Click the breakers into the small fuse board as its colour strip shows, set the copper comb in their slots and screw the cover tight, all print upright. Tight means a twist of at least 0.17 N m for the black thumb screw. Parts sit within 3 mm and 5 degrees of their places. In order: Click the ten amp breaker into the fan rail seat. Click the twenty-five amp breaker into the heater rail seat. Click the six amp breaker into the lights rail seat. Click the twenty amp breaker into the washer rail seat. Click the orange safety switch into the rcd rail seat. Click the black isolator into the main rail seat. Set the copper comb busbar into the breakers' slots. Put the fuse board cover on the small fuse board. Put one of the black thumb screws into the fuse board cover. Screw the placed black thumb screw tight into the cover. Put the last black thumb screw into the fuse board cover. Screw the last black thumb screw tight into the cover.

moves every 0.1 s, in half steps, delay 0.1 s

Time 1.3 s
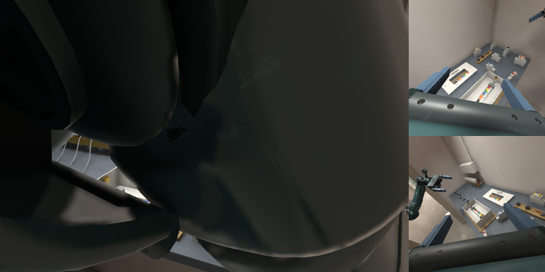C520 R528535381436530571577525559110e535558286 L428539429585543529522522405110e350552356

hold
B502502504
B508507515
B516514530
B523522543
B529528554
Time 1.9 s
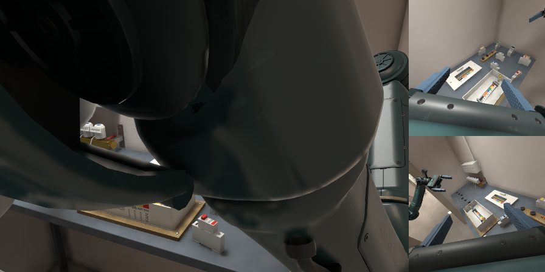C520 R522535393432529567573525564110e535558295 L419539434583543535528522406110e346552356

B533532563
B536534569
B536535570
B535535569
B532532563
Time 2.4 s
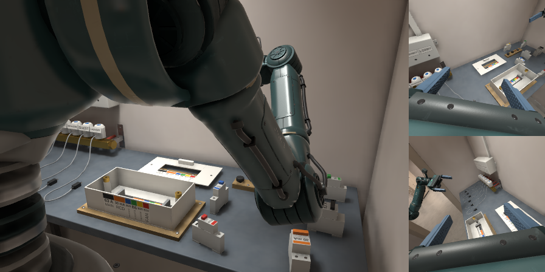C520 R489535436417530547555525580110e527558342 L379539451572543554550522416110e329552357

B529528556
B524522545
B517515532
B509508518
hold
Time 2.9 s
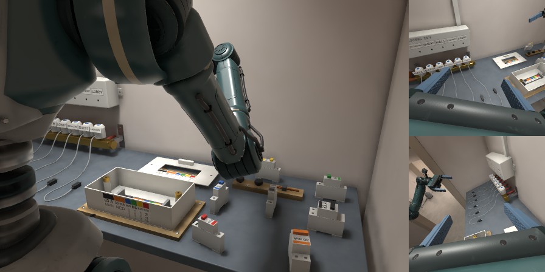C520 R460535461410530532540525588110e512558379 L349540457562543566564522426110e315552355

hold
hold
hold
hold
hold
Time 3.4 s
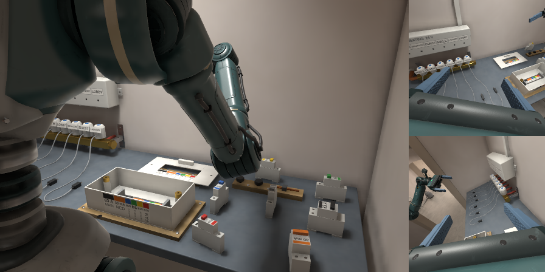C520 R460535461410530532540525588110e511558380 L349539456561543566564522426110e315552354

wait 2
R500502503502502499500
R500502510504504495500
R502504516507506492500
R502506523510510490500e508494501
R503508528512512486500e513494500
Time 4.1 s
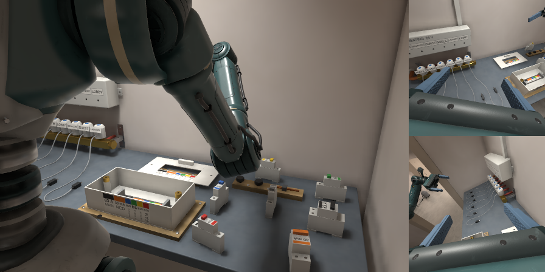C520 R460535463412531535543521588110e511558381 L349539456561543566564522426110e315552354

R507508532515514484500e512492503
R507508540520518480500e512492503
R509504543525518477500e514490502
R513500545528518474500e515488504
R516494548533520471500e517488503
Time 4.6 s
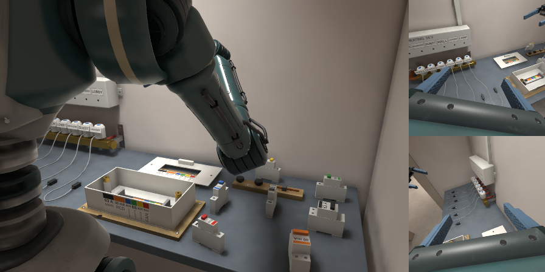C520 R461538473424538553557497582110e515556381 L349539456561543566564522426110e315552354

R516488548541520467500e520488503
R513478545545516464500e521486502
R513468540551514462500e521484502
R507458532556512461500e523484501
R504450522559508456500e524482499
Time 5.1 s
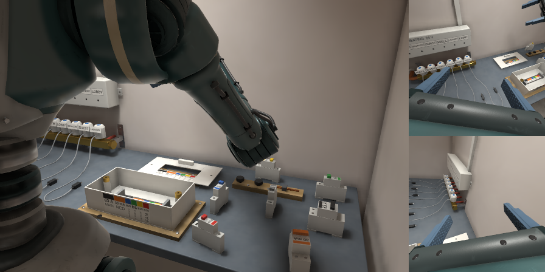C520 R465533485447532579560448561110e520551382 L349539456561543566564522426110e315552354

R506444511560506450500e528480497
R503442498562504446500e531478492
R494438485566498444500e533476491
R480440473567494443500e533474491
R465448459566490441500e533474488
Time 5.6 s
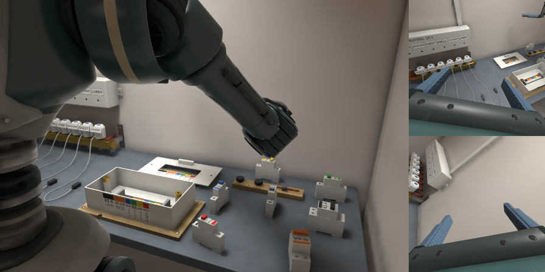C520 R465517487458502591524404513110e528546381 L349539456561543566564522426110e315552354

R450456442566484438500e533472488
R440470430567480436500e532472486
R433492416566474434500e533472483
R429512404563470434500e533470483
R430534395562466432500e531468482
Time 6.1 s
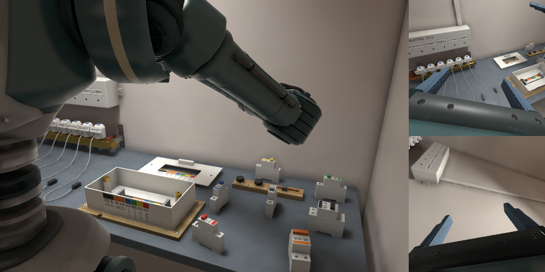C520 R451508470437477574472418451110e537538377 L349539456561543566564522426110e315552354

R437556392557464433500e530466483
R448580386553460431500e530466480
R464596385550458430500e527466480
R482610389546456431500e526468478
R500618393542456432500e523468478
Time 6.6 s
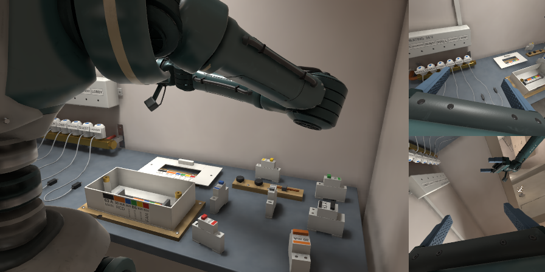C520 R436525439407498536465482408110e545530372 L349539456561543566564522426110e315552354

R519620401537458433500e521468477
R538620410534458435500
R554618418528460437500
R568610427525462439500
R580598436523462441500
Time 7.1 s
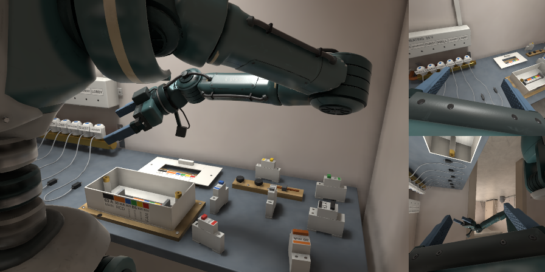C520 R443558412413549506508526404110e551521365 L349539456561543566564522426110e315552354

R586586444520464443500
R588574455517468445500
R590564461514472448500
R588550467513474453500
R587538473511476457500
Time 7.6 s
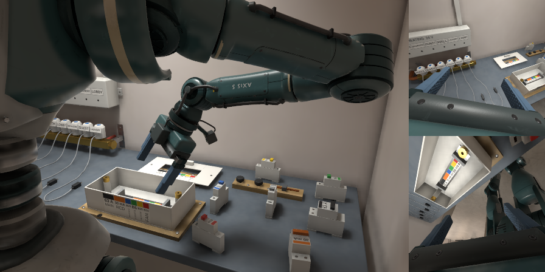C520 R466581397450586496553526419110e554515359 L349539456561543566564522426110e315552354

R579528479509480461500e508478487
R571522482508482464500
R563514488506484468500
R554510490505488474500
R546506491503490478500
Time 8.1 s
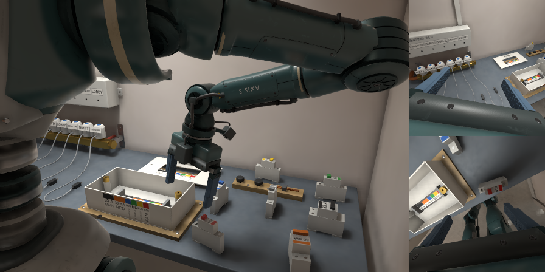C520 R487588391484599497574510434110e556510354 L349539456561543566564522426110e315552354

R537504493504492482500
R528502494502494486500
R518500497501496492500
R507500500
R503500500
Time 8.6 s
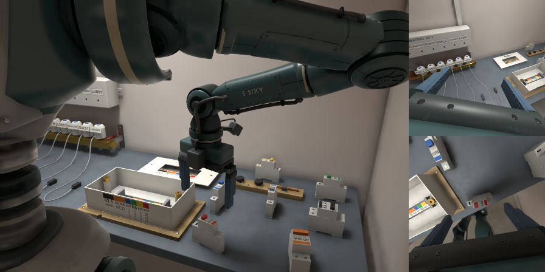C520 R497589390499600500580501440110e557508352 L349539456561543566564522426110e315552354

hold
R500500500
hold
R500508500499500498483
R500524497
R502538496500500500467
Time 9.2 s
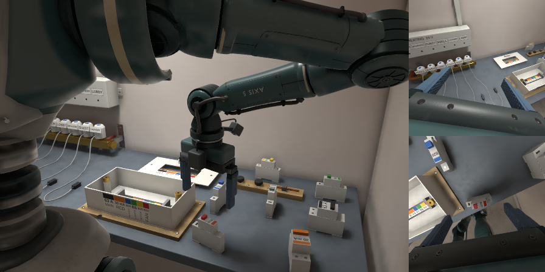C520 R497590390500600500580500440107e556509352 L349539456561543566564522426110e315552354

R502542496
R501544494502498499473
R502548496e494518515
R502548499
R500542500500500500500
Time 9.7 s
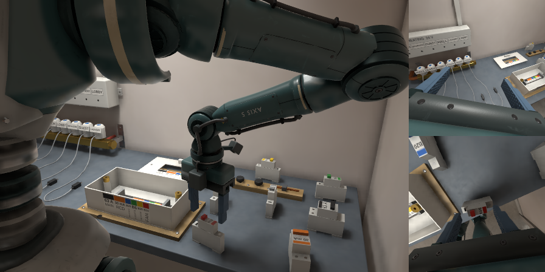C520 R497602388501600500580500440063e555513354 L349539456561543566564522426110e315552354

R500534497
R500516500
hold
R498500501500500500468
R500500500
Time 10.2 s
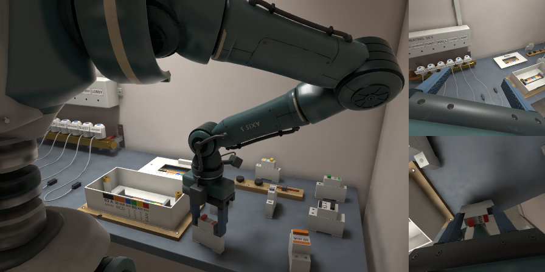C520 R497609388501600500580499440062e554517356 L349539456561543566564522426110e315552354

hold
hold
hold
hold
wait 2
R500476500
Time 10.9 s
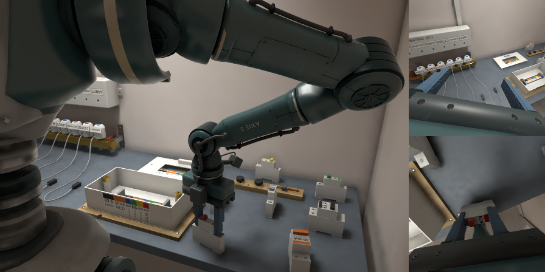C520 R497609388501600500580499440044e554517356 L349539456561543566564522426110e315552354

R500448500500498500500
R500424500500490500500
R496410505500478500500
R485412524499452498500
R474426542499426498500
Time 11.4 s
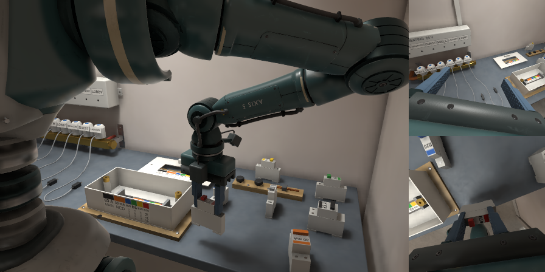C520 R497593389500600500585500447044e556510352 L349539456561543566564522426110e315552354

R453452547500416500500
R436480545500414500500e475532588
R430492550499412498500e465536603
R431498558499414498500e457528604
R432500563500414500500
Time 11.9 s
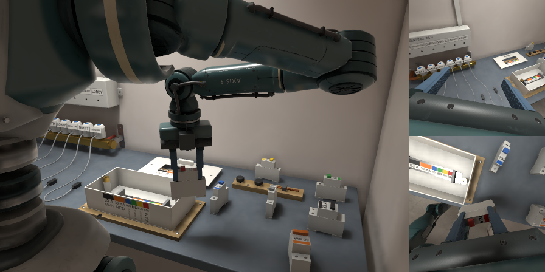C520 R484582401501600500598499521044e551515371 L349539456561543566564522426110e315552354

R435498563500414500500
R437502559500418500500
R443506554500426500500
R457506542500442500500
R472504526500462500500
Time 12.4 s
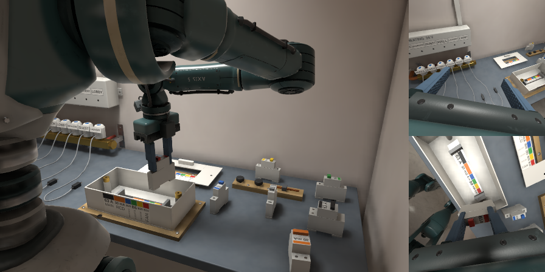C520 R466583417501600500554500584044e537519394 L349539456561543566564522426110e315552354

R488502511500482500500
R497500502
hold
hold
R507520500501498502500
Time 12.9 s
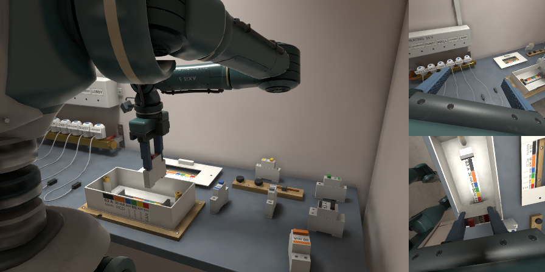C520 R462583421501600500539500592044e533519398 L349539456561543566564522426110e315552354

R513542498500498503500
R512554496
R507554500
R503548500
R502540499
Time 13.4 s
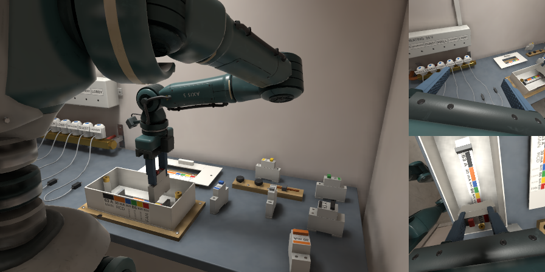C520 R465596420500600499538501593044e534523395 L349539456561543566564522426110e315552354

R502534499
R502530499
R503524500
R502524499
R500522500
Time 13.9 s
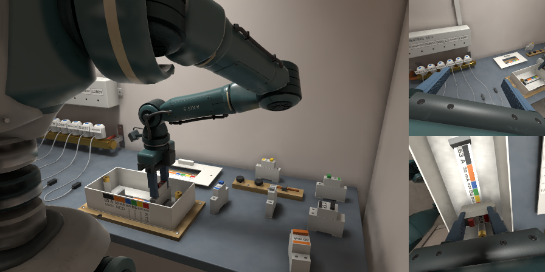C520 R465604420499600499538501593044e533527394 L349539456561543566564522426110e315552354

R501526502
R501530502
R503530500
R503522500
R502512499
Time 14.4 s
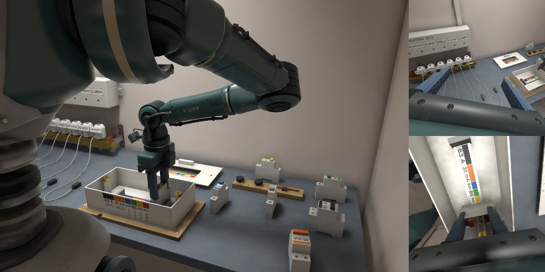C520 R465605420499600499538501592044e532528394 L349539456561543566564522426110e315552354

R502504499
R500496500
R500494500
hold
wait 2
R500500500
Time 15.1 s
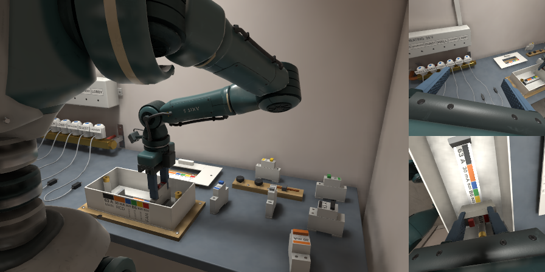C520 R465605420499600499538501592044e533528394 L349539456561543566564522426110e315552354

hold
hold
hold
R500500500500500500510
R500500500500500500508
hold
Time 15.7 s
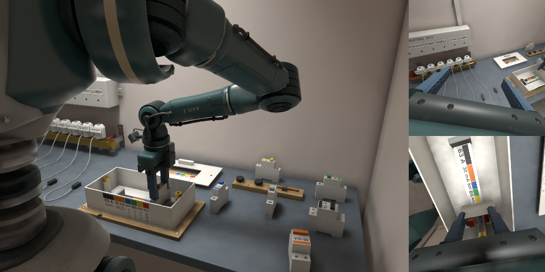C520 R465604420499600499538501592052e533528394 L349539456561543566564522426110e315552354

hold
R500498500500500500504
R502478499500498500500
R503452500500496500500
R524440512500482500500
R552444526500464500500
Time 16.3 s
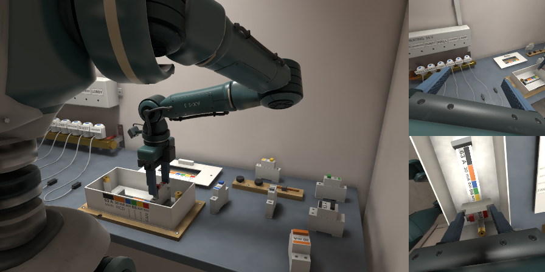C520 R465599420499600499537501593056e534526394 L349539456561543566564522426110e315552354

R574462542502456499500
R589486553502454499503
R599500556499452498500
R599502556499452498500
R596500556502452499500
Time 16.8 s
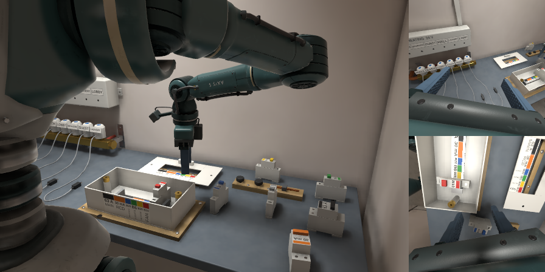C520 R486591432499600499498500600059e543515388 L349539456561543566564522426110e315552354

R599500556502452499500
R598500555502452499500
R598502555502452499504
R598502555500452497500
R596500556500452497500
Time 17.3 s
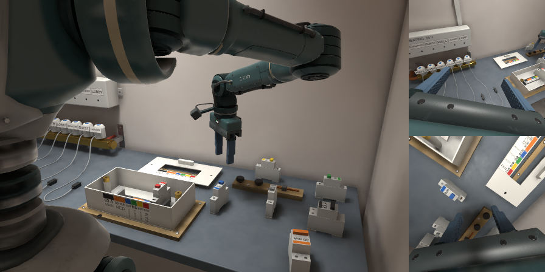C520 R513592448499600500455500589063e546511385 L349539456561543566564522426110e315552354

R596502556500452497500
R596506556500452497500
R587514550500456497500
R578522544502460499500
R555524531500470500500
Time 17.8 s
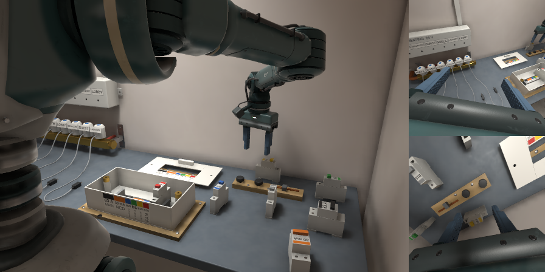C520 R539593463500600500421500561063e541512392 L349539456561543566564522426110e315552354

R535520521499478498500
R517512510500488497500
hold
hold
hold
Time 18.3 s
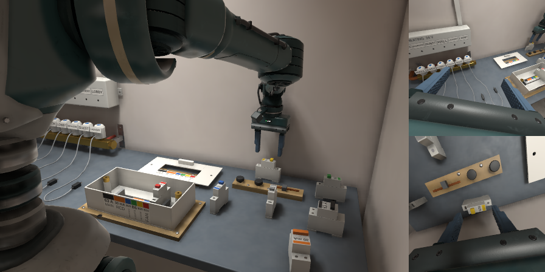C520 R547597468500600500412500547063e535516398 L349539456561543566564522426110e315552354

R501516502
R501534502
R500542500
R500542500500498500500
R501536502
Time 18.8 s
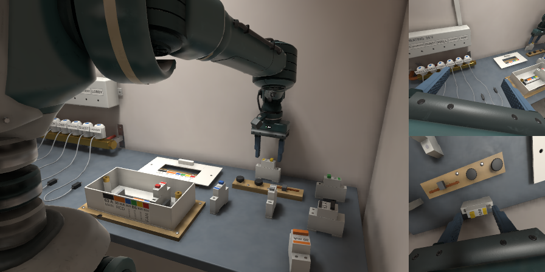C520 R547603468500600500412500547063e531519400 L349539456561543566564522426110e315552354

R500526500
R500514500
hold
hold
R502500499500500500467
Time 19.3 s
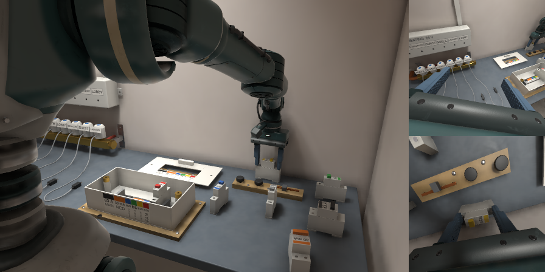C520 R547609468500600500411500546063e527523403 L349539456561543566564522426110e315552354

hold
hold
hold
hold
hold
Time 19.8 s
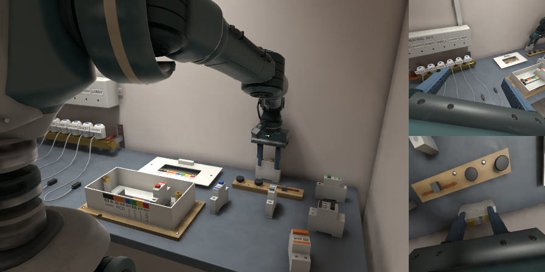C520 R548609468500600501411500546044e527523403 L349539456561543566564522426110e315552354

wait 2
R500474500
R500444500500502500500
R499414498500508500500
R491398494498516501500
R465406483498528501500
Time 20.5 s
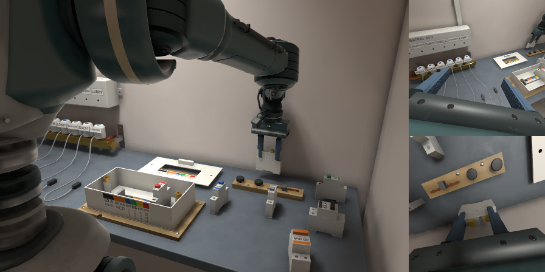C520 R548599468500600501413500549044e534516399 L349539456561543566564522426110e315552354

R436428468501540502500
R415460456501544502500e538472457
R400486449500546503500e525482469
R394500447500546503500
R392502448500546503500
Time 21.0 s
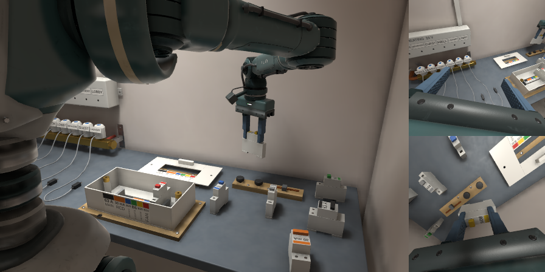C520 R530582459501600501435500576044e545506388 L349539456561543566564522426110e315552354

R395500449500546503500
R396500447500546503500
R396500447498546501500
R396500447498546501500
R398500449500546503500
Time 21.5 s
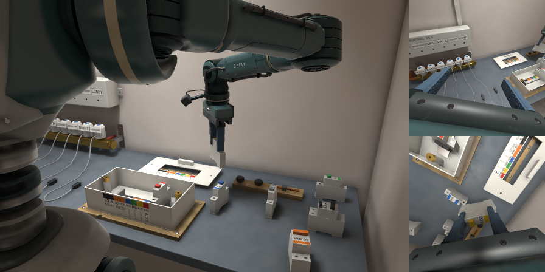C520 R502582444501600500473500596044e546508386 L349539456561543566564522426110e315552354

R398500449500546503500
R396500447498546501500e469518538
R398500449500546500500e462520543
R405502453501542502500e458524541
R420506459500536503500
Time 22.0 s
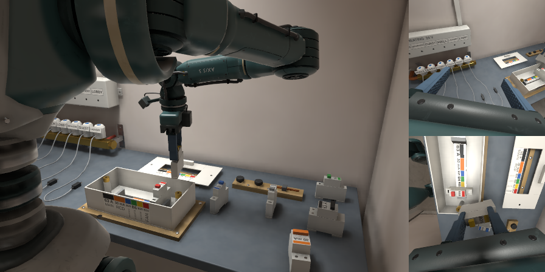C520 R473582429500600500516500599044e539513395 L349539456561543566564522426110e315552354

R441506471498528501500
R463506480500518500500
R483504490500510500500
hold
hold
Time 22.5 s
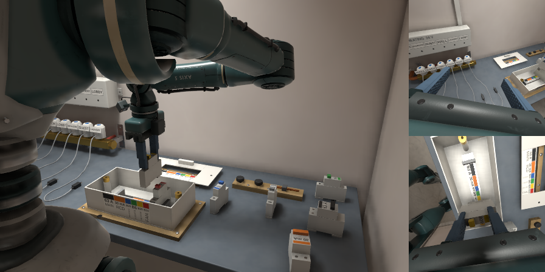C520 R459583422500600500538500593044e531518401 L349539456561543566564522426110e315552354

R501520502499498498500
R504542502496498495500
R506554501
R506554501
R503548500
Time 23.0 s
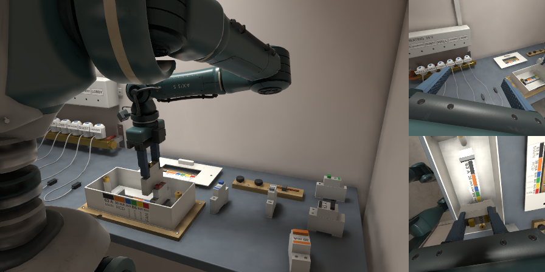C520 R460591422502600498537501593044e529521401 L349539456561543566564522426110e315552354

R502540499
R502532499
R503528500
R502526499
R502524499
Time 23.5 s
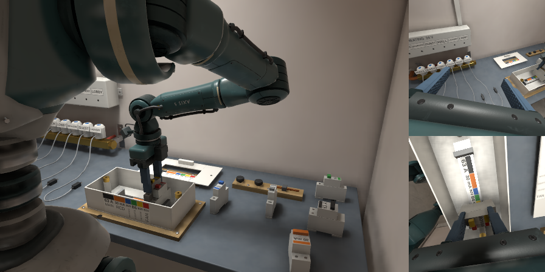C520 R461602422502600498537501593044e528526400 L349539456561543566564522426110e315552354

R500522500
R501526502
R503530500
R503532500
R503524500
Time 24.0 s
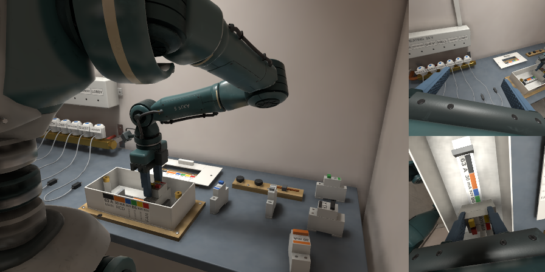C520 R461604422502600498537501593044e528527399 L349539456561543566564522426110e315552354

R502514499
R502506499
R500498500
R500496500
hold
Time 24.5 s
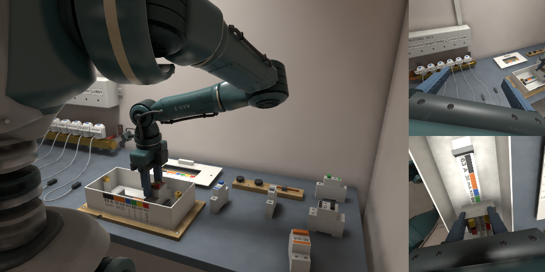C520 R461604422502600498537501593044e528527399 L349539456561543566564522426110e315552354

hold
hold
R500500500
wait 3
R500500500500500500510
R500500500500500500508
hold
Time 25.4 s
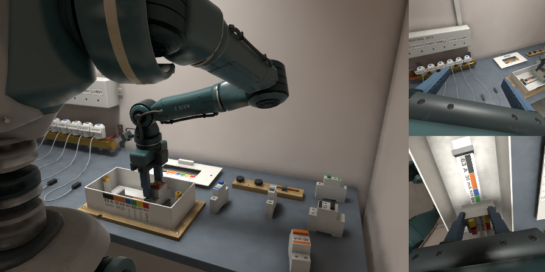C520 R460604422502600498537501593052e528527399 L349539456561543566564522426110e315552354

hold
R500490500
R502464499500502500500
R516442501500510500505
R549440506502524499500
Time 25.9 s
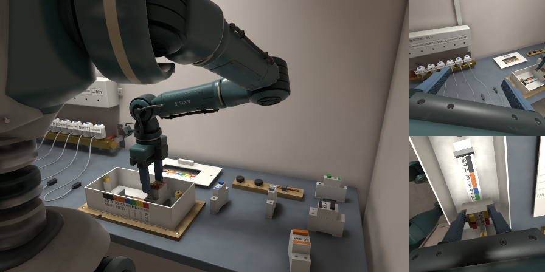C520 R461599422502600498539501592052e529526399 L349539456561543566564522426110e315552354

R583456511503536500506
R605478514503540500500
R614496513504538499500
R617502513504538499500
R618502515504540499500
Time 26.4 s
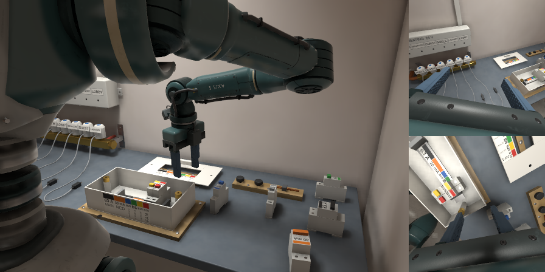C520 R487591425502600501567498574058e544517386 L349539456561543566564522426110e315552354

R618502515503538500500
R618502515504538502503
R621502515506540501500
R618500515504540499500
R618500515503538500500
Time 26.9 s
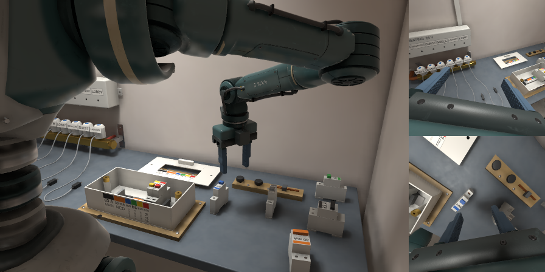C520 R519592430502600504590496544061e553511368 L349539456561543566564522426110e315552354

R618500515504538502500e509480476
R617502513506538501500
R618500515506538501500
R620500514504540502503
R618502515504538502500
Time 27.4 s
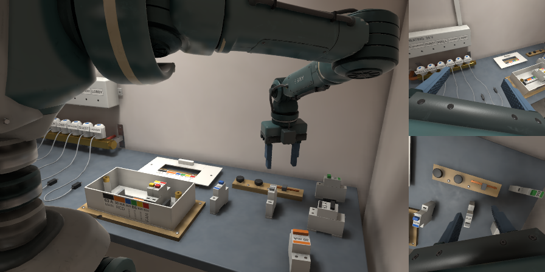C520 R552592434503600506600497508061e556507361 L349539456561543566564522426110e315552354

R618504515504538502500
R612508514504538502500
R601518512504534502500
R583524511504528499500
R558522507503520500500
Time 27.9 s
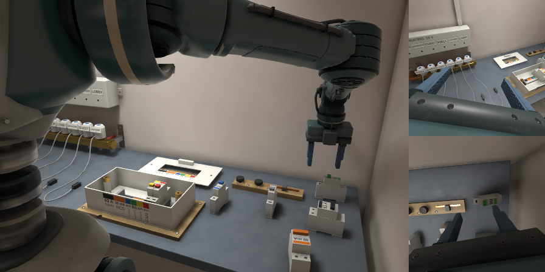C520 R582595438503600509596500473064e553510368 L349539456561543566564522426110e315552354

R534516505502514499500
R514508502
hold
hold
R498516501500498500500
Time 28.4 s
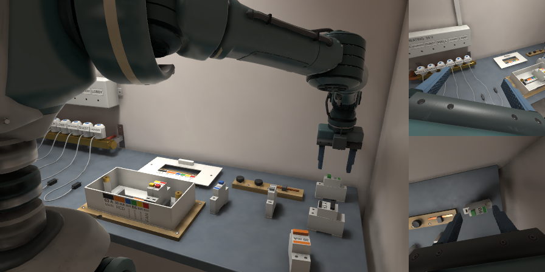C520 R588598438504599510594500465064e551514373 L349539456561543566564522426110e315552354

R499532498500496500500
R499540498
R499542498500498500500
R498534501
R500526500
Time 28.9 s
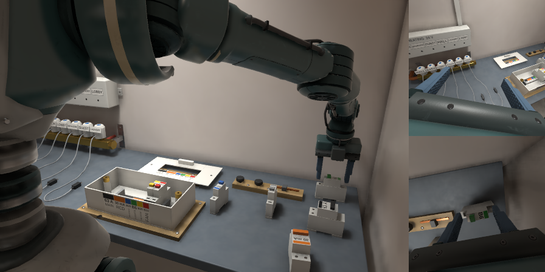C520 R588607438503599510595500468064e548519376 L349539456561543566564522426110e315552354

hold
R500504500
hold
R500500500500500500466
hold
hold
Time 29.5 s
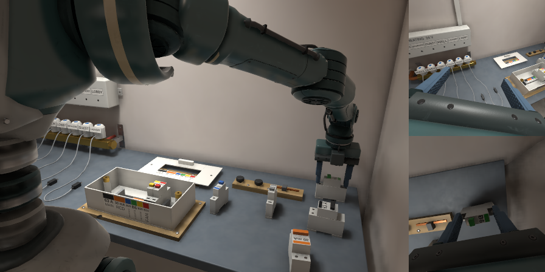C520 R588609438504599510595500468063e547521378 L349539456561543566564522426110e315552354

hold
hold
hold
hold
hold
R500472500
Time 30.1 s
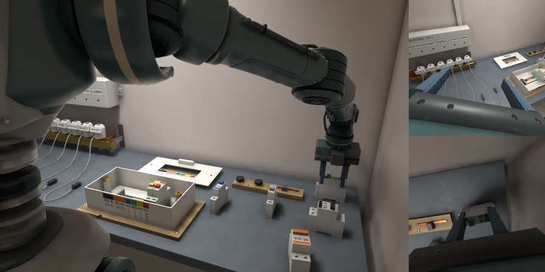C520 R588609438504599510595500468044e547521378 L349539456561543566564522426110e315552354

R500440500
R499408498500494500500
R488394497498484501500
R456404495498474501500
R421430491497466500500
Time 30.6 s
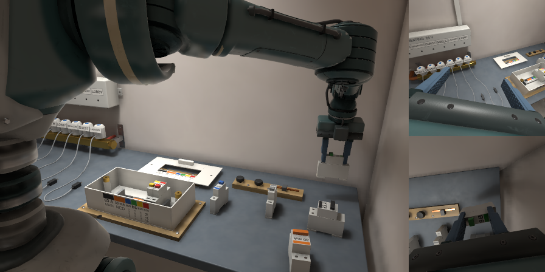C520 R586589438503599510597500475044e553511370 L349539456561543566564522426110e315552354

R396462490497462500500
R383488490498462501500
R377500489498464501500
R376502487498464501500e503490490
R376502487497462502500
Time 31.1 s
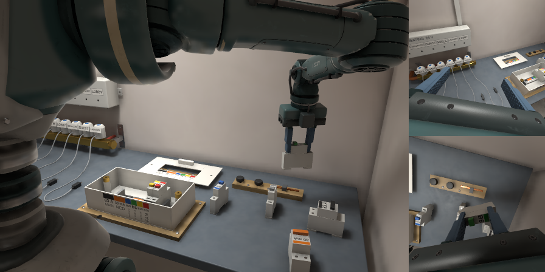C520 R556581435500600509599499510044e556504358 L349539456561543566564522426110e315552354

R376500490498462501500
R376500490498462501500
R377500489498462501500
R376500487498462501500
R379500488498464501500
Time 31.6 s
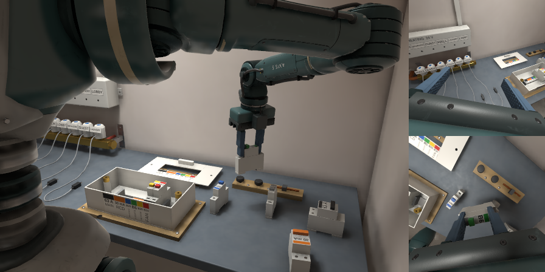C520 R522581431497600507589500545044e556505361 L349539456561543566564522426110e315552354

R377500489501462502500e484516552
R377498489501462502500e478516561
R379498488501464502500
R379500488500464503500
R379500488501462502500
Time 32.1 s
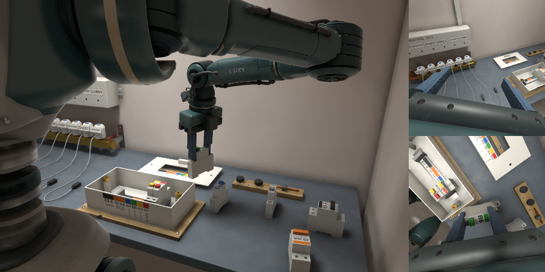C520 R489581428494600506568500573044e551510376 L349539456561543566564522426110e315552354

R380498489501464502500
R387502489501466502500
R400508489501470502500e440520567
R427510492501478502500
R456510498501486502500
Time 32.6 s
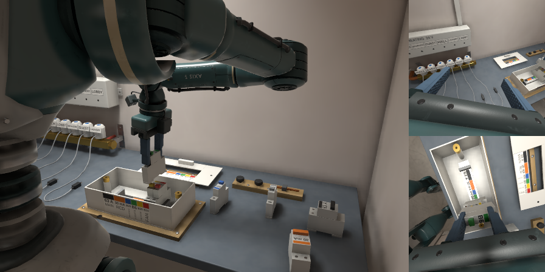C520 R459582424491599504542500591044e536518396 L349539456561543566564522426110e315552354

R480506497500492500500
hold
hold
hold
R501520502498500501500
R504540502
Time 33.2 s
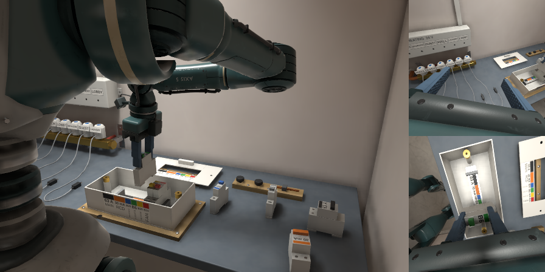C520 R455583424490599504537500593044e532519400 L349539456561543566564522426110e315552354

R506552501
R506552501
R503548500
R500540500
R502534499
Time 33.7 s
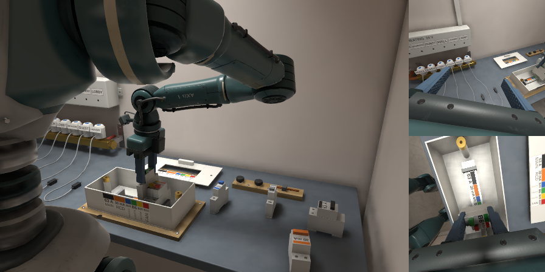C520 R456596424490599503537501593044e531525398 L349539456561543566564522426110e315552354

R503530500
R502526499
R502524499
R500522500
R501526502
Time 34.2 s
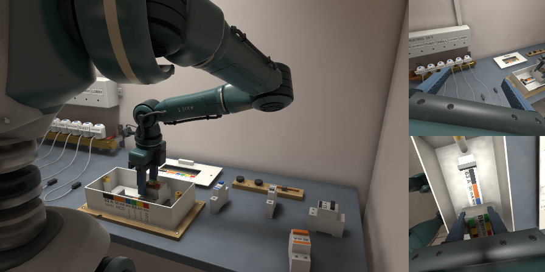C520 R456604424490599503537501593044e530529397 L349539456561543566564522426110e315552354

R503530500
R503530500499502498500
R503522500
R503512500
R501502502
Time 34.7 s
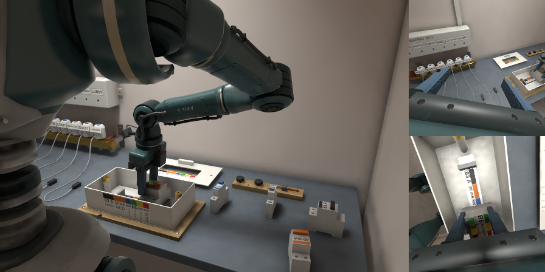C520 R456604424489599503537501593044e530529397 L349539456561543566564522426110e315552354

R500494500
hold
R501492502
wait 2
R500500500500500500500
hold
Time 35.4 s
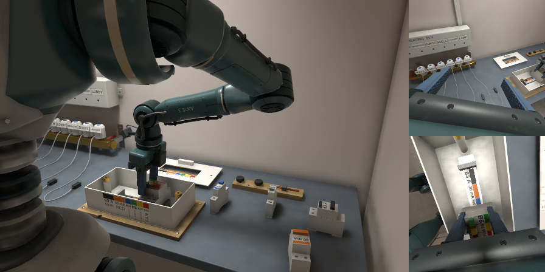C520 R456604424489599503537501593044e530529396 L349539456561543566564522426110e315552354

hold
hold
R500500500500500500510
R500500500500500500508
hold
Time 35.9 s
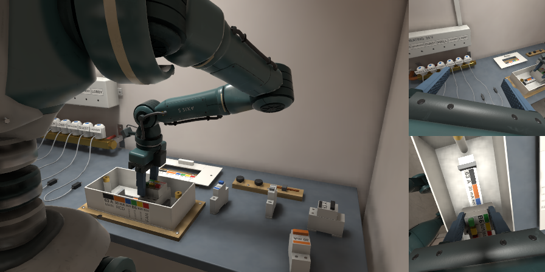C520 R456604424489599504537501593053e530529396 L349539456561543566564522426110e315552354

hold
R502490499499500498504
R502462499499502498500
R514442502499504498500
R550442503498506497500
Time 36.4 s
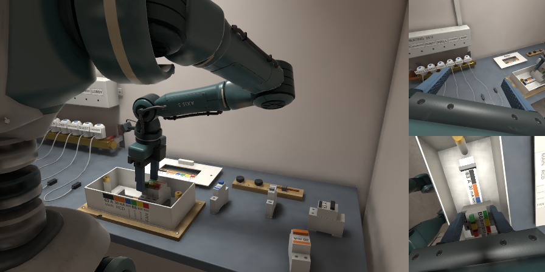C520 R457599424490599503538501592056e531527397 L349539456561543566564522426110e315552354

R585456504498506494504
R605482504498508494500
R615500507495508494500
R620508508497508492500
R615514507498508494504
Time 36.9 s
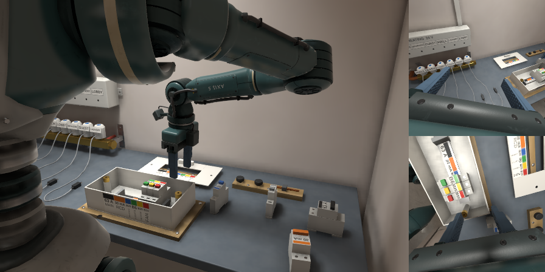C520 R482592426495600501544501590060e544518386 L349539456561543566564522426110e315552354

R604522505498508494500
R584526505499506496500
R560522503499504496500
R536516501
hold
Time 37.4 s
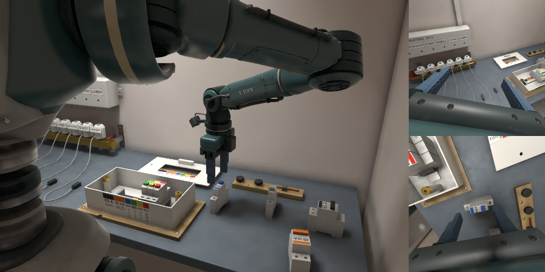C520 R505597427500600500549500587064e550514374 L349539456561543566564522426110e315552354

R503502500
hold
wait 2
R502514499
R503532498e496506508
R503542498
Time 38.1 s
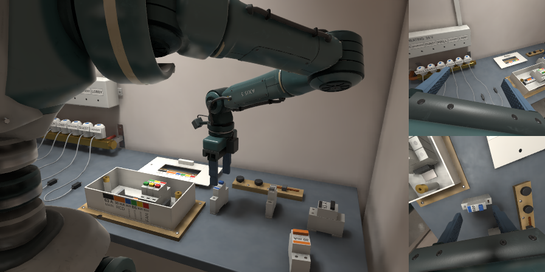C520 R506599427500600500549500587064e551514374 L349539456561543566564522426110e315552354

R501538502
R500532500
R502524499
R500514500
hold
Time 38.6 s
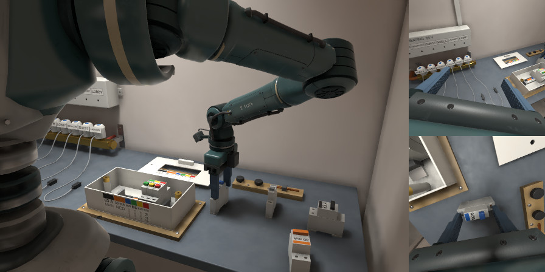C520 R507608427500600500549500587064e549517376 L349539456561543566564522426110e315552355

hold
R500500500500500500466
hold
hold
hold
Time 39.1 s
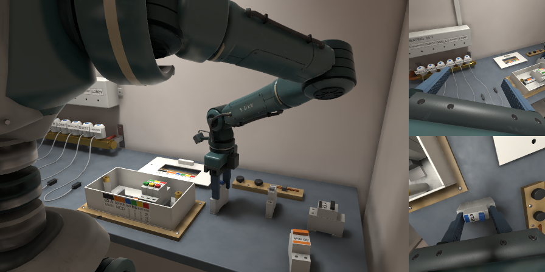C520 R507609427500600500549500587050e549518376 L349539456561543566564522426110e315552355

hold
R500500500
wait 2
R500474500
R500448500
R500426500500490500500
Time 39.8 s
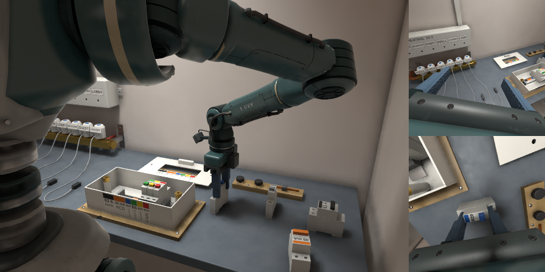C520 R507607427500600500549500587044e549517375 L349539456561543566564522426110e315552355

R499416498500474500500
R493422500500448500500
R482438499499424498500
R467454499499412498500
R456466501499410498500e493488525
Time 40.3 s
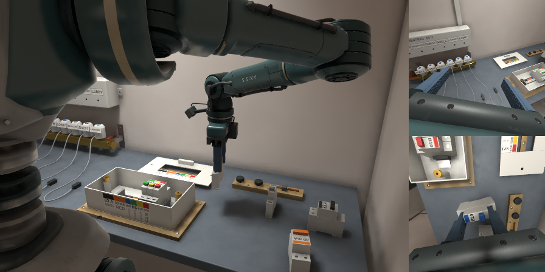C520 R505587427500600500514500599044e552509373 L349539456561543566564522426110e315552355

R446482500499412498500e487492537
R442492498500412500500
R439498498500410500500
R440498500500412500500
R440498500499410498500
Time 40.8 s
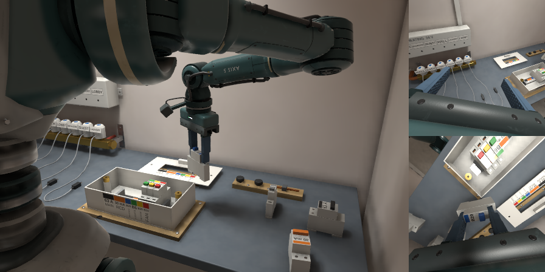C520 R490582427500600500435500576044e548508382 L349539456561543566564522426110e315552354

R440500500499410498500
R440500500500410500500e468496548
R440498500500412500500
R439498498500412500500
R440498500500412500500
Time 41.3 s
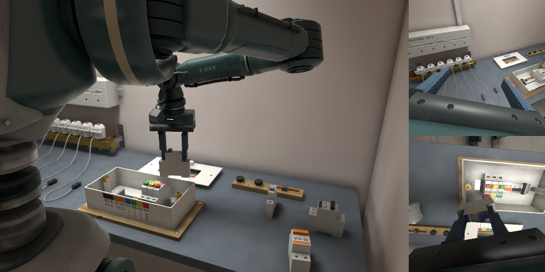C520 R474582426500600500400500500044e540509395 L349539456561543566564522426110e315553355

R440500500502412499500
R440502500502412499500
R443502500500414500500
R447504499500418500500
R459506498500438500500
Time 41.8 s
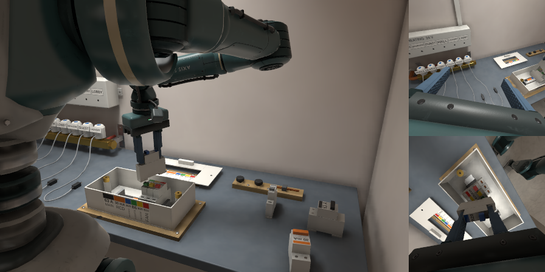C520 R457582426500600500433500426044e528509407 L349539456561543566564522426110e315552355

R473504500500460500500
R487502500500480500500
R497500500
hold
R500498500500500500500
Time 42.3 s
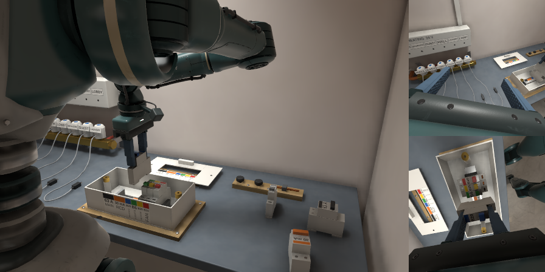C520 R451583426500600500462500407044e523509411 L349539456561543566564522426110e315552355

R500502500
R501520502497500500500
R503542500
R504552499
R504552499
R503546500
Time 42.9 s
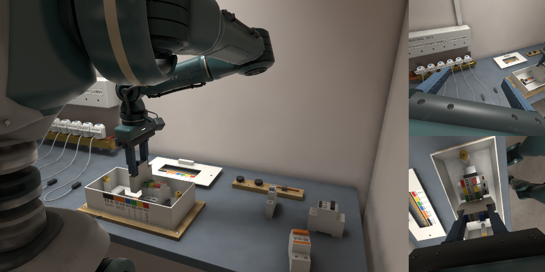C520 R451591426500600499462499407044e522513410 L349539456561543566564522426110e315553355

R503540500
R502534499
R502530499
R502526499
R503524500
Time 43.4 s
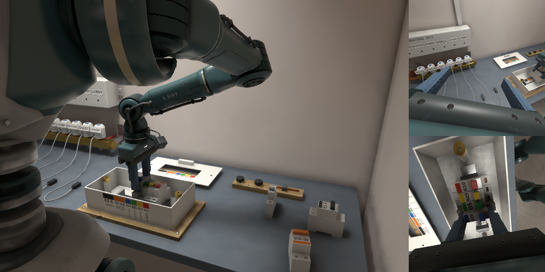C520 R452602426500600499462499407044e520519410 L349539456561543566564522426110e315553355

R502524499
R503526500
R503530500
hold
R503522500
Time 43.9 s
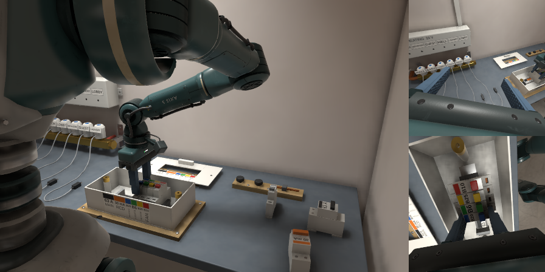C520 R452605426500600498462498407044e519520410 L349539456561543566564522426110e315552354

R502512499
R502502499
R502494499
hold
hold
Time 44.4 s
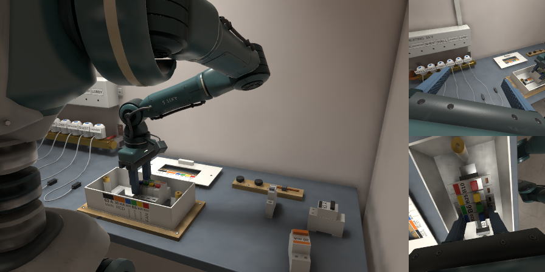C520 R452605426500600498462498407044e519520410 L349540457561543566564522426110e315553355

hold
hold
R500500500500500500500
hold
hold
hold
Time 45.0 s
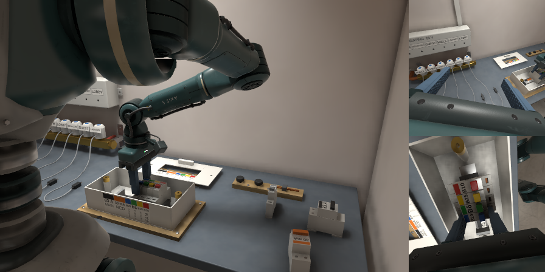C520 R452605426500600498462498407044e519520410 L349539456561543566564522426110e315552355

R502500499500500500510
R502500499500500500508
hold
hold
R498498501
R500476500500504500500
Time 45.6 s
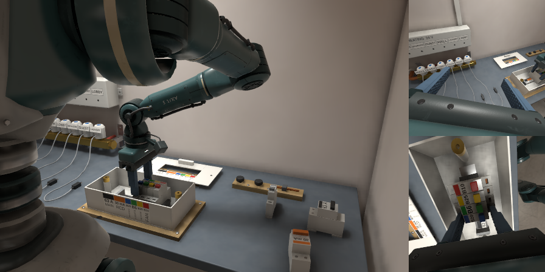C520 R452605426500600498462498407054e519520410 L349539456561543566564522426110e315552355

R502450499500514500503
R511442494500542500500
R520448487500576500500
R535466479500592500500
R547486473500596500500
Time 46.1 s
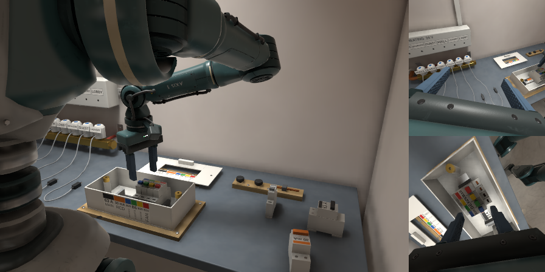C520 R455592424500600499428499431056e525515408 L349539456561543566564522426110e315553355

R552498469500598500500
R552500469500596500500
R555502470500596500503
R555502470500596500500
R553502468500598500500
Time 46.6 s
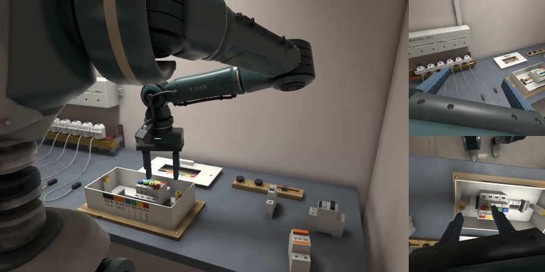C520 R470591416500600499401500515059e538517394 L349539456561543566564522426110e315553355

R552502469500596500500
R553502471498596501500
R555502470500598500500
R553500468500596500500
R552500469500594500500e528478440
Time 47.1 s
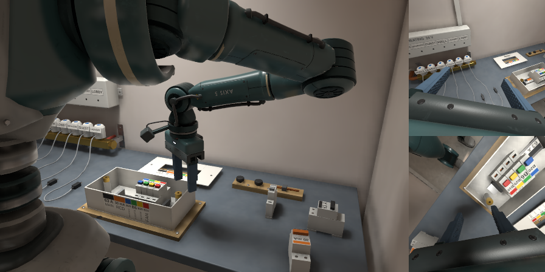C520 R485591407500600499453500588059e549517376 L349539456561543566564522426110e315553355

R553502471500596500500
R555502470500598500500
R553502468500596500500
R552500469500596500503
R553500471500596500500
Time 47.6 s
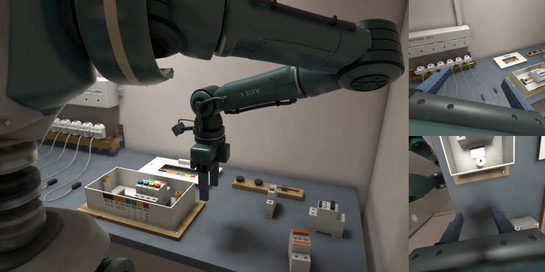C520 R499592399500600500542500591060e556511358 L349539456561543566564522426110e315552355

R555502470500596500500
R555502470500596500500
R553502468501598502500
R553500468501598502500
R555500470500596500500
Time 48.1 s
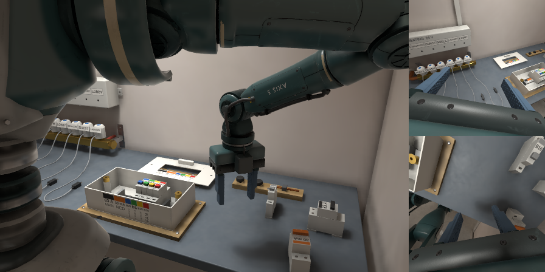C520 R514592390500600500598500521062e558500343 L349539456561543566564522426110e315552355

R555502470500596500500
R555502470500596500500e493470458
R555502470500596500500
R552502469501596502500
R553508468501598502500
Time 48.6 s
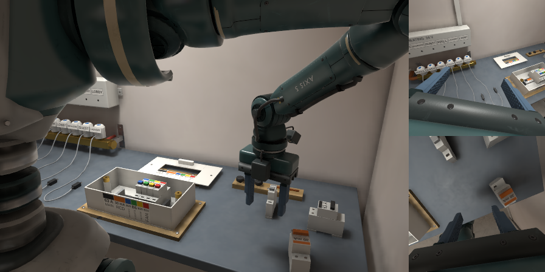C520 R529592382500600500576500435062e556491331 L349539456561543566564522426110e315553355

R550512470501596502503
R550516473500594500500
R550520473500590500500
R538518477501572502500
R525514484500550500500e497504490
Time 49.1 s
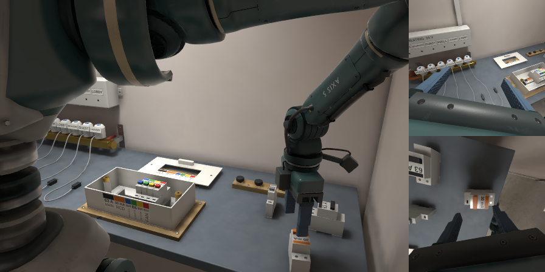C520 R543596374500600500498500400065e554486325 L349539456561543566564522426110e315553355

R512508493498528501500
R504502499500510500500
hold
hold
R497514502500500500497
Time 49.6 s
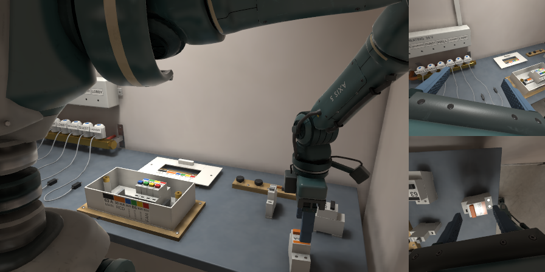C520 R546598373500600500480500402065e553486323 L349539456561543566564522426110e314553355

R494530502
R496540501
R498540501500500500500
R500532500
R500522500
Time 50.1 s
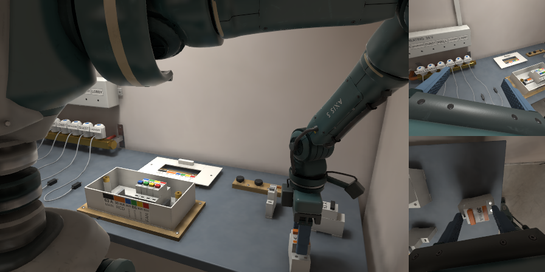C520 R545606373500600500480500402062e555490329 L349539456561543566564522426110e314553355

R500512500
hold
hold
R500500500500500500468
hold
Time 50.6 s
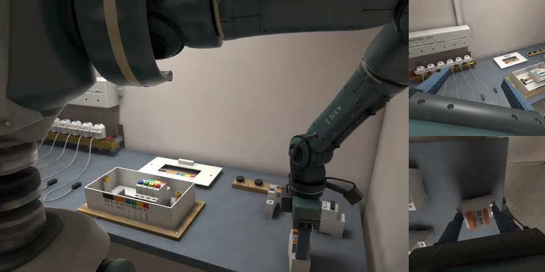C520 R545609373500600500480500402062e556492331 L349539456561543566564522426110e314553355

hold
hold
hold
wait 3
R500474500
R500444500
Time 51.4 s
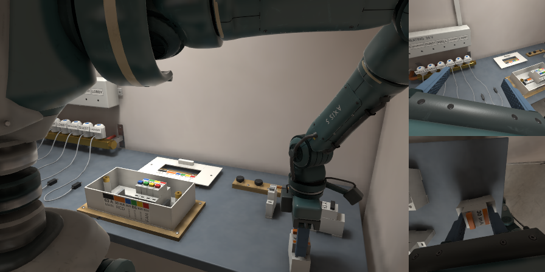C520 R545609373500600500480500402044e556492331 L349539456561543566564522426110e315553355

R498414501500488500500
R492396503500472500500
R466404518500448500500
R436430535499428498500
R416464547499420498500
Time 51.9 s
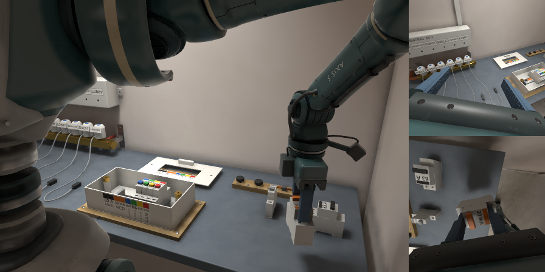C520 R541587375500600500502500400044e551481319 L349539456561543566564522426110e315553355

R403488554500418500500
R398500558500418500500
R398500558500420500500
R397498559500420500500
R398498558500420500500
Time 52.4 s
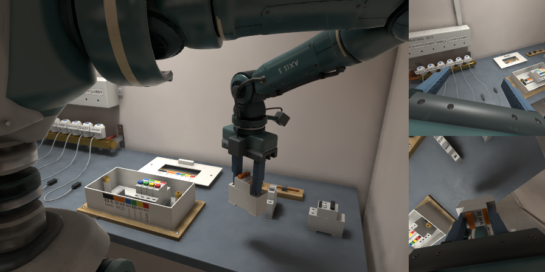C520 R516582389500600500572500430044e557494336 L349539456561543566564522426110e314553355

R398498558501420502500e488574618
R398500558501420502500e474564626
R398498558502420499500e461558629
R397498556502420499500e447552626
R397498556500418500500e436538622
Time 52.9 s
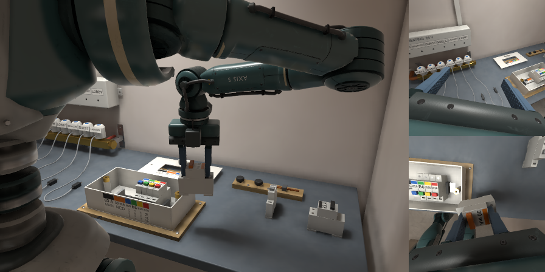C520 R488582405500600500600500500044e552514369 L349539456561543566564522426110e315553355

R397498556500418500500
R397498559500418500500
R402500555500420500500
R408500551501426502500
R419502545501436502500
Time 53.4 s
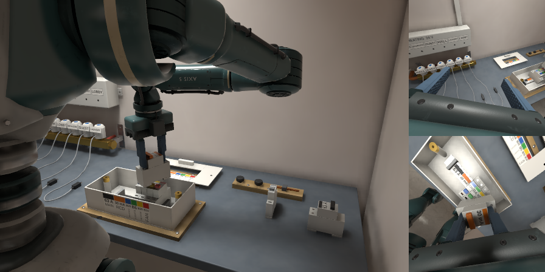C520 R460582420500600500571500571044e532521399 L349539456561543566564522426110e315553355

R441504531500452500500
R463504520502470499500
R483502510503486500500
R495500504501496502500
hold
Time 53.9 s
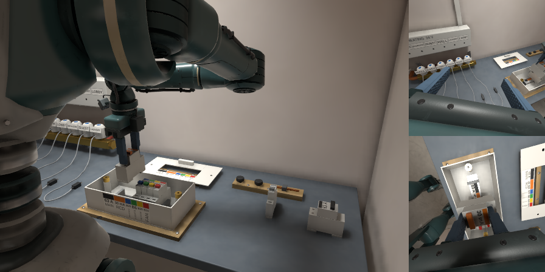C520 R445583428500600501538499593044e518522410 L349539456561543566564522426110e315553355

hold
R503520498498500501500
R506542498
R507554500497500500500
R504552499
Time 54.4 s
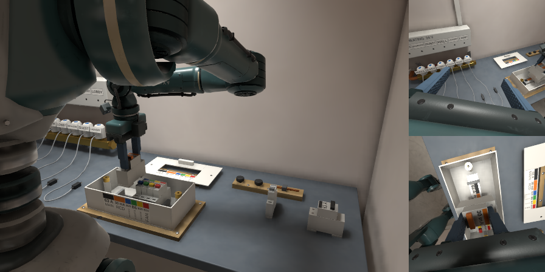C520 R446588428499600500538501593044e519524408 L349539456561543566564522426110e315553355

R503548498
R503540498
R503532500
R503528500
R500526500
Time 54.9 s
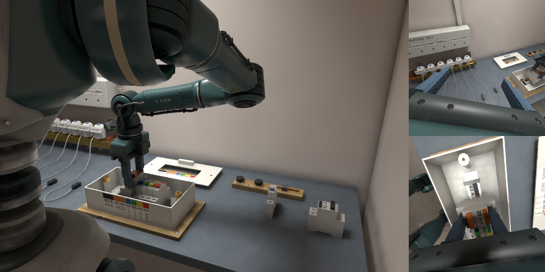C520 R447600428499600499538501593044e518529406 L349539456561543566564522426110e315553355

R500524500
R500526500
R500530500
R500536500
R501536502
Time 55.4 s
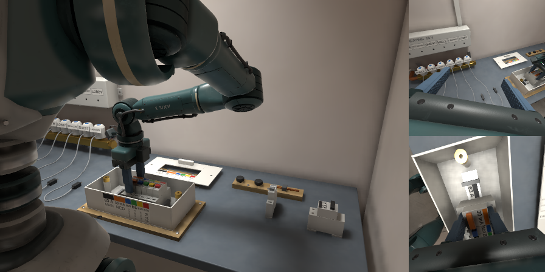C520 R447605428500600499538501593044e517531406 L349539456561543566564522426110e315552355

R500526500
R500514500
R500504500
R500494500
R500492500
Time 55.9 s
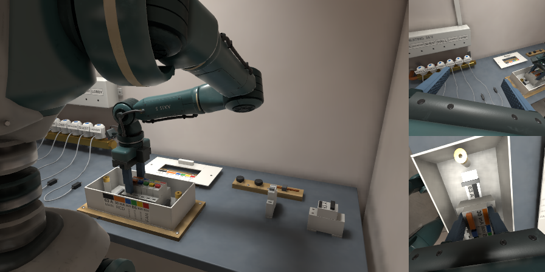C520 R447605428500600498538502593044e517531406 L349540456561543566564522426110e315553355

hold
hold
hold
R500498500
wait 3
R500500500500500500510
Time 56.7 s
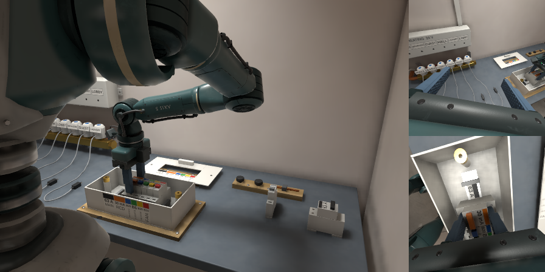C520 R447605428500600498538502593044e517531406 L349539456561543566564522426110e315553355

R500500500500500500508
hold
hold
R502498499500500500504
R500476500501498502500
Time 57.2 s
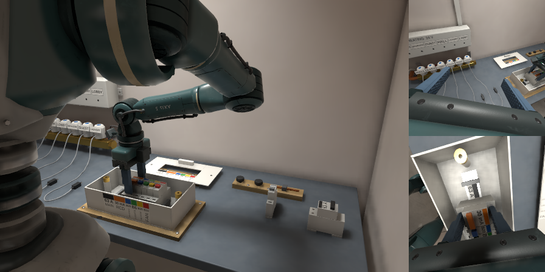C520 R447605428500600498538502593052e517531406 L349539456561543566564522426110e315553355

R502450499501496502500
R530440493500484500500
R564446485500470500500
R592466479500462500500
R607488476499462498500
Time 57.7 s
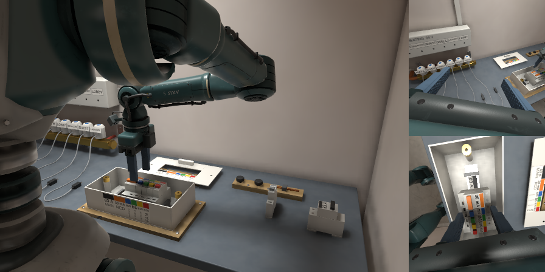C520 R454593426499600499526501597056e525524404 L349539456561543566564522426110e315553355

R614500476500462497503
R614502476502460499500
R615502474500460500500
R615502474499462498500
R614502476499462498500
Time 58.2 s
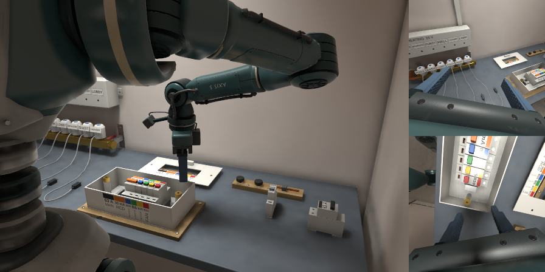C520 R485591420499600500489500599059e547514383 L349539456561543566564522426110e315553355

R615502474500460500500
R614502476500460500503
R614502476500460497500
R615502474500460497500
R614502473499460498500
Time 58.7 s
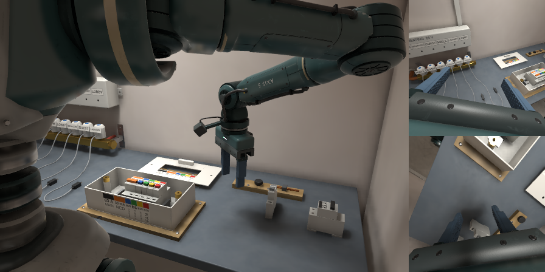C520 R516592413499600500454500589062e557505358 L349539456561543566564522426110e315553355

R615500474500460500500
R617500476502460499500
R614502476500460497500
R611506475499460498503
R605514477499462498500
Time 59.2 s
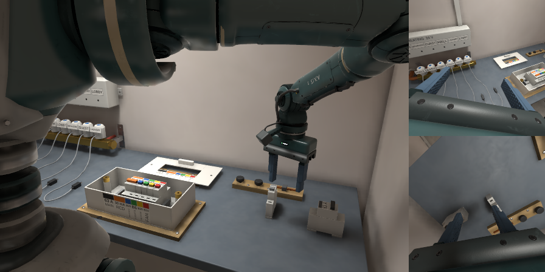C520 R548592406500600500425500566062e558498342 L349539456561543566564522426110e315553355

R593524481500466497500
R568524484502474499500
R543520491500482500500
R520510497
R506504498
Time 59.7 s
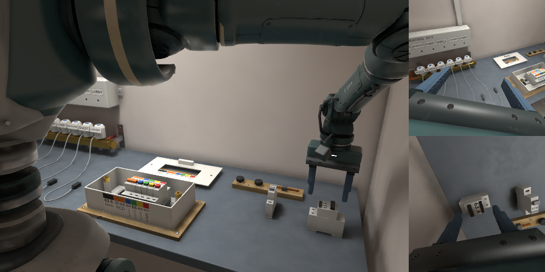C520 R570597401499600500410499543065e558498341 L349539456561543566564522426110e315553355

hold
R500500500
R500500500500498500497
R498512501
R498528501500496500500
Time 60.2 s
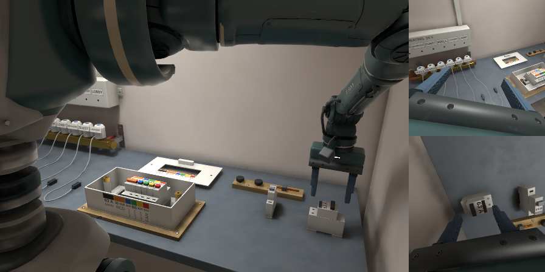C520 R571598401500600500409500542062e558499342 L349539456561543566564522426110e315553355

R498538501
R501540502
R500534500500498497500
R500526500
R500514500500500500500
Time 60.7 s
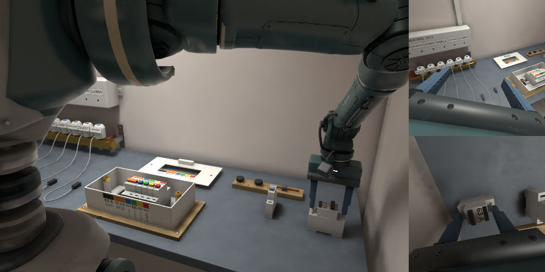C520 R570607401500600500408500540062e558502346 L349539456561543566564522426110e315553355

hold
hold
R500500500500500500468
hold
hold
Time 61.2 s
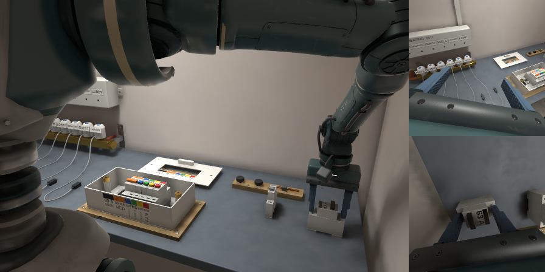C520 R570609401500600500408500540059e557503347 L349539456561543566564522426110e315553355

hold
hold
hold
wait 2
R500470500
R498438501
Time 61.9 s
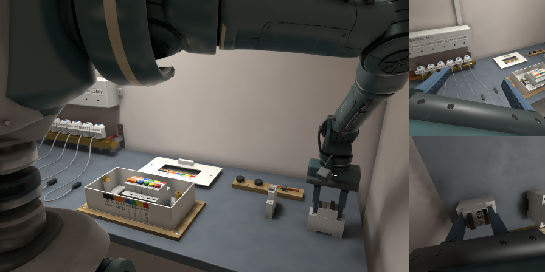C520 R570609401500600500408500540044e557503347 L349539456561543566564522426110e315553355

R496406501500508500500
R486392501500516500500
R453408510501526502500
R415438520500534503500
R392470525498538501500
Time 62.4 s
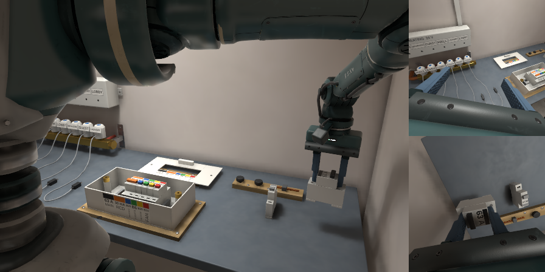C520 R566586402500600500413500550044e557495336 L349539456561543566564522426110e315553355

R381490528500538500500
R379500528501538502500
R379500528501540502500
R380500529500540503500
R380500529500538503500
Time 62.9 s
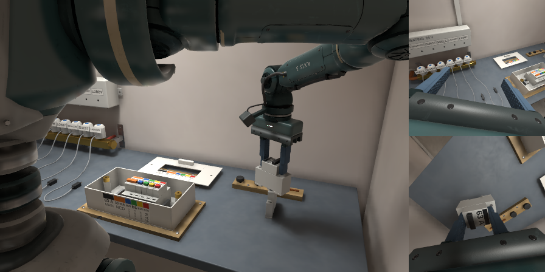C520 R534582410501600500437500577044e558499344 L349539456561543566564522426110e315553355

R380500526501538502500e491530582
R380498526501540502500e483528592
R380496529501540502500
R379500528500540503500
R379500528500540503500
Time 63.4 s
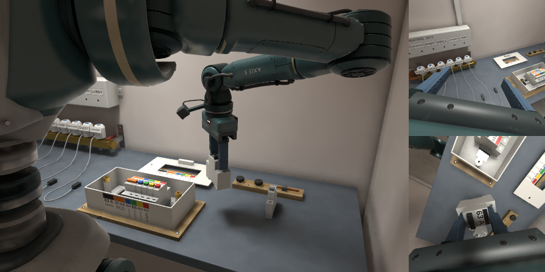C520 R501582417501600500468500595044e554508367 L349539456561543566564522426110e315553355

R380498529500538500500
R379498528500538500500
R379498528501540502500e420534594
R380498526501540502500e411532585
R383498527501538502500e407526576
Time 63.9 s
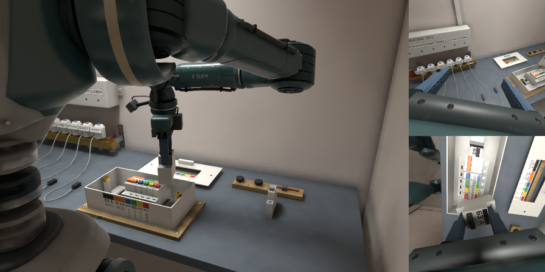C520 R467582425500600500505500600044e536519395 L349539456561543566564522426110e315553355

R389502525501534502500e405526563
R401504524501532502500
R427506516501524502500
R456504511501514502500
R478502504
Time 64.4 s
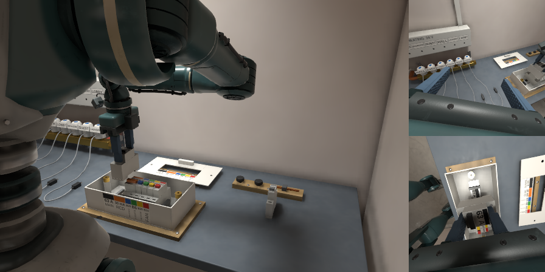C520 R440583431500600500535500594044e512526411 L349539456561543566564522426110e315552355

R493500500500502500500
hold
hold
R506520501497500500500
R507540502496500498500
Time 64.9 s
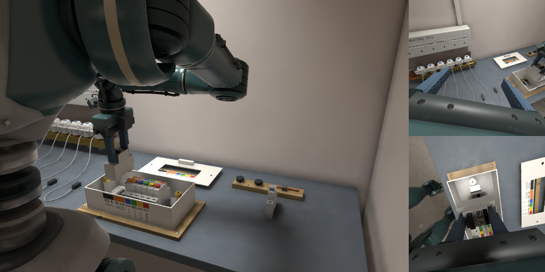C520 R437583431500600500538500593044e510527412 L349539456561543566564522426110e315553355

R506548501
R504546499
R506540498
R506532498
R503528498
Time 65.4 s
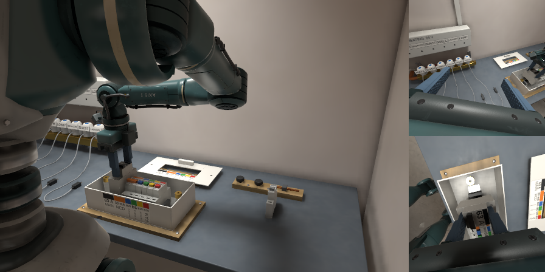C520 R439595431501600498538501593044e509531410 L349539456561543566564522426110e315553355

R502524499
R500524500
R500524500
R500522500
R500522500
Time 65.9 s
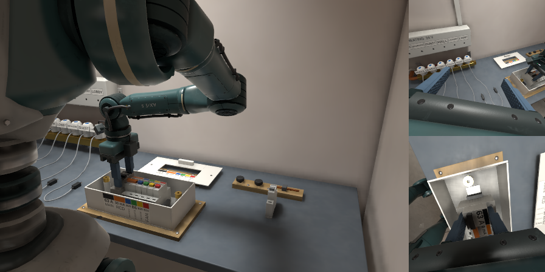C520 R439602431501600498538501593044e509534408 L349539456561543566564522426110e315553355

R500524500
R501532502
R501538502
R503540500
R503528500
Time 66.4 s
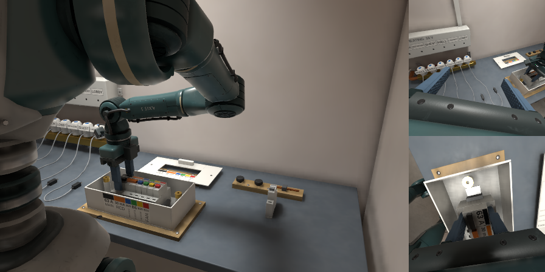C520 R439604431501600498538501593044e508535408 L349539456561543566564522426110e315552354

R502516499
R502506499
R500496500
R500494500
hold
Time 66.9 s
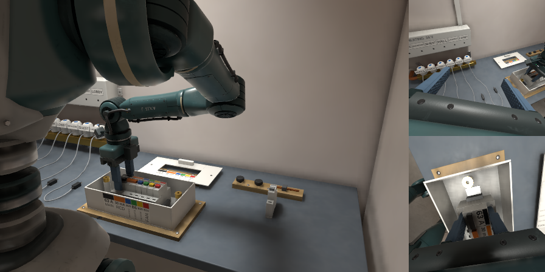C520 R439604431501600498538501593044e508535408 L349539456561543566564522426110e315553355

hold
hold
R500498500500500500500
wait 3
R500500500500500500510
R500500500500500500508
hold
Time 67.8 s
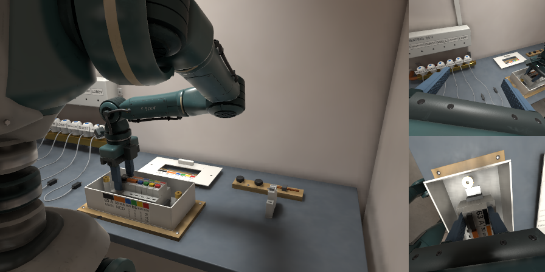C520 R439604431501600498538501593046e508535408 L349539456561543566564522426110e315552355

hold
R500498500500500500504
R502478499502502499500
R503452500502504499500
R528440504504516499500
R562444506509530498497
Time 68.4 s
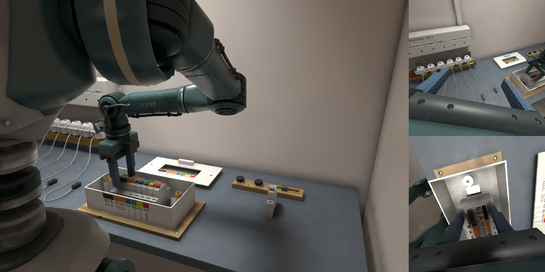C520 R439599431502600499539500592056e509533409 L349539456561543566564522426110e315553355

R592464509512538499500
R607488510512540499500
R614500513512542499500
R614500513512540499500
R614500513512538499500
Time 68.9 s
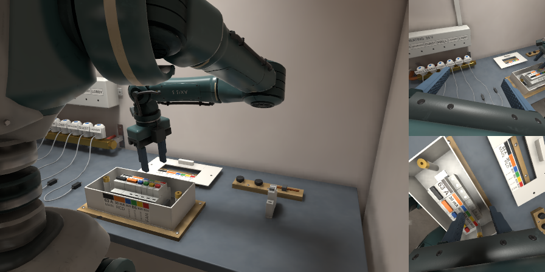C520 R464591434504600508568491573053e529527398 L349539456561543566564522426110e315553355

R617500513513540500497
R614500513514540502500
R614500513514540502500
R614500513515538504500
R615500514515538504500
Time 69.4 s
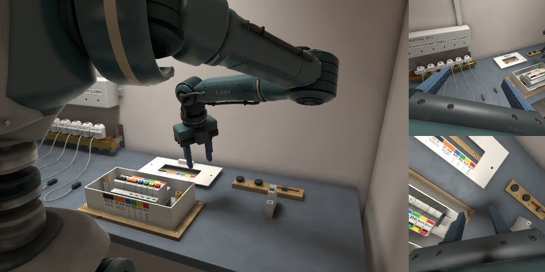C520 R495591438508598518590485540050e546521380 L349539456561543566564522426110e315553355

R616500512514538505500
R616500512515538506496
R616500512515538506500
R614500513518538507495
R610514513516538508500
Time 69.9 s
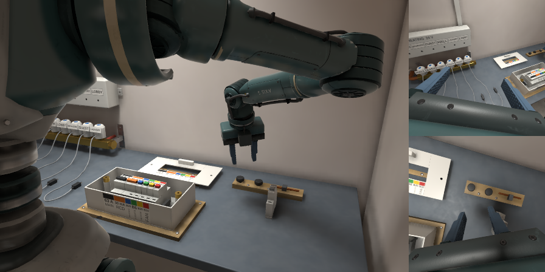C520 R527591442512595528599487503046e554514363 L349539456561543566564522426110e315553355

R604534513516538508500e505490486
R586552511516534508500e499508498
R563562508516530508500e494524502
R541556505510522507500e493522508
R525538504506514505500
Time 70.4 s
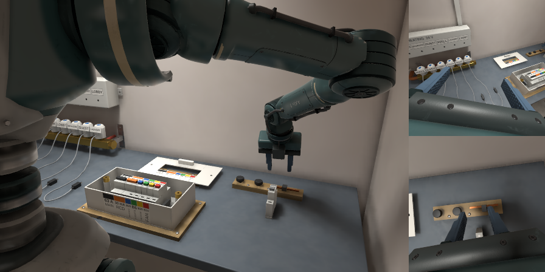C520 R552602445515592537595497468045e554514359 L349539456561543566564522426110e315553355

R513518500504508502500
R503506500
hold
R498500501
hold
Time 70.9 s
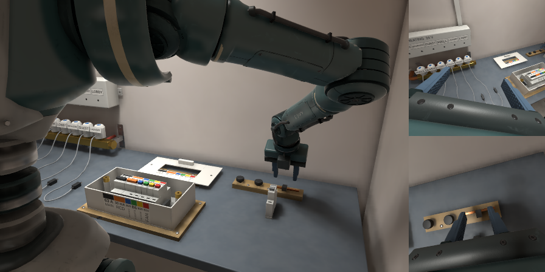C520 R556607445516591539592500461045e554517361 L349539456561543566564522426110e315553355

hold
R499516498500500500491
R500530497500500500487
R502534499
R502532499
R500528500
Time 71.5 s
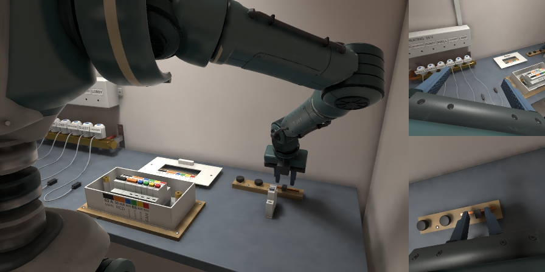C520 R556612445516591539592500461032e553519362 L349539456561543566564522426110e315553355

R502522499
R499512498
hold
hold
R500502500500498500468
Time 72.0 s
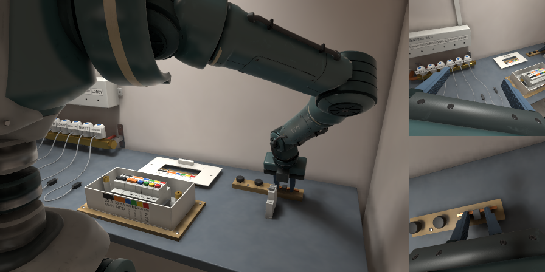C520 R556617445516591539592500461032e552522363 L349539456561543566564522426110e315553355

hold
R500502500500500500500
hold
hold
hold
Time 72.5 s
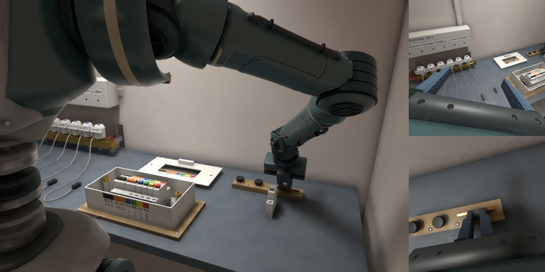C520 R556617445516591539592500462013e552522363 L349539456561543566564522426110e315553355

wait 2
R498482501
R498458501
R501428502
R495408496
R470408490
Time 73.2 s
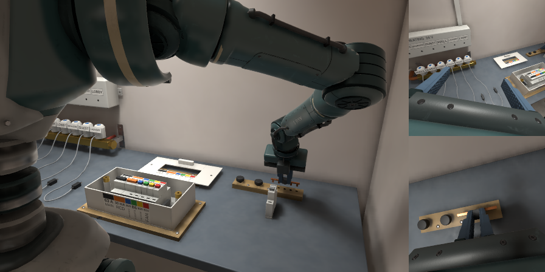C520 R556608445516590539593500462013e554517360 L349539456561543566564522426110e315553355

R443420483
R415452476
R397484472
R389500468
R389502468e494516519
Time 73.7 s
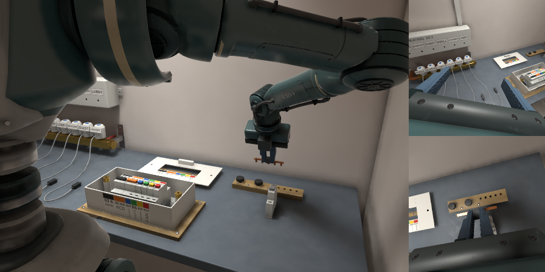C520 R538591439516590539593500462013e556510354 L349539456561543566564522426110e315553355

R390504469
R390502469
R391502467498500501500
R389502468
R390502469
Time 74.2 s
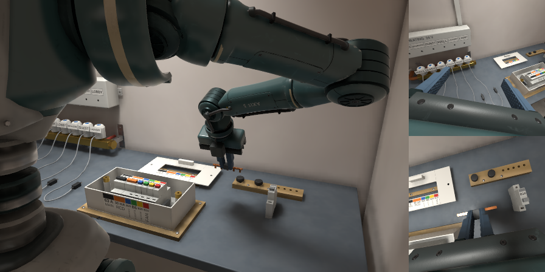C520 R508591430516590539592500462013e553518361 L349539456561543566564522426110e315553355

R389502468e459560555
R391502467e448562558
R390500469e436568558
R389502468e426568558
R392502468e420548569
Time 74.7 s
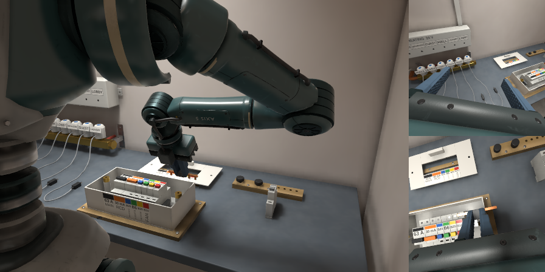C520 R478591421516591539592500462013e540536376 L349539456561543566564522426110e315553355

R401506471e421522581
R419512478e430504577
R449522485e455494553
R481528494e483488527
R497520500e498492511
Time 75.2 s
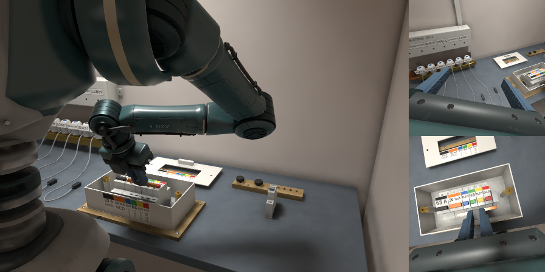C520 R454593414517590539592500462013e521542395 L349539456561543566564522426110e315553355

R500506500
hold
hold
R501512504e497492510
R500524507499500498500e493484518
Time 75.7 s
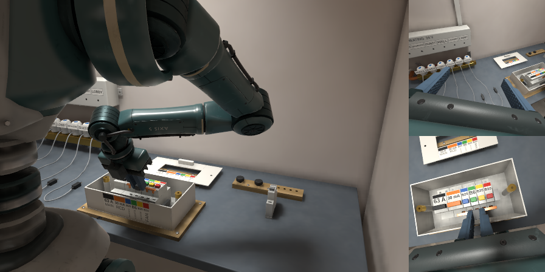C520 R454596414516591539592500462013e520541396 L349539456561543566564522426110e315553355

R499524506e493486518
R500518503e494490512
R500514500e497492510
R500514500e496494508
R500514500e496498505
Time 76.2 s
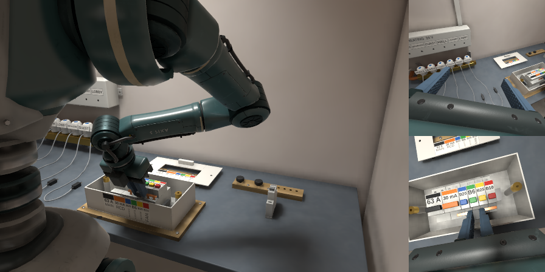C520 R454602415517591539592499462013e518538400 L349539456561543566564522426110e315553355

R500512500
hold
hold
hold
R500504500498500501511
hold
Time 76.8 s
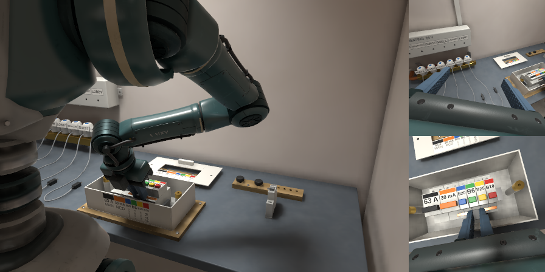C520 R454604415517590539592499462013e518538400 L349539456561543566564522426110e315553355

hold
hold
R500488500499500498505
R500464500e498472521
R504442515503500500508e503452530
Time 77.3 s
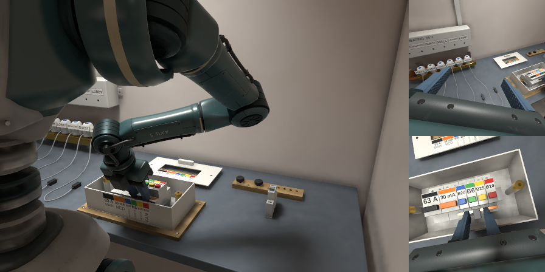C520 R454603415517591538592499462029e518537401 L349539456561543566564522426110e315553355

R510428540506500498500e507448527
R516440568509500496508e511454519
R520466595509500496500e514460512
R527492607509500496508e513470508
R531506609510500497500e511476504
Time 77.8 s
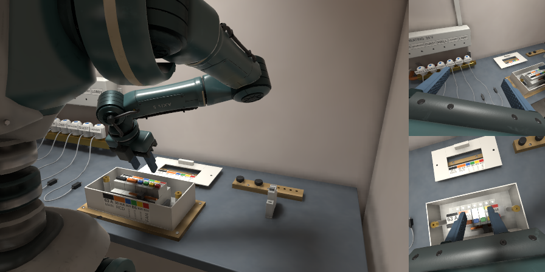C520 R457589429519588544593499462045e520525407 L349539456561543566564522426110e315552355

R534518607510500497508
R536526605510500497500
R537530604510500497508
R537530600510500497500
R537530600512498496509e481504511
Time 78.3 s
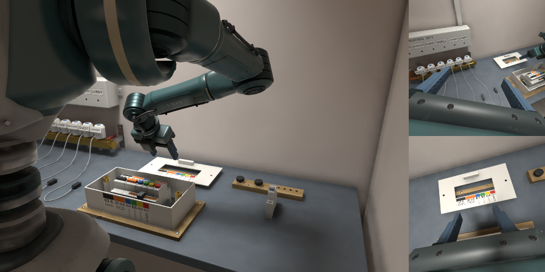C520 R466594459522583551592499461069e521522408 L349539456561543566564522426110e315553355

R535532601511498494500e472504516
R534530597509500496506e466510515
R530528587509500498500e467514512
R523522568507500500500
R516516545506500498500
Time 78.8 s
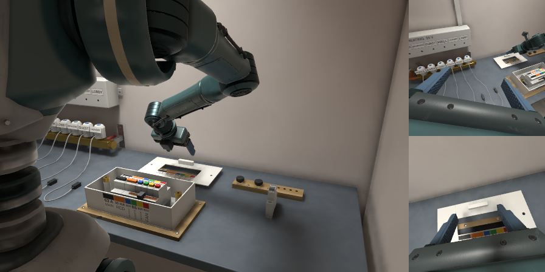C520 R476602486525577559592500462083e513524411 L349539456561543566564522426110e315553355

R508510524
R502504509
R498500501500500500503
R500500500
hold
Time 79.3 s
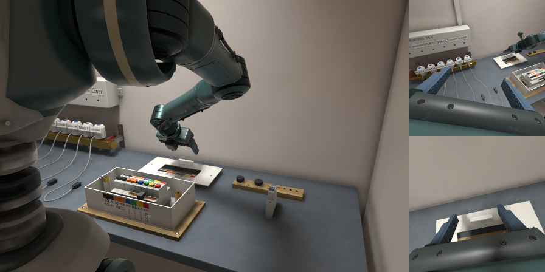C520 R478604493525576560592500461083e510526412 L349539456561543566564522426110e315553355

hold
hold
hold
hold
R504518499500500500494
R506534498500500500491
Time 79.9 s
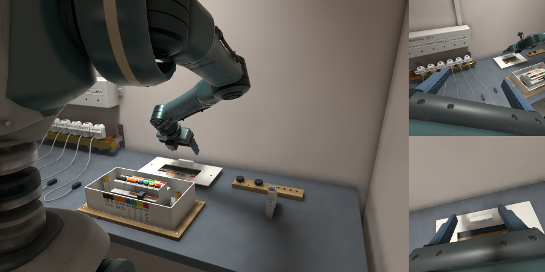C520 R478605493525576560592500461086e510526412 L349539456561543566564522426110e315553355

R504542499
R503538500
R502532499
R501524502
R500514500
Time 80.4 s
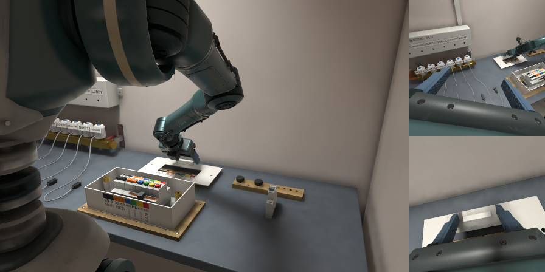C520 R479615493525576560592500461077e506531411 L349539456561543566564522426110e315553355

hold
hold
R500500500500500500463
hold
R500500500
hold
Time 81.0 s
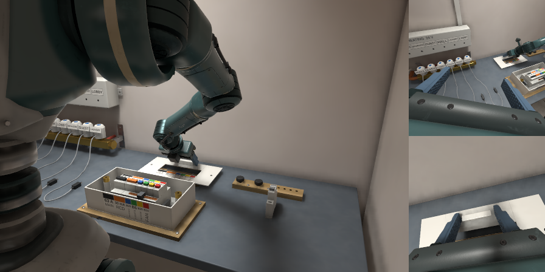C520 R479616493525576560592500461065e505532411 L349539456561543566564522426110e315553355

hold
hold
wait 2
R500478500
R500450500
R500420500e538452507
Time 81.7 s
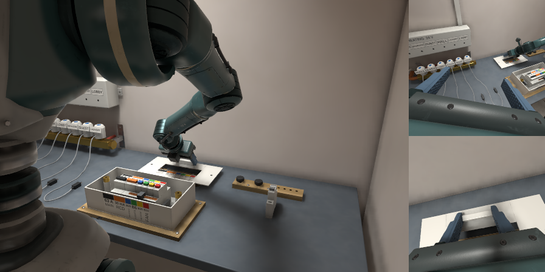C520 R479614492525576560592500461059e506531411 L349539456561543566564522426110e315553355

R498404494e542442506
R487408472e543446501
R475428446
R466464421500500500500
R459492404
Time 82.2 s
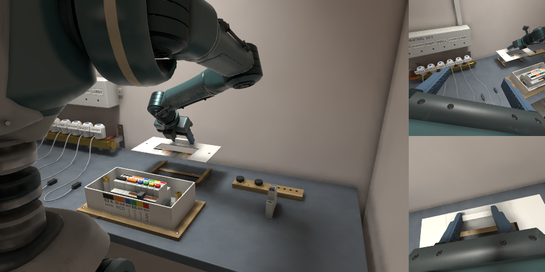C520 R476592487525576561592500462059e517519411 L349539456561543566564522426110e315553355

R454506395
R453508393e501518492
R453508393e494520495
R454508395e488526497
R459508404e478516507
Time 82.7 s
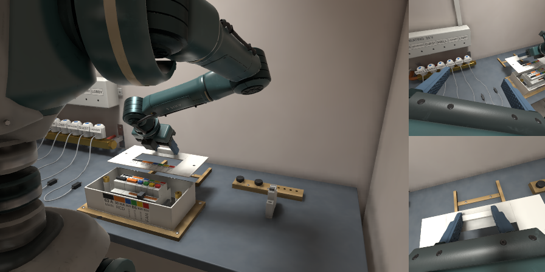C520 R465591459525575561592500462059e520523408 L349539456561543566564522426110e315552355

R463506420e468496521
R473504440e468486524
R483504460e481494514
R491502482e491502504
Re497500502
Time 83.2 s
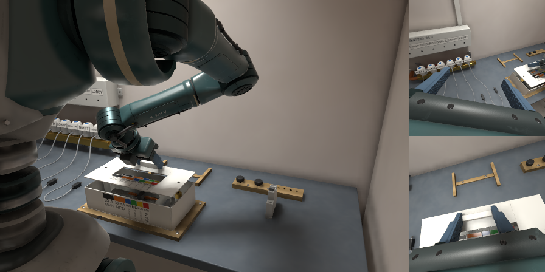C520 R456592439525575561592500462059e513523412 L349539456561543566564522426110e315553355

hold
hold
R501508502
R501518502
R500520500
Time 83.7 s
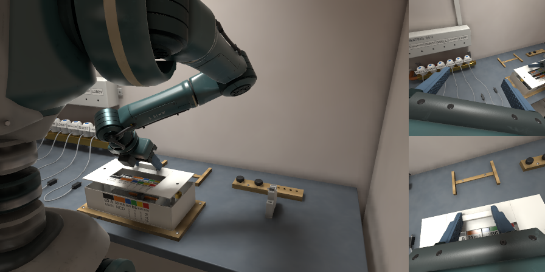C520 R456593439525575561592500462059e512524412 L349539456561543566564522426110e315553355

R500516500
R502514499
R500514500
R500512500
R500510500
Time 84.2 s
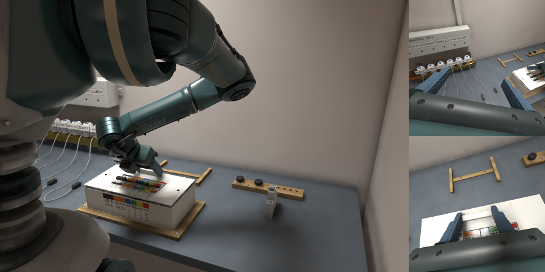C520 R456598439525575561592500462059e512526411 L349539456561543566564522426110e315553355

R500506500
hold
hold
R500500500
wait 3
R500500500500500500511
hold
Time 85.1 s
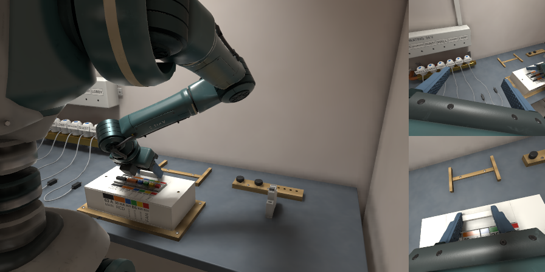C520 R456599439525575561592500462059e511527411 L349539456561543566564522426110e315553355

hold
hold
R500492500497498500503
R503468500492492496500
R519456506486482491495
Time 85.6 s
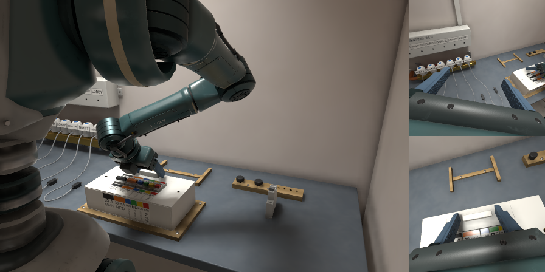C520 R456597439525576560593499463073e512526411 L349539456561543566564522426110e315553355

R559468516473466483500
R592482527462452479493
R607494530460446480500e584406463
R610502531461444481495
R610504531464442485500
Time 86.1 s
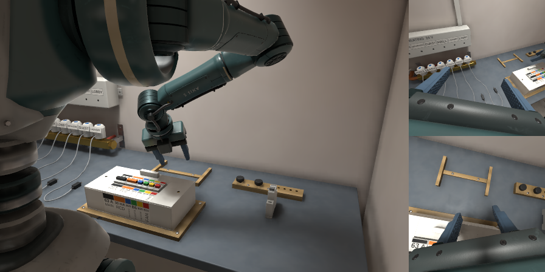C520 R477591445518588544597478505060e529506407 L349539456561543566564522426110e315553355

R607504530463442487496
R600504528468444491500
R593504528471446494495
R588514525472448496500
R582524524475448496500
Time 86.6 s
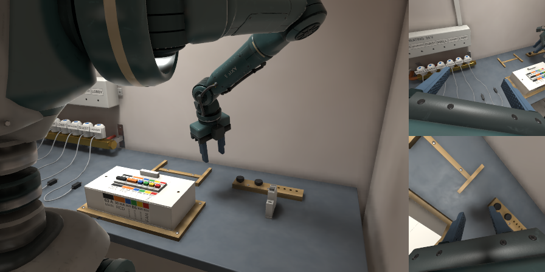C520 R505593453508597522578480559051e540493397 L349539456561543566564522426110e315553355

R574540520476448498497e502544496 Le501500502
R562560514477448502500e495570504
R550566508478454504500e482564516
R533548508485466504500
R518526507494478502500
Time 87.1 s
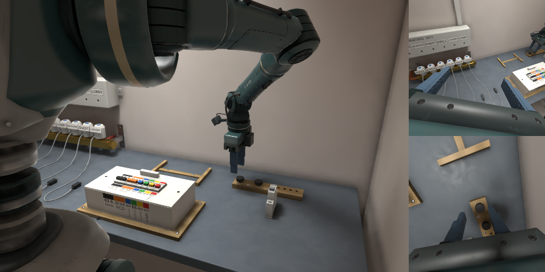C520 R522607457501600502544498590048e539505398 L349539456561543566564522426110e315553355

R507510502497490500500
hold
hold
R502500499
hold
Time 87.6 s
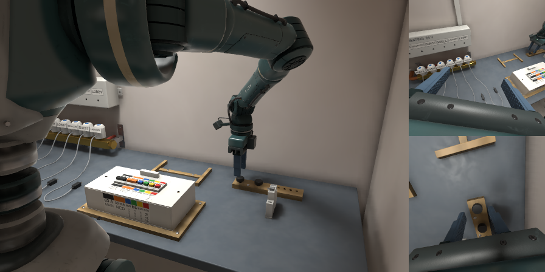C520 R523609458500600500538500592048e537508399 L349539456561543566564522426110e315553355

hold
R503500500
hold
hold
hold
R502520499500500500495
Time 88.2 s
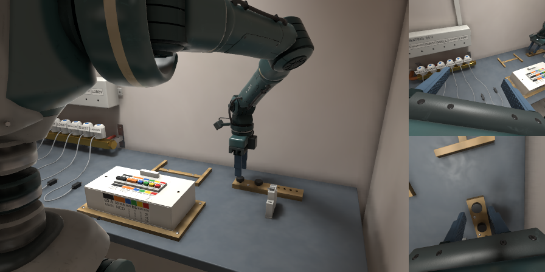C520 R524609458500600500538500592048e537508399 L349539456561543566564522426110e315553355

R502540499
R500542500
R500532500
R500520500
hold
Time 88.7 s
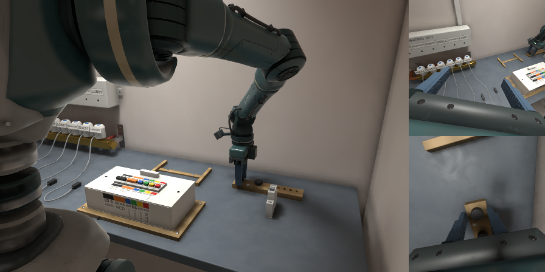C520 R524617457500600500538500592043e534513400 L349539456561543566564522426110e315553355

hold
R498500501500500500467
hold
hold
R502500506
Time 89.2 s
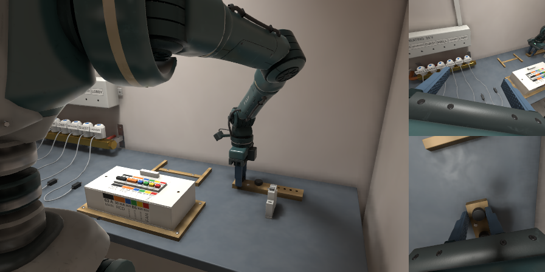C520 R524618456500600500538500592033e534514400 L349539456561543566564522426110e315553355

hold
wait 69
R501502502500500500500
hold
hold
hold
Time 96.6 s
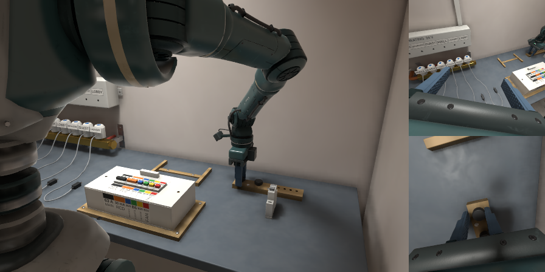C520 R524618456500600500538500593032e534514400 L349539456561543566564522426110e315553355

R500500500
hold
hold
hold
R500500500498500501510
R500500500498500501506
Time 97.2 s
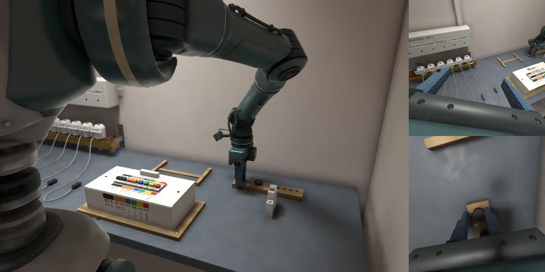C520 R524618456500600500538500593033e535513400 L349539456561543566564522426110e315553355

hold
R500502500500500500500
R500500500
R501498504
R503494508
R502496506500500500472
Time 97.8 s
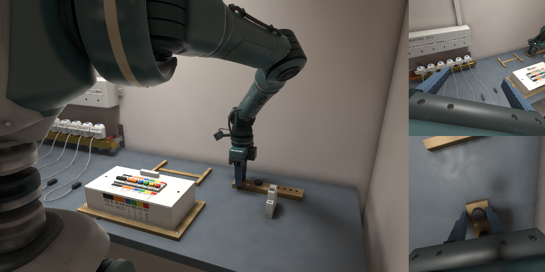C520 R524617457500600500538500592038e534514400 L349539456561543566564522426110e315553355

hold
hold
hold
hold
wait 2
R500500500
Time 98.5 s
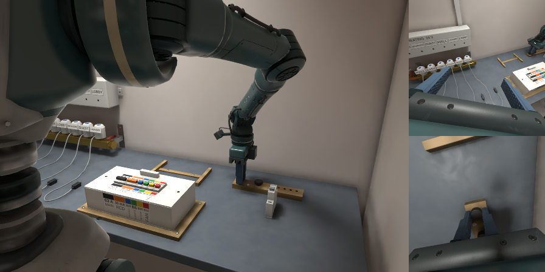C520 R524617457500600500538500592023e534513400 L349539456561543566564522426110e315553355

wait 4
R498500501
hold
hold
R500476500500494500500
R500450500500482500500
R499430498500452500500
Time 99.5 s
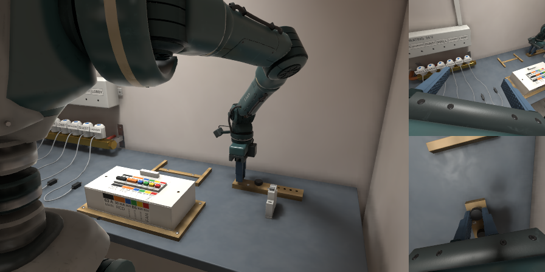C520 R524613457500600500535500594023e535512400 L349539456561543566564522426110e315553355

R498420497500422500500
R487418490500408500500
R476424478499404498500
R459448461499404498500e521464477
R445472449499406498500e514472482
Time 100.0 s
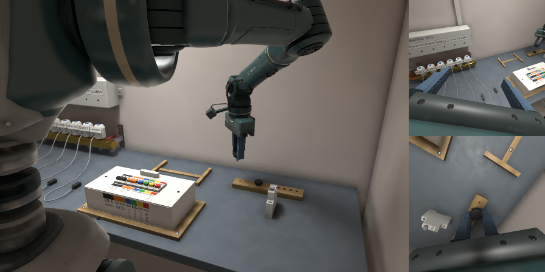C520 R520593454500600501459499591023e542500393 L349539456561543566564522426110e315553355

R438490444499408498500
R436498440499408498500
R436502440497408500500
R434500442497404500500
R434502442500406500500e499494506
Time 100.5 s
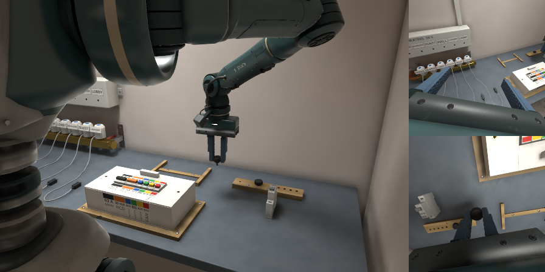C520 R503590438500600500403500525023e545496389 L349539456561543566564522426110e315553355

R435502439500406500500e494494509
R436500440499406498500e487494517 Le498500501
R434502442499408498500e483492525
R436504443500410500500
R442506448500416500500
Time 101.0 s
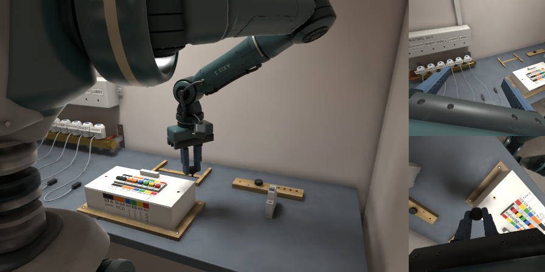C520 R485590421500600500420500440023e543495393 L349539456561543566564522426110e315553355

R464516465500448500500
R483526483498480501500
R494520495498496501500
hold
hold
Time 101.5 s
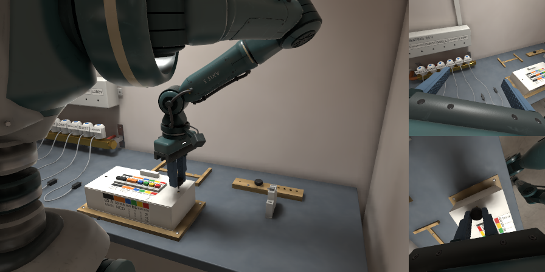C520 R478594415500600500444500417023e539497398 L349539456561543566564522426110e315553355

hold
R500508500
R498516501
R498516501
R498510501
R500508500
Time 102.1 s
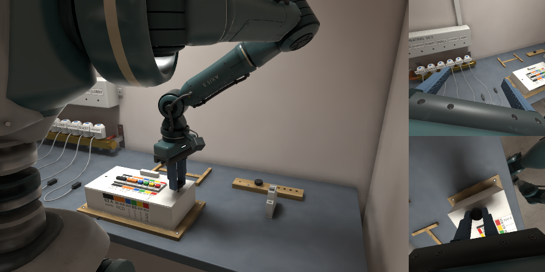C520 R478597415500600500444500417023e538499399 L349539456561543566564522426110e315553355

R500508500
R500510500
R500510500
R502506499
hold
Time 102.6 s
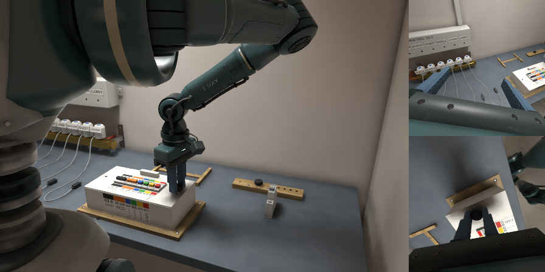C520 R478599415499600500444499417023e538500399 L349539456561543566564522426110e315553355

hold
R502504499500548500500
R501502502500598500500
R501502502500616500500e509526486
R500502500500618500500
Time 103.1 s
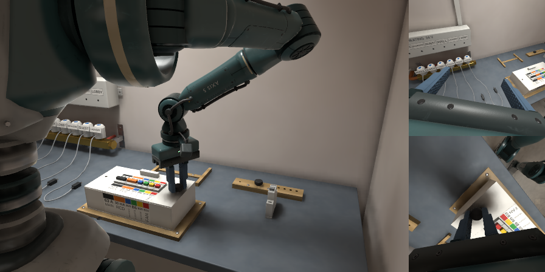C520 R478599415500600500413500451023e539503398 L349539456561543566564522426110e315553355

R500502500500620503500
R500502500500620503500e510522483
R499502498501618502500
R499502498501618502500
R499502498501618504500
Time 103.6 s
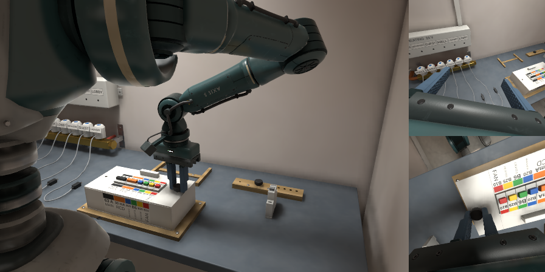C520 R479599415501600500418501557023e541509393 L349539456561543566564522426110e315553355

R497502500501618504500
R497502500502618503500e505522484
R497502500502618503500
R497502500502618503500
R496502501502620503500e504518485
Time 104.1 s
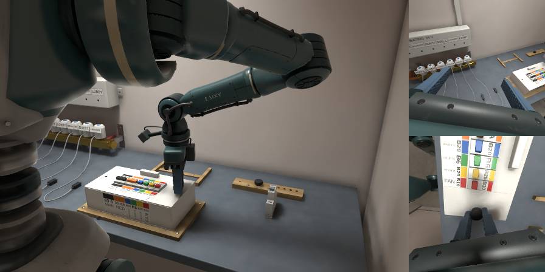C520 R479599415501600499515501599023e543515389 L349539456561543566564522426110e315553355

R497502502504618502500
R497502502504618502500
R497502502504620502500
R497502502504620502500e500520487
R498500504503620500500
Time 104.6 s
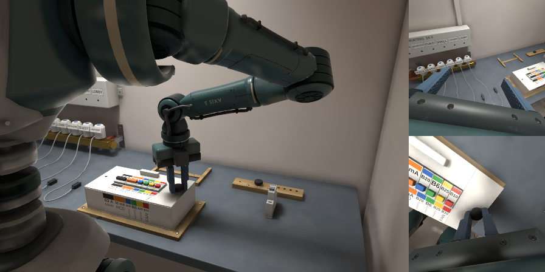C520 R478599414500600499595500530023e543521385 L349539456561543566564522426110e315553355

R498500504501618502500
R498502504501620502500
R499502506501618502500e497518490
R501502504501618502500
R501502504501618502500
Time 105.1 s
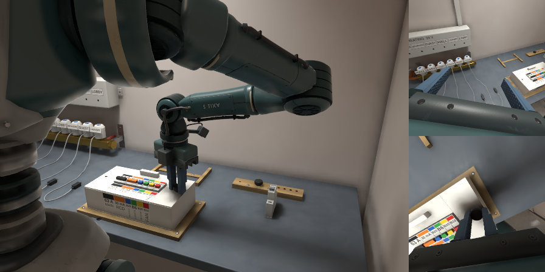C520 R478599414500600499569499428023e543526382 L349539456561543566564522426110e314553355

R501502504504618502500
R502502503504612502500e498516484
R502500503503570500500
R501500502503526500500
hold
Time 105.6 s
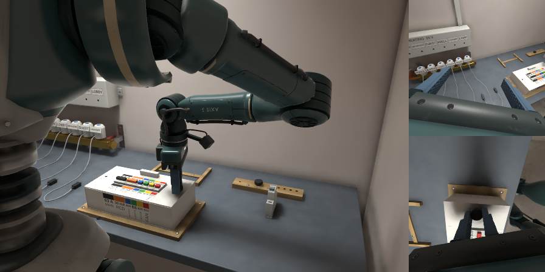C520 R478599415500600499490499400023e542531378 L349539456561543566564522426110e314553355

hold
R503500500502500499510
hold
hold
R500500500501500502500
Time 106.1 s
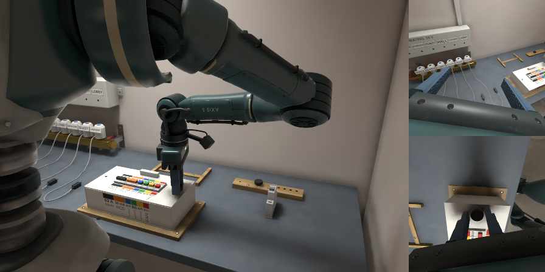C520 R478599415500600500489500401033e542531378 L349539456561543566564522426110e315553355

R500502500501492502500
R500500500500450500500
R500500500499406498500
R500500500500388497500
R500500500502382499500e505476514
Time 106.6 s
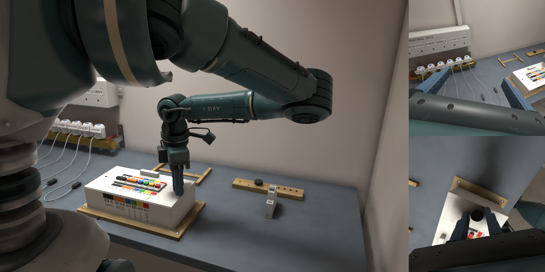C520 R478599415500600500536500407033e542530379 L349539456561543566564522426110e315553355

R501500502500382500500
R501500502499382498500
R500500500499384498500
R499498498499384498500e500476517
R500500500502382499500
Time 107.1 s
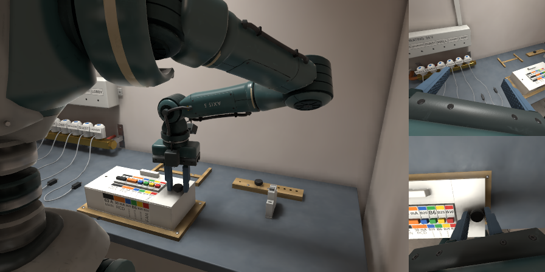C520 R478599415500600500600500491033e543524383 L349539456561543566564522426110e315553355

R498500501500382500500
R500500500499382498500
R500500500500384497500e499480516
R500500500500382500500
R500500500500384500500
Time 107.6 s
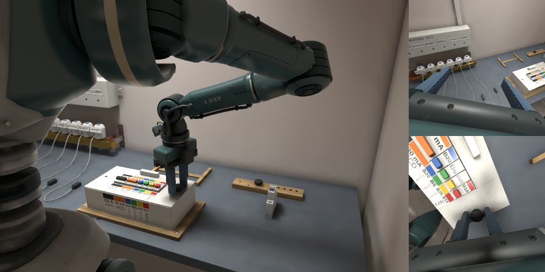C520 R478599415500600500551500586033e543518387 L349539456561543566564522426110e315553355

R500500500500384497500e497476517
R498500501500384497500
R498498501499382498500
R502500499499382498500
R500500500499384498500e495476516
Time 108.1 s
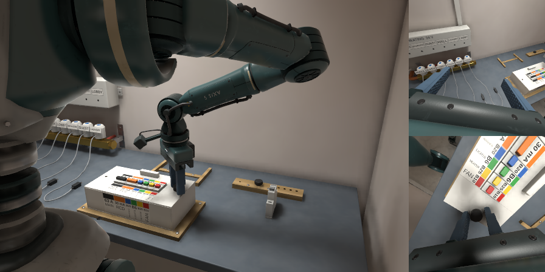C520 R478599415500600500446500584033e542513391 L349539456561543566564522426110e315553355

R500500500499384498500
R500500500500382500500
R500500500500382500500e494476515
R500500500500382497500
R500500500500384497500
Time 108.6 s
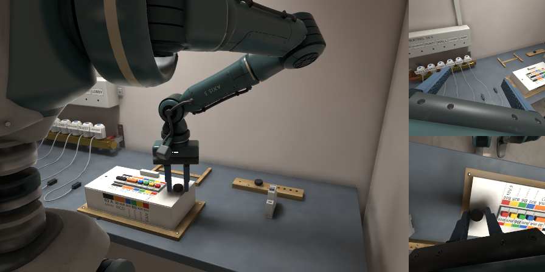C520 R478599415500600500401500488033e541506395 L349539456561543566564522426110e315553355

R500500500499382498500e498488507
R500500500499390498477
R500500500500432500500
R500500500500476500500
hold
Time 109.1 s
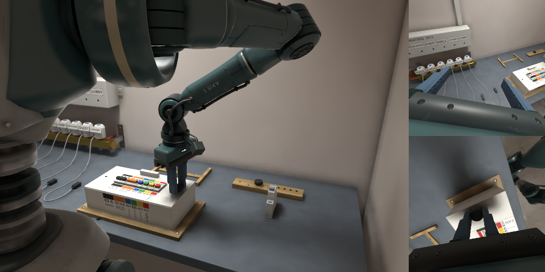C520 R478599415500600500444499417024e539502398 L349539456561543566564522426110e314553355

R500500500500508500500
R500500500500550500500
R500500500500594500500
R500500500501614502500
R500500500501618502500
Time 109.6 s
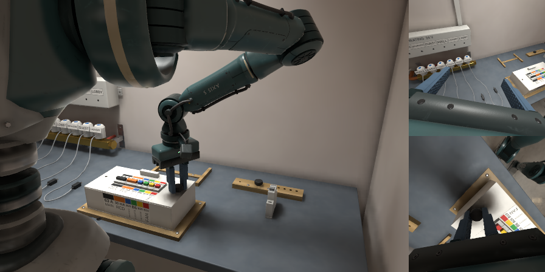C520 R478599415500600500412500452023e540505396 L349539456561543566564522426110e314553355

R500500500500618503500e506520485
R500500500500618503500
R500500500501618502500
R498500501501618502500
R497500500502618503500
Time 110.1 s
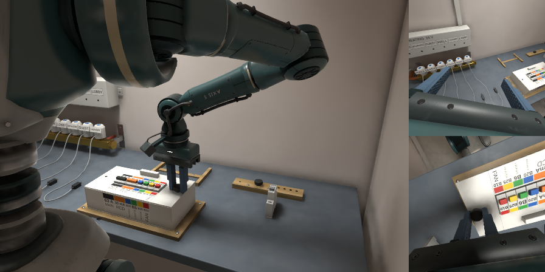C520 R478599415501600499418501558023e542512392 L349539456561543566564522426110e314553355

R497500500502616503500e505518484
R498500501502618503500
R498500501502616503500
R498500501502618503500
R497500502504618502500e504518485
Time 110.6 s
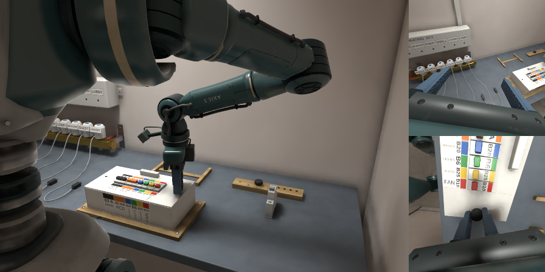C520 R478599415501600499515501599023e543518388 L349539456561543566564522426110e315553355

R497500502504618502500
R497500502504616502500
R498500504503616500500
R500500503503618500500e500516490
R500500503503618500500
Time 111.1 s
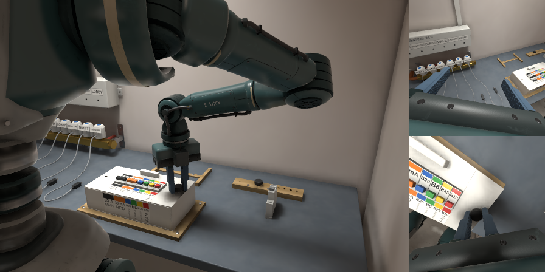C520 R478599415500600499596500530023e543523383 L349539456561543566564522426110e315553355

R500500503501618502500
R500500503501616502500
R500500503501616502500
R500500503501618502500e498516487
R500500503504618502500
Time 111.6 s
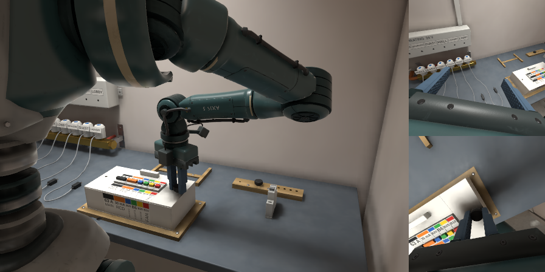C520 R478599415500600499569499428023e542529380 L349539456561543566564522426110e314553355

R501500502504618502500
R501500502501610502500
R501500502501570502500
hold
hold
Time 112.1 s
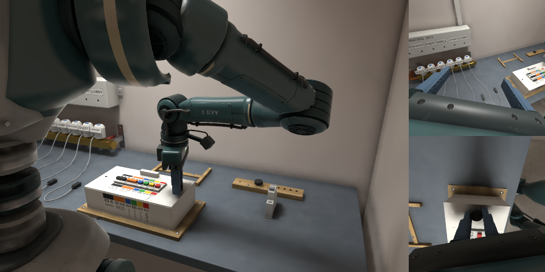C520 R478599415500600499490499401023e541534376 L349539456561543566564522426110e315553355

hold
R501500502502500499510
R501500502502500499509
hold
hold
R499500498500472500500e505488506
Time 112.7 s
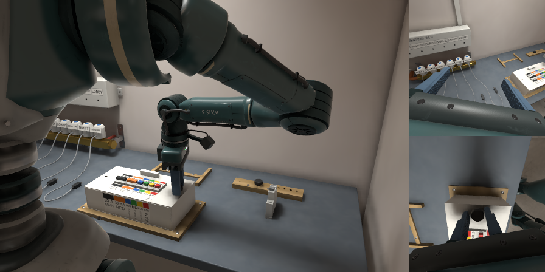C520 R478599415500600500489500401032e541534376 L349539456561543566564522426110e315553355

R500500500500426500500
R500500500499394498500
R502500499499384498500
R500500500500382500500
R500500500500382500500e505476516
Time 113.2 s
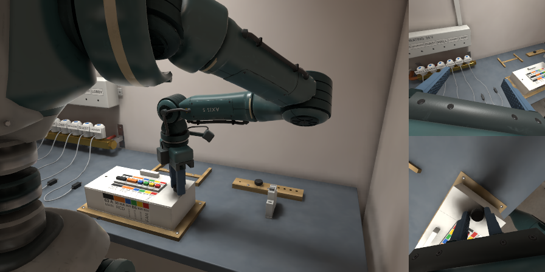C520 R478599415500600500556500417032e542530379 L349539456561543566564522426110e315553355

R500500500500384497500
R500500500500382497500
R499500498499382498500
R500500500500382500500e501476514
R500500500500384500500
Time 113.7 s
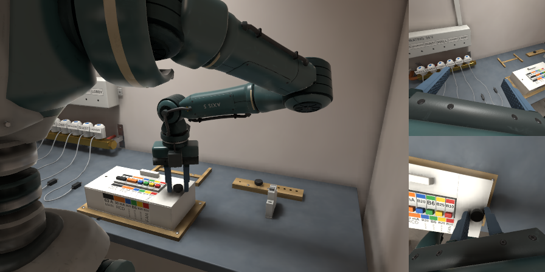C520 R478599415500600500599500514032e543525383 L349539456561543566564522426110e314553355

R501500502499384498500
R500500500499384498500
R500500500500382500500
R500500500500382500500e499476516
R500498500500382497500
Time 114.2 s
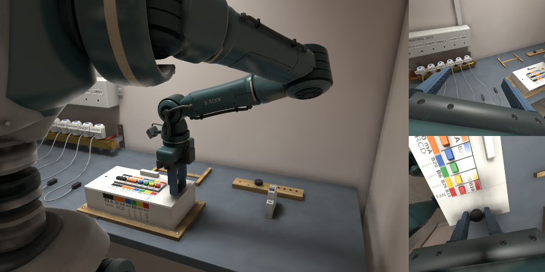C520 R478600415500600500532500595032e543519386 L349539456561543566564522426110e315553355

R498498501500384497500
R497500500499382498500
R500500500499382498500e497474517
R500500500500382500500
R500500500500382500500
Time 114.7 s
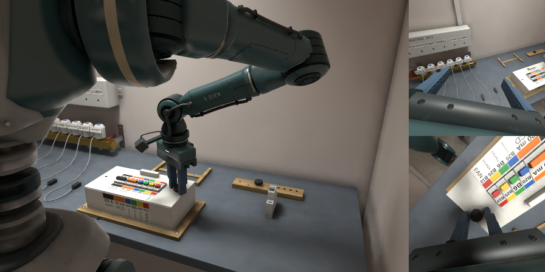C520 R478599415500600500429500570032e542513391 L349539456561543566564522426110e315553355

R500500500500382497500
R500500500500384497500e491476519
R500500500499384498500
R500500500499384498500
R500500500499382498500
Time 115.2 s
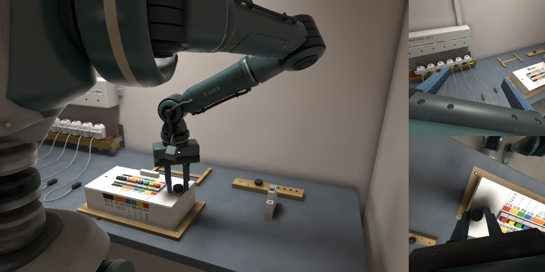C520 R478599415500600500406500467032e540507395 L349539456561543566564522426110e314553355

R500500500500408500478e491478514
R500500500500458500500
R500500500500488500500
hold
R500498500500528500500
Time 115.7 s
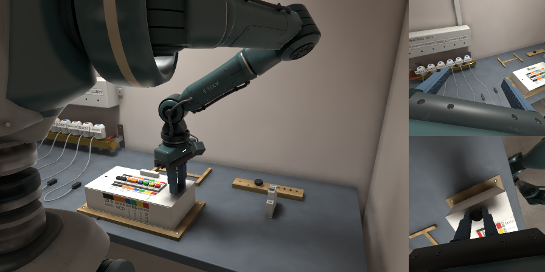C520 R478600415500600500444499417023e539503398 L349539456561543566564522426110e314553355

R500500500500576500500
R500500500500608500500
R500500500501616502500
R500500500501616502500e508522484
R500500500501618502500
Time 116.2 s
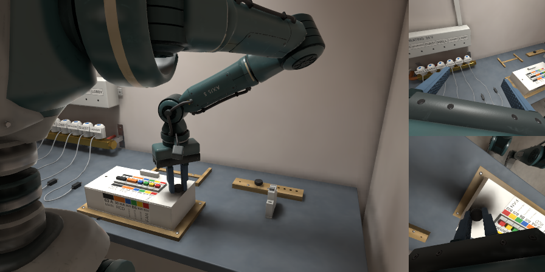C520 R478600415500600500404500472023e541508394 L349539456561543566564522426110e314553355

R500500500500618503500
R499500498500618503500
R497500500502618503500e506516485
R497500500502618503500
R497500500502616503500
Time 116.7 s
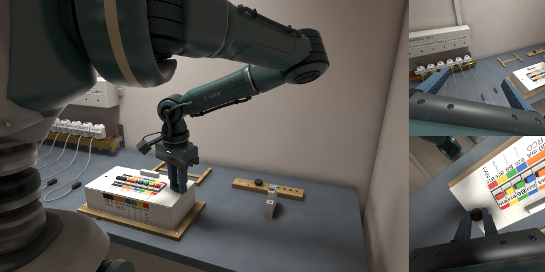C520 R478600415501600499433501575023e542513391 L349539456561543566564522426110e314553355

R497500500502618503500
R498500501504618505500
R497500502504616505500e505516484
R497500502504616502500
R497500502503618500500
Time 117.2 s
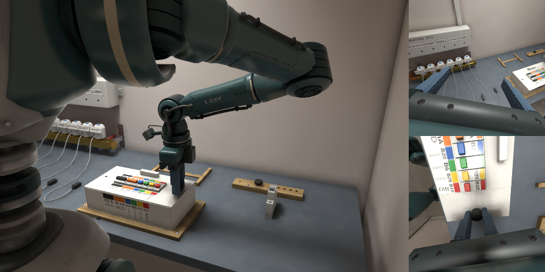C520 R478600415500600499537501593023e543519386 L349539456561543566564522426110e315553355

R497500502503618500500
R498500504504618502500
R498500504504616502500e500514487
R498500504503618500500
R500500503501618502500
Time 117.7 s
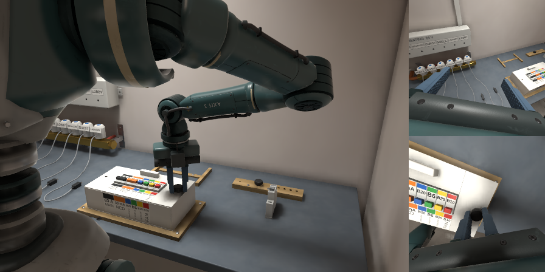C520 R478600414500600499600500508023e543525382 L349539456561543566564522426110e314553355

R500500503501618502500
R501500504501616502500
R501500504502618503500e498516487
R501500504502618503500
R502500503504618502500
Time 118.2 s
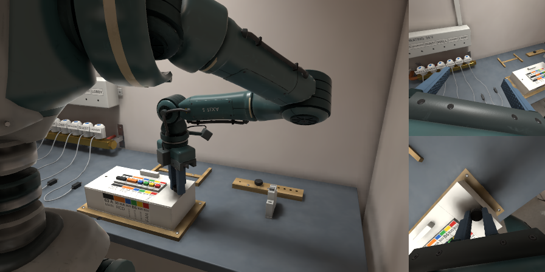C520 R478600415500600499551499414023e542530379 L349539456561543566564522426110e315553355

R501500502503592500500
R501500502503544500500
hold
hold
R501500502502500499510
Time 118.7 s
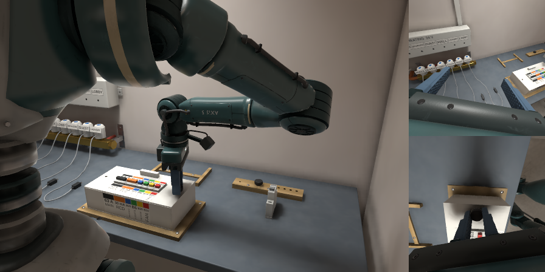C520 R478600415500600499490499401023e541534376 L349539456561543566564522426110e314553355

R503500500502500499509
R500500500
hold
R499500498501492502500
R499500498500450500500
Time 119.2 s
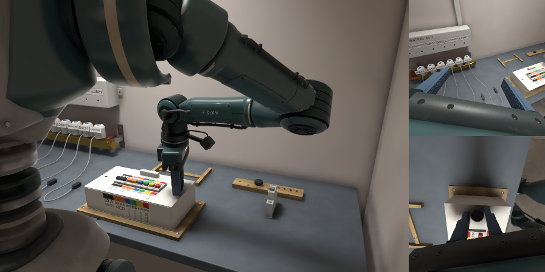C520 R478600415500600500489500401032e541534376 L349539456561543566564522426110e314553355

R500500500499406498500e505478516
R500500503499386498500
R501500502500384500500
R502500499500382500500
R500500497500382497500e504478515
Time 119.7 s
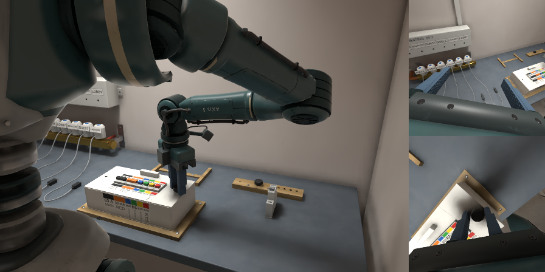C520 R478600415500600500565500424032e542529379 L349539456561543566564522426110e315553355

R498500501500384497500
R498498501500382500500
R500500500500382500500
R500500500499382498500e502478516
R500500500499382498500
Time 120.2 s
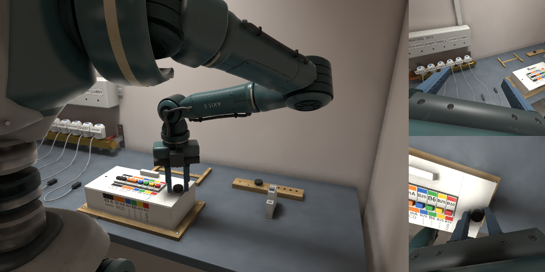C520 R478600415500600500597500524032e543524383 L349539456561543566564522426110e315553355

R500498500500382497500
R500500500500382500500
R500500500500382500500e499476516
R500500500499384498500
R500500500500382497500
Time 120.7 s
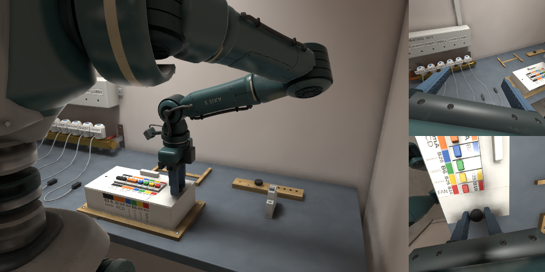C520 R478600415500600500521500598032e543518387 L349539456561543566564522426110e315553355

R500500500500382500500
R500500500499382498500e496474518
R498500501500384497500
R498500501500384497500
R500500500499382498500
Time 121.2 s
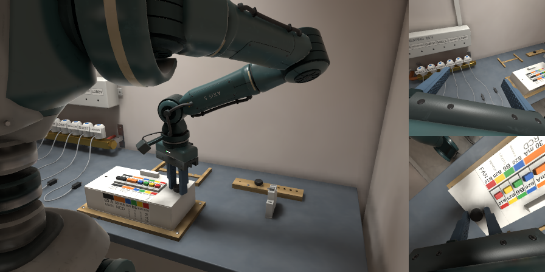C520 R478600415500600500421500562032e542512391 L349539456561543566564522426110e315553355

R500498500499384498500
R500498500500382500500e493470518
R500500500500382500500
R500500500500384497500
R500500500500392497478
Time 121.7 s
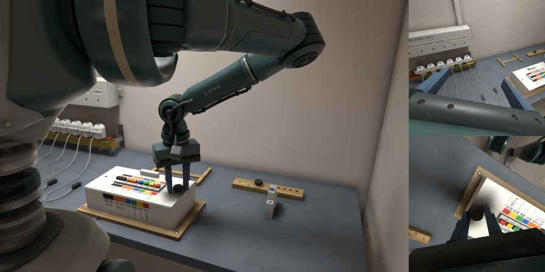C520 R478600415499600500410500456032e540506396 L349539456561543566564522426110e315553355

R500500500499432498500
hold
R500500500500496500500
R500500500500508500500
R500500500500550500500
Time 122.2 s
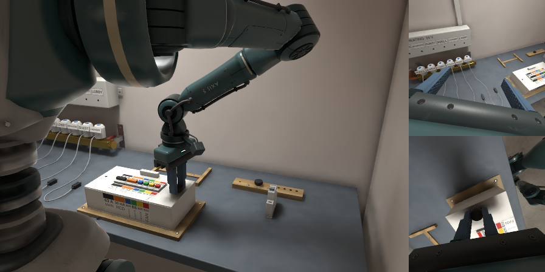C520 R478600415500600500444500417023e539503398 L349539456561543566564522426110e314553355

R502500499501594502500
R502500499500614503500
R500500500500618503500e508522484
R500500500500616503500
R499500498500618503500
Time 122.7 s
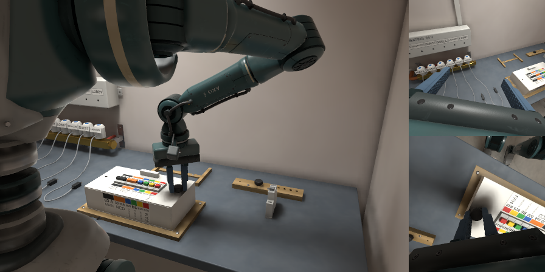C520 R478600415501600500401501483023e541508394 L349539456561543566564522426110e314553355

R499500498501618504500
R499500498501618504500e507520482
R497500500502618503500
R497500500502616503500
R497500500504616505500
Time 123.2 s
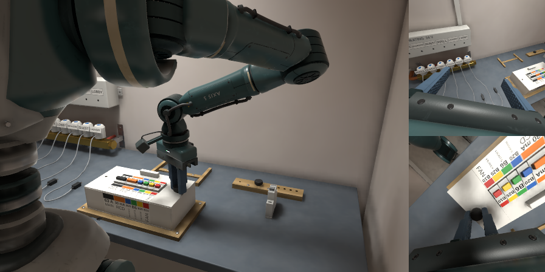C520 R479600415501600499442502582023e542514390 L349539456561543566564522426110e314553355

R496500501504616505500e504518482
R496500501502618503500
R497500502504618502500
R497500502504616502500
R497500502504616502500e502518486
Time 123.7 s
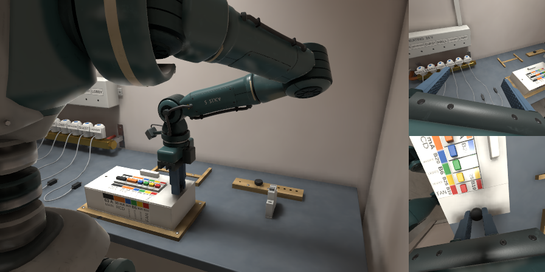C520 R478600415501600498547501588023e543520386 L349539456561543566564522426110e315553355

R498500504504618502500
R498500504503618500500
R498500504503618500500
R499500506503618500500e499518488
R499500506503618500500
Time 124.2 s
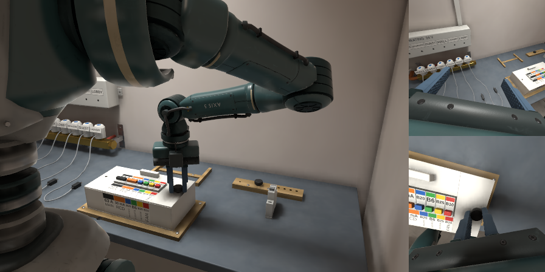C520 R478600414500600499600500497023e543526382 L349539456561543566564522426110e315553355

R501500504503618500500
R501500504503618500500
R501500504503618500500e498516487
R502500503503618500500
R502500503503610500500
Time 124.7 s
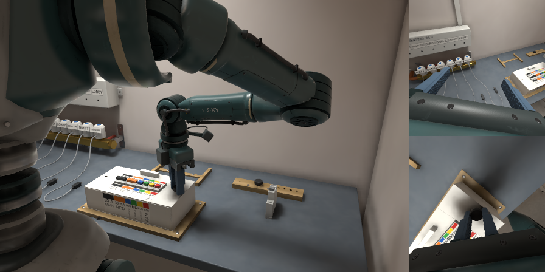C520 R478600415500600499541499409023e542531378 L349539456561543566564522426110e314553355

R502500503503568500500
R503500500503524500500
hold
hold
R503500500503498500510
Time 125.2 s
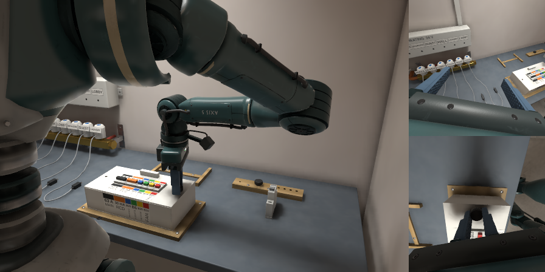C520 R478600415500600499489499401023e541534376 L349539456561543566564522426110e315553355

hold
hold
hold
R500500500500492500500
R500500500499450498500
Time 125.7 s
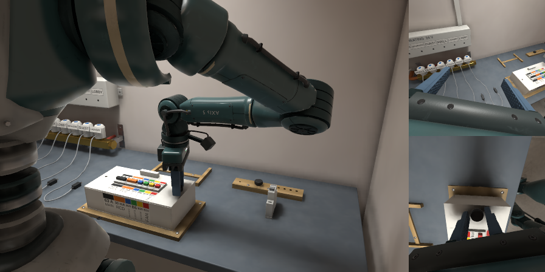C520 R478600415500600500489500401033e542534376 L349539456561543566564522426110e315553355

R500500500500406497500
R498500501502388499500e506476518
R498500501500384500500
R500500500499384498500
R502500499499384498500
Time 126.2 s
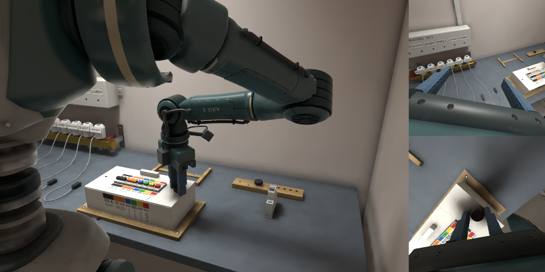C520 R478600415500600500565500424033e543529379 L349539456561543566564522426110e314553355

R500500500500384500500
R500500500502384499500e502476516
R500500500500384497500
R500500500499384498500
R500500500499384498500
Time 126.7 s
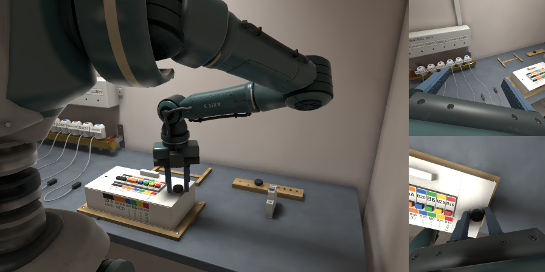C520 R478600415500600500597500523033e543524383 L349539456561543566564522426110e314553355

R501500502500384500500
R498500501500384500500e499476516
R500500500499392498477
R500498500499432498500
R500500500500476500500
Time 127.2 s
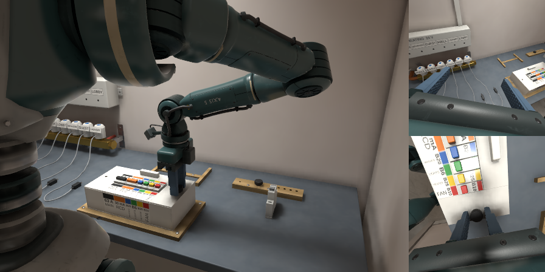C520 R478600415500600500526500596033e543518387 L349539456561543566564522426110e315553355

hold
R501500502501508502500
R501500502501548502500
R501500502500592500500
R501500502500614500500
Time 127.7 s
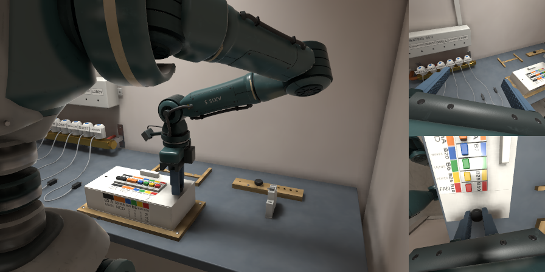C520 R478600415500600500531501595023e543519386 L349539456561543566564522426110e315553355

R500500500501616502500e500514490
R500500500501616502500
R500500500501616502500
R500500500501616502500
R500500500501616502500
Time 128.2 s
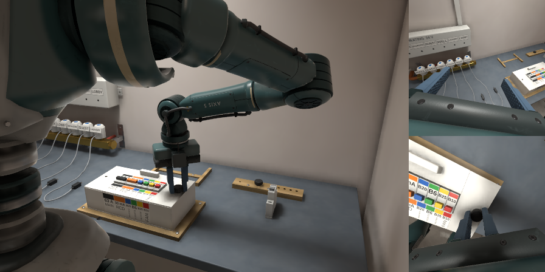C520 R478600415500600500598500517023e543524383 L349539456561543566564522426110e315553355

R500500500500616503500
R498500501501618504500e499516486
R498500501502616503500
R498500501502618503500
R498500501502618503500
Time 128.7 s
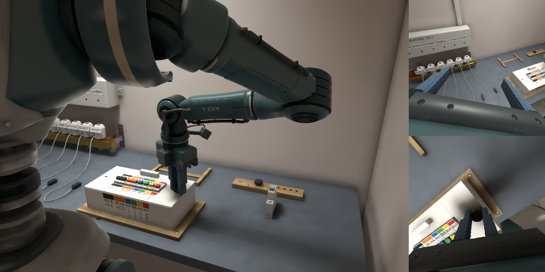C520 R478600415501600499560499420023e542530379 L349539456561543566564522426110e315553355

R498500501501612502500e498516487
R498500501501572502500
hold
hold
hold
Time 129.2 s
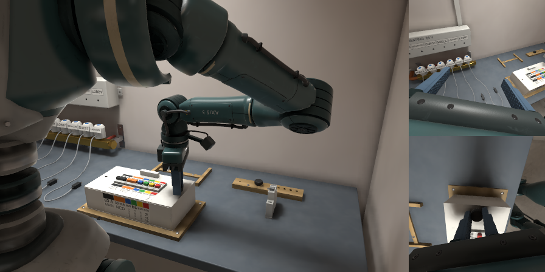C520 R478600415500600500491500400023e542533376 L349539456561543566564522426110e315553355

R498500501500502500513
hold
R500502500500502500500
hold
R502486499500492500505
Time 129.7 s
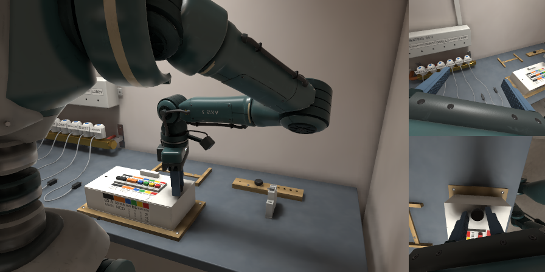C520 R478600415500600500490500401036e541534376 L349539456561543566564522426110e315553355

R504460502500476500500
R524452515500452500500
R551468532500426500500
R572486544499408498500
R579496546499404498500
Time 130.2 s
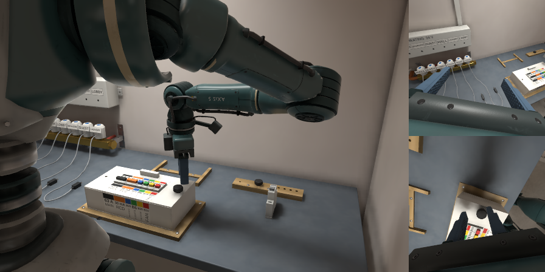C520 R484592419500600500525500403041e545527376 L349539456561543566564522426110e315553355

R581500549500402500503
R578502549502402499500
R581502549502402499500
R580502548500404497500
R581502549500402497500e503480508
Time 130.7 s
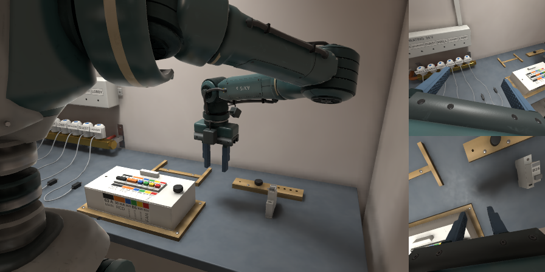C520 R506592432500600500592500461044e550519374 L349539456561543566564522426110e315553355

R578504549499402498500
R577510547500402497500
R573524545502400499500
R568540542502402499503
R556558536500404497500
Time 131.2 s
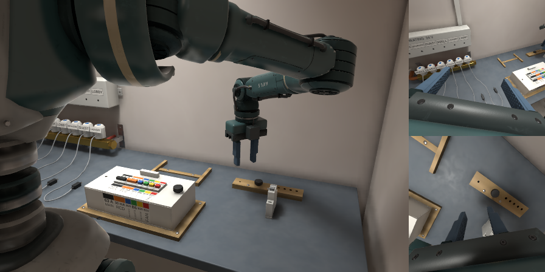C520 R527595445500600500587500549044e549516377 L349539456561543566564522426110e315553355

R543558525500418497500
R530544517499440498500
R517528510500464500500
R505512504502484499500
hold
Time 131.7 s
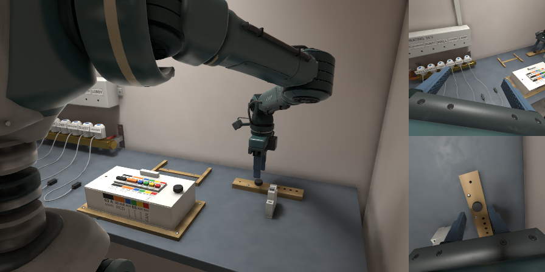C520 R538608452499600499539501592047e544522384 L349539456561543566564522426110e315553355

hold
hold
R500518500500502500495
R500538500
R497542500
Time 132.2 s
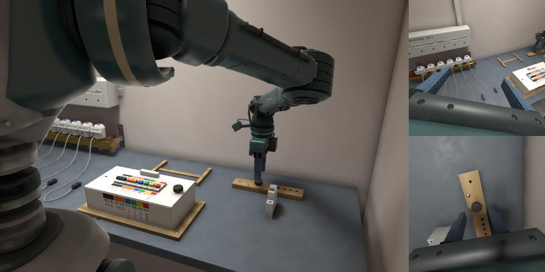C520 R538609452500600500538500592042e543522384 L349539456561543566564522426110e315553355

R500534500
R500518500
hold
hold
R500500500500500500468
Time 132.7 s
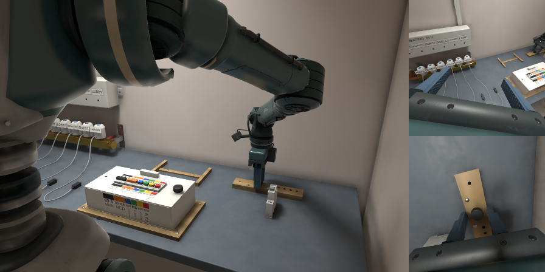C520 R538617452500600500538500592042e541526385 L349539456561543566564522426110e315553355

hold
hold
hold
hold
hold
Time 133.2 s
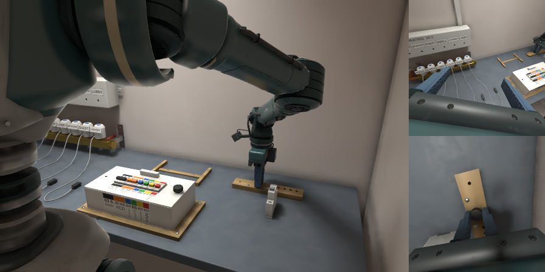C520 R538617452500600500538500592023e541526385 L349539456561543566564522426110e315553355

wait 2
R500476500500494500500
R500448500500486500500
R499420498500462500500
R489402498499436498500
R459406495499420498500
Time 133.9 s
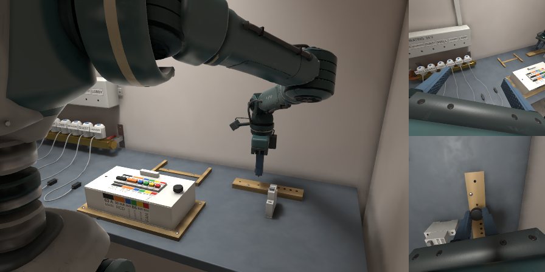C520 R537603452500600500518500598023e544521383 L349539456561543566564522426110e315553355

R426428490497418500500
R399460488497416500500
R388488486500418500500e491494522
R382500485500418500500
R380500486500418500500
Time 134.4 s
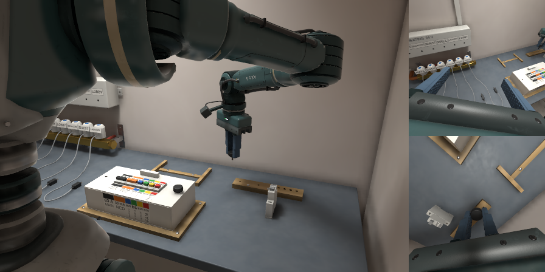C520 R513590449500600500442500582023e547514383 L349539456561543566564522426110e315553355

R380502486499418498500
R380500486499416498500
R380500486500418500500
R379502485498418501500
R382502485499418498500
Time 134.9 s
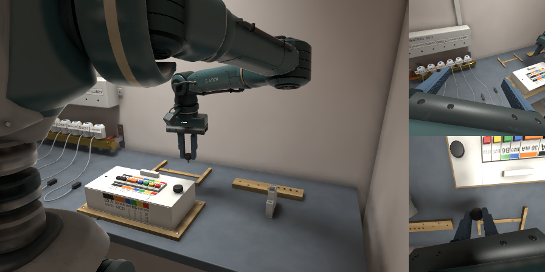C520 R480590444500600500401500516023e537517395 L349539456561543566564522426110e314553355

R380500486500418500500
R382500485500418500500
R383500487500418500500
R383500487500418500500
R383500487500418500500
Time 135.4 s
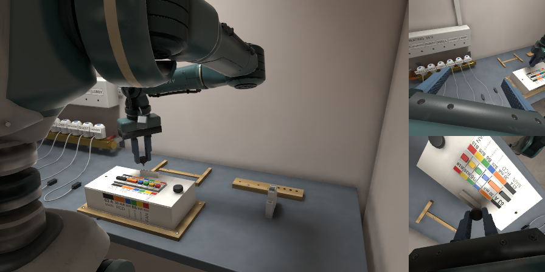C520 R448590440500600500420500441023e518520411 L349539456561543566564522426110e314553355

R390502487500424500500
R404506489500434500500
R441516494500460500500
R476526498500486500500
R494520499
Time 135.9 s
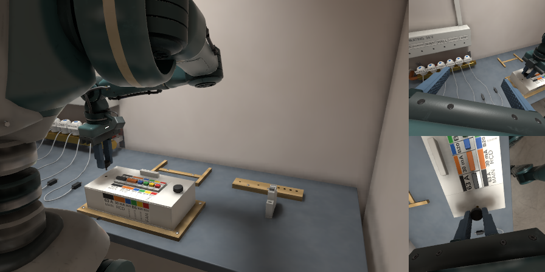C520 R424593437500600500463500407023e496520419 L349539456561543566564522426110e314553355

hold
R500500500
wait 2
R498504501
R498510504
R500512503
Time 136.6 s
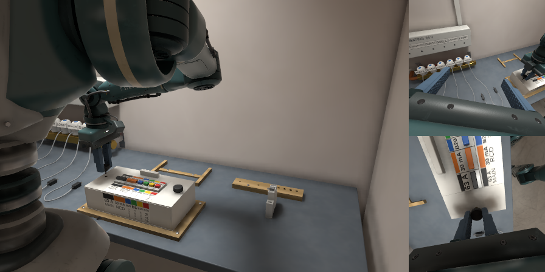C520 R424595437500600500463500407023e495522419 L349539456561543566564522426110e314553355

R500510500
R499510498
R502510499
R502510499
R500510500
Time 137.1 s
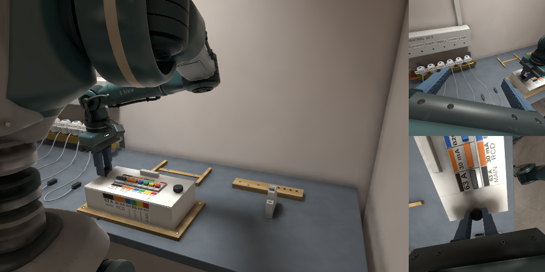C520 R423598438500600500464500407023e494523419 L349539456561543566564522426110e315553355

hold
hold
R500502500500548500500
R500502500501598502500
R500502500501618502500
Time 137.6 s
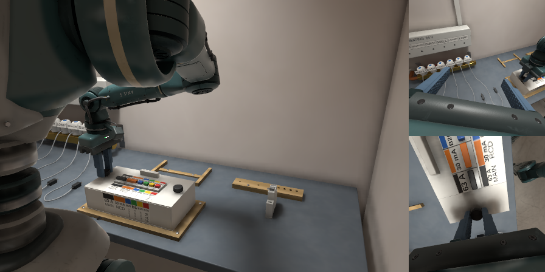C520 R424599438500600499451500413023e494524418 L349539456561543566564522426110e315553355

R500502500501618502500
R500502500501618502500e501532484
R499502498501620502500
R499502498500618503500
R499502498500618503500
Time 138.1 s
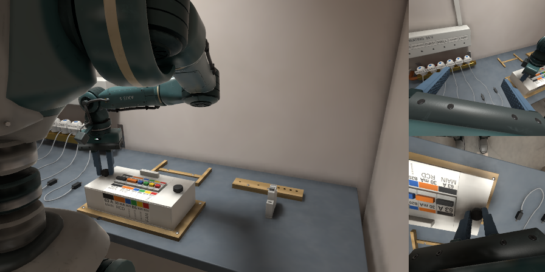C520 R424599438501600500400501505023e494531415 L349539456561543566564522426110e315553355

R499502498501620504500
R497502500502620503500e499536478
R497502500502618503500
R497502500502618503500
R497502500502618503500
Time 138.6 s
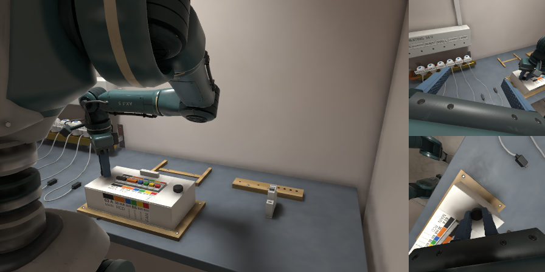C520 R424599438501600499461501592023e493539410 L349539456561543566564522426110e315553355

R497502500504618505500e491538472
R496502501504618502500
R496502501504620502500
R497502502504618502500
R497502502504618502500e491520484
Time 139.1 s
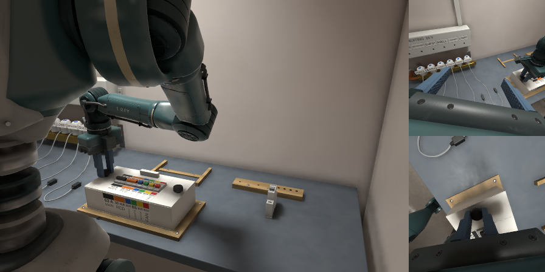C520 R424599437500600499565501576023e491548404 L349539456561543566564522426110e315553355

R497502502503618500500e498504497
R497502502501620502500e500500500
R500502503501620502500e502498499
R500502503501618502500e500502497
R500502503502618503500e502502499
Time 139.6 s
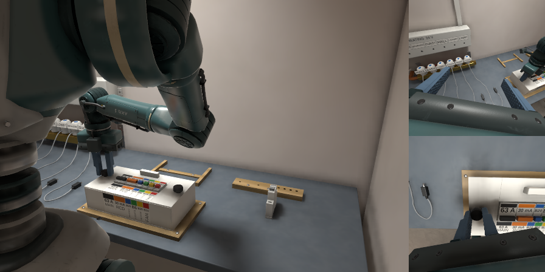C520 R424599437500600499597499475023e489550402 L349539456561543566564522426110e315553355

R500500503502620503500e504498502
R500500503502618503500
R501502502504610502500
R501502502503570500500
hold
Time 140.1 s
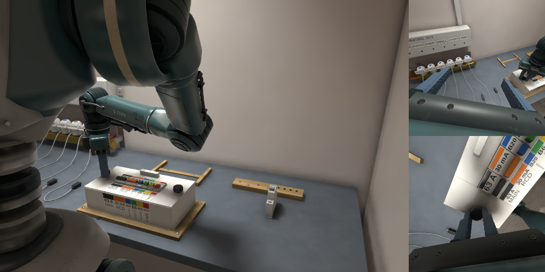C520 R423599438500600499523499403023e488552400 L349539456561543566564522426110e315553355

hold
hold
R500500500501500502510
hold
R500500500
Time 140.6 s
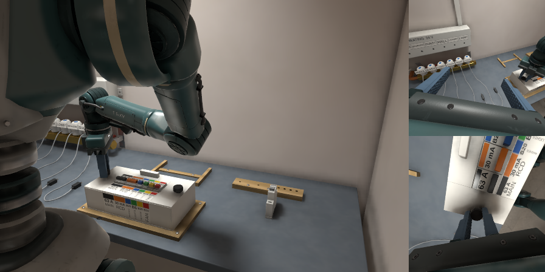C520 R424599438500600499512499401028e487553399 L349539456561543566564522426110e315553355

hold
R500500500502472499500e511486514
R500500500502426499500e525460537
R501500502499396498500
R501500502499386498500
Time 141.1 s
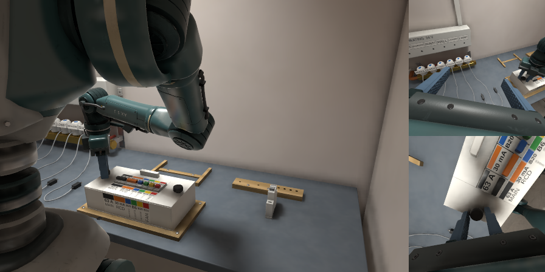C520 R423599438500600501537501407033e490549403 L349539456561543566564522426110e315553355

R500500500499382498500
R500500500499382498500
R500500500499382498500
R500498500500382500500
R499498498500384500500
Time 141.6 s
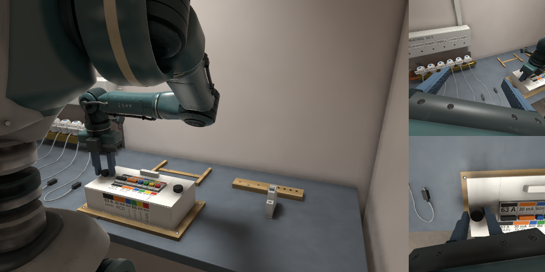C520 R424599438500600500600500492033e493539410 L349539456561543566564522426110e315553355

R499500498499382498500
R500500500499382498500
R498500501500384500500
R500500500500384500500
R500500500500382497500
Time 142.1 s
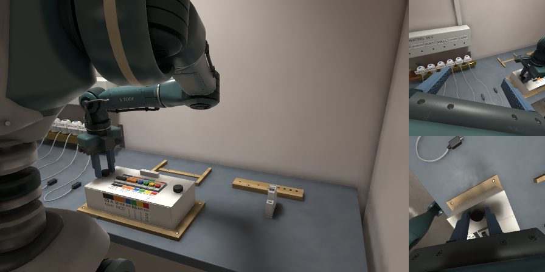C520 R424599438500600500552500585033e494531415 L349539456561543566564522426110e315553355

R500498500500382497500
R500500500499384498500
R500500500499382498500
R500500500500382500500
R500500500500384500500
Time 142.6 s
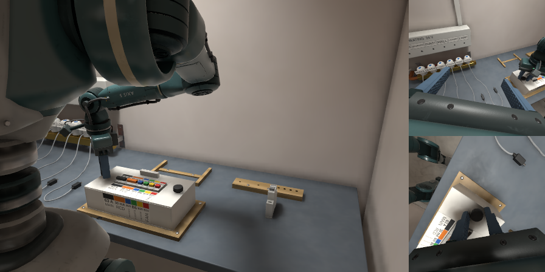C520 R424599438500600500445500584033e494524418 L349539456561543566564522426110e315553355

R501500502499384498500
R498498501500384497500
R500500500500384497500
R500500500499382498500
R500500500499382498500
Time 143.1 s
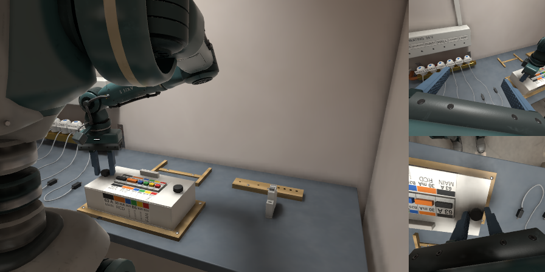C520 R424599438500600500401500488033e492518421 L349539456561543566564522426110e315553355

R500500500502384499500
R499500498499382498500
R500500500499408498477
R501500502500458500500
R500500500500490500500
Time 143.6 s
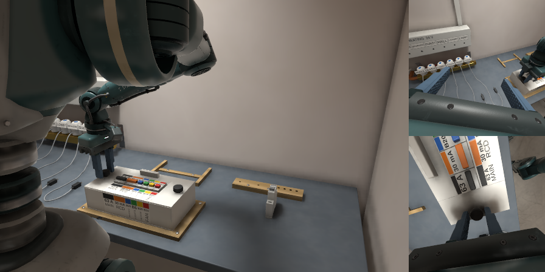C520 R424599438500600500460500409031e491513422 L349539456561543566564522426110e315553355

hold
hold
hold
R500500500500526500500
R500500500500574500500
R500500500501606502500e508520494
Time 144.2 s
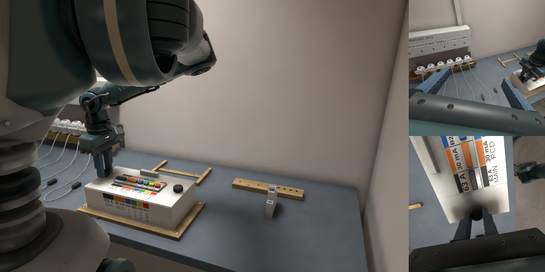C520 R424599438500600500457500410023e491514422 L349539456561543566564522426110e315553355

R500500500501616502500
R500500500501618502500
R500500500500618503500
R499500498500618503500
R499500498500618503500
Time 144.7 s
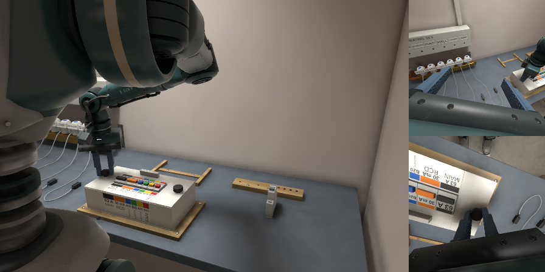C520 R424599438501600500400501494023e493519420 L349539456561543566564522426110e315553355

R499500498501616504500
R497500500502616503500
R497500500502618503500
R497500500502620503500
R497500500502618503500
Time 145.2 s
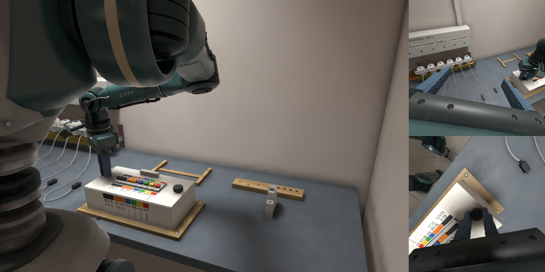C520 R424599438501600499451501587023e493524418 L349539456561543566564522426110e315553355

R496500501502618503500
R496500501504616505500
R496500501505616504500
R497500502504618502500
R497500502501618502500e499534481
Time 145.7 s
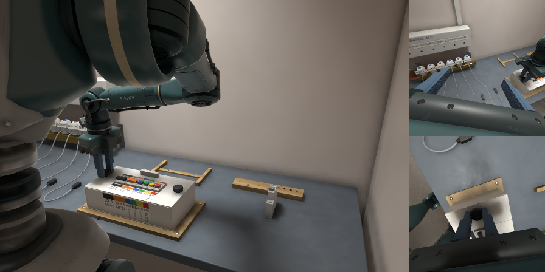C520 R424599437500600499556501583023e494531415 L349539456561543566564522426110e315553355

R497500502501616502500
R497500502504618502500
R498500504504616502500
R500500503501616502500
R500500503501620502500
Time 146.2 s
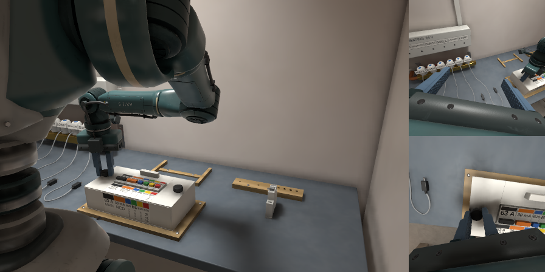C520 R424599437501600500599499486023e493540410 L349539456561543566564522426110e314553355

R500500503502620503500
R500500503502616503500
R501500502502618503500
R501500502502590503500
R501500502503544500500
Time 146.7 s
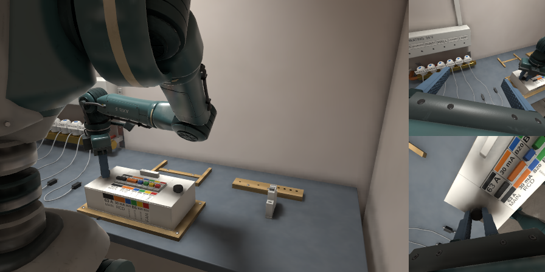C520 R423599438500600499531499405023e490548404 L349539456561543566564522426110e314553355

hold
hold
R501500502503500500510
R501500502502500499509
hold
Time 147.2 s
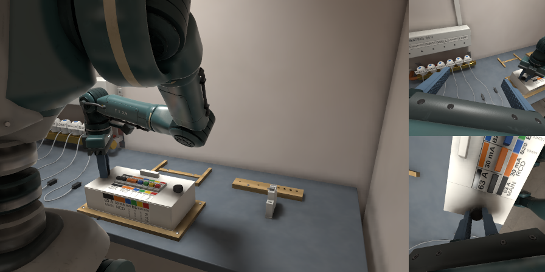C520 R423599438500600499511499401024e490550402 L349539456561543566564522426110e315553355

R499500498
R499500498501490502500
R499502498500450500500
R500500500499406498500
R501500502499386498500
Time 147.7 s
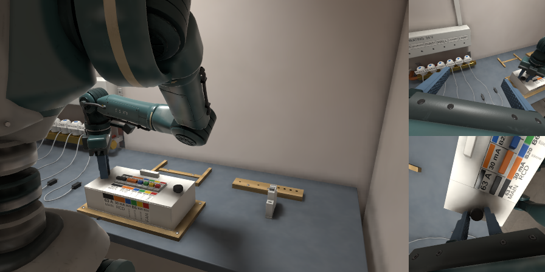C520 R424599438500600500527500404032e490548404 L349539456561543566564522426110e315553355

R500500500500384500500
R500500500500384500500
R500498500499382498500
R500500500499382498500
R500500500500382500500
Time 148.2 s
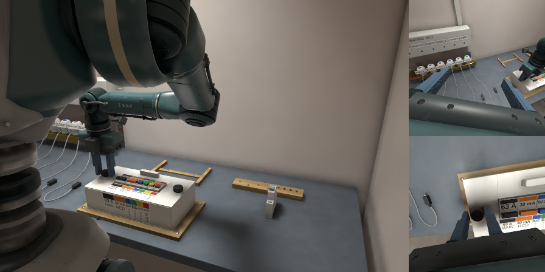C520 R424599438500600500598500480032e493539410 L349539456561543566564522426110e315553355

R500500500500382500500
R500498500502382499500
R500500500500384497500
R500500500499384498500
R498500501499382498500
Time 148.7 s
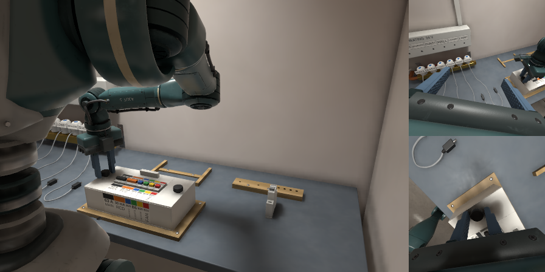C520 R424599438500600500561500579032e494531415 L349539456561543566564522426110e315553355

R500498500500382500500
R500498500500384500500e500482507
R500500500499384498500
R500500500500382497500
R500500500500382497500
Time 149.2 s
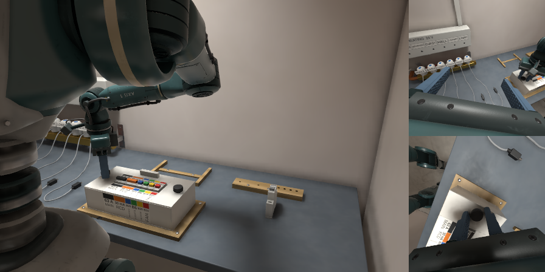C520 R424599438500600500456500590032e494525418 L349539456561543566564522426110e315553355

R500500500499382498500
R500500500499382498500
R500500500500382500500
R500500500500382500500
R500500500500382497500
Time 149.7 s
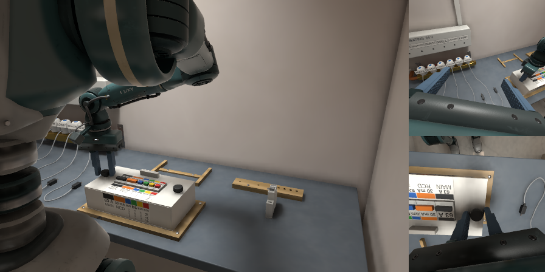C520 R424599438500600500400500500032e493519420 L349539456561543566564522426110e315553355

R498498501500382497500
R498500501499382498500
R500500500499392498478
R503500500502432499500
R500500500500476500500
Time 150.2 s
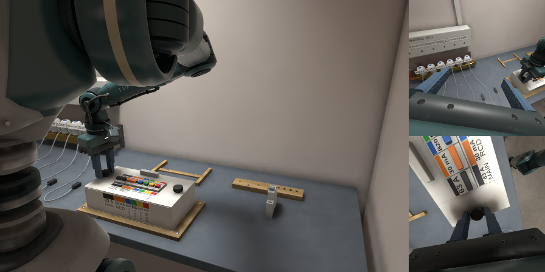C520 R424599438500600500454500411032e491514422 L349539456561543566564522426110e315553355

hold
R500500500500510500500
R500500500500550500500
R500500500498594501500
R500500500500614503500
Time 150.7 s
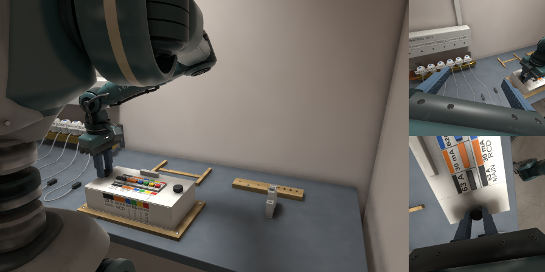C520 R424599438500600500450500414023e491514422 L349539456561543566564522426110e315553355

R500500500500618503500
R500500500500618503500
R499500498500618503500
R499500498501616504500
R499500498501618504500
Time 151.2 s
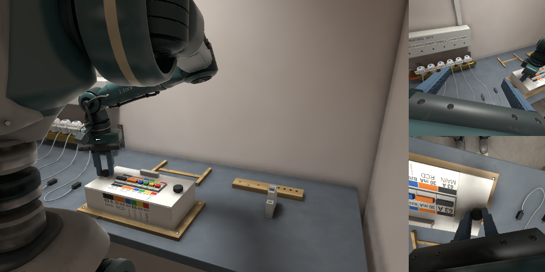C520 R424599438501600500400501505023e492518421 L349539456561543566564522426110e315553355

R497500500501618504500
R497500500501618504500e509530488
R497500500502616503500
R497500500504616505500
R496500501504618505500
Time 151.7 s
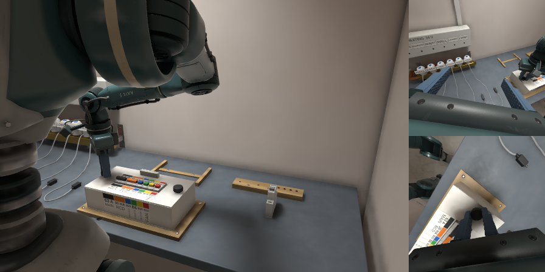C520 R424599438502600499461502592023e493525418 L349539456561543566564522426110e314553355

R496502501502618503500
R496502501502618503500
R497502502504618502500
R497502502504616502500
R497502502504616502500
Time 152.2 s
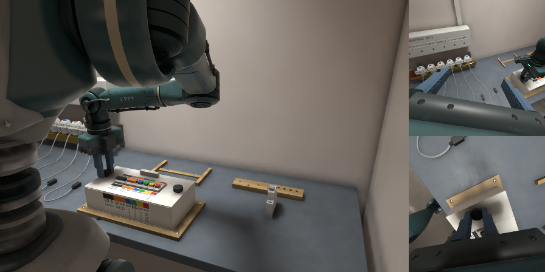C520 R424599437501600499566501575023e494532415 L349539456561543566564522426110e314553355

R497502502504618502500
R498502504503618500500
R498502504501618502500
R500502503501616502500
R500502503501616502500e490536473
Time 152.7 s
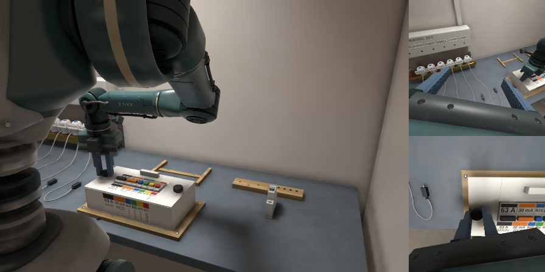C520 R424599437500600499597500474023e493540410 L349539456561543566564522426110e314553355

R500502503501618502500
R500502503502618503500
R501502502504610502500
R501502502503568500500
R501502502503524500500
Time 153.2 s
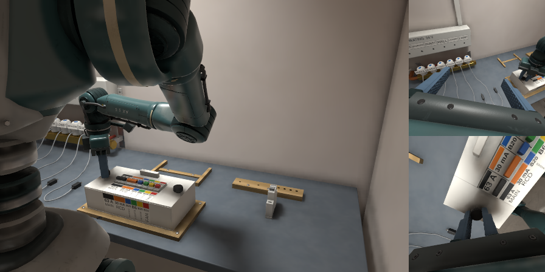C520 R423599438500600499522499403023e490549403 L349539456561543566564522426110e315553355

hold
hold
R503502500503500500510
hold
hold
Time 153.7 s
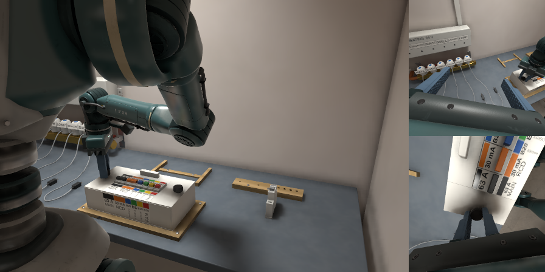C520 R424599438500600500512500401029e490549402 L349539456561543566564522426110e315553355

hold
R497500500500492500500
R498500501500450500500
R500498500499406498500
R500498500499386498500
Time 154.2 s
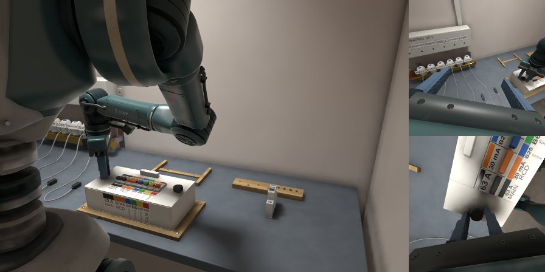C520 R424600438500600500527500404033e490548403 L349539456561543566564522426110e315553355

R500500500499384498500
R501500502500384500500
R500500500500384500500
R500500500499382498500
R498498501500382497500
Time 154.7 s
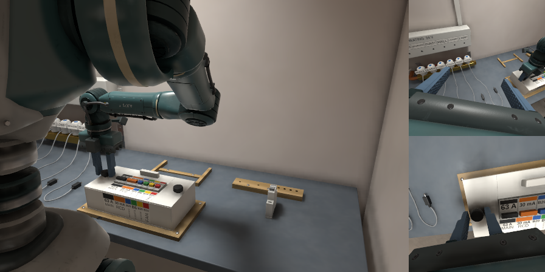C520 R424599438500600500598500480033e494539410 L349539456561543566564522426110e315553355

R498498501500384500500
R499500498500382500500
R502500499499382498500
R500500500499382498500
R498500501500382500500
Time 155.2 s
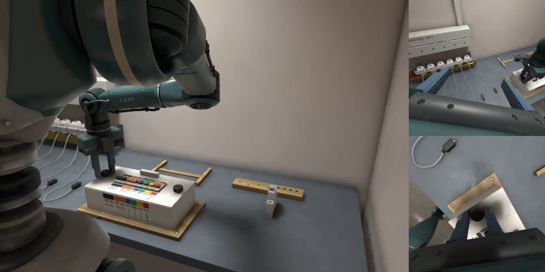C520 R424599437500600500561500580033e494531415 L349539456561543566564522426110e315553355

R500500500502384499500
R500498500500384497500
R500498500499382498500
R501500502499382498500
R500500500499382498500
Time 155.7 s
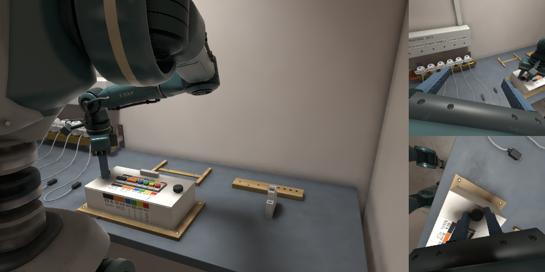C520 R424599438500600500456500590033e494524418 L349539456561543566564522426110e315553355

R500500500499384498500
R500500500500382500500
R500500500500382500500
R500500500500384497500
R498500501500382497500
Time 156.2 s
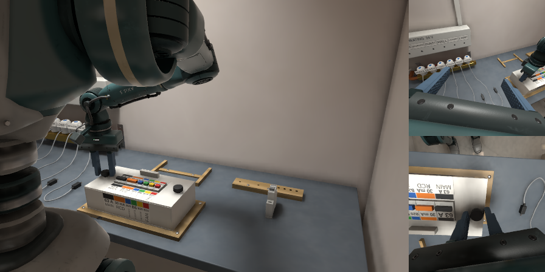C520 R424599438500600500400500500033e493518421 L349539456561543566564522426110e315553355

R498500501499382498500
R500500500499382498500
R502500499502390499477
R500498500500432500500
R500500500
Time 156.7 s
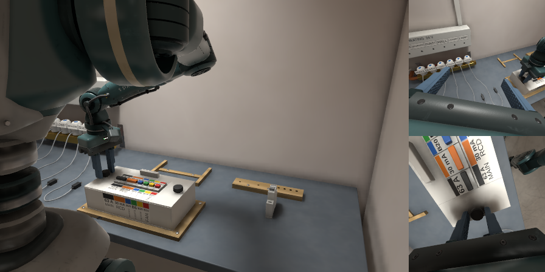C520 R424599438500600500454500411030e491513422 L349539456561543566564522426110e315553355

hold
R500500500500508500500
R500500500500548500500
R500500500501594502500
R500500500501614502500
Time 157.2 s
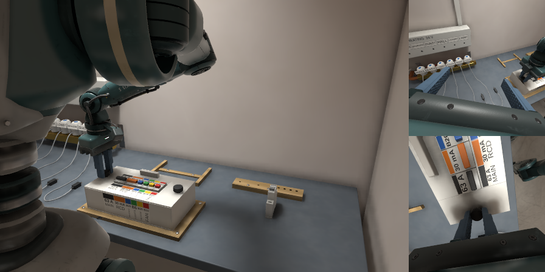C520 R424599438500600500450500414023e491513422 L349539456561543566564522426110e315553355

R500500500500616503500
R500500500500618503500
R500500500500618503500e508526491
R498500501501618504500
R497500500501618504500
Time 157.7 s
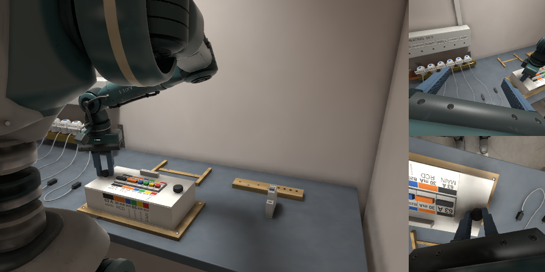C520 R424599438501600500400501505023e492518420 L349539456561543566564522426110e315553355

R497500500501616504500
R497500500502616503500
R497500500502618503500
R497500500504620505500
R497500500504620505500
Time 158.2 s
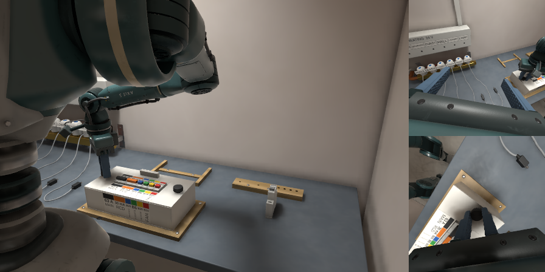C520 R424599438501600499460502592023e493524418 L349539456561543566564522426110e315553355

R498500501502618503500
R498500501504616502500
R498500501504616502500
R498500501503616500500
R498500501501618502500
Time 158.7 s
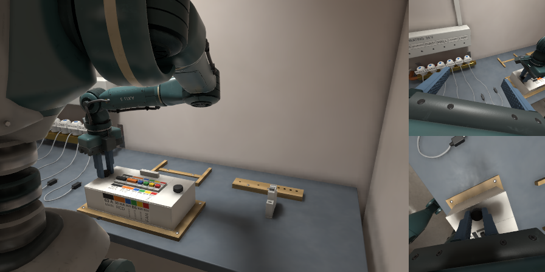C520 R424599437500600499565501576023e494531415 L349539456561543566564522426110e315553355

R498500501501618502500
R498500501501618502500
R498500501501618502500
R498500501501616502500
R498500501502618503500
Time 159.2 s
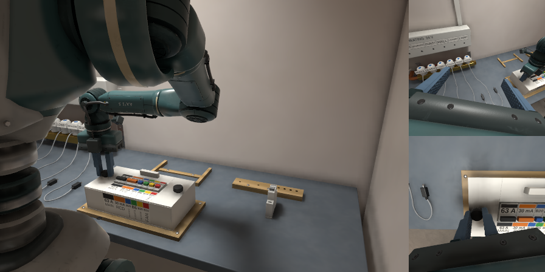C520 R424599437500600499597499475023e493539410 L349539456561543566564522426110e315553355

R500500503502616503500e490538473
R498500501502616503500
R500500500502610503500
R500500500503568500500
R500500500503524500500
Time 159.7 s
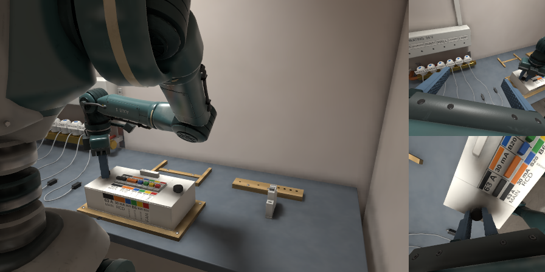C520 R424599438500600499522499402023e490548404 L349539456561543566564522426110e315553355

hold
hold
R500500500503498500510
hold
hold
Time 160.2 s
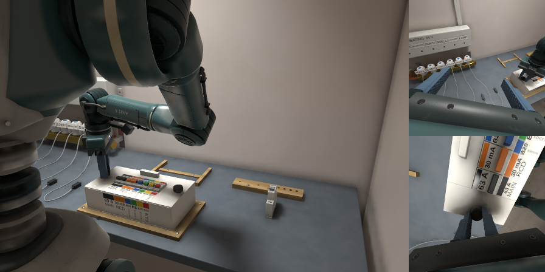C520 R424599438500600499512499401027e490549403 L349539456561543566564522426110e315553355

hold
R500502500500474500500
R500502500499428498500
R501500502499396498500
R501498502500384500500
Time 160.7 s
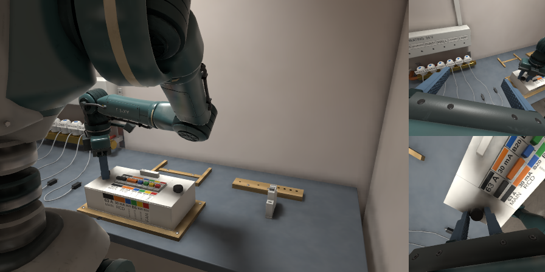C520 R424600438500600500546500411033e491547404 L349539456561543566564522426110e315553355

R500498500500382500500
R500500500499384498500
R500500500500384497500
R500500500500386500500
R499500498500384500500
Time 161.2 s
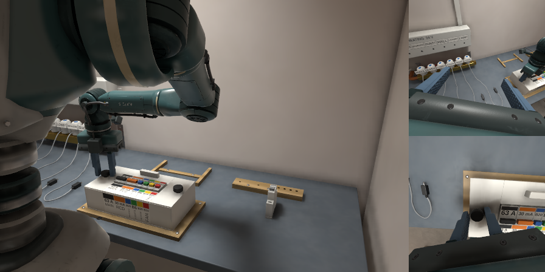C520 R424600438500600500600500501033e494538411 L349539456561543566564522426110e315553355

R500500500499384498500
R500498500499384498500
R498498501500384500500
R500500500502384499500
R500500500500382497500
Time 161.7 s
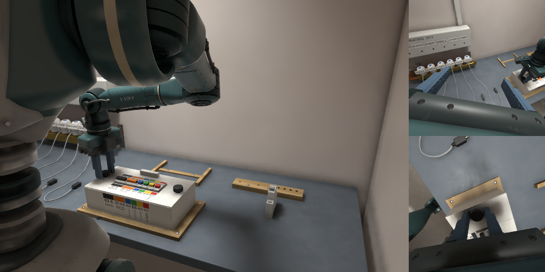C520 R424600438500600500544500590033e494530415 L349539456561543566564522426110e315553355

R500500500499410498477
R500500500500458500500
R500500500500490500500
hold
hold
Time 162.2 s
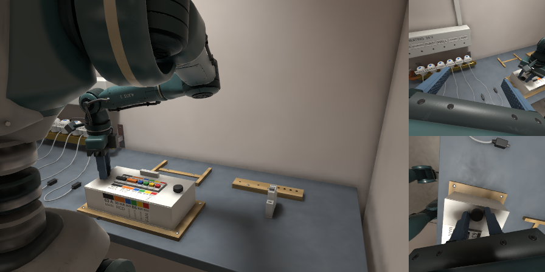C520 R424600438500600500493500600030e494526417 L349539456561543566564522426110e315553355

hold
hold
hold
R498500501500526500500
R498500501501574502500
R500500500500606503500
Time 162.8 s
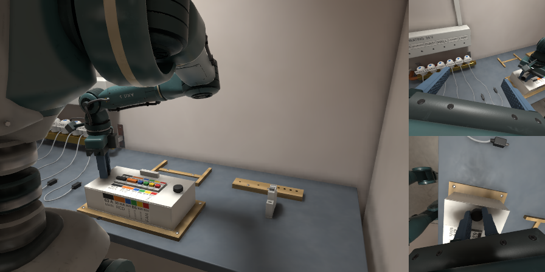C520 R424600438500600500501500600023e494526417 L349539456561543566564522426110e315553355

R500500500500616503500
R500500500501614502500
R500500500501616502500
R500500500501616502500
R500500500502618503500
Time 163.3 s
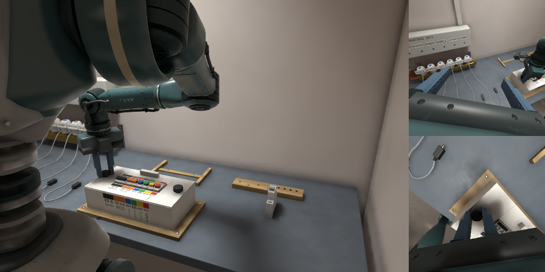C520 R424600438501600500587500549023e494533414 L349539456561543566564522426110e315553355

R498500501502618503500e498538477
R498500501500614503500
R498500501501616504500
R498500501501616504500
R497500500502618503500
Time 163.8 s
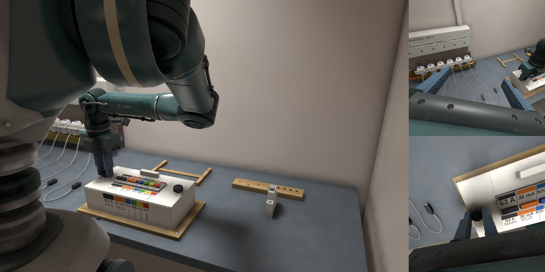C520 R424600438501600500583499444023e492542408 L349539456561543566564522426110e315553355

R497500500502620503500
R497500500501592502500
R498500501501546502500
hold
hold
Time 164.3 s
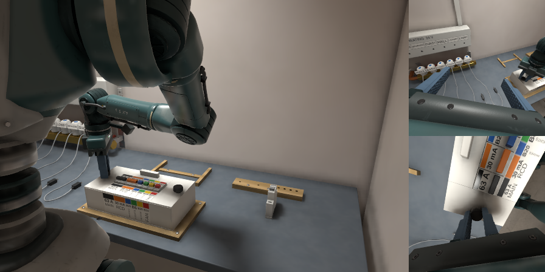C520 R424599438500600500514500401023e490549403 L349539456561543566564522426110e314553355

R500502500500502500513
hold
hold
hold
R500496500501498502506
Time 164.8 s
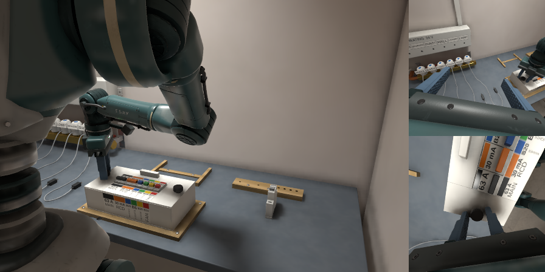C520 R424600438500600500512500401036e490549403 L349539456561543566564522426110e314553355

R500480500504490502500
R498464501508476504505
R500458500516450505500
R502456499525430507506
R504454495531420505500
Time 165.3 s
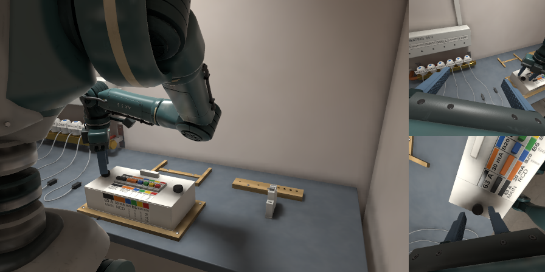C520 R424593438496600507532508406047e494546405 L349539456561543566564522426110e315553355

R504456489534420502505
R506458485536422498500
R509458486540424493505
R509458486542426489500
R509458486542428486505
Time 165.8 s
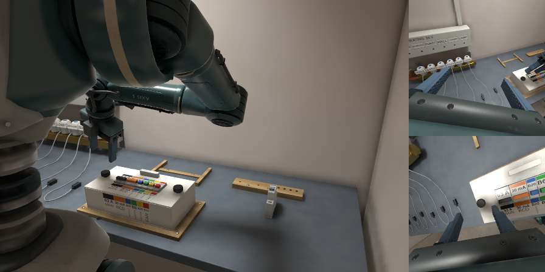C520 R425581435481593532586531460063e510538405 L349539456561543566564522426110e315553355

R509458486544430482500e541456502
R508462487541438482500e535456504
R504472489533454483500e527468503
R504482492522470489500e514480499
R502490496511486494500
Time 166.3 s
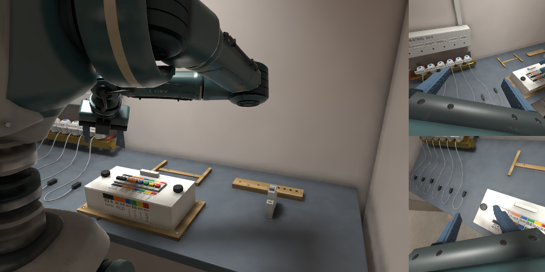C520 R428570431469581550594520527068e520528406 L349539456561543566564522426110e315553355

R500496500503496498503
R500500500500500500500
hold
hold
hold
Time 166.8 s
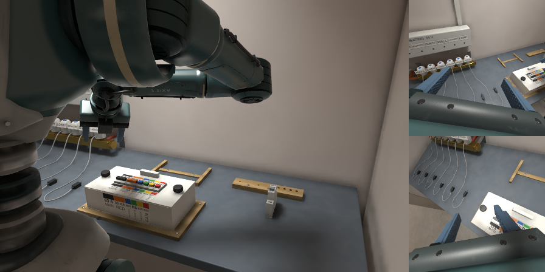C520 R428569431467579552593516534071e521526406 L349539456561543566564522426110e315553355

hold
hold
hold
hold
hold
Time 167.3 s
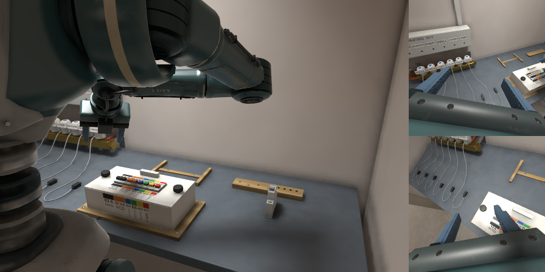C520 R428569431467579552593516534071e521526406 L349539456561543566564522426110e315553355

hold
hold
hold
hold
hold
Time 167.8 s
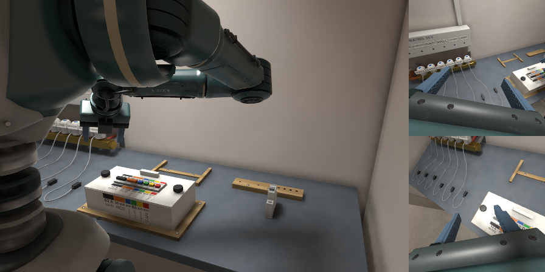C520 R428569431467579552593516534071e521526406 L349539456561543566564522426110e315553355

done
